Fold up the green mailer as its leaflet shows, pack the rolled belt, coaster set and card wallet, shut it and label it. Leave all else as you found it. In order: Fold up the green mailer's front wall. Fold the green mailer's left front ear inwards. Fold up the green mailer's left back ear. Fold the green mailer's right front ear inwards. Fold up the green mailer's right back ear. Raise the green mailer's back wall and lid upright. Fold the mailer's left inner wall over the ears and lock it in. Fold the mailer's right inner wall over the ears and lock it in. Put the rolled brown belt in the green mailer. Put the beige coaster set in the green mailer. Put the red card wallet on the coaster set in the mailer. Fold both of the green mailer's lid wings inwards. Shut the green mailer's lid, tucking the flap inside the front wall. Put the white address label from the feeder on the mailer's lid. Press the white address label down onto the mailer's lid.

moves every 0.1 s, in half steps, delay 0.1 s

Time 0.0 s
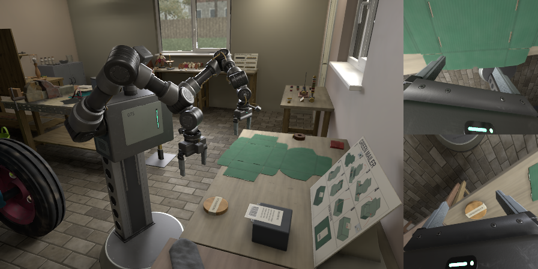C522 R492629478500600500568500573110e438522463 L556631585500600500432500427110e532538637

hold
R500498500 L500496500
R500490500e500490500 L500490500e500490500
R500478500e500478500 L500480500e500480500
R500468500e500468500 L498468500e502468500
R498460500e500460500 L498460500e500460500
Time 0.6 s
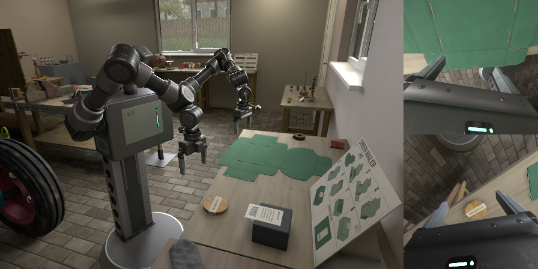C522 R492626478500600500568500573110e438521463 L556629585500600500432500427110e532536637

R498450500e498452500 L498450500e498452501
R500442500e496446501 L500442500e496446501
R500444500e496448501 L500442500e496448501
R500450500e498452501 L500448500e498452500
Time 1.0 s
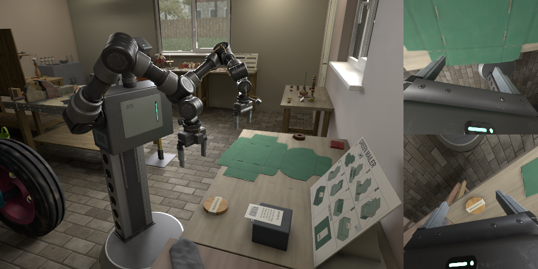C522 R492616478500600500568500573110e438509463 L556618585500600500432500427110e531524637

R498458500e500456500 L500458500e500458500
R500456500e500456500 L500458500e500456500
R500458500e502456499 L500458500e502456500
R500452500e500452500 L500450500e500452500
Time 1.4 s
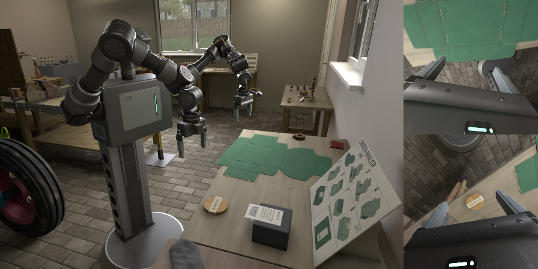C522 R492608478500600500568500573110e437502463 L556610585500600500432500427110e531518637

R498454500e500454500 L500452500e500452500
R500456500e500456500 L500456500e500456500
R500456500e500456500 L498456500e500456500
R500456500e500456500 L500456500e500456500
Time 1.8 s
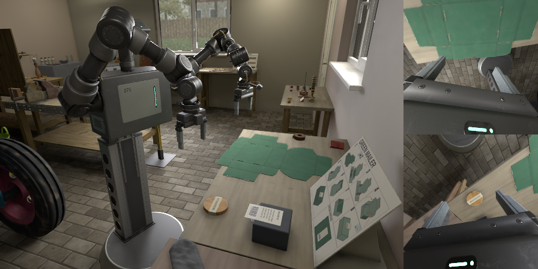C522 R492599478500600500568500573110e438493463 L556601585500600500432500427110e531509637

R500458500e500456500 L500458500e500456500
R498458500e500458498 L498458500e500458500
R500454500e500456500 L498454500e500456500
R500454500e500456500 L500454500e500456500
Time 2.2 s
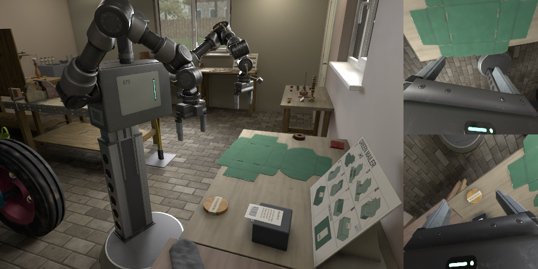C522 R492590478500600500568500573110e438485463 L556592585500600500432500427110e532500637

R500456500e500456500 L500456500e500456500
R498458500e500456500 L500458500e502458500
R498456500e500454500 L500456500e500456500
R500454500e500454500 L500456500e500454500
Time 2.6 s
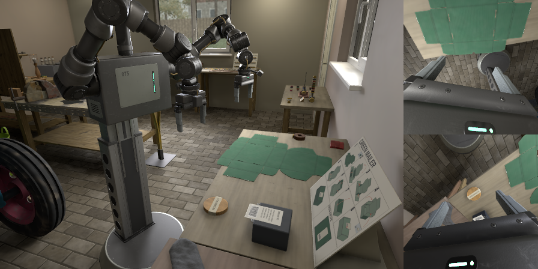C522 R492581478500600500568500573110e438476463 L556583585500600500432500427110e531491637

R500454500e500454500 L498452500e500452500
R500458500e502456499 L498456500e502456500
R498466500e505460497 L500464500e504460499
R500474500e505470497 L500476500e506470499
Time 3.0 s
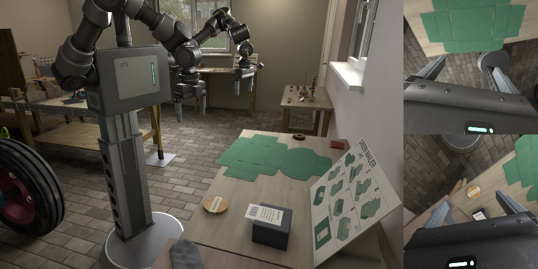C522 R492573478500600500568500573110e438467463 L556574585500600500432500427110e532482637

R500486500e502484499 L500488500
Re500496500
L500498500
hold
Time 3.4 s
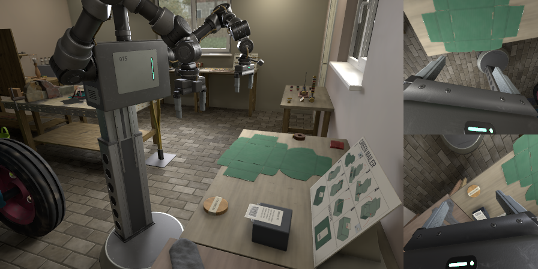C522 R492569478500600500568500573110e439463463 L556572585500600500432500427110e532479637

hold
hold
R503516495496538499460 L500498500500500500460
R505532489494578501460e523534481 L500500500500500500460
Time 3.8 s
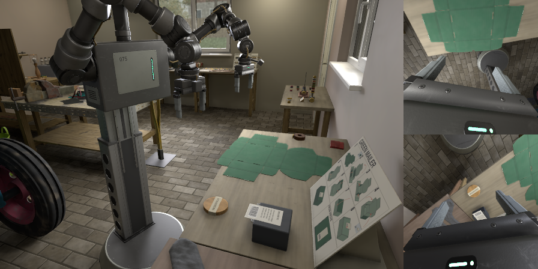C522 R492569478500600500568500573110e438463463 L556571585500600500432500427110e532479637

R506544485491600502460e534552471 L500500500500500500460
R506544483491602502460 L500500498500500500468
R506544485489602502470
R505542487489602502500
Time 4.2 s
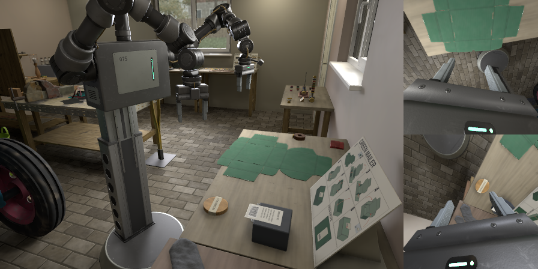C522 R493577475497600496597503524076e444472459 L556571585500600500432500427063e532479637

R505542489491602502500
R505542487491602502500
R505544487493602504500
R505544487494602507500
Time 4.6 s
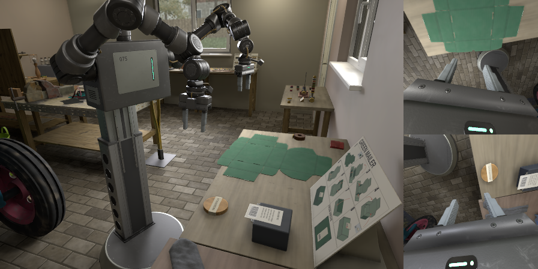C522 R494585473492599493589505455060e450482456 L556571585500600500432500427060e532479637

R505544489496602507500
R505544489496602507500
R505542489496600507500
R504542491498602508500
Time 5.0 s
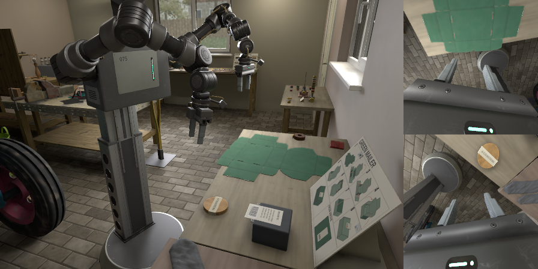C522 R495594470483599499540506408060e454494452 L556571585500600500432500427060e532479637

R505542489502602509500
R507544489504602509500
R507544489504600507500e484564453
R509544490505602505500e475560449
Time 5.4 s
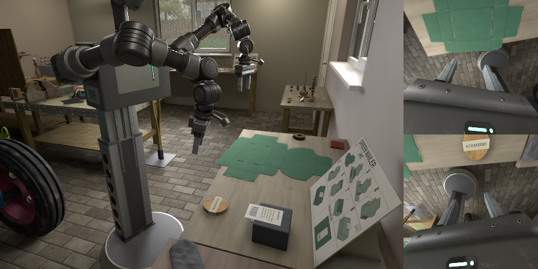C522 R496602468481597513471507404060e454508445 L556571585500600500432500427060e532479637

R509542490505602503500e463564438
R509542488507602504500
R511542488508602502500
R511544486510602502500
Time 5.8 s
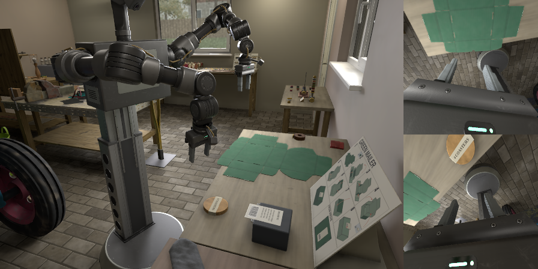C522 R498612466493596528412508453060e446524431 L556571585500600500432500427060e532478637

R513544489510602500500
R513542487510602500500
R513542489508602500500e445568464
R513538489508596500500e451556472
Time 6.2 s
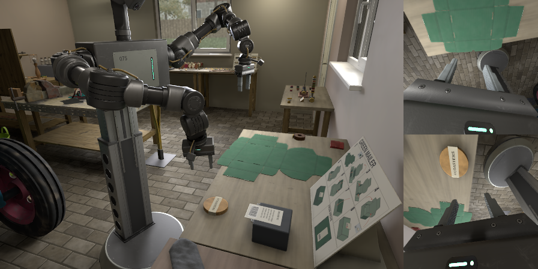C522 R501620464511594532401508512060e437536423 L556571584500600500432500427060e532478637

R508526494506564499500e471538485
hold
R502500500
R500500500500500500500
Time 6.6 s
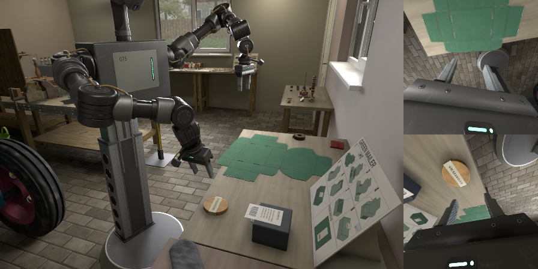C522 R502625462525593528416506555060e431544420 L556571584500600500432500427060e532478637

R500500500
hold
L498502501
L499506506498498501500
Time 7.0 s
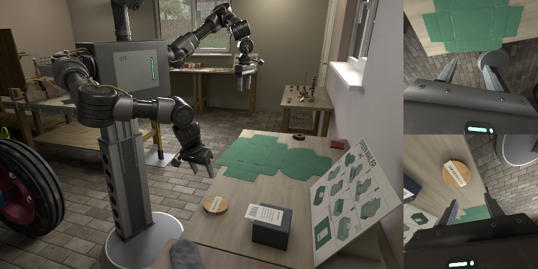C522 R502625462525593528417506555060e431544420 L556571585500600500432500427060e532479637

L498514510495494503500
L497520514493492504500
L494526515490492506500
L492534515488492505500
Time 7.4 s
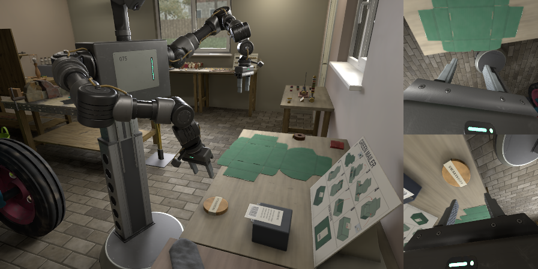C522 R502625462525593528417506555060e431544420 L556574587498600496435496424060e532482641

L489542510486490507500e496554542
L484550506486490509500
L480558499483492512500
L474566490480494514500e502594542
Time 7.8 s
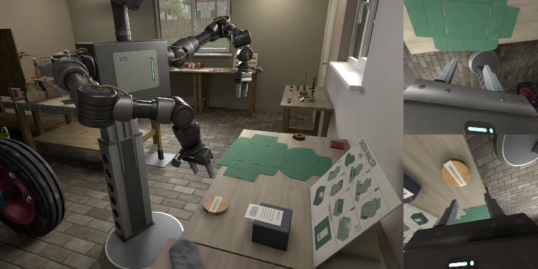C522 R502625462525593528416506555060e431544420 L553583588493599487440485421060e532493649

L466574478480494516500e506604536
L459578464479496518500e510616525
L451578447477500517500e511622513
L443578427477506519500e517630496
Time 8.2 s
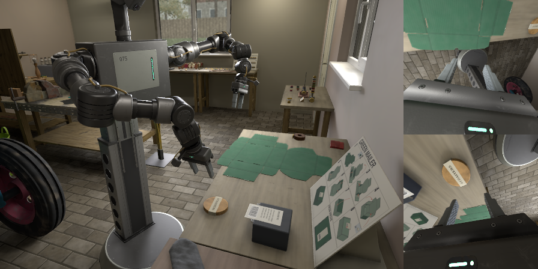C522 R503625462525593528416506555060e431544420 L545600582481594470446465424060e533519657

L433576408477510519500e525630473
L422572395477516519500e527630457
L415560381477520517500e529622439
L405550373478526515500e534616416
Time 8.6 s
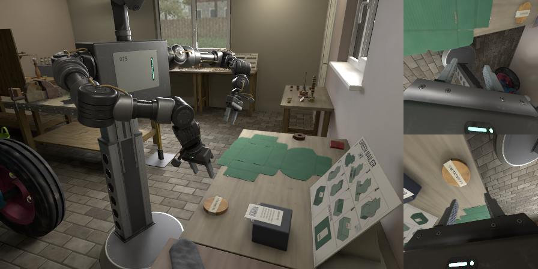C522 R503625462525593528416506555060e431544420 L533612565468586460445449434060e537538652

L397538364478532513500e537606396
L392526365481536510500e537592377
L385516368482540506500e537576361
L381506377483544502500e534556348
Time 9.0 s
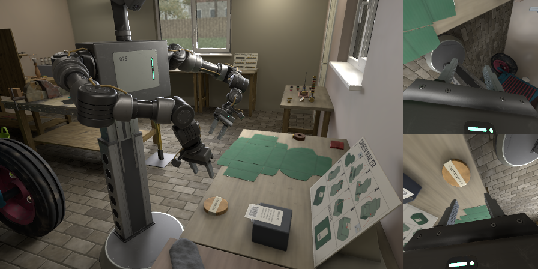C522 R503625462525593528417506555060e431544420 L513620539452577458438436455060e544560632

L380500389484548496500e530536339
L383496404488552491500e526514331
L389496422489552485500e517496331
L398496437492552482500e508478327
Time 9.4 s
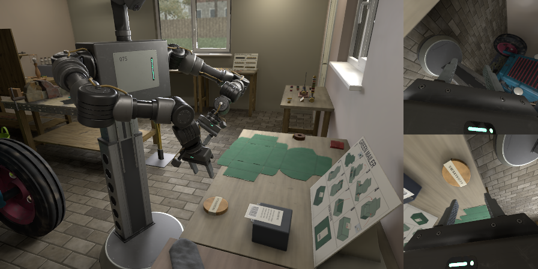C522 R503625462525593528417506555060e431544420 L489620518441575469425435484060e550568601

L411500452493552478500e500462336
L424504465494550474500e490446341
L440508477495548470500e482436352
L458510486496546466500e473430362
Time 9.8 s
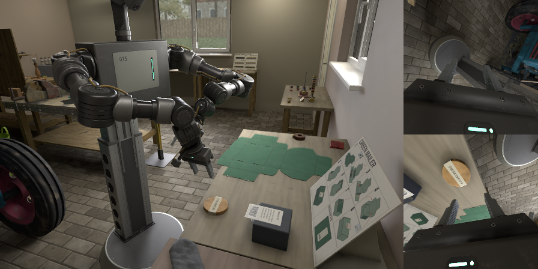C522 R503625462525593528416506555060e431544420 L471621508448584487415450519060e549558561

L475514492496544466500e466424375
L489514495496542464500e461424388
L502514499498538465500e458426402
L511514498498534465500e451430410
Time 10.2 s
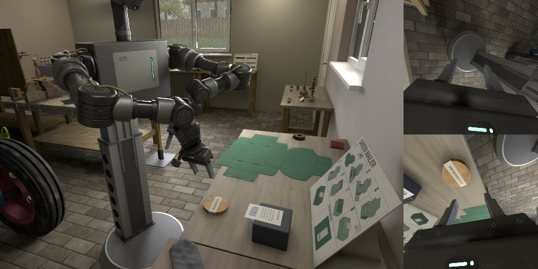C522 R502625462525593528416506555060e431544420 L468623507464593496415469542060e544547543

L521512499498530467500e454432425
L525508498497526470500e453438437
L527506498498522473500e459446449
L527504498500518475500e461452456
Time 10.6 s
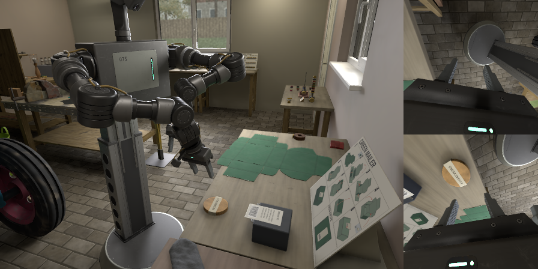C522 R502625462525593528416506555060e431544420 L472626507485599500420488559060e535534528

L525502498499516479500e467464465
L521500497500512484500e473474475
L515500497500508490500e481478483
L509500498499504494500e492486492
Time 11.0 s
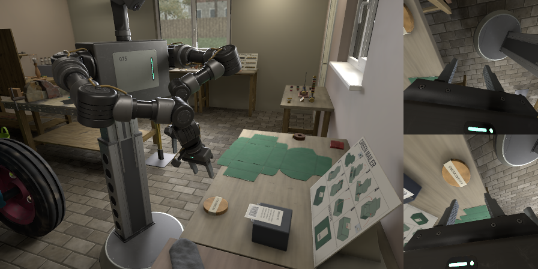C522 R502625462525593528416506555060e431544420 L476626506498600500426499567060e529527521

hold
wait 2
L500500500
hold
B500500502
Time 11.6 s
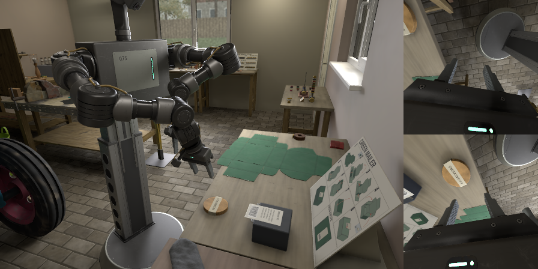C522 R502625462525593528416506555060e431544420 L477626506500600500426500568060e527525519

B500500506
B500500513
B500500520
R501500502 L501500502 B500500527
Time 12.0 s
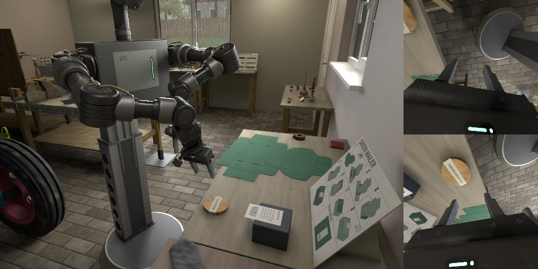C522 R504625464525593528415506553060e435544421 L478626507500600500425500566060e528525523

B500500534
R501500502 L501500502 B500500540
B500500546
B500500551
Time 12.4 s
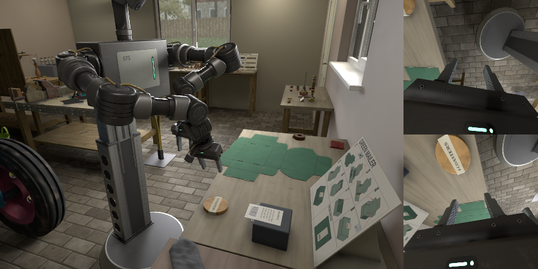C522 R512625473522593530411506545060e446544423 L482626514500600500419500559060e530525533

B500500557
L500500502 B500500561
B500500566
R500498502 B500500571
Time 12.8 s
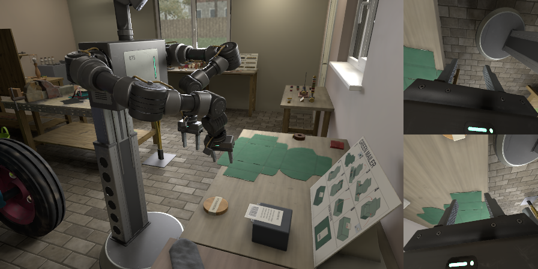C522 R524625491517593534405506530060e466544431 L488626526500600500411500546060e533525553

B500500575
B500500578
R500500502 B500500581
B500500584
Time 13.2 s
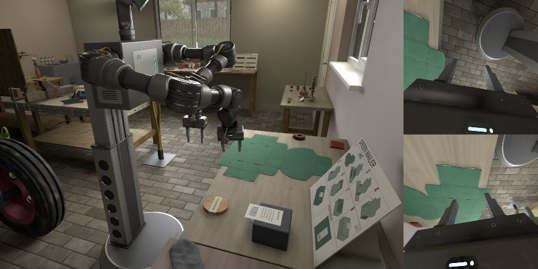C522 R535625517509593536401506509060e492544446 L492626544500600500403500526060e530525579

R500500502 L500500502500498500500 B500500585
B500500587
B500500588
B500500589
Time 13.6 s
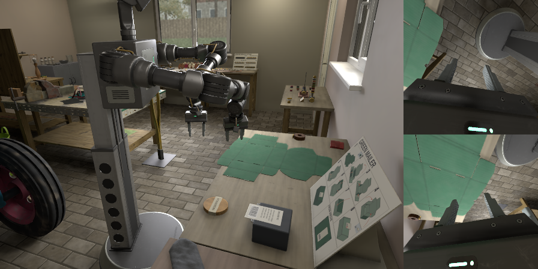C522 R541625550500593537401506485060e516544470 L493626565500600500400500500060e521525609

B500500590
B500500590
B500500588
B500500585
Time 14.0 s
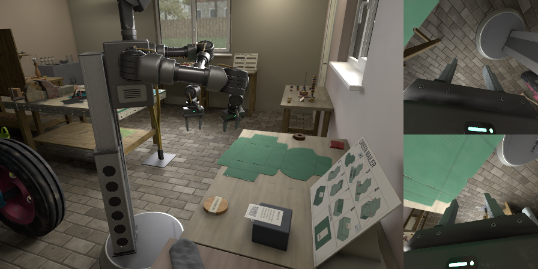C522 R538625584490593536409506460060e534544501 L487626587500600500403500474060e503525636

B500500584
B500500581
B500500577
B500500575
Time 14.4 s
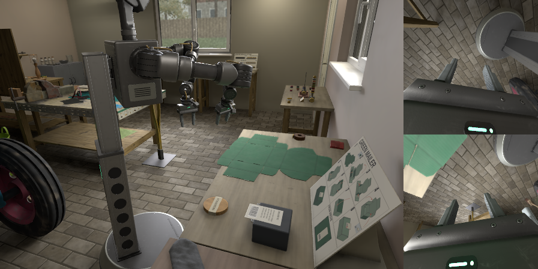C522 R527625614482593533421506439060e543544533 L477626605500600500412500452060e481525656

B500500571
B500500566
B500500561
L500498498 B500500557
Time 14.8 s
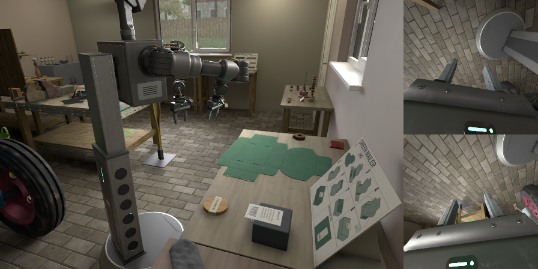C522 R512625638476593528435506424060e545544561 L466626618500600500424500435060e459525669

R500500498 B500500550
B500500544
B500500538
R502498499 B500500532
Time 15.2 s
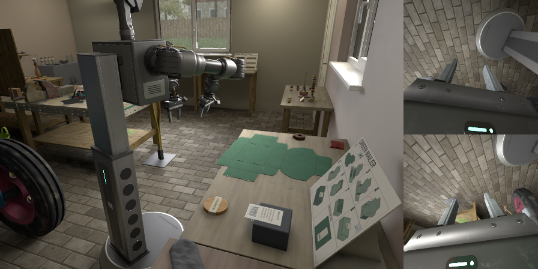C522 R497625654471593524449506414060e542544585 L455626627500600500436500423060e438525676

L502500499500502500500 B500500526
B500500520
R500500498 B500500513
hold
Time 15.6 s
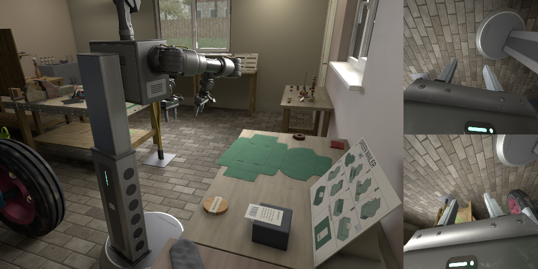C522 R491625659470593522454506411060e540544592 L450626629500600500440500420060e431525678

B504500501
B512500499
B524500499
B534500499
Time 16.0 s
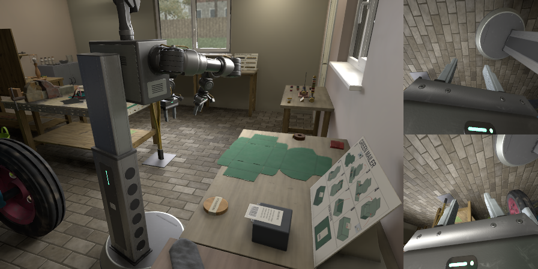C522 R491624662470593522455507411060e543544597 L451626631501600500441501419060e433525682

B544500500
B552500500
B559500499
B563500499
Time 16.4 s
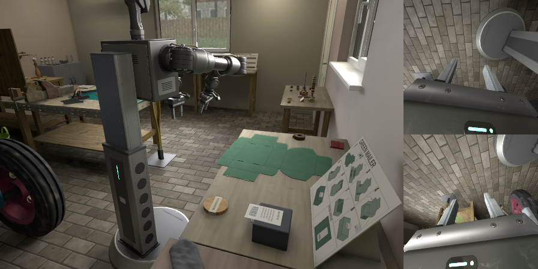C522 R501625675470593522455506411060e551544609 L461626645500600500441500419060e442525693

B567500499
B569500499
R501502502 B568500499
B565500499
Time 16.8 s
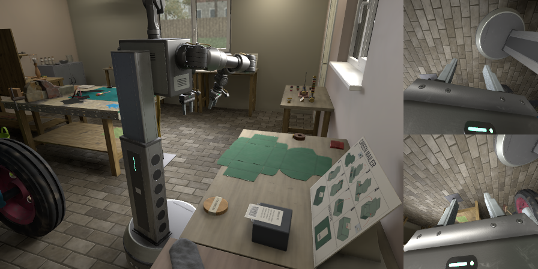C522 R518625697470593522455506411060e568544631 L477626667500600500441500419060e458525715

B562500500
B557500500
B550500500
B541500499
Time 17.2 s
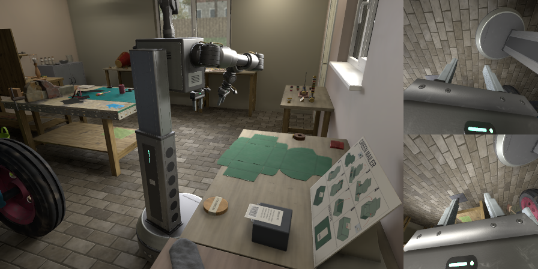C522 R534625718470593522455506411060e583544651 L493626688500600500441500419060e474525736

B531500499
B520500500
B510500500
B502500497
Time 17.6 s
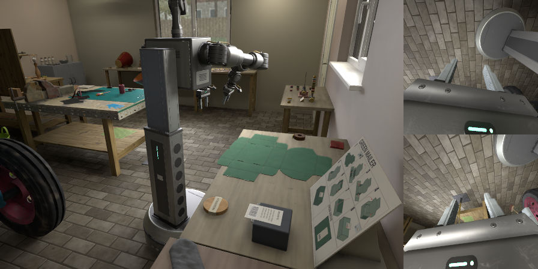C522 R542625729469593522455506411060e592544662 L502626700500600500441500420060e482525747

B499500491
B499500484
B500500476
R504502499 B500500468
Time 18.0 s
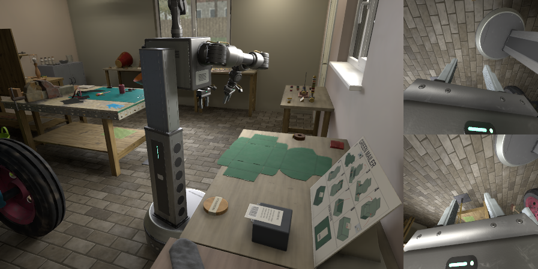C522 R544625727470593523453506412060e593544660 L503626698500600500439500421060e485525747

L502500499 B500500460
B500500454
B500500448
R500498498 B500500442
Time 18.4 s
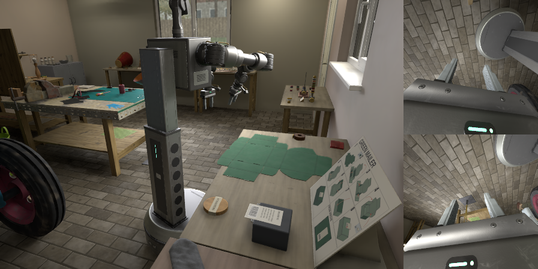C522 R555625717473593526443506418060e596544645 L511626693500600500431500428060e499525744

B500500436
R502500499 L502500500 B500500431
B500500427
B500500422
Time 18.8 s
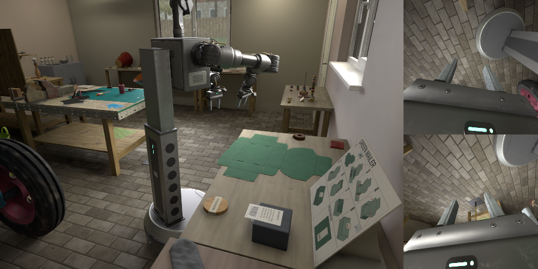C522 R572625696479593531428506431060e597544612 L524626681500600500417500444060e525525731

B500500419
B500500416
B500500414
B500500412
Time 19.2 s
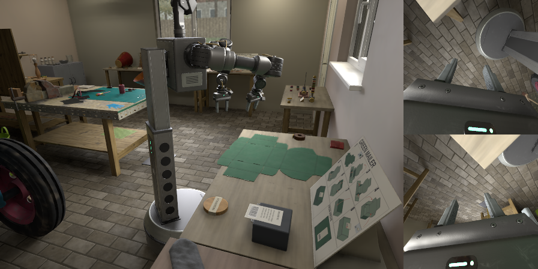C522 R584625671485593535415506448060e592544588 L534626667500600500408500462060e543525718

L499500498 B500500413
B500500413
B500500412
B500500414
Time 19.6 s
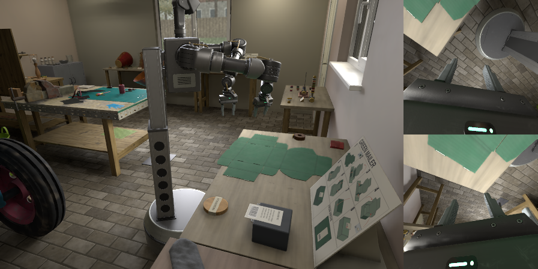C522 R592625638495593537405506471060e579544556 L542626646500600500401500487060e563525694

B500500417
B500500419
B500500423
B500500427
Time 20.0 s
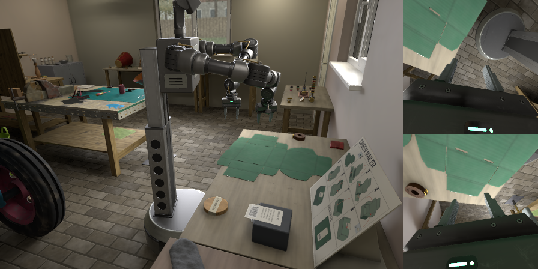C522 R591625605504593537400506495060e558544529 L545626626500600500401500511060e577525666

B500500432
B500500438
B500500443
B500500449
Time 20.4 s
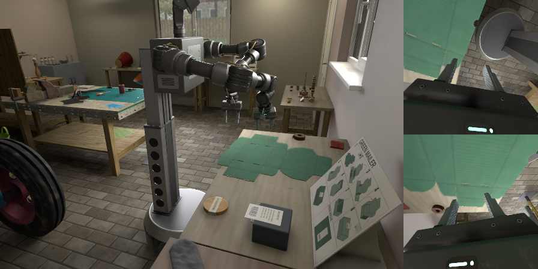C522 R584625579511593536401506515060e537544511 L543626609500600500405500531060e583525642

L501500502 B500500454
R500500502 B500500462
B500500469
R501500504 B500500476
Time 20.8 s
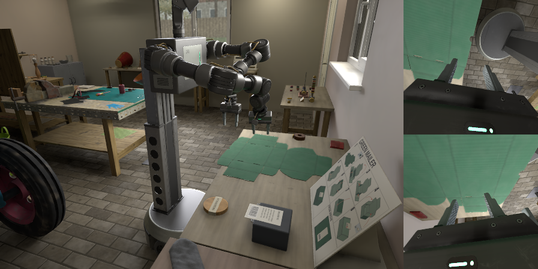C522 R577625563516593534404506528060e521544502 L540626598500600500410500543060e584525625

B500500484
L499500504 B500500492
hold
L501500502
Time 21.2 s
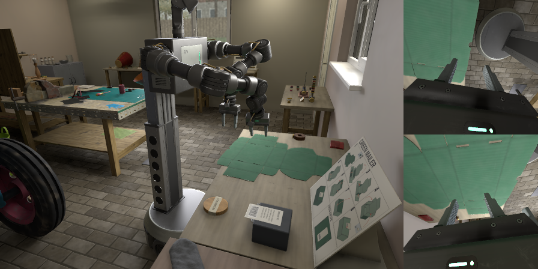C522 R574625557518593533406506533060e514544499 L539626594500600500412500548060e584525619

hold
hold
hold
R504526511494468492460 L499518504500500500460
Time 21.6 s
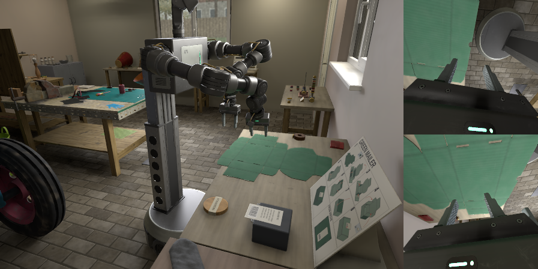C522 R574625557518593533406506533060e514544499 L539626594500600500412500548060e584525619

R509554525485438486460 L498538508500498500460
R513570534479420483460 L499550512500498500460
R514570534480418481500 L501550513500498500460
R511570529480418481460 L499550514500498500470
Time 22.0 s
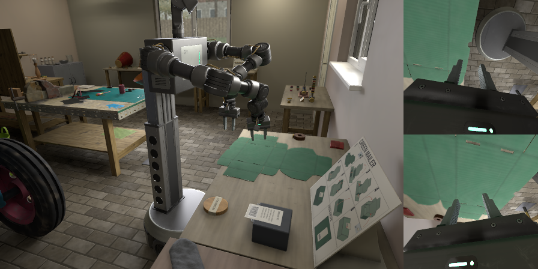C522 R575633561514594531401515500045e519546506 L539632595500600500412500547030e584531620

R510570529480418481469 L497548512
R510570529480420481500e534512572 L498548510500498500500
R510570527482426481500 L497548512500496500500
R508560518487450487500 L497550512
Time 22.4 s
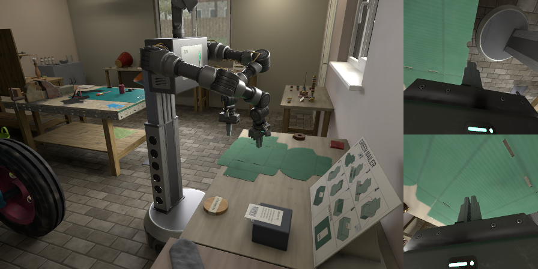C522 R577647567510596525419523445000e527549519 L539642597500600500411500546000e584540621

R504548509494476492500 L499548512e496538507
R500540502 L500548508500498500500e496534507
R499534498 L498546510
R498522500 L499530506
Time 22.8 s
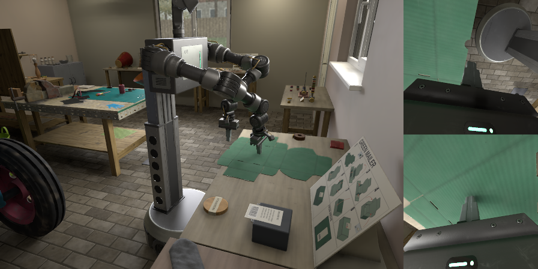C522 R578658570511597522436523427000e528554527 L538652600500600500411500545000e584548623

R498522500500500502500 L501514504
hold
hold
hold
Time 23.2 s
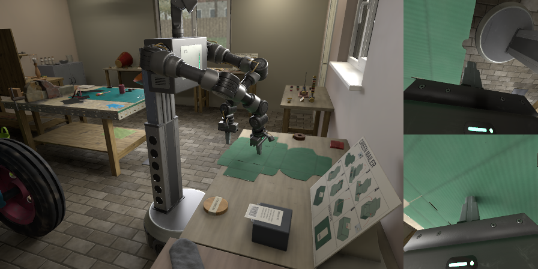C522 R578658570511597521436524427000e528554528 L538656601500600500410500544000e583551623

hold
hold
L505500497
hold
L505500497
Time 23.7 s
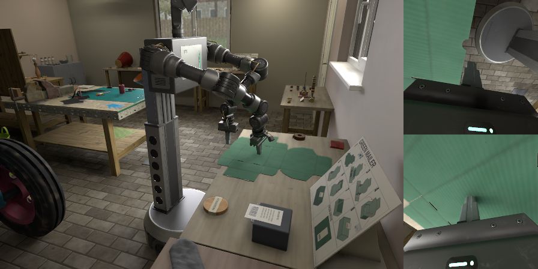C522 R578658570511597521436524427000e528554528 L538655600500600500410500544000e583551623

hold
hold
L505516497e501522513
L507530497e501542523
L511528496e501536521
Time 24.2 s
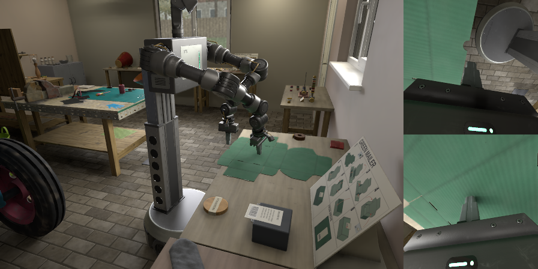C522 R578658570512597522436524427000e529554528 L538657600500600500410500544000e583552624

L514512493
L516502492
L514498493
L516484492
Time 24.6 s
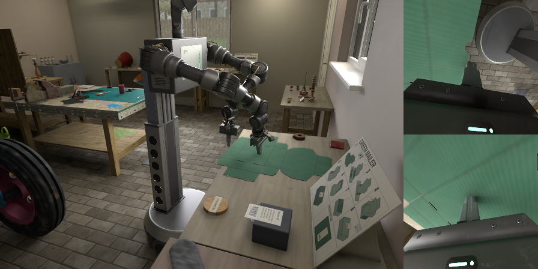C522 R579658570512597521436524427000e529554528 L540659600500600500410499544000e583557627

L516466492
L521452489
L526448486
L533450481
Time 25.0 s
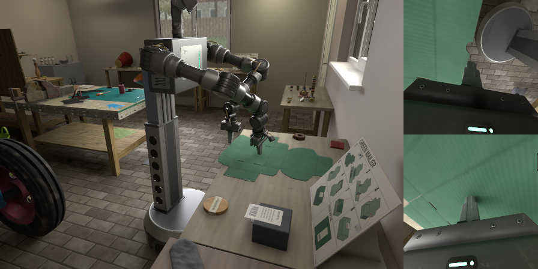C522 R579658569512597521436524427000e529554528 L542653599499600501410499544000e585552627

L533460483
L500504498
L463550516
L458568519e474560488
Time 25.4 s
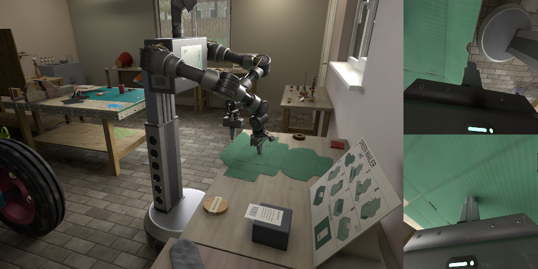C522 R579658569512597521436524427000e529554528 L542651598500600500410499544000e586550627

L479554511
L502526500
L512504495
L518474492
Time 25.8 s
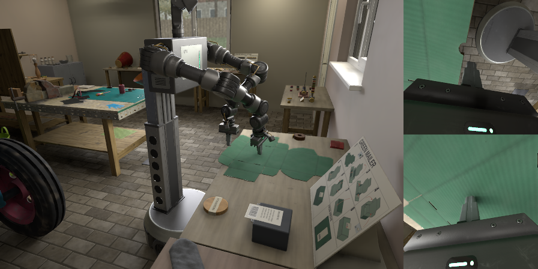C522 R579658569512597521436524427000e529554528 L539658600500600500410500544000e583556626

L521454491
L526446488
L532450485
L540458481492498500500
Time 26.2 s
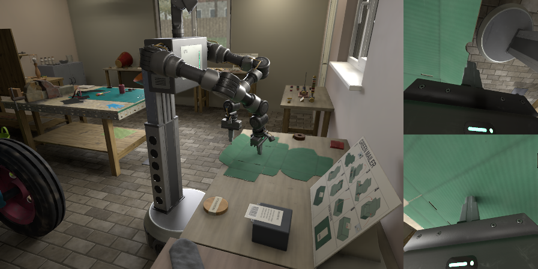C522 R579658569512597521436524427000e529554528 L543650598500600500410500544000e586550627

L547466476484498498500
L556480472478500497500e532474549
L565494468476500496500
L579506463474498498500
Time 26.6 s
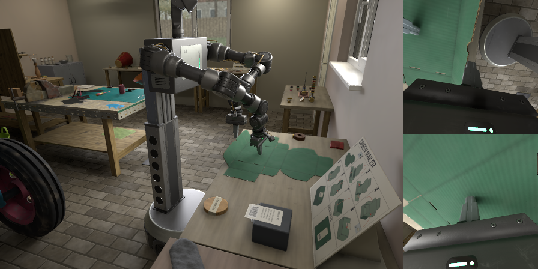C522 R579658569512597521436524427000e529554528 L550643594500599490410504544000e591543633

L579516461469498499500
L574528466467498498500
L567542471470498497500
L555554478480500497500e500546545
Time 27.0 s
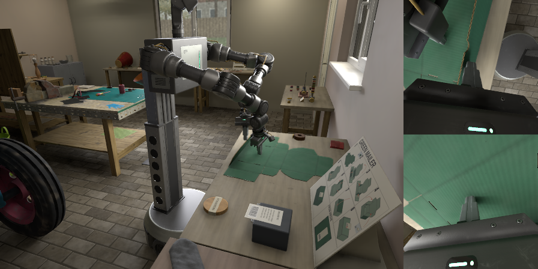C522 R579658569512597521436524427000e529554528 L563646587500596470410513542000e596546648

L541558485
L524544493
L511526498502498499500
L487494513506498499500
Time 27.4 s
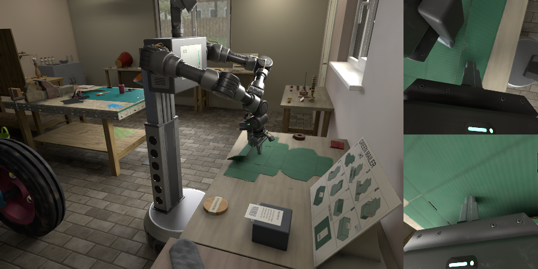C522 R579658569513597521436524427000e529554528 L569651585501593464411517541000e596552654

L459466533510500502540
L440462564508502510540e512470519
L436470586505502515540e513484550
L441488603504502519540e512502581
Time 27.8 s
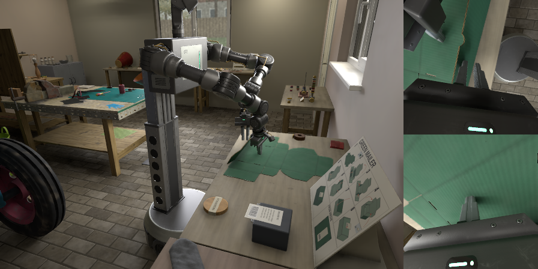C522 R579658569512597521436524427000e528554528 L560645593498595468410513542023e597548655

L448500607502502519540e509510599
L463512611502502517500e502518613
L481522613501502513500e493520624
L498532611e483524632
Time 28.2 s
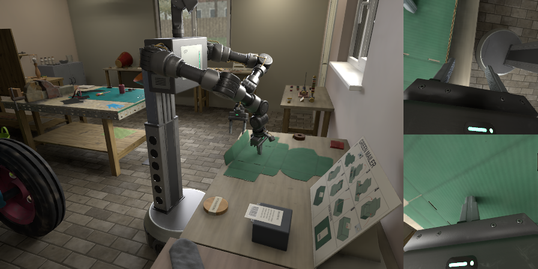C522 R579658569512597521436524427000e529554528 L551645614487594469410502543070e599549673

L511536601e472528635
L512526569e473524596
hold
L504502501
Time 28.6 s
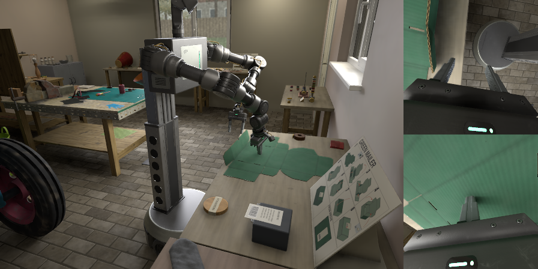C522 R579658569512597521436524427000e529554528 L552651631486594469410501544070e594554697

hold
hold
hold
hold
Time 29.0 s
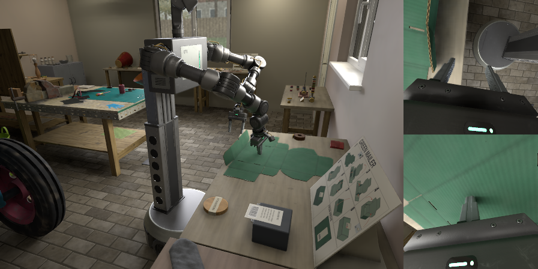C522 R579658569512597521436524427000e529554528 L552651631485594469410500544070e594554698

L502504499
hold
hold
hold
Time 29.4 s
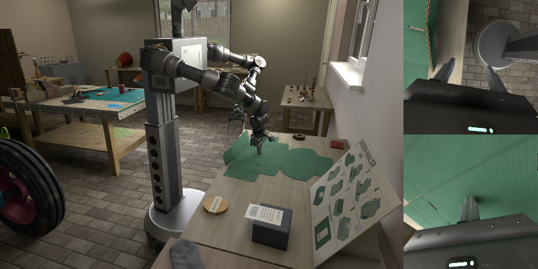C522 R579658569512597521436524427000e529554528 L552651631485594469410500544070e594555698

L540504489500502502500
L576508475
L596506461500502500500
L585504452e514484460
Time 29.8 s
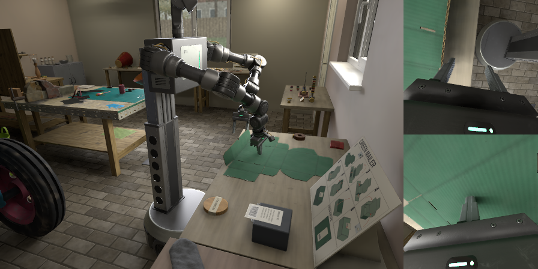C522 R579658569512597521436524427000e529554528 L561652628484594469410500544070e595553698

L568502440e515486444
L552502428
L528500418
L506500415500500500485
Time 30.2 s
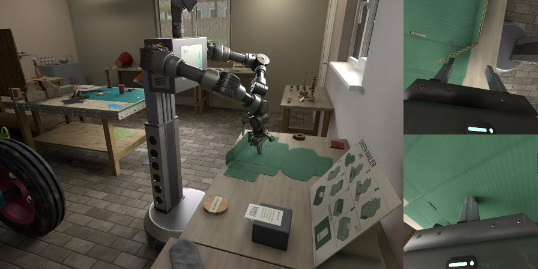C522 R579658569512597521436524427000e529554528 L573652616484594469411500545070e597551688

L481502417
L465502422500500500464
L459502439e495512433
L464500452500498500466e496506448
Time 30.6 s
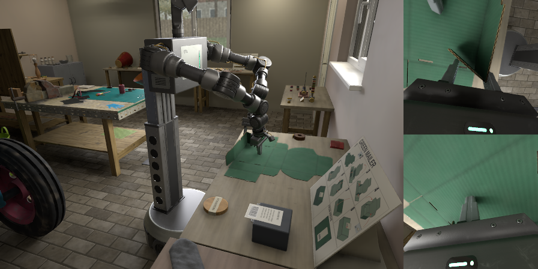C522 R579658569512597521436523427000e528554528 L569652601484594469411500545044e598553673

L473502475
L480502487500500500490
L491502496
L498498500500500500522
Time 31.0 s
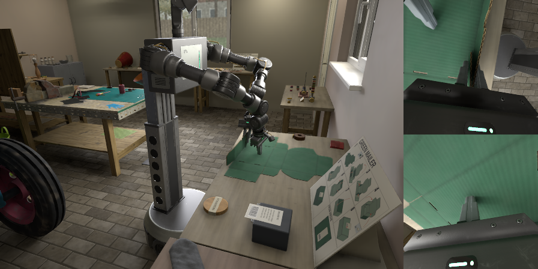C522 R579658569512597521436523427000e529554528 L563652596485594470411500545013e597554666

L510476502
L517446506500504500500
L523408514504518493500
L528392521508536485500e520394492
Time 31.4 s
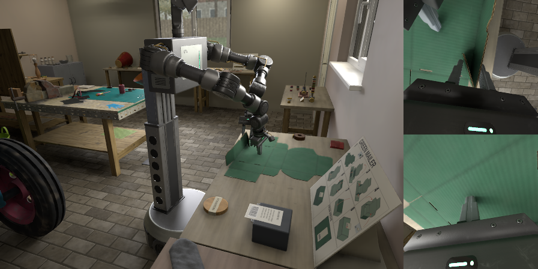C522 R579658569512597521436523427000e529554528 L565642597485594471413501548035e599547667

L553416527509556478500
L578456533511572472465
L598492538511580470500
L606508538509580471500
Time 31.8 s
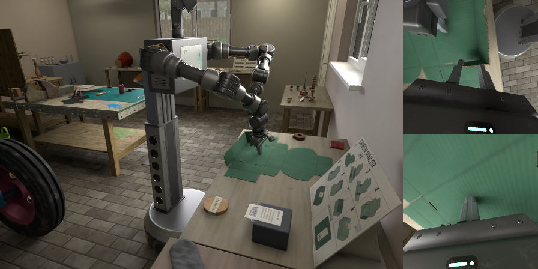C522 R579658569512597521436524427000e529554528 L578631603493598482443511581033e601531666

Re496514507 L609518534508578473500e500474498
Re496514507 L612524529509580471500e499484496
Re496514507 L615540517510580474500e499512487
L618556503512578476500e496544483
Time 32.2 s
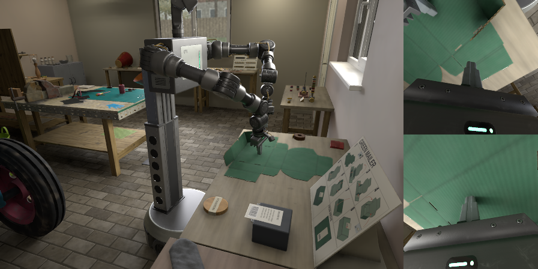C522 R579658569512597521436524427000e528554528 L597634609502599488488512599000e601528666

L621572494513574480500e492560465
L614578488512568482500e487568452
L585582487510550486500e483566451
L552576490504530491500e483566467
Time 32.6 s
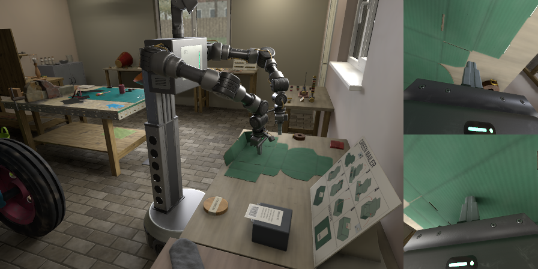C522 R579658569512597521436523427000e528554527 L619647608510599494536502593000e600538659

L522554495501514494500
hold
hold
hold
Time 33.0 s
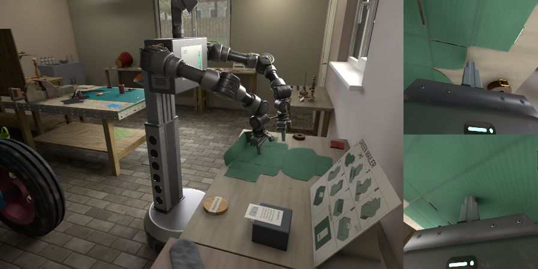C522 R579658569512597521436523427000e529554527 L623655607513599494545500589000e597547655

hold
L502504499
hold
L502504499
L502504499
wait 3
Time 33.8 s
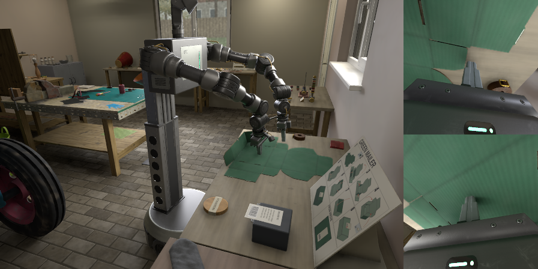C522 R579658569512597521436524427000e529554527 L623656607513599494545500589000e597547655

L498516500500498500500
L494528501
L493526496
L496510491500498500500
L495508486
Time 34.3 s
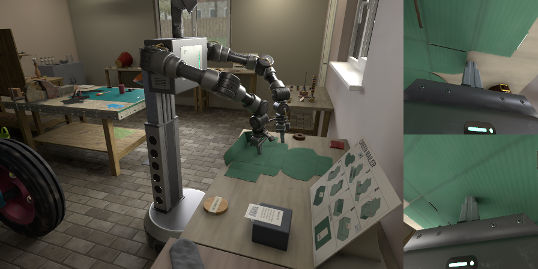C522 R579658569512597521436524427000e529554528 L622659607513599494544500590000e597549654

L494506482500500502500
L492490480
R495520503 L492472480
L490454475
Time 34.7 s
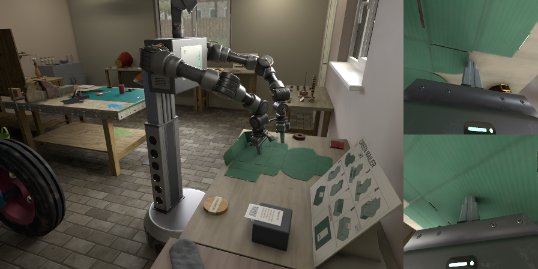C522 R579658569512597521436523427000e529554528 L622658606514599495543498590000e596549653

L487448468
L483450461
L482464463
L499510498
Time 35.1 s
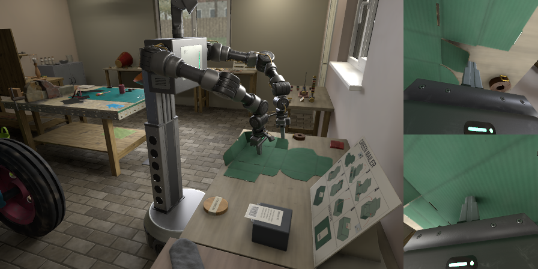C522 R578658569511597521436523427000e529554527 L620648603514599495543498590000e598543653

R499520506 L518558537
L520578544
L511562523
L504530499
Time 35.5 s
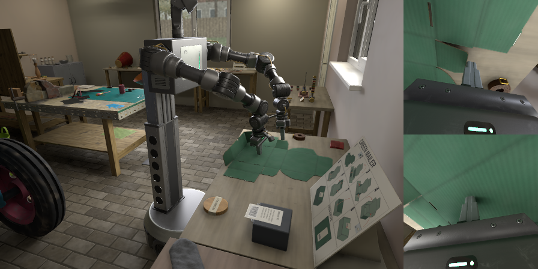C522 R579658569511597521436523427000e528554527 L622656607513599494543499590000e597549655

L497504487
L496474481
L494456482
L491448475
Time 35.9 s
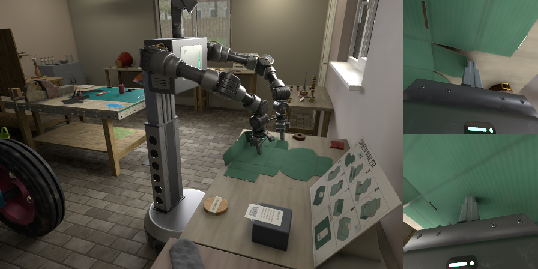C522 R579658569511597521436524427000e528554528 L621656605513599494543499590000e597548654

L489450471
L485460461e499470477
L483468457e496472466
L480482448e490486455
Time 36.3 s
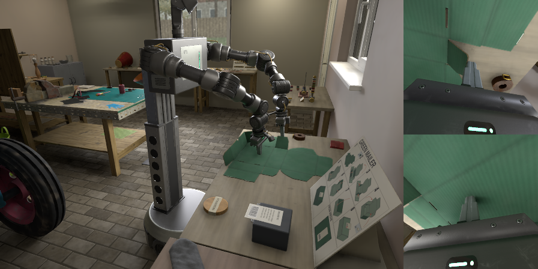C522 R579658569511597521436523427000e529554528 L619646600513599494543500590000e598542652

L475496441
L471508433
L470514429
L471526431
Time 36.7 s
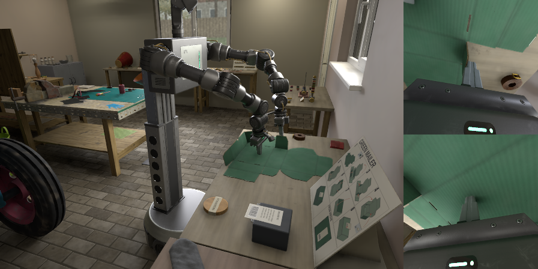C522 R579658569511597521436523427000e529554528 L613644588513599494543500590000e594541640

L475538441
L484530463
hold
L503504497
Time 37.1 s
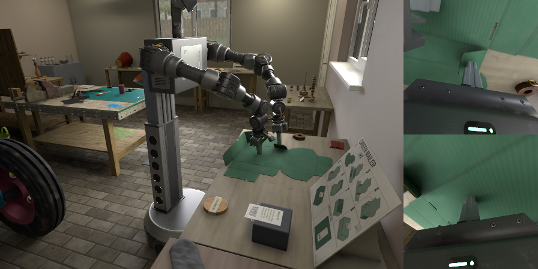C522 R579658569511597521436523427000e529554528 L608649578513599495543499590000e589546632

hold
hold
hold
L498530489
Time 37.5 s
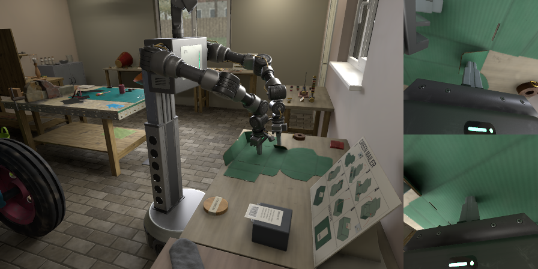C522 R579658569511597521436523427000e529554528 L608649578513599494543500590000e589546631

L494552480
L494548482
L500516492
L505470503
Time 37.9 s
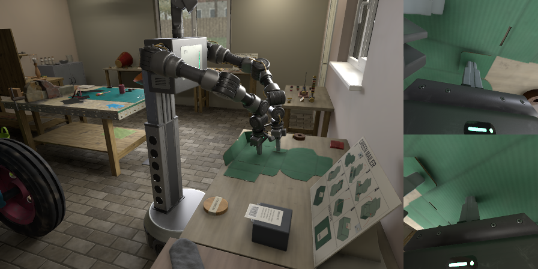C522 R579658569511597521436523427000e528554528 L607656575513599494543500590000e586552627

L506434510
L510412511
R494514501 L506410510500498502540
R480474487 L487420509499482506540
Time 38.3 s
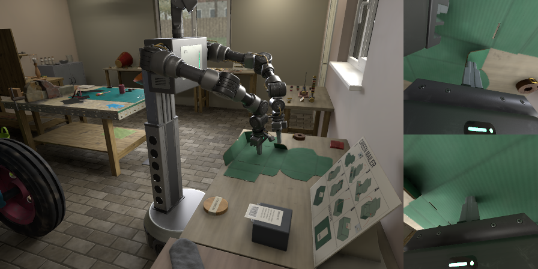C522 R579658569511597521436523427000e528554528 L607643576513599494543500590000e590544631

R464428469 L463434510498464510540e516456520
R457388455502502500500 L436460509499446514540
R447382456503508503540 L422480510498434516540
R422408463506530508540e454438407 L415498513498428518540
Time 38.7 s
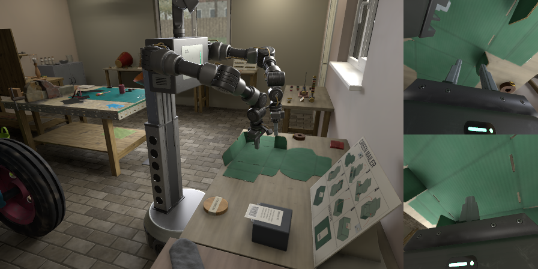C522 R572644563511597522436523427000e526545516 L599631578508600495518504598049e593535636

R402438471511554515540e442466408 L419502512495428519540
R390468480514570518540e433494412 L421504512495428519529
R386482485516578520540 L419500512495426519500
R381492488518580521538 L417500513496426518500e505520522
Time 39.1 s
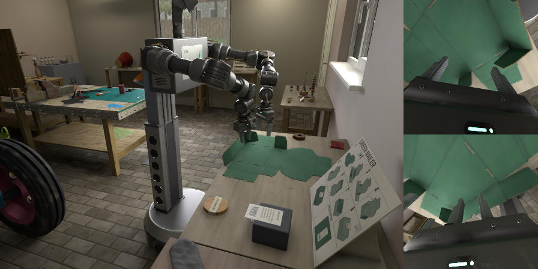C522 R554633558511596525412521457039e515537499 L583631581498600493469506595100e594541640

R383492491518580521500 L415500511496426518500e504512517
R383492489516580520500 L417500513496426518500e503520521
R387498490516578520500 L419504512495430519500e501532523
R396522488514568518500 L429524512496438518500
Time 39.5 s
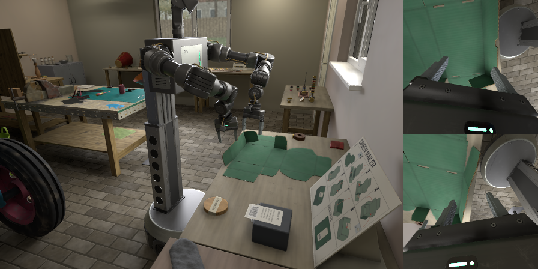C522 R531631556513595529401510511070e500542485 L567631583491599487427502568100e595545644

R407554484513556515500 L442550509497450514500
R434592482508534510500 L473576502500470508500
R461610481503514505500 L506588491
R482582488 L542592479e477560501
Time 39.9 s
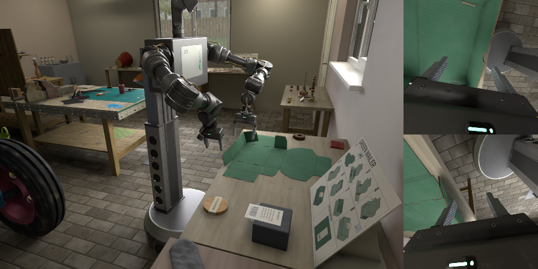C522 R515644553515594531410500543070e484553478 L558642584488598483410497544100e593555648

R495536495 L560584473e479548495
L550562481498500500500e483532492
L525540491
L505528497
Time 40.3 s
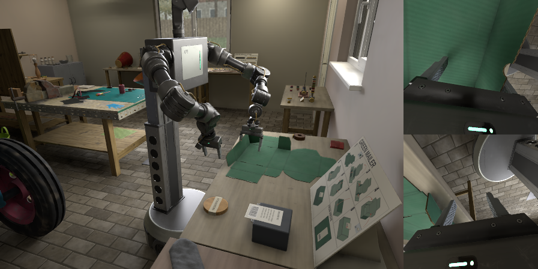C522 R514651552514594531410500543070e479560478 L567656580487598483410496544100e589565646

L500526498
R500500498 L500526500
hold
hold
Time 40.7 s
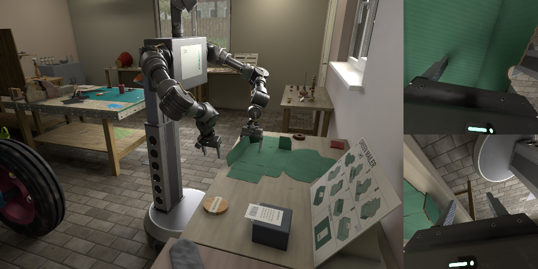C522 R513651552515594531410500543070e479560479 L567658579491598481410500543099e588566647

hold
hold
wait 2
R507502497
hold
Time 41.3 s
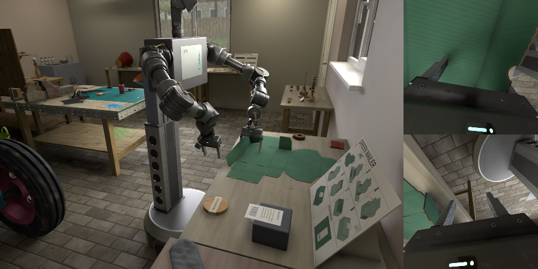C522 R513651552515594531410500543070e479560478 L568658579492598481410501543099e588566647

hold
hold
R549504468500502500500e513484499 L507522497504502509481
R592508442500504500500e526476502 L514520495
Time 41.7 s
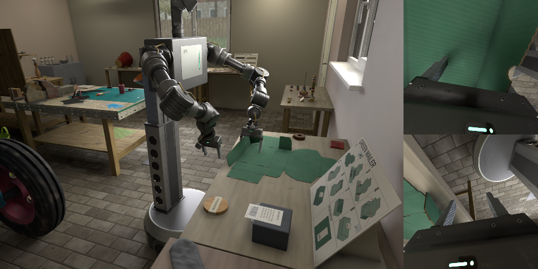C522 R513651552515594531410500543070e479560478 L568658579492598481410501543099e588566647

R614506437e537476509 L512520495
R601504456e541486516
R591502482e552490525
R586502502
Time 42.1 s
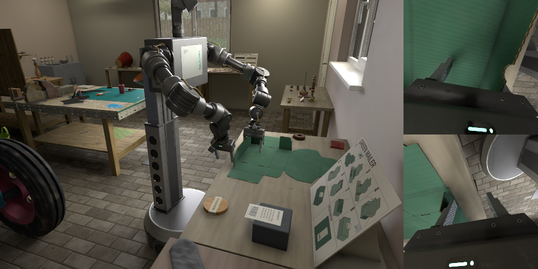C522 R531652542515594531410500545069e486556480 L570658578491598481410501543079e588566646

R580500527
R573500546500500500486
R557502565
R542502574500500500465
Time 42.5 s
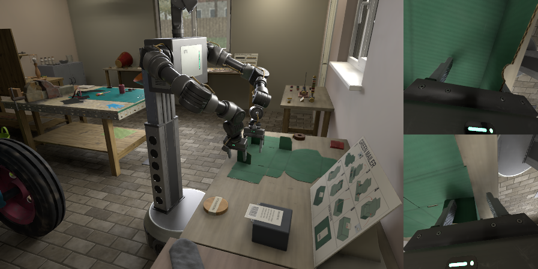C522 R547652546515594531410500544069e498556488 L570658578491598481410501543080e588566646

R525502568
R516502555500502498475e531506532
R504502536e518502519
R497502522500500500492e510502511
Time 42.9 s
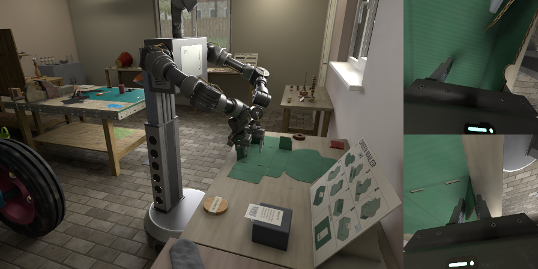C522 R552652559515594530411500545020e506559496 L570658578491598481410501543080e588566646

hold
R499498504502498500522
R501476496 L497522503
R503446486500496500500
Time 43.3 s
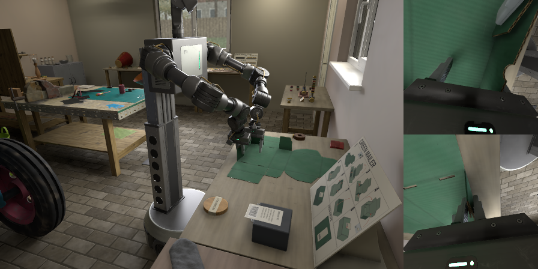C522 R552652562516594530411501545013e507559497 L570658578491598481410501543080e588566646

R504408474492482498500
R502392467484464498500
R511414443475442494500
R522458417471428493465e518418500
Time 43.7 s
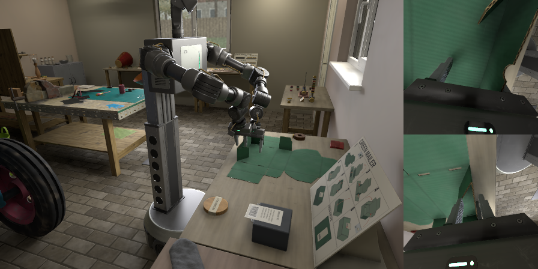C522 R552636558514595527406504535035e509547494 L570658578492598480410501543080e588566646

R530494398471422491500
R536508393471422491500
R538518392471420491500
R543524395471420491500
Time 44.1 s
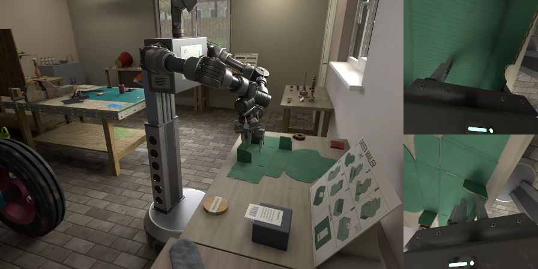C522 R556631541510599514402512484013e511534493 L570658578491598480410501543080e588566646

R557540398473422492500
R569556401475422494500e534510537
R578570407476426498500e541534553
R582576417478432499500e536566558
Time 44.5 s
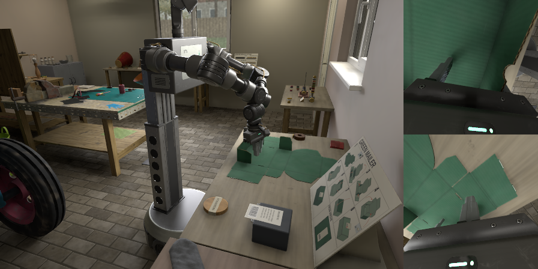C522 R566638521511599501425509434000e514533497 L570658578492598480410501543080e588566646

R564582439484450500500e524588555
R540580462490470500500e515580549
R518554486496486499500e509544531
hold
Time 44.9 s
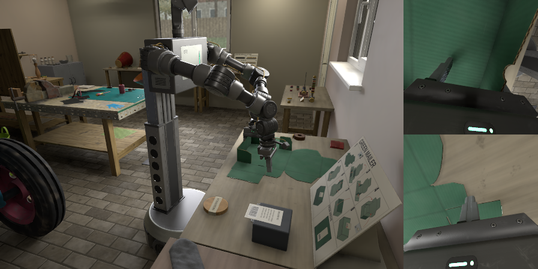C522 R578652508512599494453501412000e521547508 L570658578492598480410501543080e588566646

hold
hold
hold
hold
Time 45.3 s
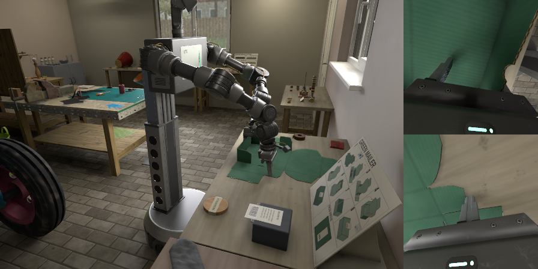C522 R579655508513599494456500410000e521549510 L570658578491598480410501543080e588566646

R502504499
R500508498
hold
hold
hold
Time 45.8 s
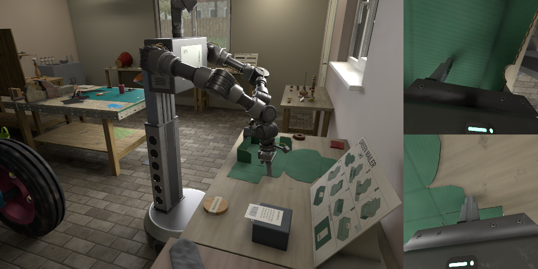C522 R579656508513599494455500410000e521549510 L570658578491598480410501543080e588566646

R505516497
R505528497
R506528501e501530515
R509512506e498520508
R510508511
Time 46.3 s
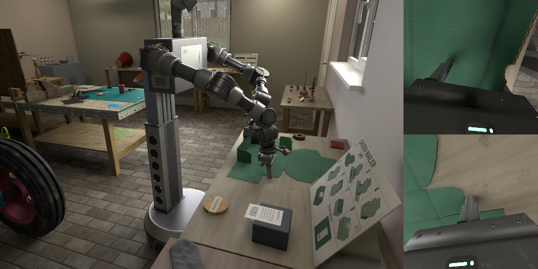C522 R579659508512599494455500411000e521552512 L570658578491598480410501543080e588566646

R511504515
R513490515
R512472511
R512454517
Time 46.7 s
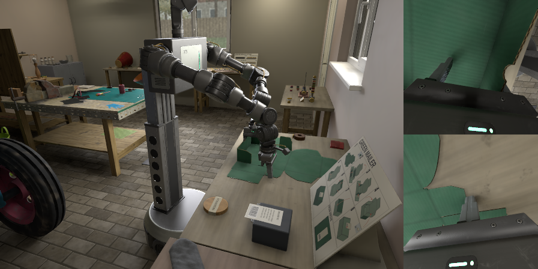C522 R579658509512599493455499411000e521553512 L570658578492598481410501543080e588566646

R514448526
R519450533
R519466533502500500500
R502510500
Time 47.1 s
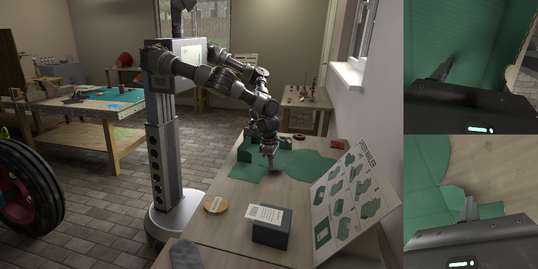C522 R581648512513599493455499411000e522546510 L570658578492598481410501543080e588566646

R482558463 L495522503504502509500
R479576458
R490562475
R503530497
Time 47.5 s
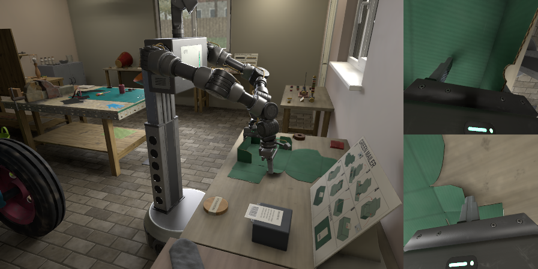C522 R579655508512599493455499411000e521550510 L570658578492598481410501543080e588566646

R506506510 L495522503
R511474515
R513456515
R516448518
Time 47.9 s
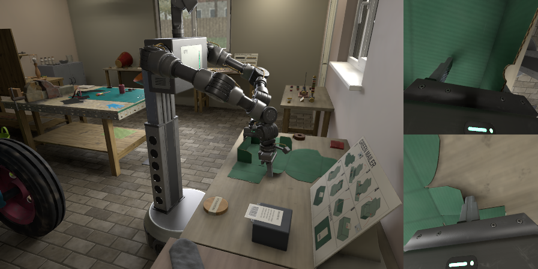C522 R579656509512599494455500411000e521552511 L570658578492598481410501543080e588566646

R518452527
R522460536
R525470543
R529484550 L495522503
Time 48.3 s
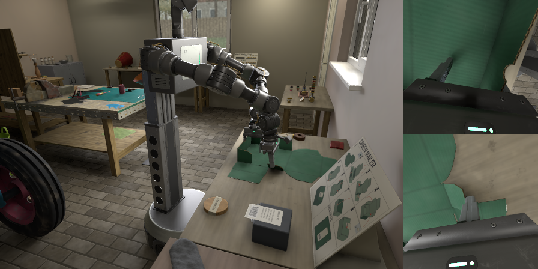C522 R582646514512599493455500411000e523545510 L570658578492598481410501543080e588566646

R535496560
R538506565
R537514568
R536528564
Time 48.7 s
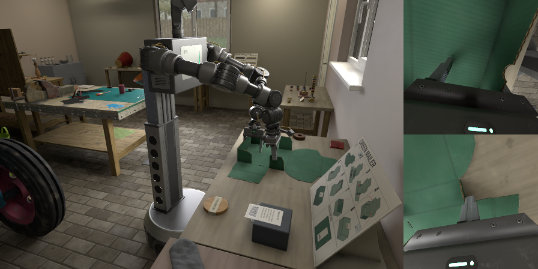C522 R588643525512599494455500411000e527544519 L570658578492598481410501543080e588566646

R533544559
R526560545
R521566532
R513546515
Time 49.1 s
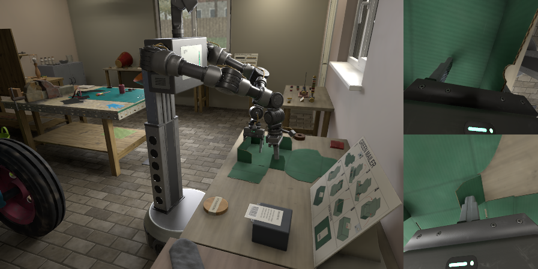C522 R594650537512599494455500411000e532552536 L570658578492598481410501543080e588566646

R507514506
R503462497
R506418493500500500540
R522394478502500500500
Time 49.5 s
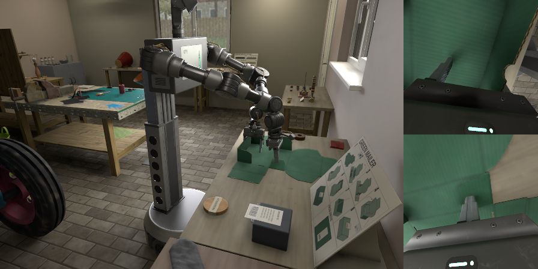C522 R595651539512599493455500411000e533551537 L570658578492598481410501543080e588566646

R529404464
R511440435501500504500
R487474417501500504500
R479498431
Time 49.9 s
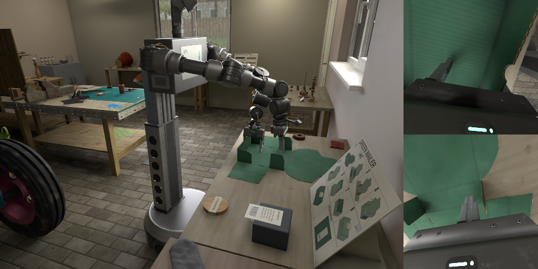C522 R598635533512599494455500411000e534542534 L570658578492598480410501543080e588566646

R489502467
hold
R506502501
hold
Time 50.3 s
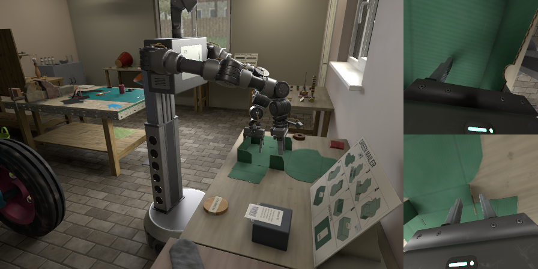C522 R595634525511599495455500411040e531541526 L570658578492598481410501543080e588566646

hold
hold
hold
R505530497500500500496
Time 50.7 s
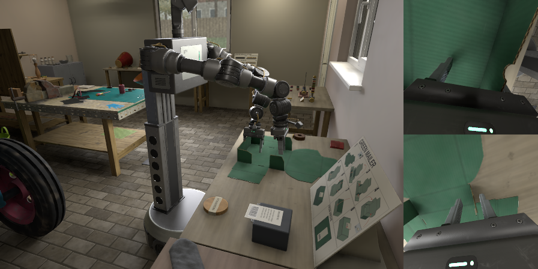C522 R595634525511599495455500411040e531541527 L570658578492598481410501543080e588566646

R505558495500498500500
R505576495500498500496
R507570496e503560556
R505548497500500500496e500542543
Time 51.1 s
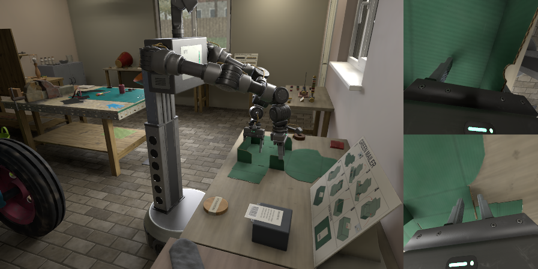C522 R595643524511599495456500410032e532548532 L570658578492598481410501543080e588566646

R504520499e500516518
R505504497500500500496e500502502
hold
R503504497500500500496
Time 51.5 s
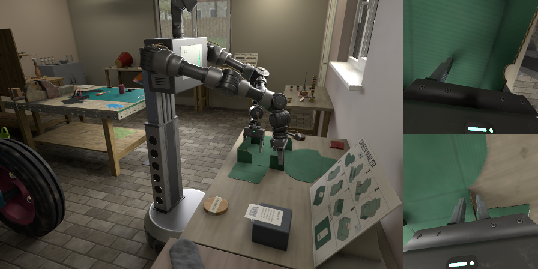C522 R595648524511599495456500410024e532553538 L570658578492598480410501543080e588566646

R502502499
R502502499500500500496
hold
R502504499500500500496
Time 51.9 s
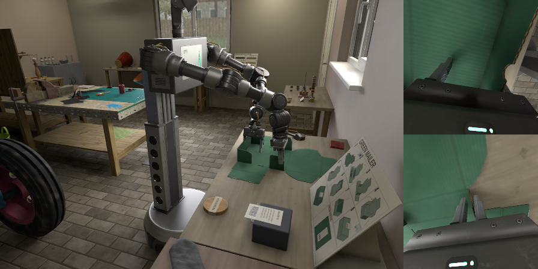C522 R595648524511599494456500410016e532553537 L570658578492598480410501543080e588566646

hold
R503504497500500502497
hold
R504504499502500500497
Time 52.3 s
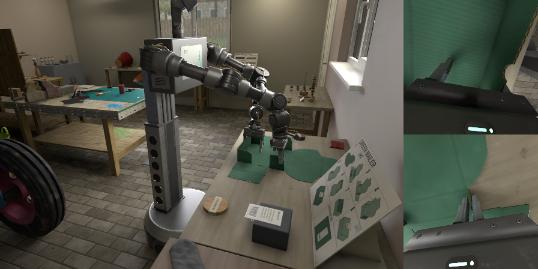C522 R595648524511599494456500410009e532554538 L570658578492598481410501543080e588566646

hold
R501504496500500500497
hold
hold
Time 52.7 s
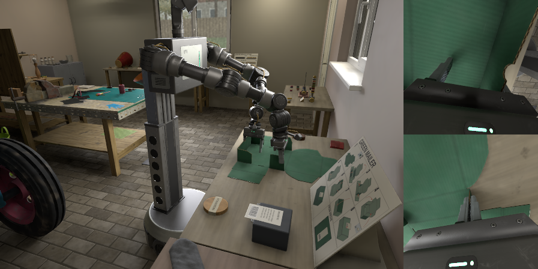C522 R596648525512599495456501410002e532553537 L570658578492598480410501543080e588566646

R499502498500500502506
R491494504
R479484511
R460474521
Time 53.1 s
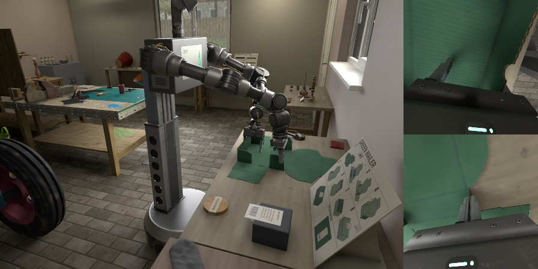C522 R595648525512599494456500410002e532552535 L570658578491598480410501543080e588566646

R446470528502498500500
R448478529495498486500e456480399
R459488527487496470506e447508405
R465496525482496457500e443526419
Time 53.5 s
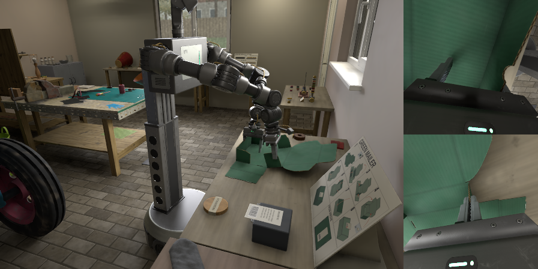C522 R587643528517598490454499411003e526545516 L570658578491598481410500544080e588566646

R462504528476496447500e445544438
R458512529476496445500
R451526534
R449540533501496496500
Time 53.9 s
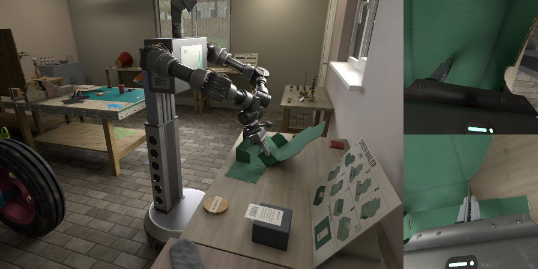C522 R579641532554580472455499411003e514554502 L570658578491598481410500544080e588566646

R456550531507496512500
R468550523507496514500
R484538515
R496526507
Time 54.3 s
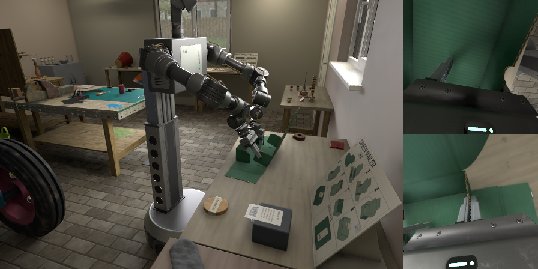C522 R571646536552581473455500411003e513557503 L570658578491598481410500544080e588566646

hold
R503516503
R503514503503498505504
R501522502503500505500
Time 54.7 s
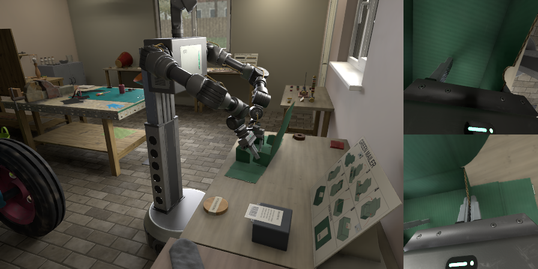C522 R570648537551582474455500411003e513558503 L570658578491598481410501544080e588566646

R500534502503502505500
R497548503503502505500
R498556501504504507500
R500550498
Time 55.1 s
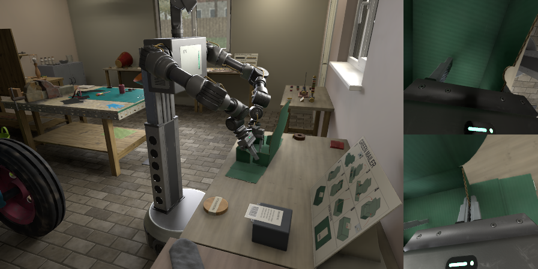C522 R569650537552581473453500412003e512560504 L570658578491598480410501543080e588566646

R503538497504502509500
hold
R503534495
hold
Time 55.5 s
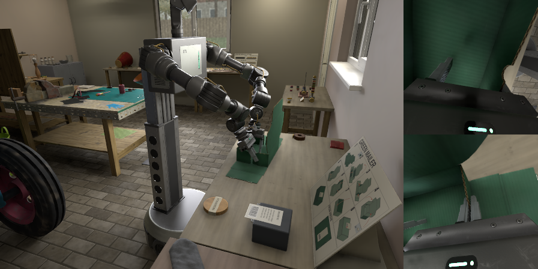C522 R569652538549583473452500412003e513561505 L570658578491598480410501543080e588566646

R501532494501500502490 L499510504
L493464503506504508500
R501530494 L489412502506508508500
L495368497e533416500
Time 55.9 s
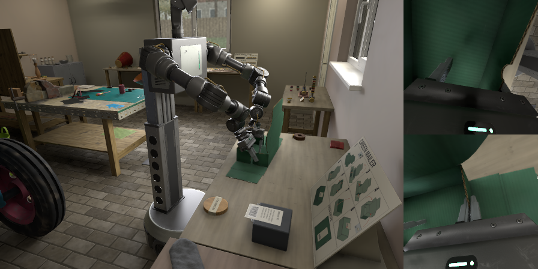C522 R569652538549583474452500412002e513561505 L569656579490598482410499544080e589565646

L507368506502510500460e533410508
L535400535498530489460e533420533
L562440568497554477460
L581476593497570470460
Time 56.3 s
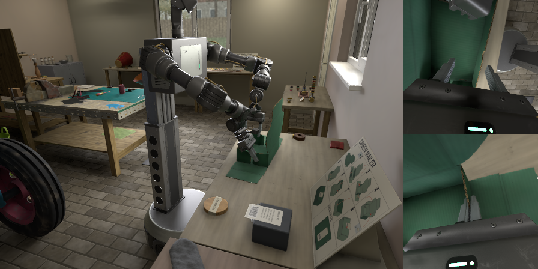C522 R569652538549583474452500412002e513561505 L569632581490598483415501553063e595550648

L586496598495576468460
L586506598494576466466
L584510598494578466500
L586510598494578464500e498486637
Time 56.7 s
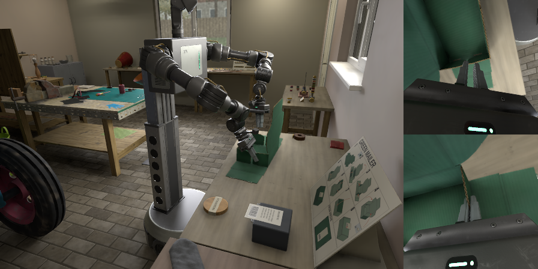C522 R569652538549583474452500412002e513561505 L585629600503598480452519586006e600543668

L586510597494578464500e487488641
L586508598494578464500e475486646
L582516596494576466500
R501530494508500500500 L577540584495570470500
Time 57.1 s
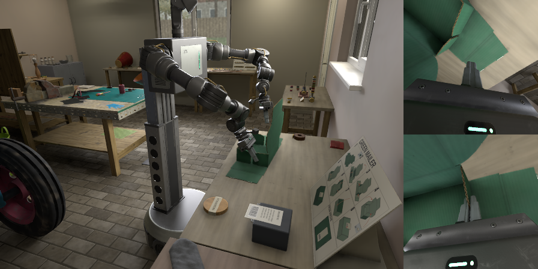C522 R569652538549583474452500412002e513561505 L601630620515595472507528596000e598541695

R502528492514500495500 L562572568496558474500
R500528492520500492500 L539606536498536483500
R500528492522500493500 L512618501497516493500
R502528492518502494500 L486584464494504501500
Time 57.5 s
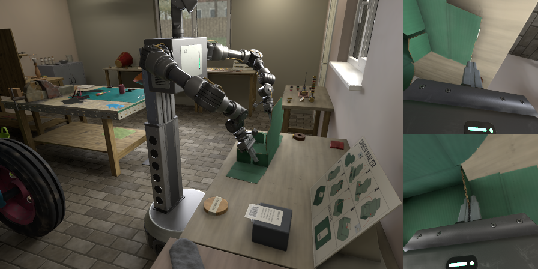C522 R569652537552583479453508412002e509560500 L612642634518591462547525584000e591546712

R501528494513502497500 L473532440493502504500
L466478426500500500500e520496451
L458446416511498496520
R503530513499496504500 L456422407523498491500
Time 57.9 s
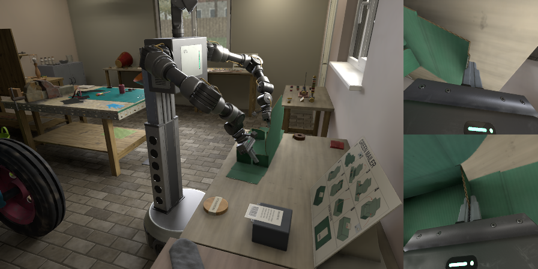C522 R569652535554583482450514414003e506560497 L608649627518590461548526584000e593551703

R501530515494494507500 L463420415532496487538
R500532508486496509500 L472422428533496483500
R500534508483496510500 L474434436528494484529
R500534508490496508500 L473454440519496490500
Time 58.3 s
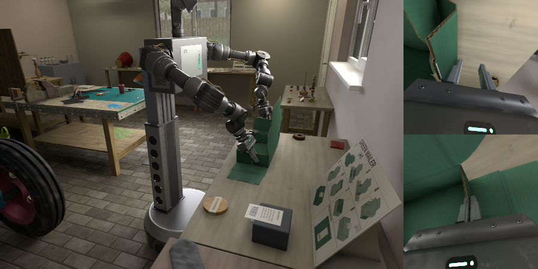C522 R570652536551583477451506413002e510561501 L601635613526594476548509587040e599544684

R499532506497498505500 L473474440509498496516e500476397
Re504508509 L468500437e492496414
L464520434e487510417
L465542440e482534428
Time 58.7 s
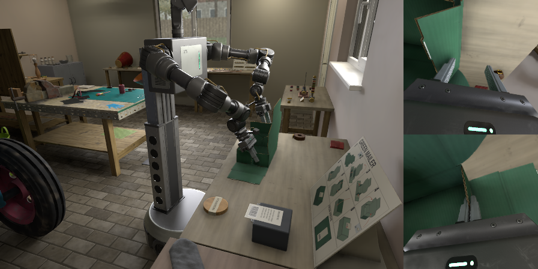C522 R570652537548583472451500413002e513562505 L595629602531594484546500589069e600539662

L475550449e482542446
L486536464e487526466
Le495508486
L501506494
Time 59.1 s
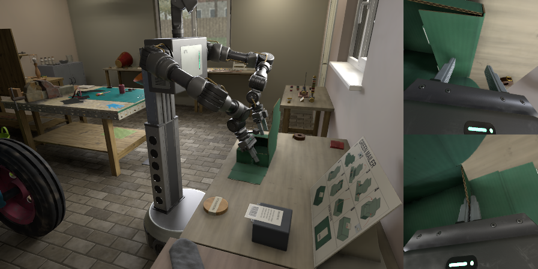C522 R570652537549583472451500413002e513561505 L589636593531594484546500589069e597545651

hold
L502506499500500500490
L498524491502496500500
L491552479502488500479
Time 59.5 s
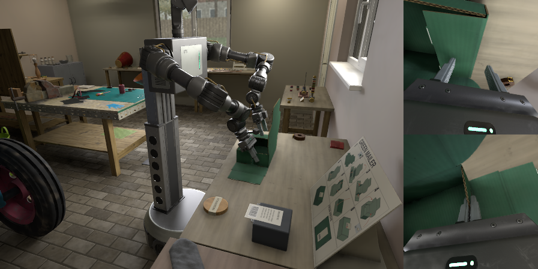C522 R570652537549583472451500413002e513561505 L589637592531594484546500589069e597545651

L491572479502486500500
L498572491500492500492
L505564505
R498532501 L505564505500500502494
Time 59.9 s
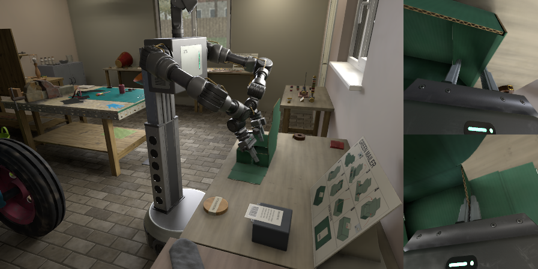C522 R570652537548583472451500413002e513561505 L587647590532594487540499592041e593553646

R498528501 L510550511
R500520500 L514526511500500498484
R502514500503498505500 L515506514499500498500
R502506499 L515500514
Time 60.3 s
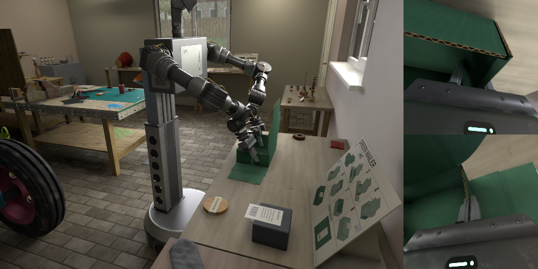C522 R570652537548583472451500413002e513561505 L588655592532594486540500592029e592559648

R504504499
hold
R499504496500502502500 L503500503
L501500502502500499490
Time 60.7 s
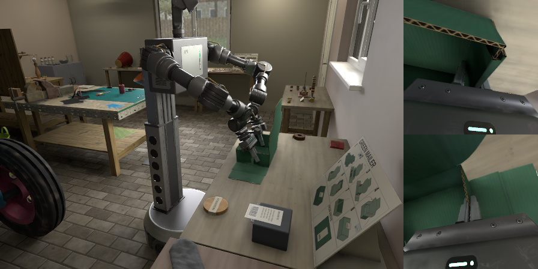C522 R571652537548584474452500412002e513561505 L590655593532593485540501592022e593558651

L503500503502500499490
L503502503502500499490
hold
L500502500502500499493
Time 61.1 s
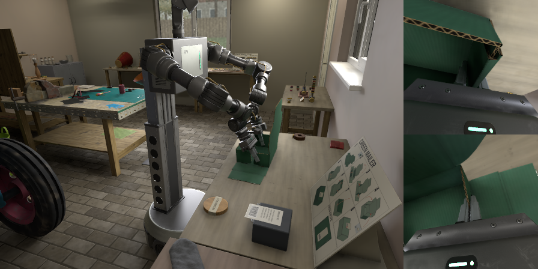C522 R570652537547584473451500413002e513561505 L590655593532593485540501592014e593558652

L500502500502500499493
L499502498502500500495
L500502498500500500495
hold
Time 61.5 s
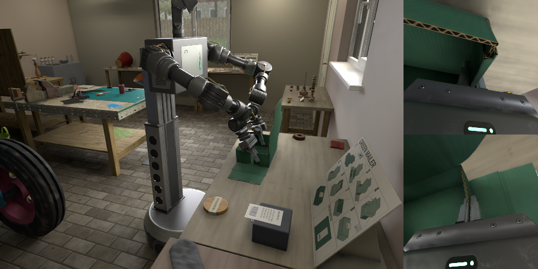C522 R570652536547584473451500413002e513561505 L590655594533593486540500592009e593558651

hold
L500512498500500500507
L500524498
L500536498
L500542500500498500507
L500540500
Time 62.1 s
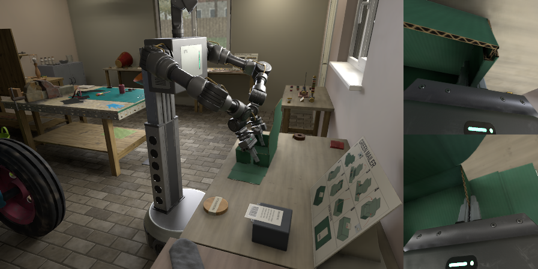C522 R570652536547584473451500413002e513561505 L590656594533593486541500591010e593559651

L502536500499498498507
hold
L504532499
hold
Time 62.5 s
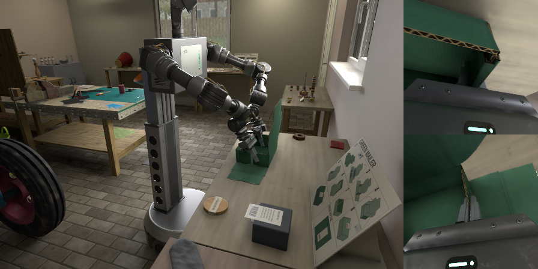C522 R570652536547584473451500413002e513561505 L589657594530594487540500592010e593559651

hold
R504504501500498502523 L507518496496500493490
R501498502 L510508492496502493500
R490458508 L512506493
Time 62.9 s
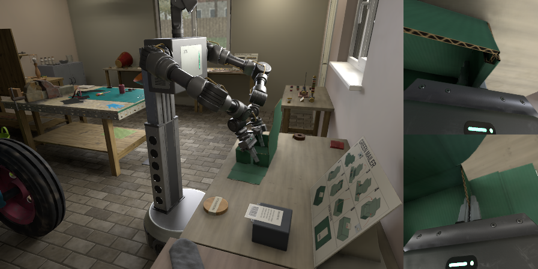C522 R570652536547584473451500413003e513561505 L589657594530595487540500591009e593559651

R477414511501500502500
R465388502504500501500e506432473
R457396482506498501500e498408458 L504506501497500493500
R454434444512494503500e444430415
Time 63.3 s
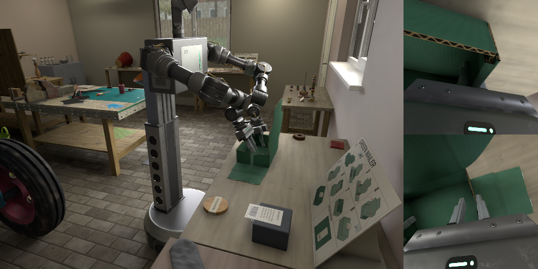C522 R565636538547585475451501413025e514554502 L590657593531594486541501591009e593559651

R452474408519490507475e381468379
R451502388525490508500
R452504382525488506500
R453504386526488504500
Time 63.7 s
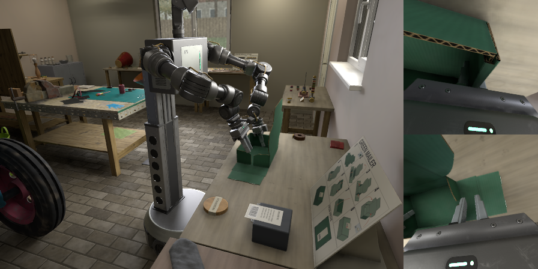C522 R555631521544589489456510411013e496545483 L590657593530594486541500591009e593559651

R456510391524488504500
R463538407521490505500 L503508503492500498500
R472570428518492504500e443524489 L501508502485500501500
R485602461510494502500e482546506 L503508503481500504500
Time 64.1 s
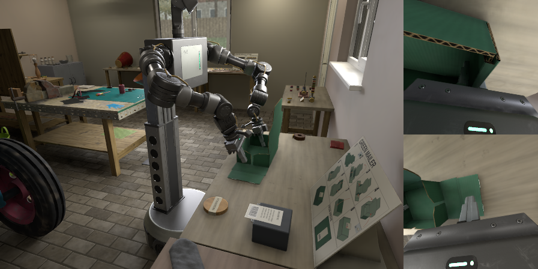C522 R546638499541591507463524410000e468546470 L590657593529594483541504591009e593559654

R499610494e510558519 L503508503478500505500
R511580531505498497500 L503508503481500504500
R526528555507500496500 L504506501484500500500
R531478569500500498500
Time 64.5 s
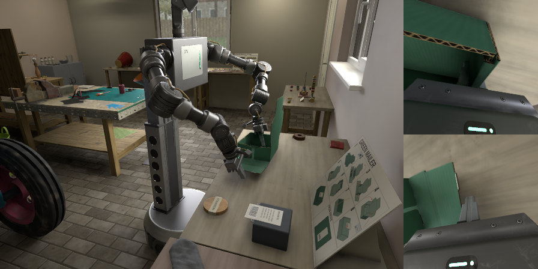C522 R547653501542590511465528410000e469554473 L591657593524593473541515590009e595559661

R536446581491502504520
R540422590479502511500 L496506483500500492500
R538418581469504517540e631444544 L494508484506500491500
R534418566465504516500 L501512494515498487500e490502440
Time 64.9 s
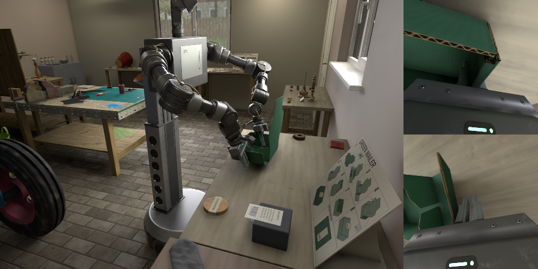C522 R553642514539592503462519410015e479552476 L591656593526593476541512590009e595559662

R531428561468504513537 L501512494518500486500
R527450558480504508500 L501510494511500486500
R529470558491502504518
R528494564
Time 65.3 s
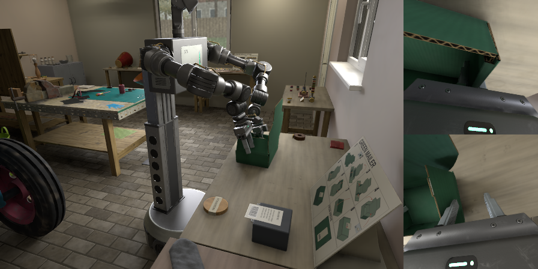C522 R558630526531594487459501409066e503542487 L590657593530594486542500591009e593558651

R527514570
R524536565
R522548557
R514538534
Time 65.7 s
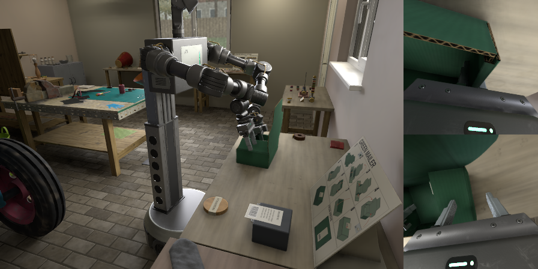C522 R563634538531594486458500409069e513545498 L590657593530594486542500591009e593558651

hold
hold
hold
hold
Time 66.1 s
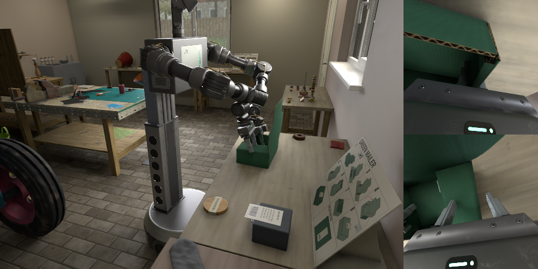C522 R564637541531594486459500409069e515548502 L590657593530595486542500591009e593558650

R512532501500502500490
R520562501500504500479
R515574495
R507566489498502500470
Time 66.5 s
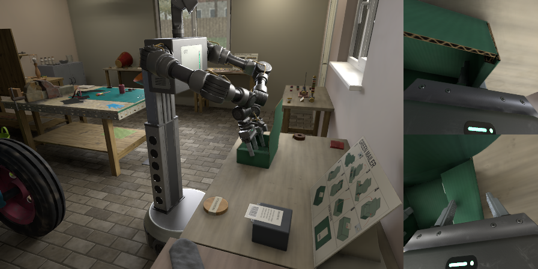C522 R566644542531594486457500410063e516552503 L590657593530595487541500591009e593558650

R497558487
R495554486500500500494e489526502
R495538485500500498500 L502510499
R496516481499500498483
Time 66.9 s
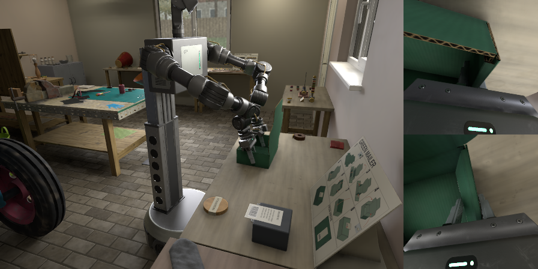C522 R566655539531594486457500410036e514559505 L590657593530595487541500591009e593558650

R496500483
R496496483
R498498489496500501500
R500498492
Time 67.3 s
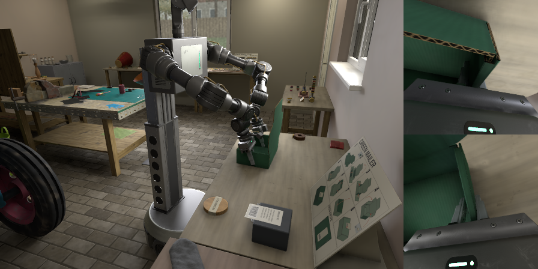C522 R565655537532594486457501410021e512559503 L590657592530594486541501591009e593558650

hold
R499498494498500500490
R499500494498500500490
R499500494498500501490
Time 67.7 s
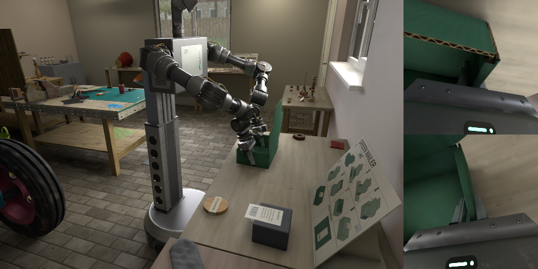C522 R565655537533593486457501410015e512559502 L590657592530594486541501591009e593558650

R502500499498500501493
R502500499498500501494
R502498500498502500495
R502500500500502500495
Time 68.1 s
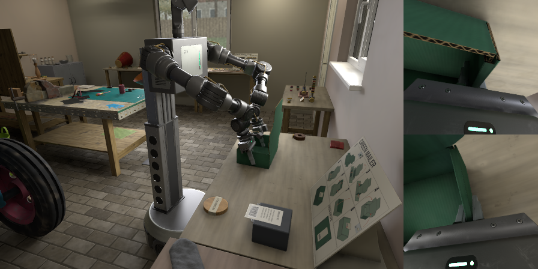C522 R565655536532593485458500409009e512559502 L590657593530595486541500591009e593558650

hold
hold
R502500500
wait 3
R502512500500502500507
R502522500
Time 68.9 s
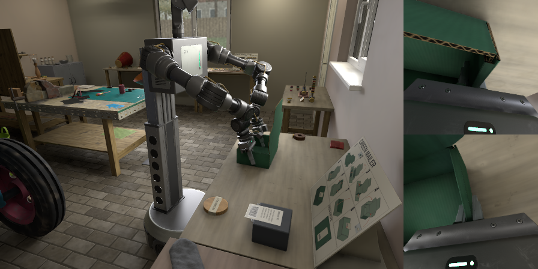C522 R565655536532593485458500409009e512559502 L590657593530594486541500591009e593558650

R502532500
R500542500500500500507
R500540500500500500507
R500538498
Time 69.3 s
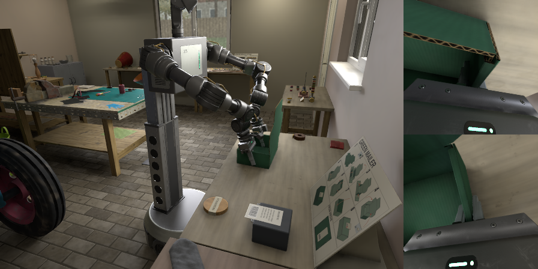C522 R565656537532594485457500410010e512560503 L590657593530595487540500591009e593559650

hold
hold
R505504497500500500500 L505504497500500500500
hold
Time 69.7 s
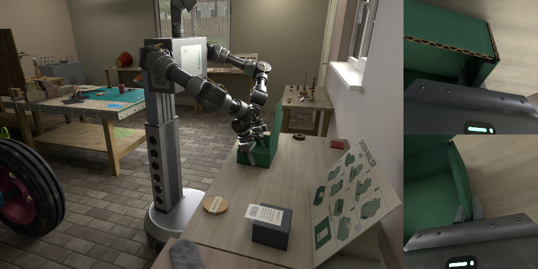C522 R565657537530594486457500410010e512560503 L590657593530595487540500592009e593559650

R505504497500500500500
R500504500
hold
R500500500500500500500 L500500500
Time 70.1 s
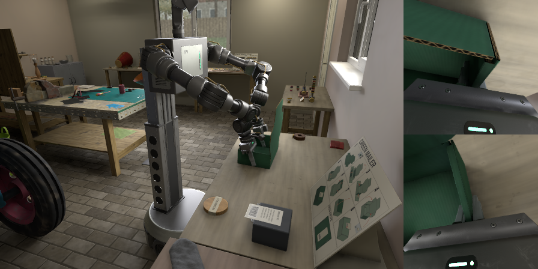C522 R566657536529595487458500409009e512560503 L591657593530595487540500592009e593559650

hold
hold
hold
hold
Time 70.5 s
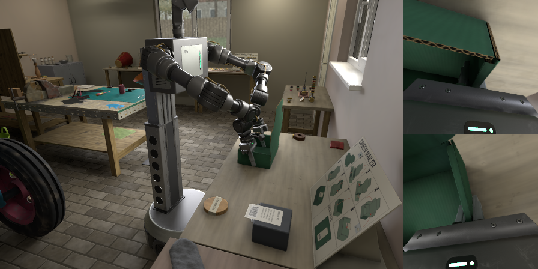C522 R566657536529595487458500409009e512560503 L591657593530595487540500592009e593558650

R500500500500500500510 L500500500500500500510
R500500500500500500508 L500500500500500500509
hold
hold
R500496500497500497500 L500496500499502496500
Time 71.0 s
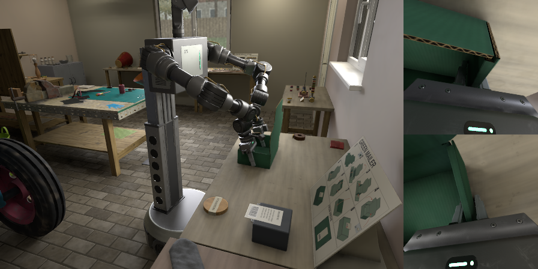C522 R566657536529595487458501409017e512560503 L591656593529595487540500592018e593558650

R500464500496502493500 L502458500497504493500
R498424500 L500416500497502493500
R498386500 L500382500
R495376497500504500500 L499382506500494500540e520414494
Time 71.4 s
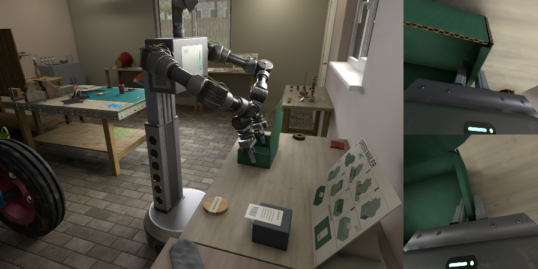C522 R566650536532594485457500410017e512556501 L591649593532594485542500591018e594554651

R491410487507530504500e513430491 L511418533498468508540e519418505
R485458476515558508500e513448499 L520466564497440514540e518436521
R481490469520576511500e510458500 L527496587495422519540e513460540
R481494469520580511500e505464497 L528500589495416521540e513480559
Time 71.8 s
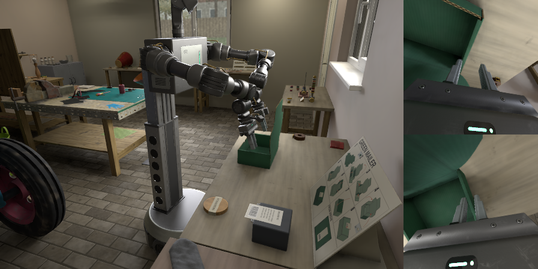C522 R563632534528595484441503419017e514543499 L592633598531595489523503597048e598539652

R477492466520582511500e500464492 L526498588495416521534e512490573
R475492467520582511500e491476486 L525498586495416519500
R477492468522580509500e488480483 L528498581493418519500
R479494468522578509500e481486477 L534502572491418519500
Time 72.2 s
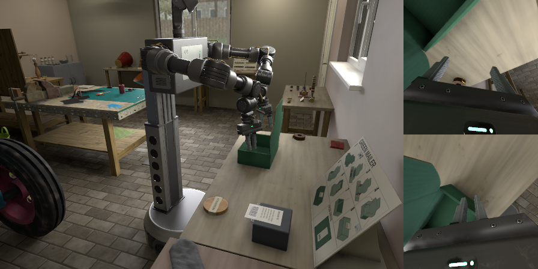C522 R560631528512598487407507463017e514537497 L598632616520598500466506594096e601536666

R479494466520578509500e475494474 L543504562490418516500
R479496468520576511500 L550508551489416514500
R486496480513550507500 L557512536487416511500
L567514520484416506500
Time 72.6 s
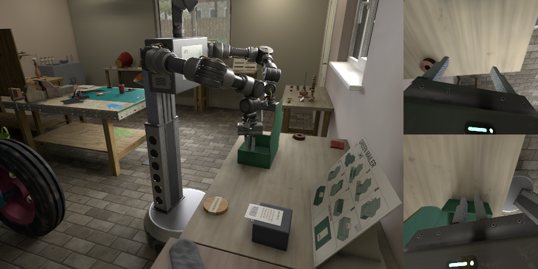C522 R555630521501600498401502516017e509535492 L606633628508600502420505560096e601537681

L579518506483418504500
L588520492481418502500
L595524481480418499500
L599524472481416495500
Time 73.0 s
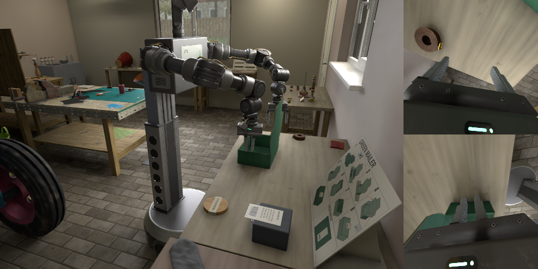C522 R555629520500600500403500525017e508536491 L620636631505600493400505507096e599542687

L600526470481418495500
L602524471479418495500
L602524471479418495500
L595526471481422495500
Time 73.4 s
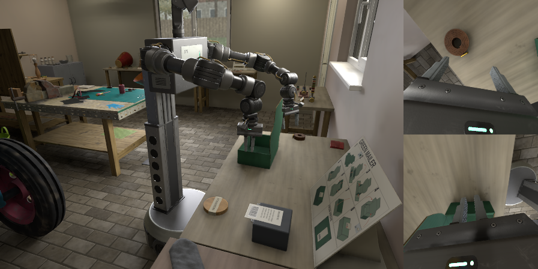C522 R555630520500600500403500525017e508536491 L640641625513598485413504452096e598549682

L562534480489448495500
L527538490
L503526497
L498512500500500498500
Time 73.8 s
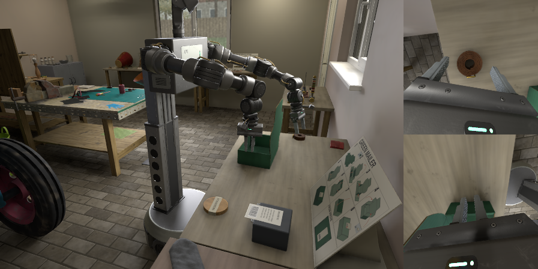C522 R555630520500600500403500525017e508536491 L653648622521596483437500423096e597555672

hold
hold
hold
hold
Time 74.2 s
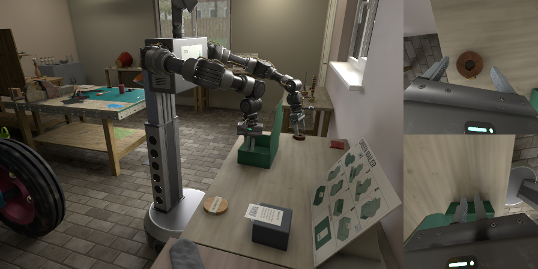C522 R555629521500600500403500525017e508536491 L653649622521596483437500423096e596557671

hold
R498496501 L498496501
hold
R498496501 L498496501
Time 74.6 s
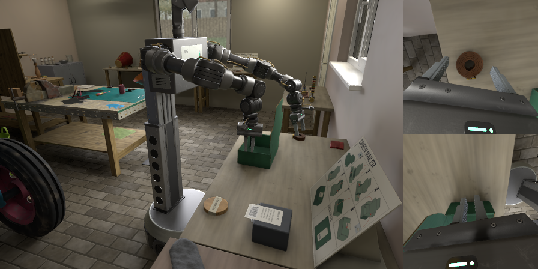C522 R555629520500600500403500525017e508536491 L653649622522596483437500423096e597556671

hold
hold
hold
L500518500500500500495
L500536500
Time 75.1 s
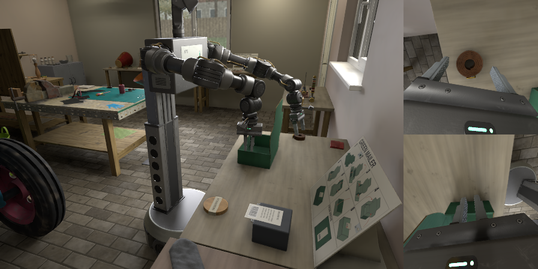C522 R554629521500600500403500525017e508536491 L652649622522596483437500423096e597556672

L498548500
L500544500
L500528500
hold
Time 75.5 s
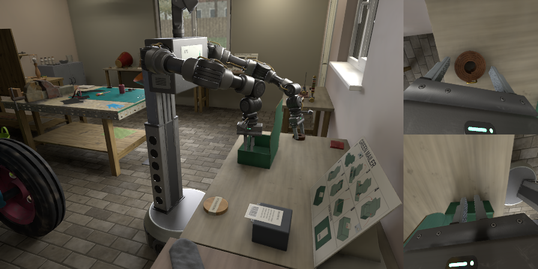C522 R554629521500600500403500525017e508536491 L653656622521596483437500423091e595561668

hold
L498500500500500500495
hold
L500500500
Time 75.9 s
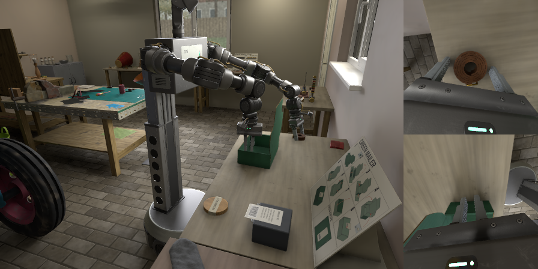C522 R554629521500600500403500525017e508536491 L652658622521596483437500423091e594562667

L500498500500500500495
hold
L500500500500500500495
L500500500
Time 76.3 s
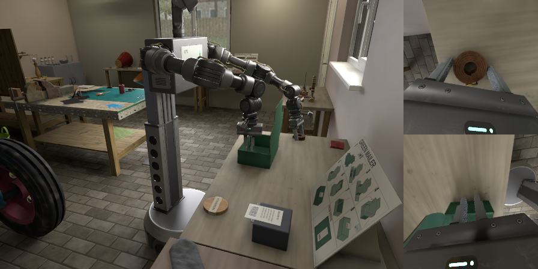C522 R554629521500600500403500525017e508536491 L652658622521596483437500423081e594562667

L500500500500500500495
hold
L500500502500500500495
hold
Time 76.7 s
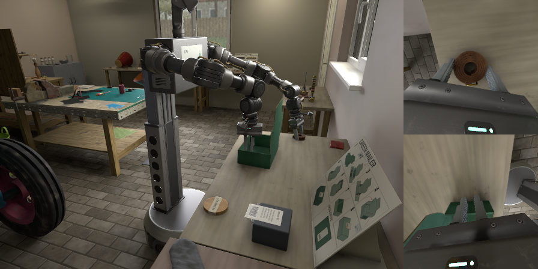C522 R554629521500600500403500525017e508536491 L652658622521596483437500423067e594562667

L500500500500500500495
hold
L500500500500500500495
hold
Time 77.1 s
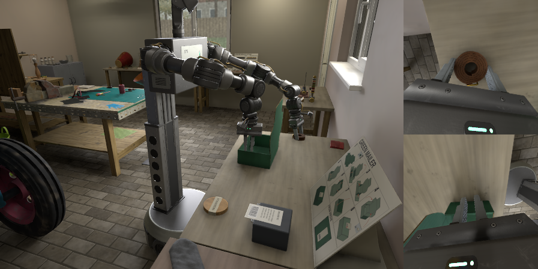C522 R554629521500600500403500525017e508536491 L652658622521596483436500423067e594562667

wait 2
L459482499500512500500
L420464499500522500500
L393450501498530500500
R498498501 L380444502498534501500
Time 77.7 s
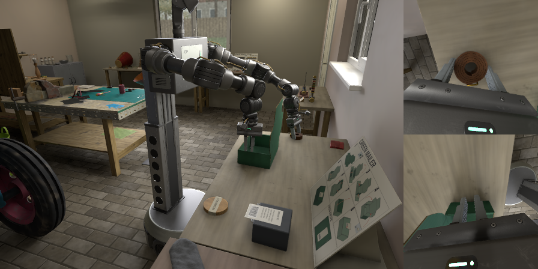C522 R555629520500600500403500525017e508536491 L646655622520596482431501427067e595560676

L370440500500536502500e499468580
L369438498500538502500e499468564
L369442498500538502500e499470549
L369442500500538502500
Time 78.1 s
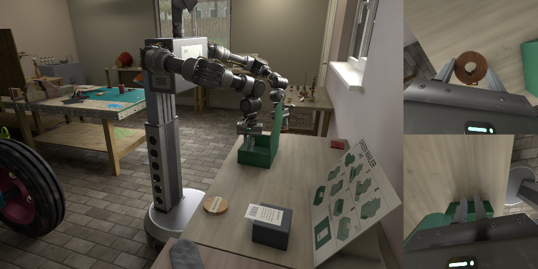C522 R554629521500600500403500525017e508536491 L622644622516596477417500445067e595555693

L371442490500540502500
L373444472501546502500
L389452441502556500500
L413466407502562500500
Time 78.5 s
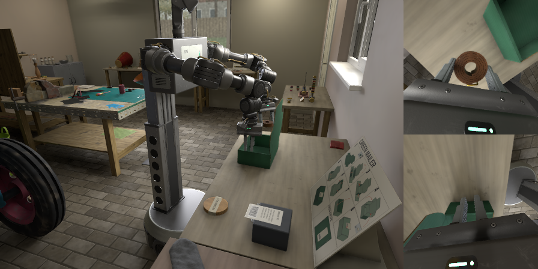C522 R554629521500600500403500525017e508536491 L596633620508596473405500470067e595551697

L442480379500566500500e518492379
L466490367500564502500e512492365
L481500364500560500500e502494363
L486510369500558500500e491500366
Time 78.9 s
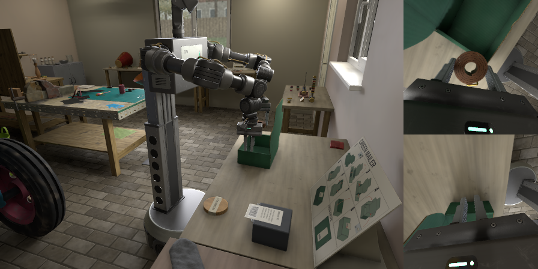C522 R554629520500600500403500525017e508536491 L584628599497596473401500512067e599549676

L489512399498544500500e487500392
L494508447498522500500
hold
hold
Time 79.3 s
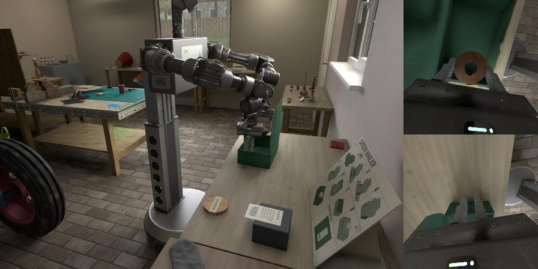C522 R554629520500600500403500525017e508536491 L581630579488596475409500541067e597549655

L501498504500500500500
hold
hold
hold
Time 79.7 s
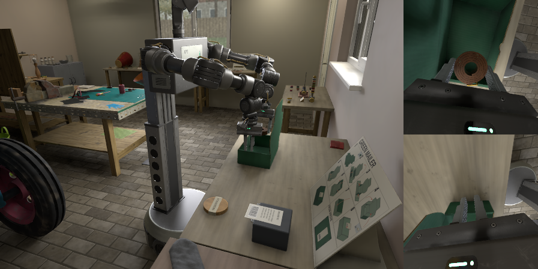C522 R554629521500600500403500525017e508536491 L582630579488596475409500541067e597549655

hold
R475510459500504500540 L502542500
R448522416500508500540 L502588499
R428530386500510500540 L501618496
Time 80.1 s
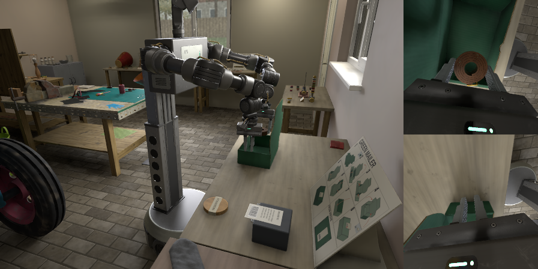C522 R553629519500600500403500525017e507536490 L582632579488596475409500541067e596550654

R427530384502508499540 L502610490
R428528386500508500540e415502449 L503586497
R430526389500508500540e418500456 L501560502
R431526391500508500540e422502463 L501530502
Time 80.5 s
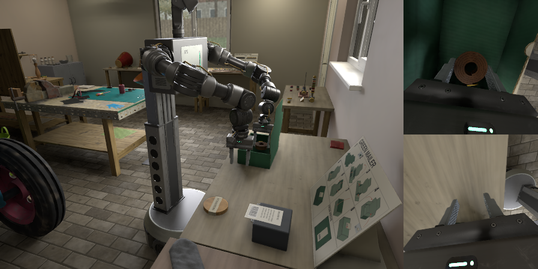C522 R539636496500600500405500531064e489538477 L582653578488596475409499542067e591563652

R431528391500508500531 L500512502500500500516
R432528389500508500500
R430528387500508500500 L498492500
R430528389498510500500 L500452500
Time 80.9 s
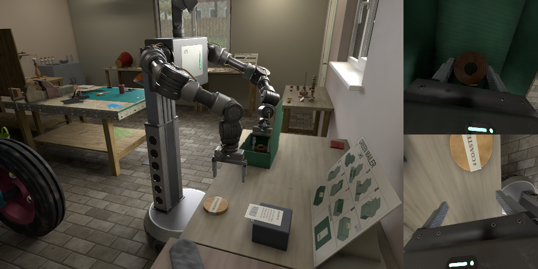C522 R524642472500600501407500537110e471540470 L582657578488596475409500541083e590565651

R436528398498508500500 L502406500e526444512
R456534434 L502378500e530426511
R482536471500502500500 L500382508500496500527e528430521
R499528496 L505420548498472500500e525462570
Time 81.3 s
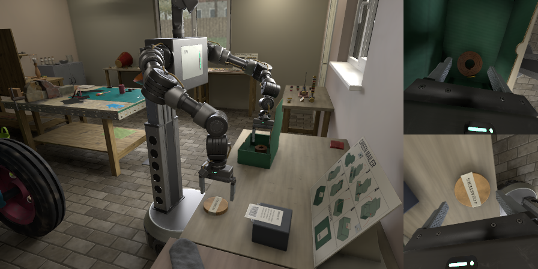C522 R514647455500600500409500541110e466542469 L582642578489596475409500541083e594557653

L510464597494444501500e517496619
R503498505498500500500 L511494628491428502500
L513498635489424502500
L520500632492424500500
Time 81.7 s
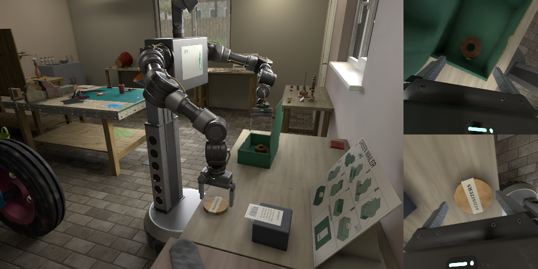C522 R514651454500600500409500541110e467544470 L584632593498595469401501512110e598553672

L532502625492424500500
L552506617494428499500e475492622
L570508611494434499500
L589512599495442497500
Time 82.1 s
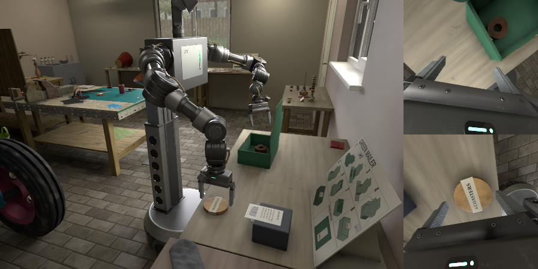C522 R513650455500600500409500541110e466544469 L592632620517593467410501456110e592553704

L601516592497448497500
L611516580497452495500
L613514576497454495500
L614516574497456495500e487490530
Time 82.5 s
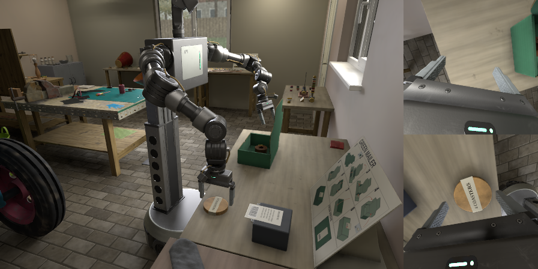C522 R514650455500600500409500541110e466544469 L612635638530592473431501427110e587552717

L611516576497456495500e491492520
L611516576497456495500e496496509
L611514576497456495500e500500500
L614514574497456495500
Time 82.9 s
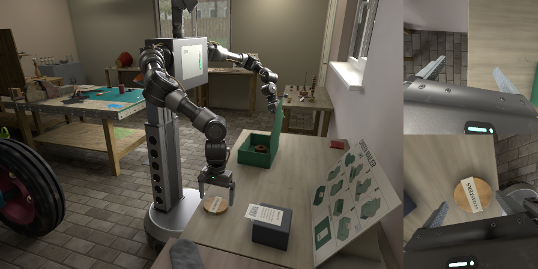C522 R514650455500600500409500541110e467544469 L631638651538590480453501412110e586551719

L607514569497458495500
L569510545499472498500
hold
hold
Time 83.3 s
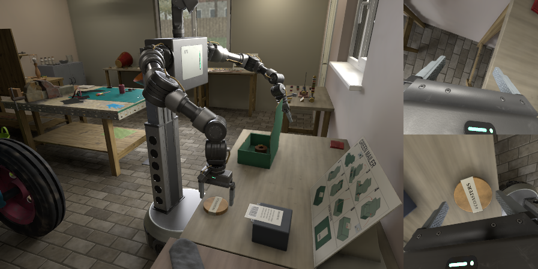C522 R514650455500600500409500541110e467544469 L651641664544589489478500403110e587552717

R498500500
hold
L500500500
R500502502
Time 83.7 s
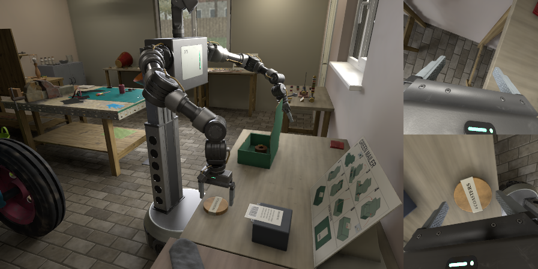C522 R514650455500600500409500541110e467544469 L651641664544589490478500402110e587552717

R497508505
R493518511
R494524509
R497528503
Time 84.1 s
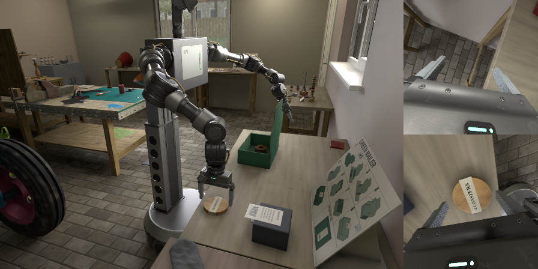C522 R513652456500600500409500541110e466545470 L651641664544589490478500402110e587552717

R500530500
R500530500
R500518500
hold
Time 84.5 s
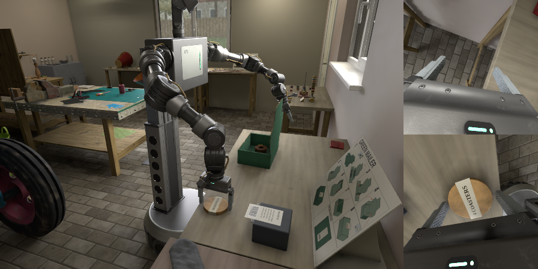C522 R513658456500600500409500541110e468549471 L651641664544589490478500402110e587552717

hold
R500498500500500500495
hold
hold
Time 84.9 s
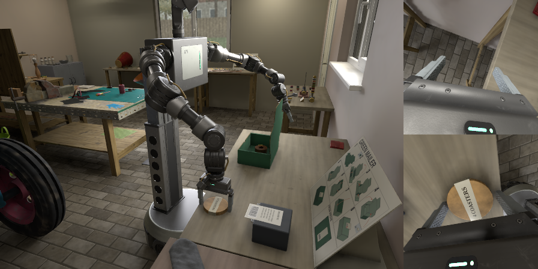C522 R513658456500600500409500541108e468549471 L651641664544589490478500402110e587552717

R500500500500500500495
hold
R500500500500500500495
hold
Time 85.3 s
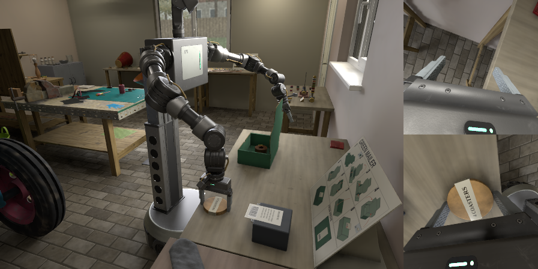C522 R513658456500600500409500541097e468549471 L651641664544589490478500402110e587552717

R500500500500500500495
hold
R500500500500500500495
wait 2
R520470536e503476497
R541438571e510458494
R555416595e517452496
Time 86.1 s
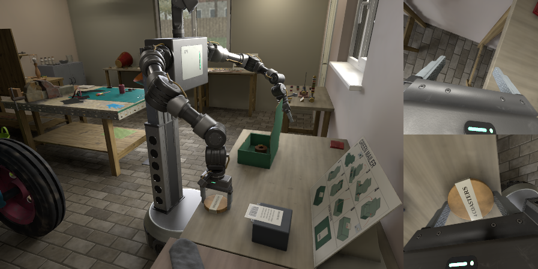C522 R515655460500600500409500541096e468548471 L651641664544589490478500402110e587552717

R555416597e531456501
R556422600e539464507
R560430601e550472514
R563442606e565480522
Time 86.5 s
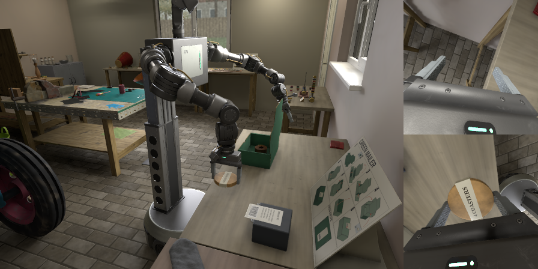C522 R527638481500600500409500541096e476538471 L651641664544589490478500402110e587552717

R565456608e579484531
R567470615
R571482616
R569494615
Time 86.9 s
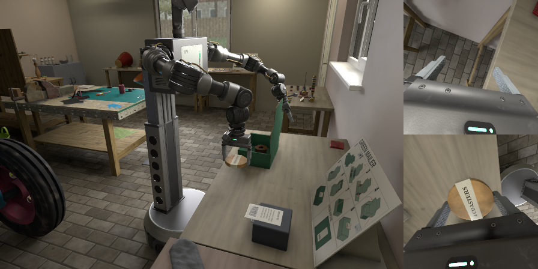C522 R539632500500600500409500541096e487536476 L651641664544589490478500402110e587552717

R571496616
R569498615e595504576
R571498616e595488584
R571496616e591484592
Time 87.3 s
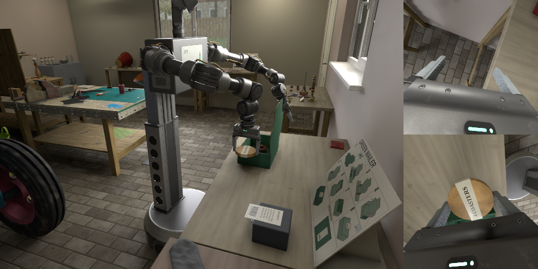C522 R553631523500600500409500541096e505538489 L651641664544589490478500402110e587552717

R571496616e584494598
R571496616e572504602
R565498608e564506602
R541498569
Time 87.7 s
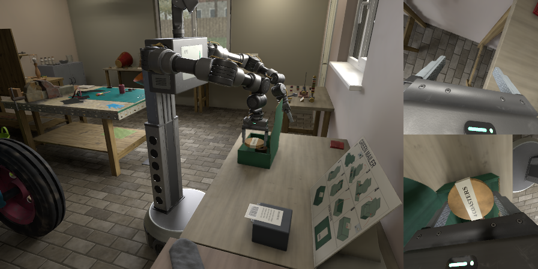C522 R567631546500600500409500541096e523537508 L651641664544589490478500402110e587552717

R517500531
hold
hold
R497498495
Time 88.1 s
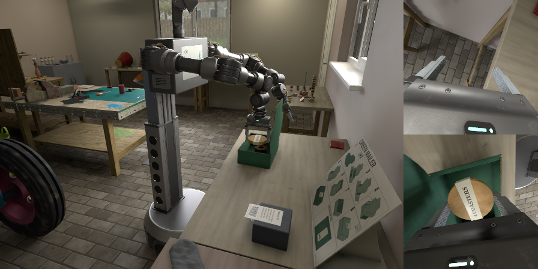C522 R571631552500600500409500541096e528537517 L651641664544589490478500402110e587552717

R500522498
R502564500
R500602500500498500500
R502614499
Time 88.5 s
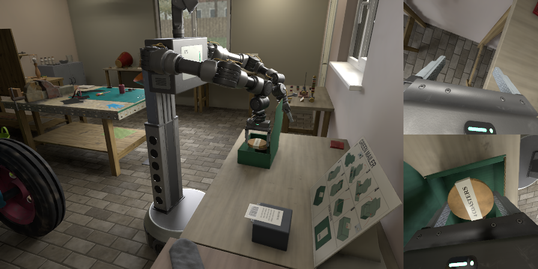C522 R571639552499600500409499541096e528541518 L651641664544589490478500402110e587552717

R500600498
R500574500
R500542502
R500518500
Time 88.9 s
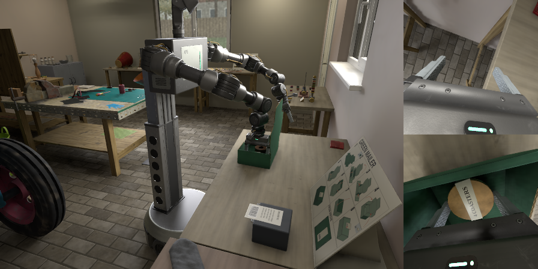C522 R571657552500600500409500541096e527554524 L651641664544589490478500402110e587552717

R500504500500500500513
hold
hold
hold
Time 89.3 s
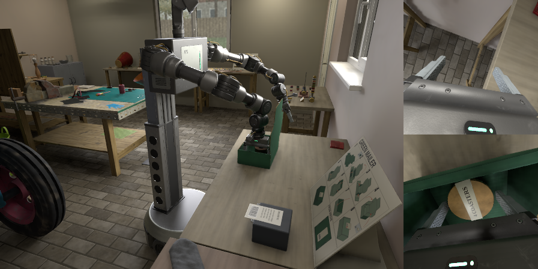C522 R571658552500600500409500541109e527556525 L651641664544589490478500402110e587552717

R500474500
R500426500e504446474
R500384498e505418462
R499368498e504410464
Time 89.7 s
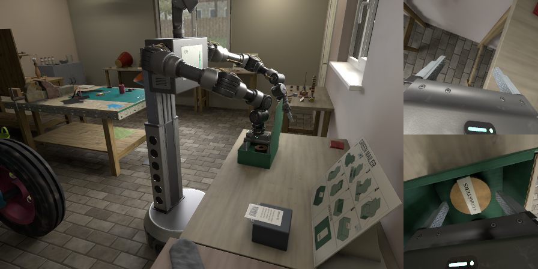C522 R571649552500600500409500541109e527552523 L651641664544589490478500402110e587552717

R479394483500496500495e489428450
R451436454500490500500
R423472426500486502500
R412484413500484502495
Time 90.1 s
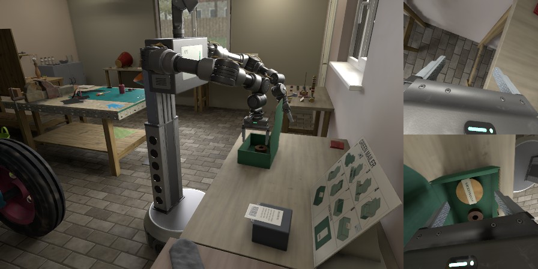C522 R563631544500600500407500536104e522537507 L651641665544589490478500402110e587552717

R409484415500484500500
R411484417500484500495
R430488438501488502500e439480436
R463494466500494502495e467486467
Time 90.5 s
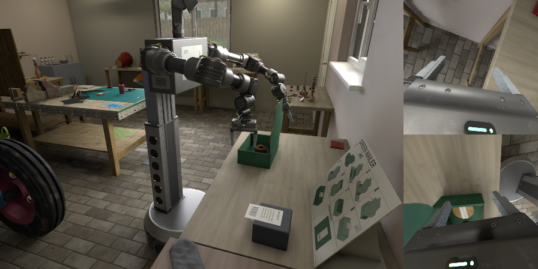C522 R546628529500600500403500526094e508534490 L651641664544589490478500402110e587552717

hold
R500500500500500500495
hold
R500500500500500500495
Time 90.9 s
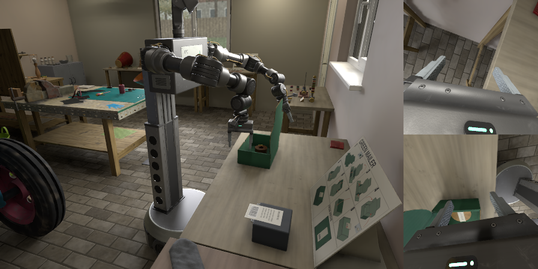C522 R545628528500600500403500525085e506533489 L651641664544589490478500402110e587552717

hold
R500500500500500500495
R500500500 B508500491
R500500500500500500495 B522500475
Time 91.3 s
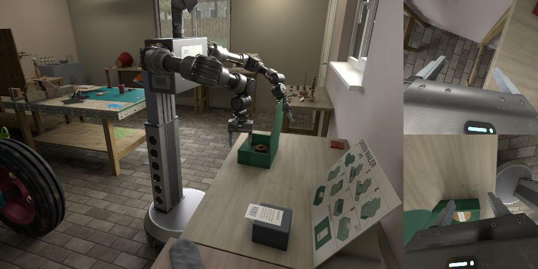C522 R545628528500600500403500525075e506533489 L651641664544589490478500402110e587552717

R501502496 L503502495 B539499457
R507508489501500502495 L507506487 B550498444
R505508489 L508506485 B555497439
R501504494502500500495 B552497442
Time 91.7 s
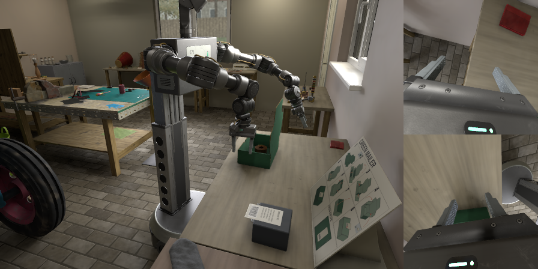C522 R546628509500600500407500537065e503533478 L669641630542589484465499406110e607552696

B541498454
B526499471
L493492513
R495492511 L494494515
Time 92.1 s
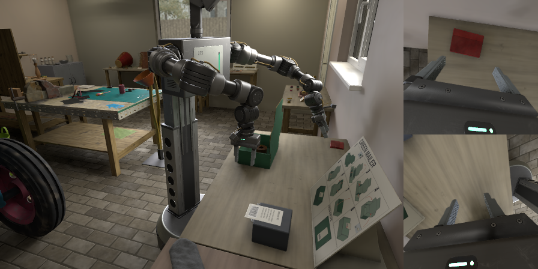C522 R545629490500600501412499548060e497533463 L681641596540590480455500411110e631553665

hold
hold
hold
hold
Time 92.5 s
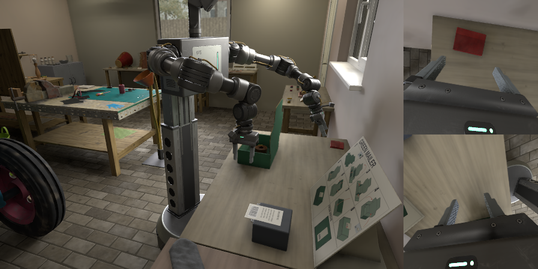C522 R544627492500600500412500548060e497533463 L680640599540589479455500411110e631552665

hold
hold
hold
hold
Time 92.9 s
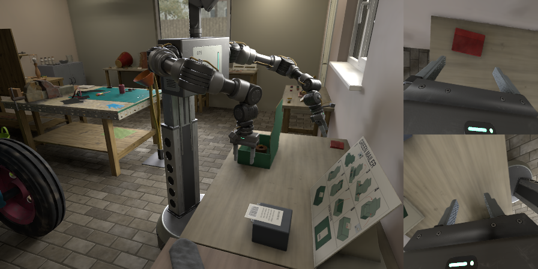C522 R544628491500600500412500548060e497533463 L681641598540589479455500411110e631552665

hold
L533512489
L566522483
L588528476
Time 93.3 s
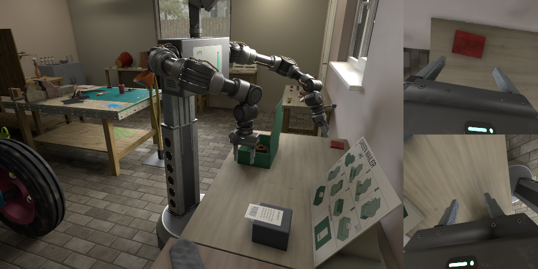C522 R544628491500600500412500548060e497533463 L687643597540589479455500411110e632554660

L582530476
L554534482500498498500
L522536493
L502526500
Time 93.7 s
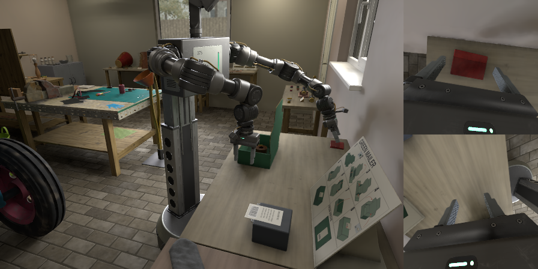C522 R545628491500600500412500548060e497533463 L698650593540589480456500410110e632559648

L500510502500500500500
hold
hold
hold
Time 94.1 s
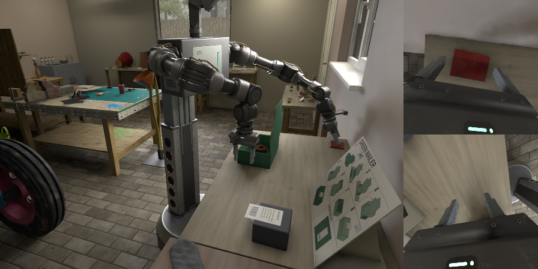C522 R544628491500600500412500548060e497533463 L698651594540589480456500410110e631560647

hold
L498512500
L498524500
L497534497500502500500
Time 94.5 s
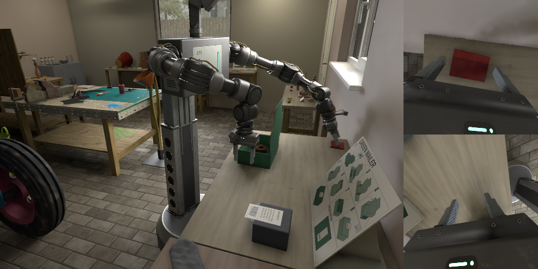C522 R544628491500600500412500548060e497533463 L698652593540589480456500410110e631560647

L499530498
L499522498
hold
hold
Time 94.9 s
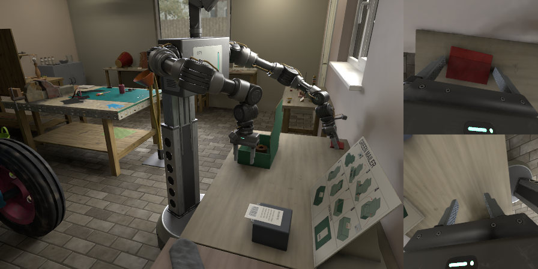C522 R544628491500600500412500548060e497533463 L698658593540589480455500411110e630564644

L500498502500500500495
hold
L500498500500500500495
hold
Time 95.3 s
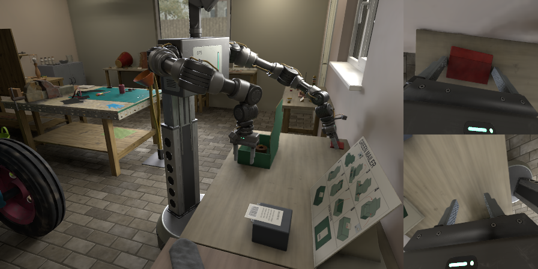C522 R544628491500600500412500548060e497533463 L697658593540589480455500411101e630564644

L500500500500500500495
L500500500
L500500500500500500495
hold
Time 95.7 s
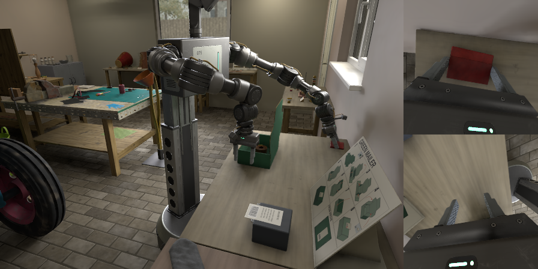C522 R544628491500600500412500548060e497533463 L698658593540589480455500411095e630564643

L498500500500500500495
hold
L500500500500500500495
L500500500500500500504
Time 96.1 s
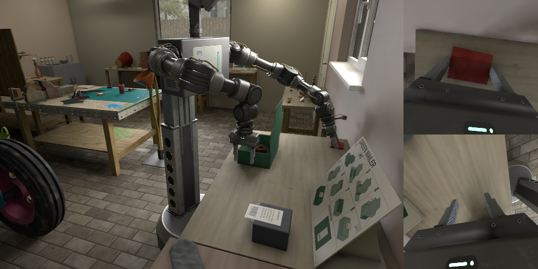C522 R544628491500600500412500548060e497533463 L697658593540589480455500411092e630564644

hold
L500500500500500500504
L500480500
L500442500e514460528
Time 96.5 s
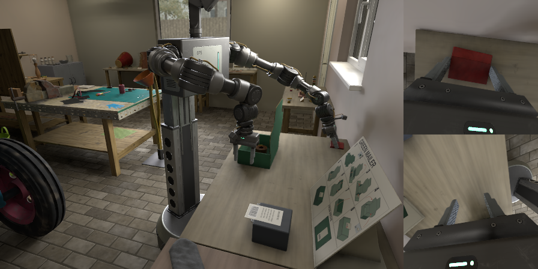C522 R544628491500600500412500548060e497533463 L697657593540589480455500411090e630564644

L500410500500500500504e519442540
L500398502e517440539
L498398500e515442532
L500398500500500500500
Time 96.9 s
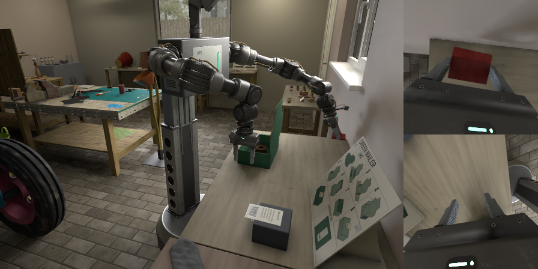C522 R544628491500600500412500548060e497533463 L697641593540589480455500411089e633555650

L500420498
L500456500
hold
hold
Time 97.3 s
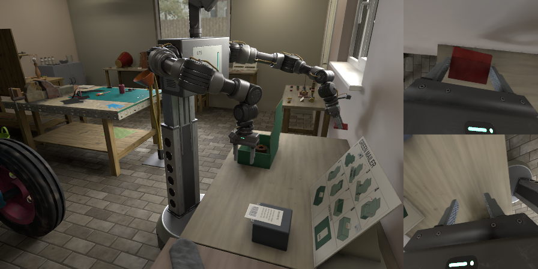C522 R544628491500600500412500548060e497533463 L697628593540589480455500411089e634547654

hold
L500500500
B499500501
B494500510
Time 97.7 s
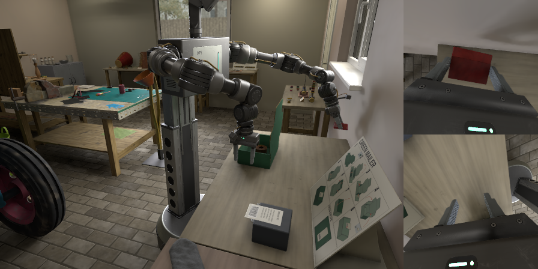C522 R544628491500600500412500548060e497533463 L697628593540589480455500411089e634547654

B484500526
L500498508 B473499543
R500494510 L497496514 B464498554
B459498561
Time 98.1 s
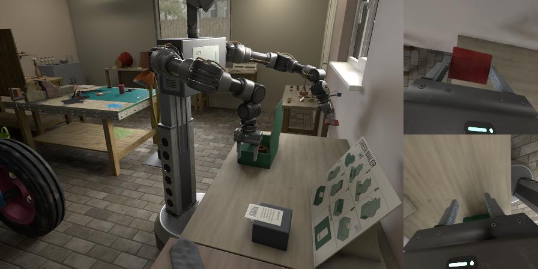C522 R550628502500600501408500539060e504533468 L693628618542589484464501407089e626547669

L495496505 B459498561
B464499555
B472499544
L502502490 B483500528
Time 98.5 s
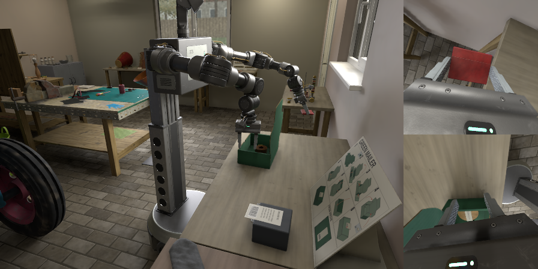C522 R553627526500600500403500523060e515533484 L673628665545589491480500402089e599547704

L504502493
R501502494 L505502489
hold
hold
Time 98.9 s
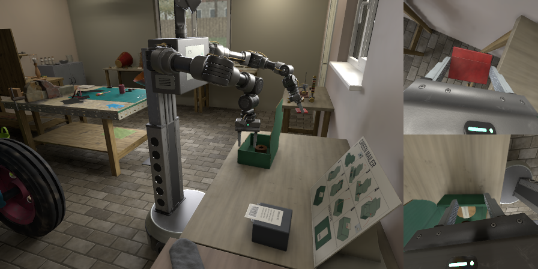C522 R554628529500600500402500520060e517533488 L670628671544589492483500401089e592547711

R497498503
hold
hold
hold
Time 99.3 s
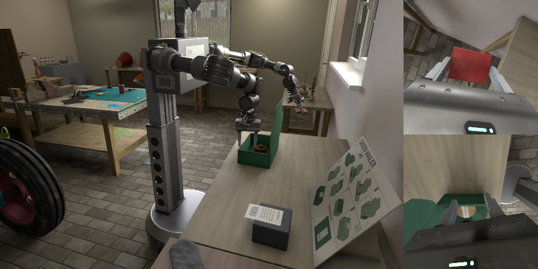C522 R554627530500600500402500519060e518533488 L670628672545589493483500401089e592547712

hold
hold
L500498502
R494500492500502500500 L485498494500506500500
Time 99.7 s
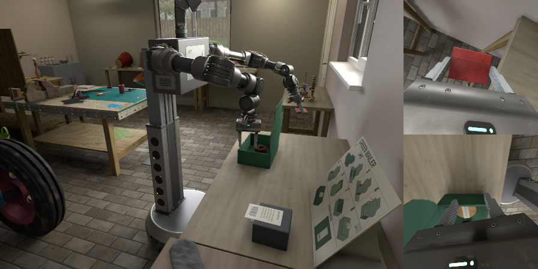C522 R554628529500600500402500519060e518533488 L670628672545589493484500401089e591547712

R479506468500508500500 L444500468500522500500
R466508451500512500500 L402500444500538500500
R472506461 L376498432500548500500
L373494429500550500500
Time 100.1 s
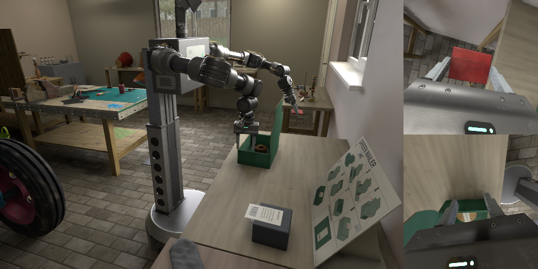C522 R550629523500600500403500525060e513534484 L658628665543589486467501406089e589547717

L375498431498550501500e480496534
L378502432498550501500e486494523
L376502432500550502500
L374500427500550502500
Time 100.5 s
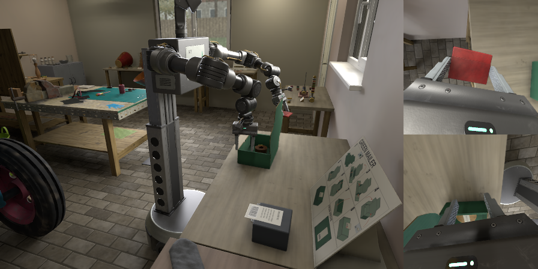C522 R550629523500600500403500525060e512534483 L633628652536589472438500422089e584546724

L376498423500550500500
L382500416500552500500
L395500405500550502500
L410500394500548502500e535518430
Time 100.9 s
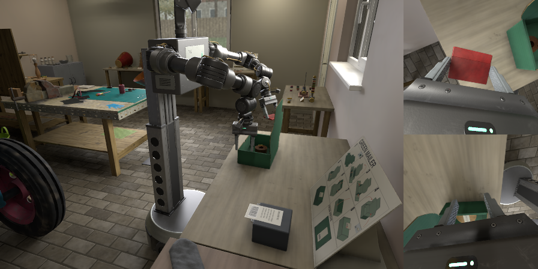C522 R549629522500600500403500525060e512534483 L610628636525589462415501447089e585549723

L423500383500546502500e542516409
L435498376500544500500
L442498371500542500500
L446498372500542500500
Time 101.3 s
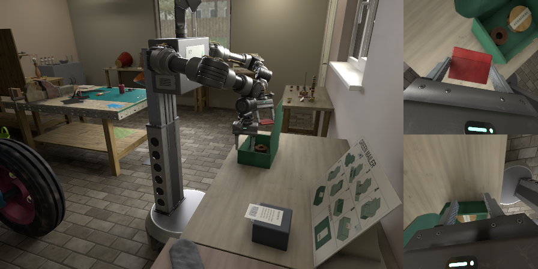C522 R550629522500600500403500525060e512534483 L595628613511589456403500476089e592552707

L450500373500540500500
L448500373500540500500e518506371
L448498373500540500500e511500369
L448498373498540500500e501498367
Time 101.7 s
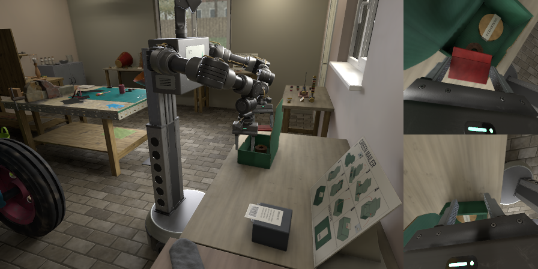C522 R550629522500600500403500525060e512534483 L585628588498589455400500503089e597556682

L448500374500540500500
L449500377500540500500
L451504377500538500500
L457510395498532500500
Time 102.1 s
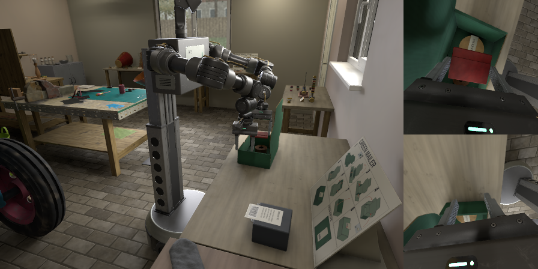C522 R550629522500600500403500525060e512534483 L575628563486589457405500531089e596555655

L474508438498518500500
L491502477
hold
hold
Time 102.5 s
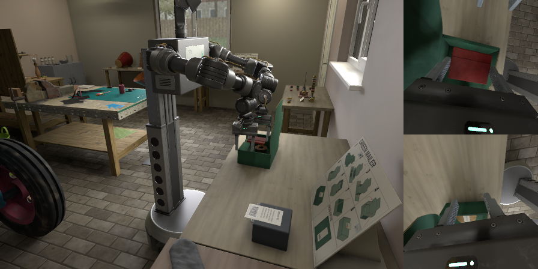C522 R550629522500600500403500525060e512534483 L570629551481589459409500541089e591555640

L501500502500500500500
hold
R500496500500490500495 L500512500
R503486503500462502500 L500542502
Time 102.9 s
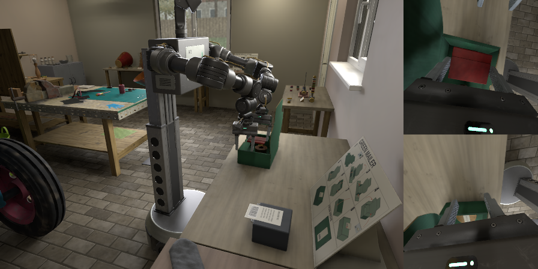C522 R550629522500600500403500525060e512534483 L570629552481589459409500541089e591555640

R509474506499432504500 L501574506
R511468507499416504495 L501592506e480548497
R511468507501414504500 L503588505
R509468506501416504494e516460512 L501570502
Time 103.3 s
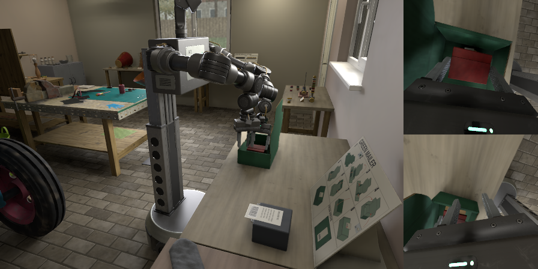C522 R551624523498600499402498480051e514530485 L571644553481589459409500541089e589562640

R509468506501414504500e518460519 L500548500
R509468506501414504500e516462518 L498524500
R510468509501414504500e516462518 L500508500500498500517
R511468507499416504500
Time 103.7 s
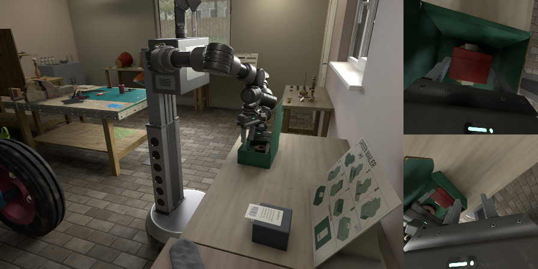C522 R553618524496600498429496429045e517522488 L571652552481589459409500541089e586568639

R511466507499414504500 L500486500500500500500
R509470504501414504500 L498454501
R511468505501414504500 L500418500
R514466503501414504500 L502400500
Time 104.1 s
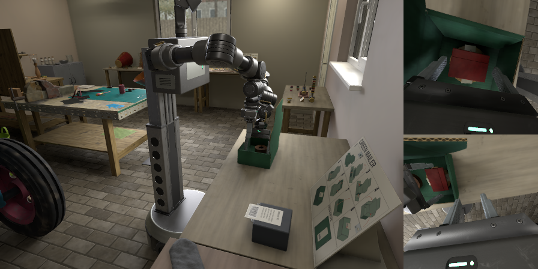C522 R555612525495600496480495402045e520515491 L571647553481589458409500541106e587566639

R522464501501414504500 L501402515500506498495
R539460493501416504500e512456528 L507416555499526494500
R561458484499424504500 L512432595500546490500e544436572
R590458468500452502500 L517440619500556490495e543430586
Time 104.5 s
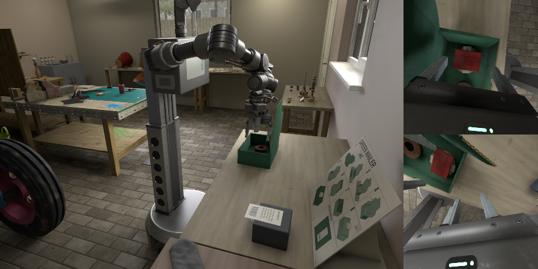C522 R561605525495600493537496407045e522508495 L571629559480590460414503550101e593555644

R599464462500478500500 L516438623500560490500e535430586
R567480471 L516440625500560490495e527434585
R526494488 L515440619501562488500
L516446607501568486495
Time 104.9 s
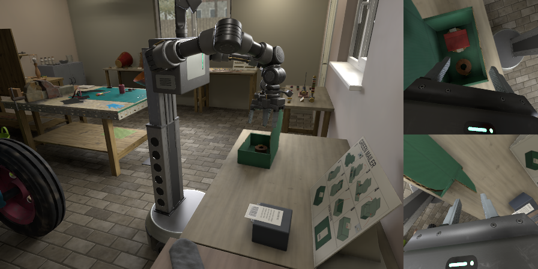C522 R576599519496600493551496414045e527504503 L575617583473591469440509579091e600542661

L518452591502574484500
R498500500 L523464569502580484495
L525476549502580484500
L528484531502580484495
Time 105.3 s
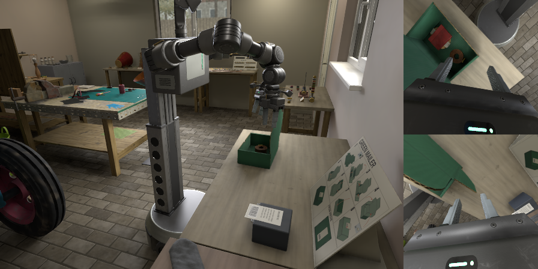C522 R576599519496600492551495414045e527504504 L579608599472595484487513598081e602530670

L526488521502580484500e497436462
L525488514502580484495e491428451
L526490512500580484500
L529490509500580484495
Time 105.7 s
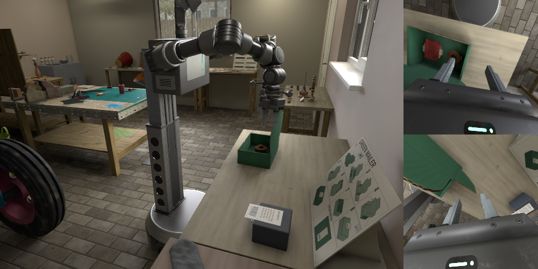C522 R576599519496600493551496414045e527504503 L584605603479598500547510588071e601516661

L529494507500580484500
L534494502500580482495
L544492498500580482500
L556486491500578484495
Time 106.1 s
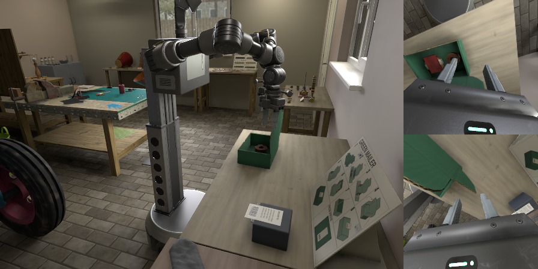C522 R576599519496600492551496414045e527504503 L590605604491599507583504556061e599511656

L574480483499568485500
L596474469500544490495e484470463
L598474462499520496500
L565482470499506498494
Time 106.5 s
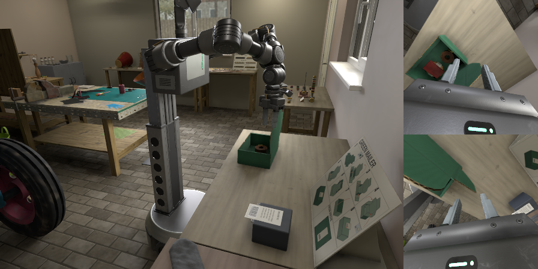C522 R576599519496600492551495414045e527504503 L606600600502600509598496520051e597506650

hold
L502498499
hold
hold
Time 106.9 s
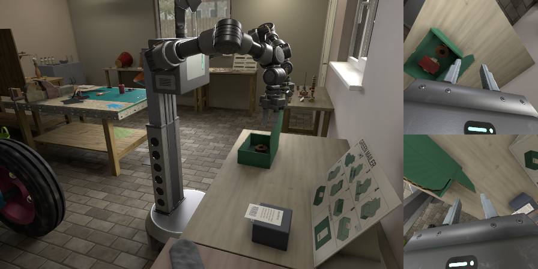C522 R576599519496600492551496414045e527504503 L611599597503600508598495518045e595504646

hold
hold
L498502500
hold
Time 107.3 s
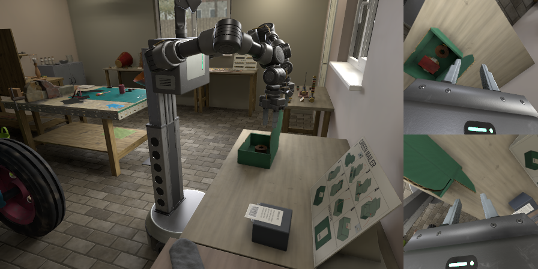C522 R576599519496600493551496414045e527504503 L611599597503600508598495518045e595504646

hold
L500500500
hold
R500500500500500500495 L500502500502500500495
R500518502 L499518498
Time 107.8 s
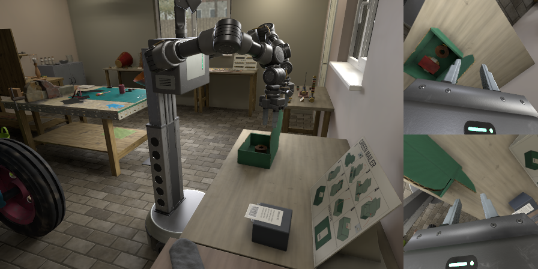C522 R576599519496600492551496414045e527504503 L611599597503600508598495519045e595505646

R501540504501500502500 L497540493501500502500
R501560506 L496558491
R503562507501500502474 L496562489500500502474
R495548511501504502500 L489548493500496502500
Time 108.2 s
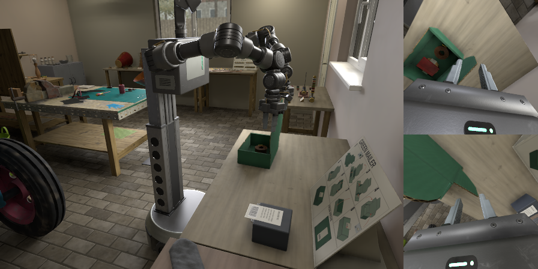C522 R576605520495600493551497414040e528508504 L611605596502600509598496519040e595509643

R482534523503508503473 L470536495499492506473
R485534538507516504500 L459536484498484508500
R490528535505526503500 L465530483498476508500
R489516537505546503500 L465516483499454506500
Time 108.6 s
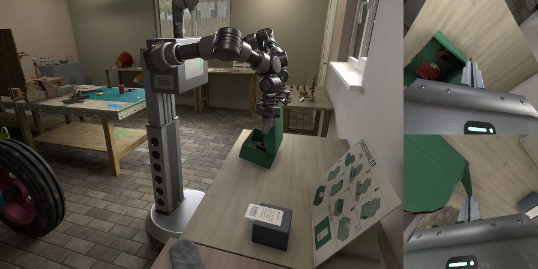C522 R572609523494600493546496411002e529512504 L606610597502600510597496524002e596513642

R489516545506568501500 L458516478499430506500
R497516549506584501500 L462516470499416506500e500530490
R506514545505588503500e507524506 L471516464498412508500e498514489
R513514540507586504500e509510513 L478514462499414506500e497512487
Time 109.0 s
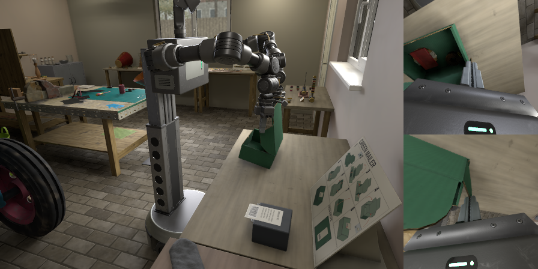C522 R570610531492600498498498400002e529516503 L598610593496600508574498568002e596516642

R517512539505586503500 L483512461499414506500e498520489
R500522533499564487500 L475522477492436490500
R475530529487532466500 L463530501483468469500
R451542525478508447500 L448542520475492449500
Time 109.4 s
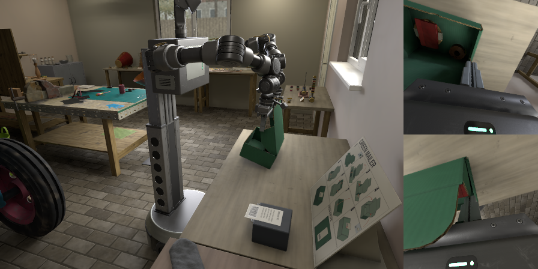C522 R572611537495600502453500412002e530518504 L595612587495600502535500594002e596518642

R443550525474502438500 L443550525471498440500
R448558520472496438500 L449556525474504438500e482544444
R458558513469490441514e544558566 L461556524477510439500e459540394
R473540508477488460500e545538570 L478538515485512457500e459526404
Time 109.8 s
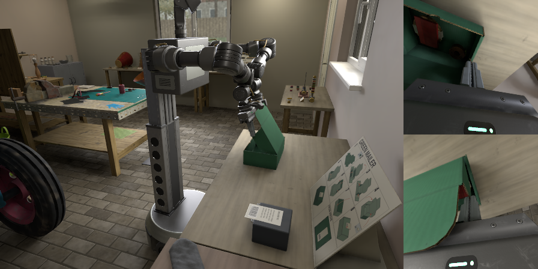C522 R562620541533593485451503413002e528525501 L585621592533593485533503594002e596525641

Re527514543 L488516505492508480500
hold
R500498502 L500500500
R472478512504498507500e503468507
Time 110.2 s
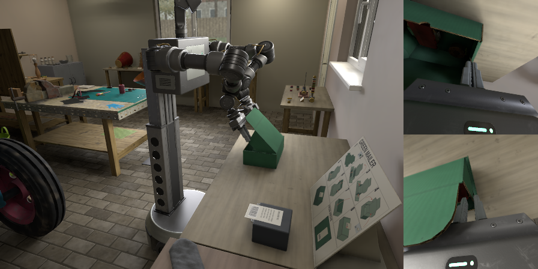C522 R559625542550584478456502410016e534530510 L582626594549584478539502592002e591528629

R434444525509494514500e507432514
R418412526524490522500e465404450
R428392516539488528500
R459382515550488532500
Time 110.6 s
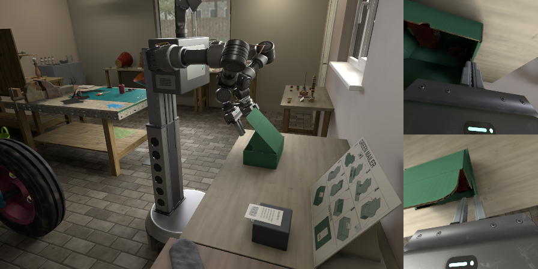C522 R549616546544589485459505409016e533519509 L582626594548585478539502592002e591528629

R491384529550486539484
R533400551541490545500
R571426574528494548500
R590460597515498541500
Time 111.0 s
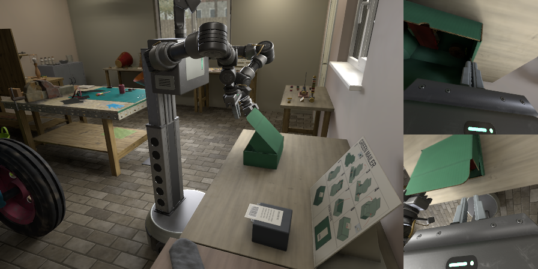C522 R546595550521596516462523410014e513504488 L581626593549585478539502592002e591529629

R587494609508500529500e591500610
R558512586503500515500
R525510541
R502502509
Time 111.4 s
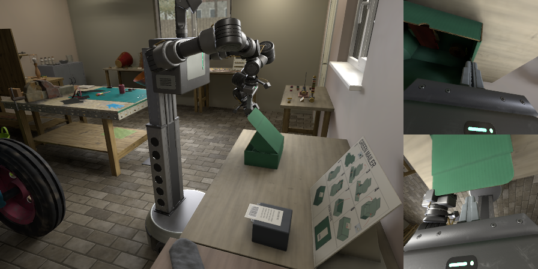C522 R562591570499597523458520411000e528503506 L582626594548585478539502592002e591528629

hold
hold
R509512496502498500500
R516524494501496502500
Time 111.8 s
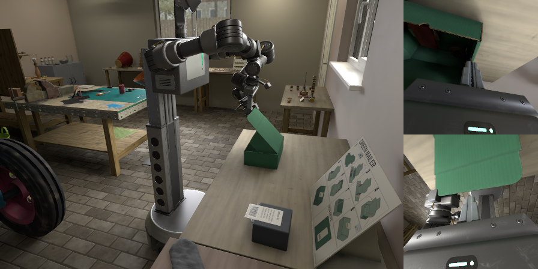C522 R562591571499597523458521412000e529503507 L582626594549584478539502592002e591529629

R517532490501496504500
R515530489501496502500 L500500498499500498514
R508520492
R503506497500498500500
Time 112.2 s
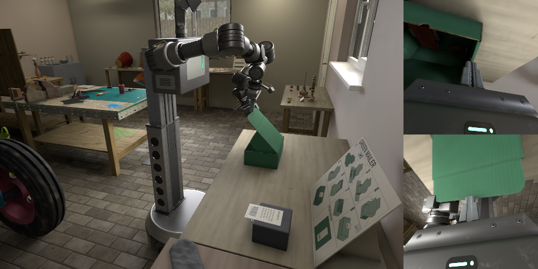C522 R565597569497597524460521411000e530507508 L582626594548585478539502592002e591529629

hold
L497498503
L484492508499496494500e472490452
L474486516496494491500e459488431
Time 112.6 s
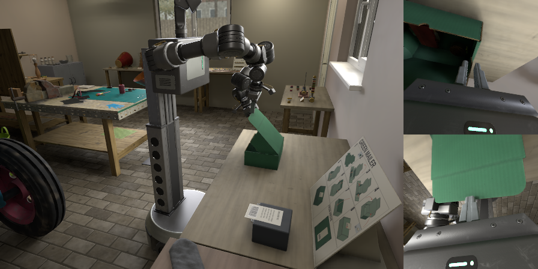C522 R565597569496597524461521410000e531508508 L582626594549584477539502592016e591529628

L490484533492498500500e501486504
L519484550487502513500e564488620
R501504502 L543486562484504523540e595494716
R497516512500500502500 L556496548486508525540e575510748
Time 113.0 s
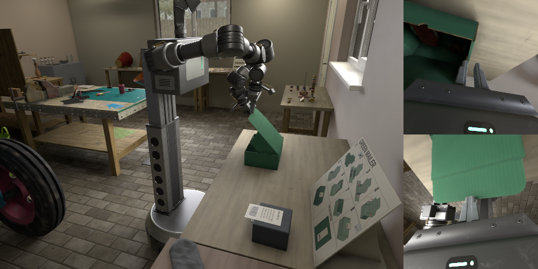C522 R565597568497597524461521410000e531508508 L580623599549583474537507592016e592526630

R484528515501500504500 L564504524490512526540e543522732
R473532510503500507500 L570502500492516525532
R475528502 L580508482494522527500
R486516499 L596514467495526530500
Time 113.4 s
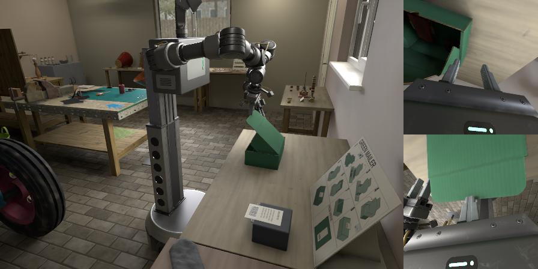C522 R563602571494597525460520411000e531511508 L592623606533588466541520589057e602529672

R494510501 L612522461495530532500
R500508502 L615524459496530534500
R500508502501500502500 L607524458496530532500e502514441
R498508500 L592520450495528528500
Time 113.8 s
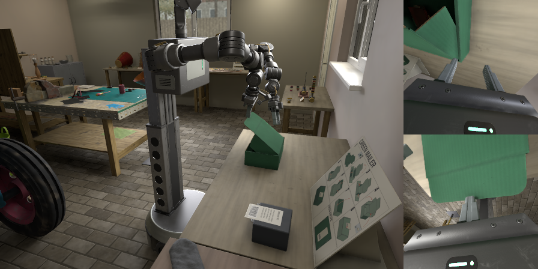C522 R561604571493597525460520411000e531513507 L612627599507591460551531580060e602532680

R496508499 L560518436491526522540
R496508499 L511516412484522517500
R491524504501500502500 L467514396479518509500
R477558509503500507500 L438514389476514505500
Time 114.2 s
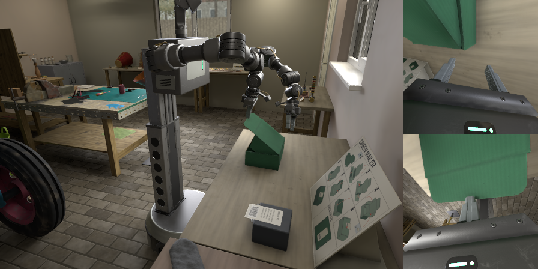C522 R560605571492596526460521411000e532514507 L624631587484588455558545568077e601537662

R471590511504500511500 L427510390475512500500
R473604510504500509500e512574509 L424510389473512500500
R484606506503500505500 L425510390473512500500
R491600504 L425510392475512500500
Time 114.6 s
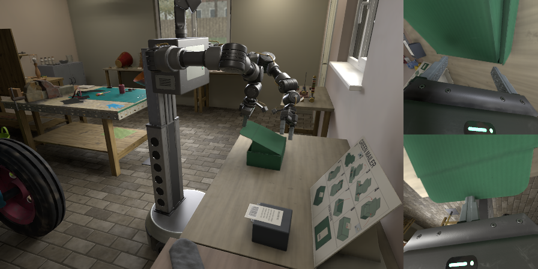C522 R556620573487595528459520411000e533525508 L611633565477579444563556554100e598546653

R495582503 L435508411479510501500
R498548501 L461504450
R500498500
R506434499
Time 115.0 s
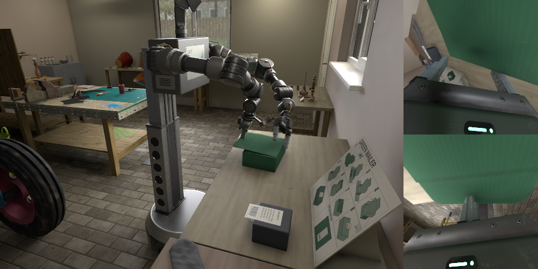C522 R554636573486595529459521411000e534537511 L599635548473571435566563542100e594553644

R515386495499500498500 L500500502
R525368491497500493500
R532372485494500490500e491396494
R542382481495500488500e488404497
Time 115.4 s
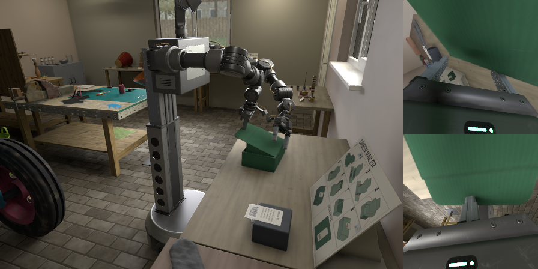C522 R558615572489596527459521411000e532519508 L599635548473571435566563541100e594553644

R548400481495500486500e487418501
R543426483496500489500 L497502503
R532452487497500493500 L495502503
R516478494499500498500
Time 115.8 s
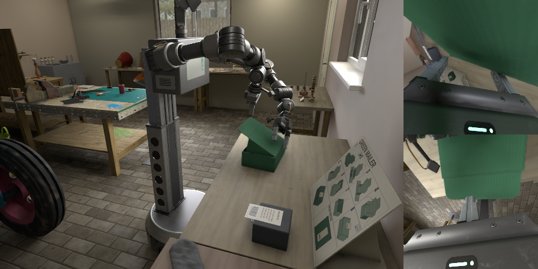C522 R566597568497597524461521410000e530507508 L598635548473571435566563541100e594554645

R507494497
hold
hold
hold
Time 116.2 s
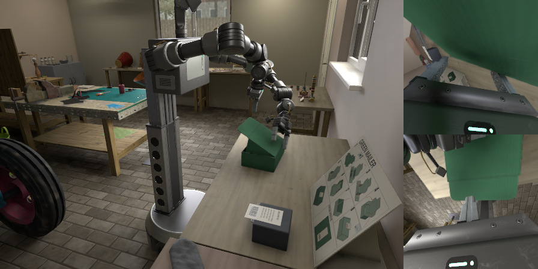C522 R568595568497597524461521410000e530506508 L598635548473571435566563542100e594554645

hold
hold
hold
L500498500
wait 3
R470510507509504521500 L487500476498510500500
R441522513518508543500 L476500455498516500500
R424530515525510557500 L473500459500514500500
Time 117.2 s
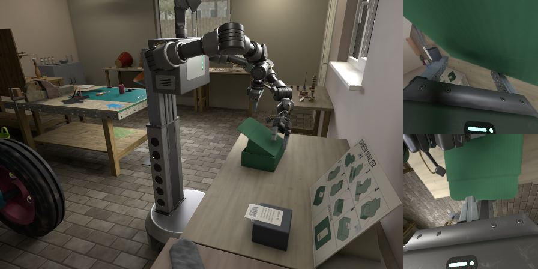C522 R566596569494597525460521411000e530507508 L598635547472571435566563540100e593554643

R429530512526510555500 L483500484
R442546519520508544500 L494500501500502500500
R461562526512506528500
R483560521505502514500
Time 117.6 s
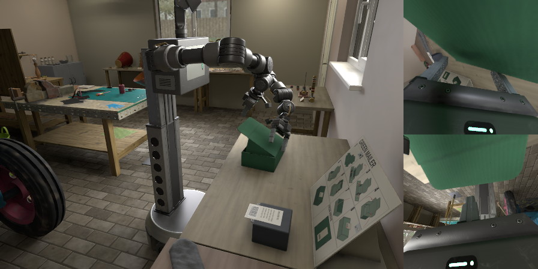C522 R552605572462582543446518418000e532523507 L594635542468571437569563536100e591554637

R501546506
R507542497498500491500
R502548499492500482500
R493556504489500477500
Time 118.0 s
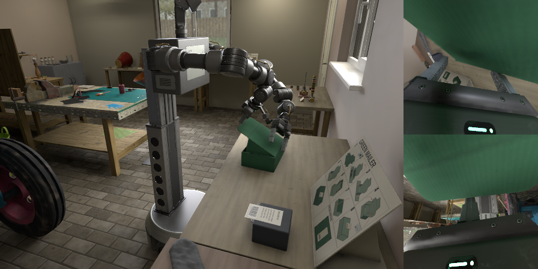C522 R551613574460581544445517418000e533528508 L594635542468571437569563535100e591554637

R492560506487500476500e497518497
R501550502489500477500e499516498
R514534493489500479500e498506500
R531526483487502476500
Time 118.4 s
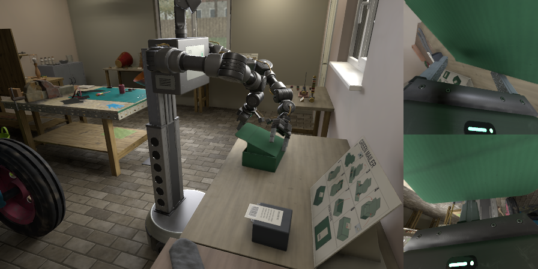C522 R549624575472588537449519416000e532532507 L595635542469571437570563535101e591554637

R545528474485502470500
R563544468476502453500
R582556460468504435500 L475500502504500507506
R579552461464502428500e508514516
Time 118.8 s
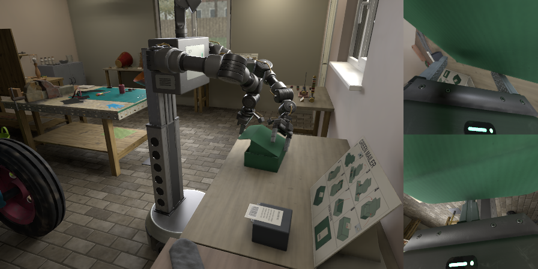C522 R555630572490595528452520415000e532533507 L595635542469571436571562534101e591554637

R580536459463500423500
R580518459461500423500 L496498501500500502510
R568504467467500432500
R523502491488500474500
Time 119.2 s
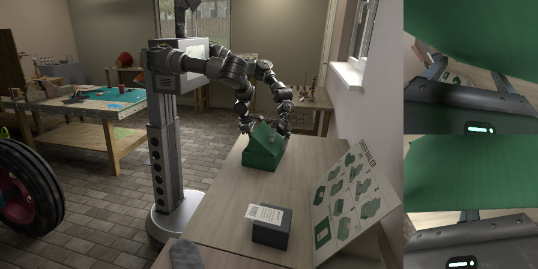C522 R570638564538592504462520410000e534538511 L594635542468571437569563535100e591554637

R476502513508500516500
R449496525521502542500 L498500501502500500490
R444486528524500547500e495470485
R446480526522500544500e496472489
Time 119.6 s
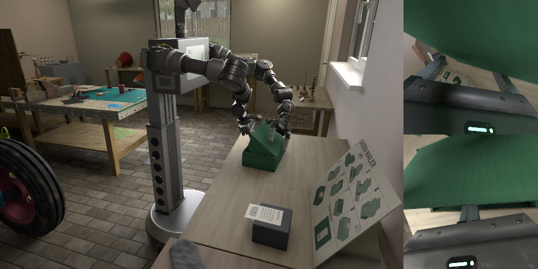C522 R569639565538592504462520410000e534539511 L594635542468571437569563535110e591554637

R446474526521500542500
R438458526515500532500
R434438519510500519500 L500500500
R442422494
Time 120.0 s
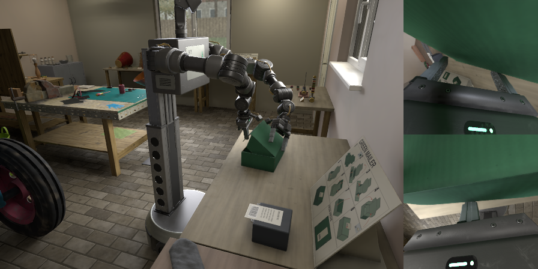C522 R559633570513598517456521412000e533533508 L594635542468571437569563535100e591554637

R456420469
R477444468
hold
hold
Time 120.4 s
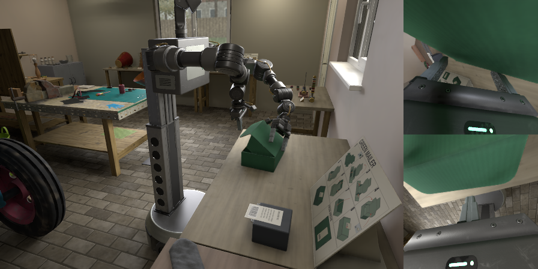C522 R550619566511598519456521413000e529523501 L594635542468571437569563536100e591554637

R502500500500500502500
hold
hold
R523502489 L498502501497504497500
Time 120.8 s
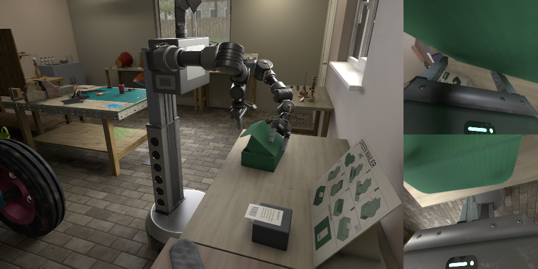C522 R550619566509598518456521413000e528523501 L594635542468571437569563536100e591554637

R546508480500502498500 L497506503496510493500
R545524482497502493500e504510507
R529538489493502486500e508522510 Le500496498
R523542489489500479500 L498500501
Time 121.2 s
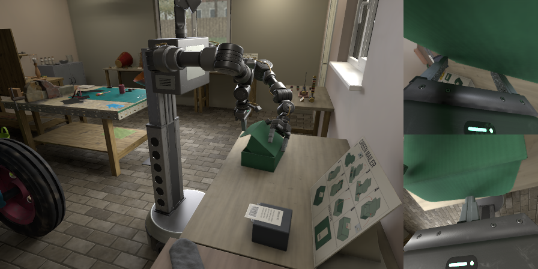C522 R557622563512598517456521413000e529525502 L594636543467571437573561531100e591554637

R528536486488500474500 L498498501
R531528483487500476500 L496504501498502500500
R533518483489500479500 L496506501499504498500
R524510487492500484500 L496508501499504498500
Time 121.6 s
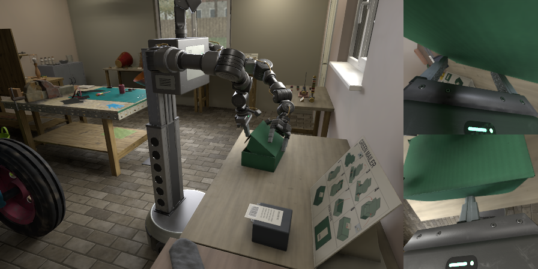C522 R561628561525596511458521411000e530529503 L594636543468571437573561531100e591553637

R510506494495500488500 L495510503499504498500
R498514500 L495514503499504498500
R495526503 L495516503499504496500
R493532503497500495500 L495520503499506496500
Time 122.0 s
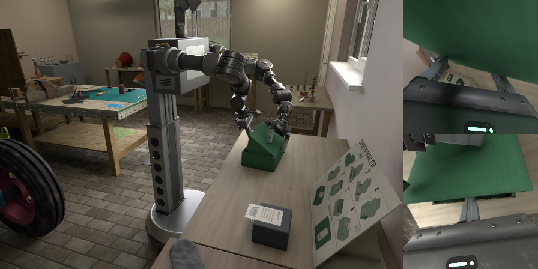C522 R563631560533594506460520411000e530533504 L593637543467570437575560527100e591555637

R493524504496500493500 L497520503499506496500
R486516507 L495520505497510493500
R481506512 L494516507496512489500
R467494519499500496500 L494514509495514486500
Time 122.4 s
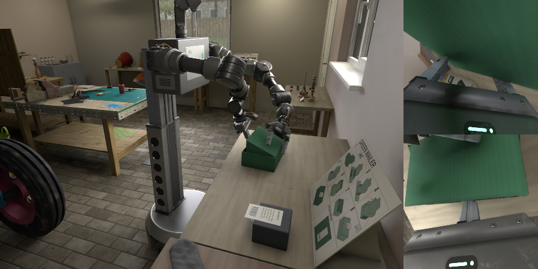C522 R562635560536593505461520410000e531536505 L593640543467570437578558524100e590556637

R455486524497500493500e518490529 L494512509495514486500
R465488518e514490526 L494508507496510491500
R484494508499500498500
hold
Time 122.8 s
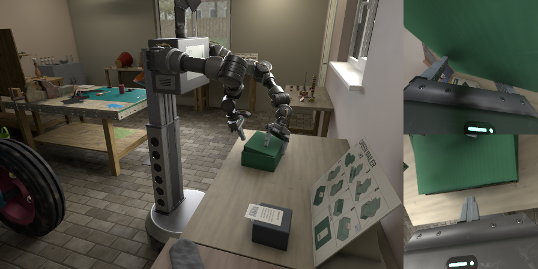C522 R555633564539592504461520410000e533535509 L591641545467570437584553515100e590556638

hold
hold
R475500459511510496525 L503506495495514486500
R449498420523520491500 L505510489491524477500
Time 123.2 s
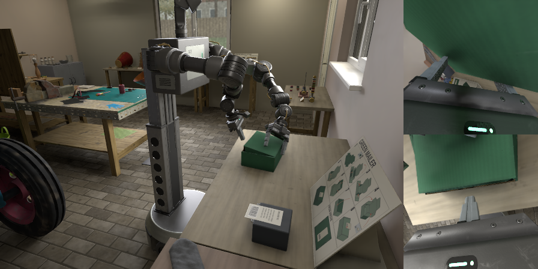C522 R554633564539592503461520410000e533536509 L591641545467570437584552514100e590556638

R432498389531528489500 L505514489492520480500
R430496387531528489500 L498516489
R431496391531526489500e267542356
R432496396531526489500e255530390
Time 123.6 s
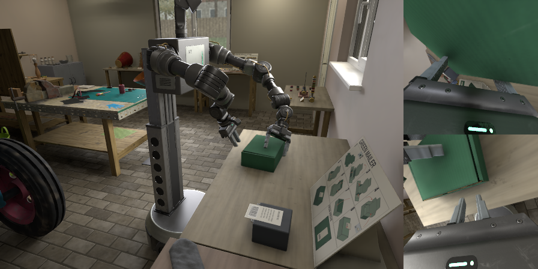C522 R542633544547587513448540424025e494545473 L592643543467571438590544502100e589557635

R435494394532528487500e259514426
R435494392532528487500e278494456 L501500502
R438498389530526485500e307484481 L500480500
R445498384528526484500 L500452500
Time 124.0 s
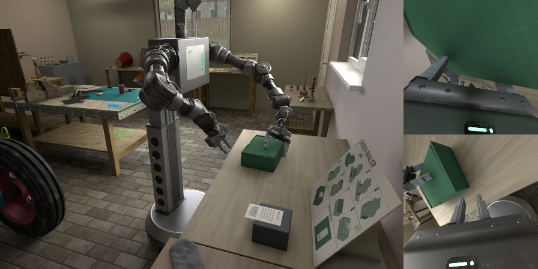C522 R530632526556581521440556442025e460546463 L592644543467570437590544502100e589557635

R459500379527526482500 L503414503502496500500
R471502378525528479500 L503394507505488505460
R484506375523528475500 L503412515511468515460
R498506372519526474500 L501446523519446523460
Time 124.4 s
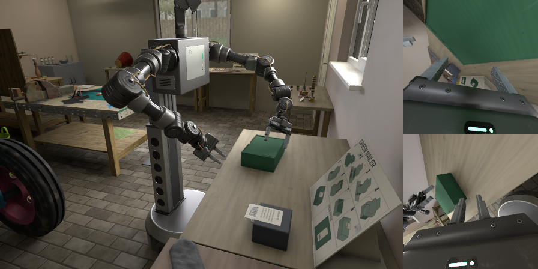C522 R522632502569569524440572465025e433542464 L592629544469571437589545506100e594546640

R509508368515526471500 L500476527524434530460e517482543
R517510368513526470500 L502486527524430530460e511488529
R519512369513528470500 L502496527524430530463
R519512369513528470500 L502496527524430530500
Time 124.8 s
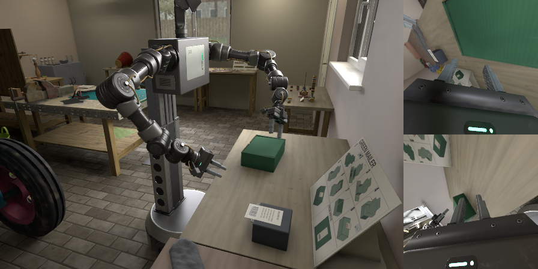C522 R522634476584552517451586484025e430544465 L592622549481576437570555546056e598541648

R519512369513528470500 L502498527526432531500
R521512369513528470500 L502494527526432531500
R522510374513528470500 L502494525524432528500
R524510382513526472500 L500496527524434528500
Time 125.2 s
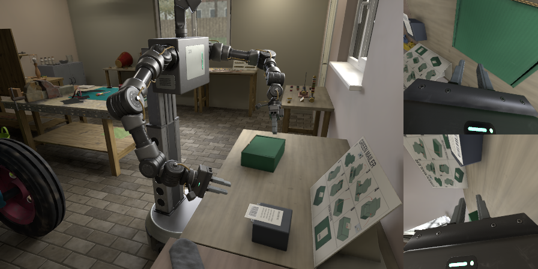C522 R526636447595530503470595501025e439563469 L593621555494584446521554582029e598540650

R527512412509520480500e542608547 L500496527524434528500
R535516449 L502496527524432530500e496488481
R530512478 L504496528524430530500e495486476
L501494529526430531500
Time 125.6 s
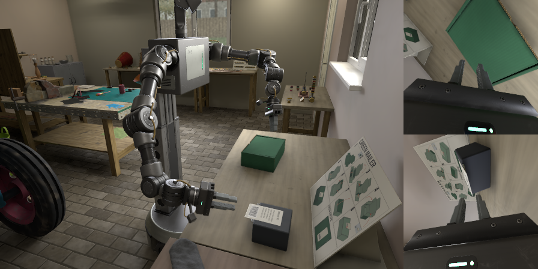C522 R530638432598519495481598509025e445577475 L593620559499590457479542588029e598539648

R506502499 L501496529526430531500
L502494527526430529500
L500496527526430531500
L500494527524432528500e493492476
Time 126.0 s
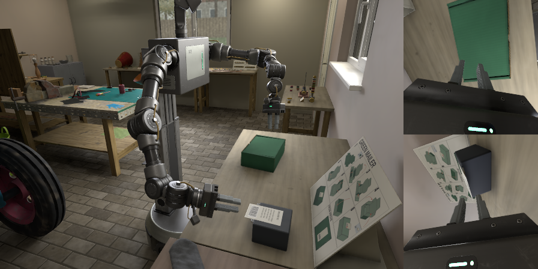C522 R532638431598519494481598509025e448579476 L593619565497596472433519572029e597538643

R500500500 L501496521518452521500e495490485
Le498490491
hold
L498500500500500500500
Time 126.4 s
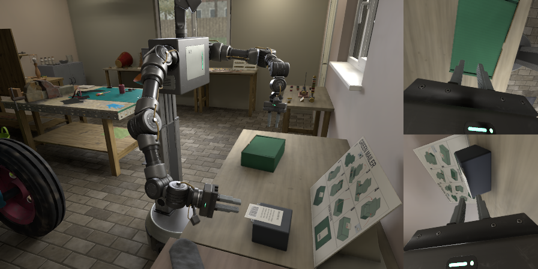C522 R533638431598519494481598509025e448579476 L593618569490598481412500547029e596537640

hold
hold
R516502494
R530504487
R541506483
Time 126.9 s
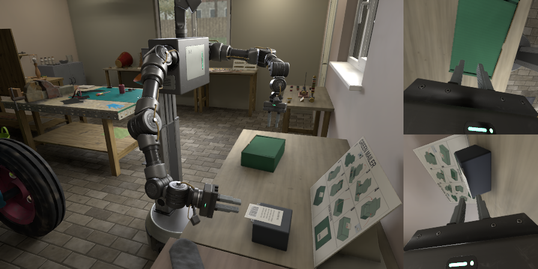C522 R533639431598519494481598509025e448580477 L593618568490598481412500547029e596536640

R539506483500500500475
R525504490
R510502494
L500500502
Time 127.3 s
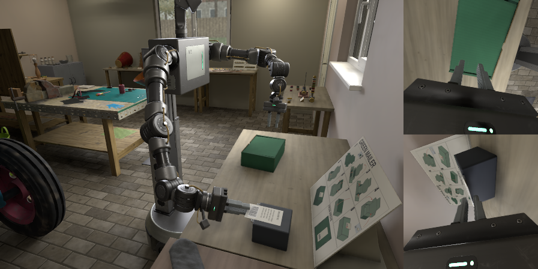C522 R540640428598519494481598509007e458586481 L593618568490598482412500547029e596536640

hold
R498508500
R500502500
R499476504
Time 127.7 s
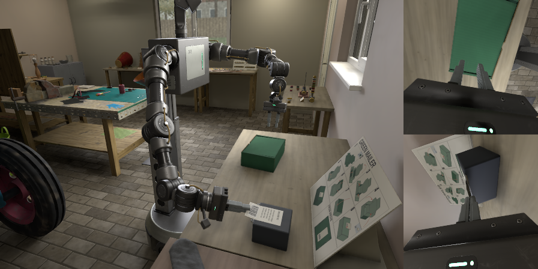C522 R541639428598518495482598508000e458586482 L593618569490598481412500547029e596537640

R497446512
R500420533
R504414554
R515428582
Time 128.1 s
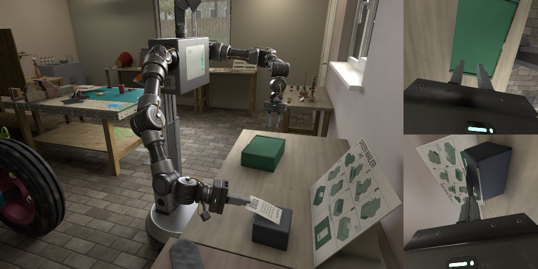C522 R541630430598519494482598509000e450571472 L593619568490598482412500547029e596537640

R524458608e473434477
R531484631e490468489
R534496635500500500500e505492497
R534500635e512510503
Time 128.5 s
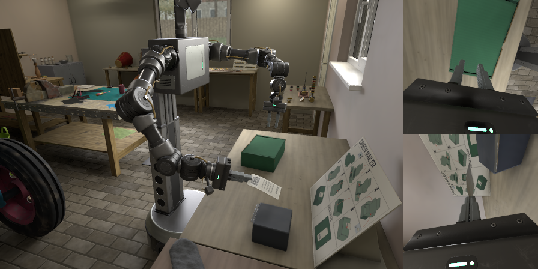C522 R545621449598519494481598509000e444556466 L593618569490598481412500547029e596537640

R533502637e523522506
R533502639500500500500e533532510
R534502635e540540514
R534502635e546550521
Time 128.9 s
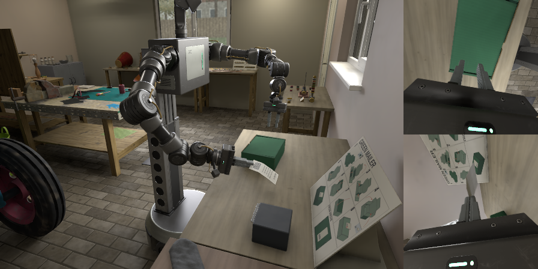C522 R552621476598519493481598509000e447560467 L593618569490598482412500547029e596537640

R534504635e553560527
R534500635500502498500e559568537
R533502637e563576546
R532502635e565580556
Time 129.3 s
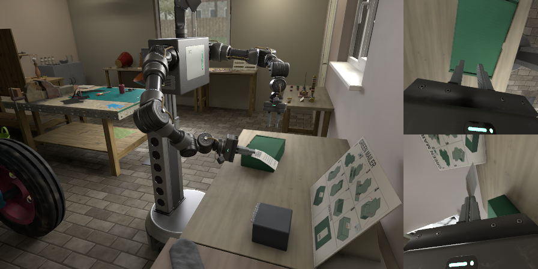C522 R558621502598519492482598509000e457571472 L593619569490598482412500547029e596537640

R533504637e564584567
R534502635e563584579
R534502635500502500500e556588593
R533502637e540596610
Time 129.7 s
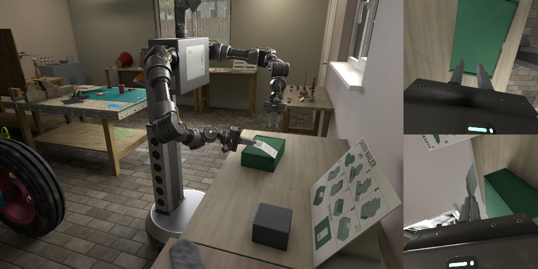C522 R565622529598519492482598509000e470587484 L593618569490598481412500547029e596537640

R531502637e519598626
R524500608e503578608
R511500556e498540561
R503500513
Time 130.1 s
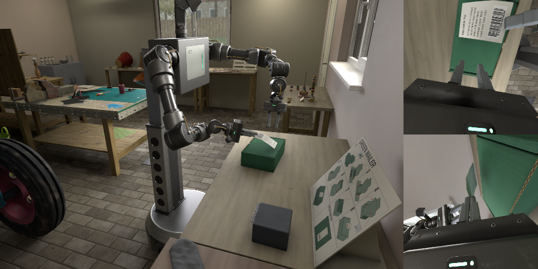C522 R571622555598519491482598509000e475605507 L593618569490598481412500547029e596537640

R500500498
hold
R500504500
R500522500500502500500
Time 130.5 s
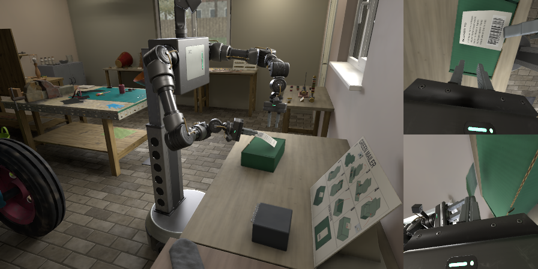C522 R571622556598519491482598509000e475606509 L593619568490598482412500547029e596537640

R500544502 L497502495
R493552504 L483516469
R486548509 L467532441
R482540508 L456542424
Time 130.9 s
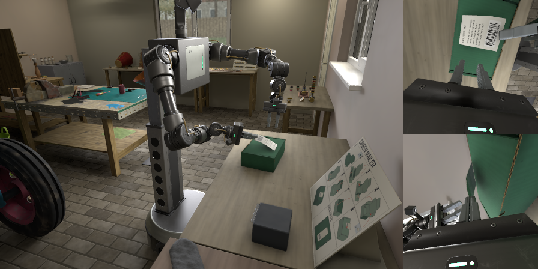C522 R571629557598519490482598509000e474608511 L593619567490598481412500547029e595537638

R486530505 L458544424
R493518504 L466558443
L479570460
R500500502 L490562483
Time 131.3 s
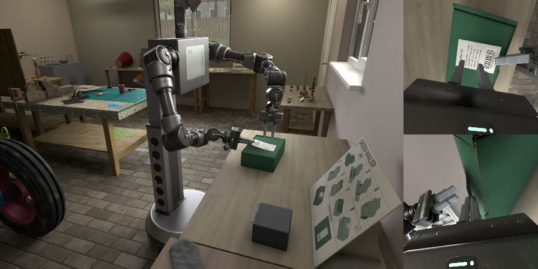C522 R568635558598519490482598510000e471610513 L585629553490598482412500547029e586543623

L497540493
L502524500
R500498500500500500513 L500520500
R500492500 L500516502
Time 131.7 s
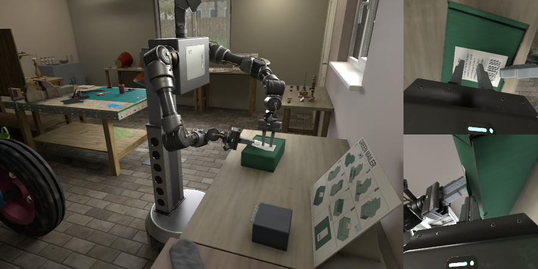C522 R568636558598519490481598510000e471610513 L583638550490598482412500547029e582549620

R500486500500500498516
R500492500
R495496503
R479498511
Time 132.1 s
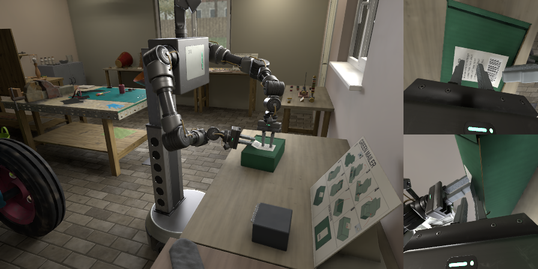C522 R569634558598519490482598510016e472609513 L583639550491598481412500547029e582550620

R462498520
R451496523e451520523
R444492520501500502500e435522524
R438480493504502507500e424510498
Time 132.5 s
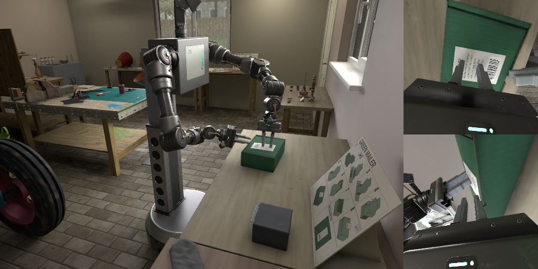C522 R562633562598519490482598510016e466612515 L583639550491598481412501547029e582550620

R437466464507500512500e428490466 L500506500
R436456440508500516500e422476447 L502486500
R439454430510500517540e429464436 L498466501
R440456424510500517540 L481464510
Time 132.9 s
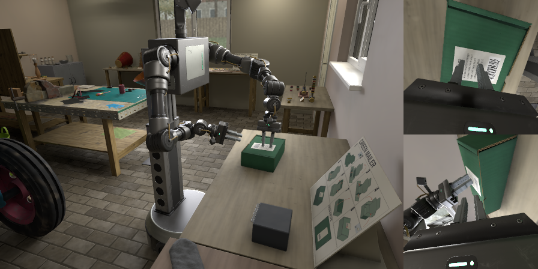C522 R550628557596527491474596514016e452611511 L583638551491598481412501547029e583550620

R445460427508500516540 L462482522
R465474450504500511539 L455506526e513506522
R486490480 L464520520
L479530511
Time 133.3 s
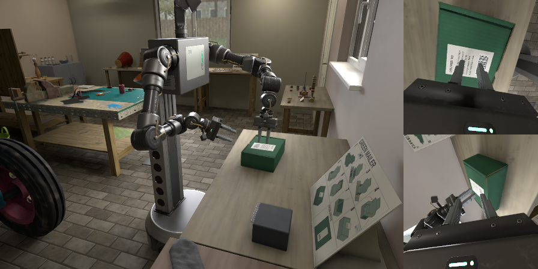C522 R539620543592538493464591519050e442601497 L578634553491598481412501547029e586548624

L493532504
L500522500
hold
hold
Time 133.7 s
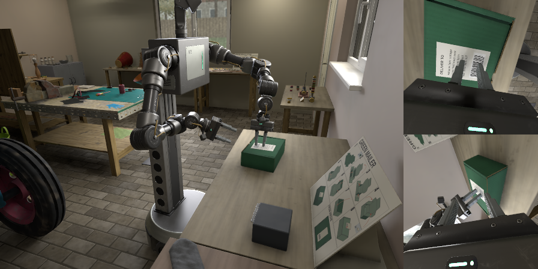C522 R539620543592538493464591519060e441601497 L575639555491598481412500547029e585551625

L500504500
L500486502
L500462502500500502531
L502432509
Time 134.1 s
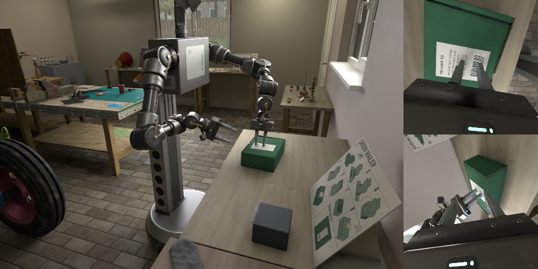C522 R539620543592538493464591519060e441601497 L575639555491598482412500547029e585551625

L505418522
L510420545
L513432565e539456563
L517438576e540440567
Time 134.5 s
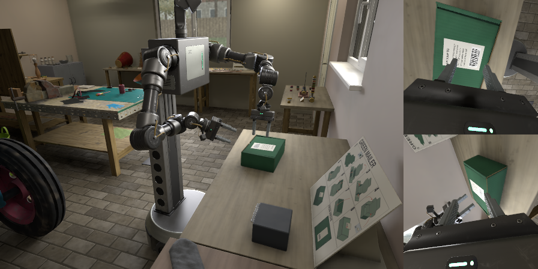C522 R539620543592538493464591519060e441601497 L576624559490598481412500547060e590543630

L517444576e535440570
L509464549
L503486521
hold
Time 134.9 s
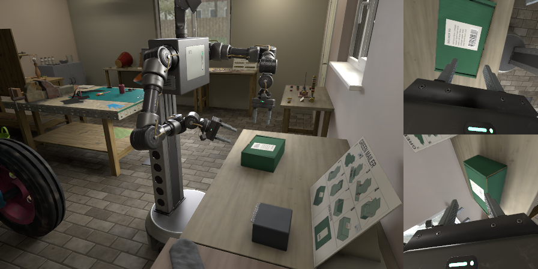C522 R539620543592538493464591519060e442601497 L579614572491598481411501546060e597533643

L500500498502500500500
hold
hold
hold
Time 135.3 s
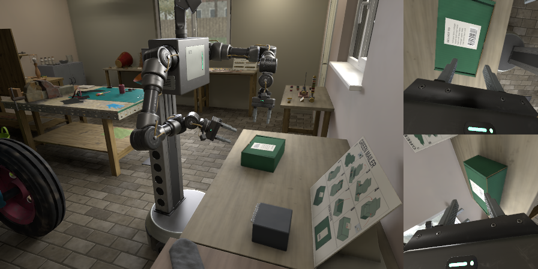C522 R539620543592538493464591519060e441601497 L579613573490598481412500547060e597533643

R500500500
hold
hold
hold
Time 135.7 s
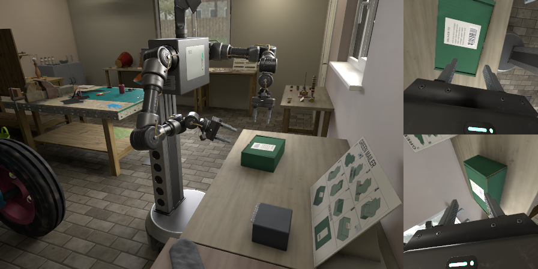C522 R539620543592538493464591519060e442601497 L579613573490598482412500547060e597533643

hold
hold
hold
hold
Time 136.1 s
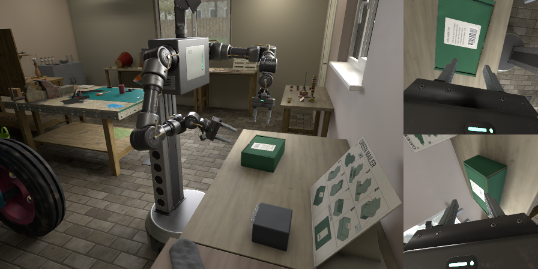C522 R539620543592538493464591519060e441601497 L579613573490598482412500547060e597533643

done
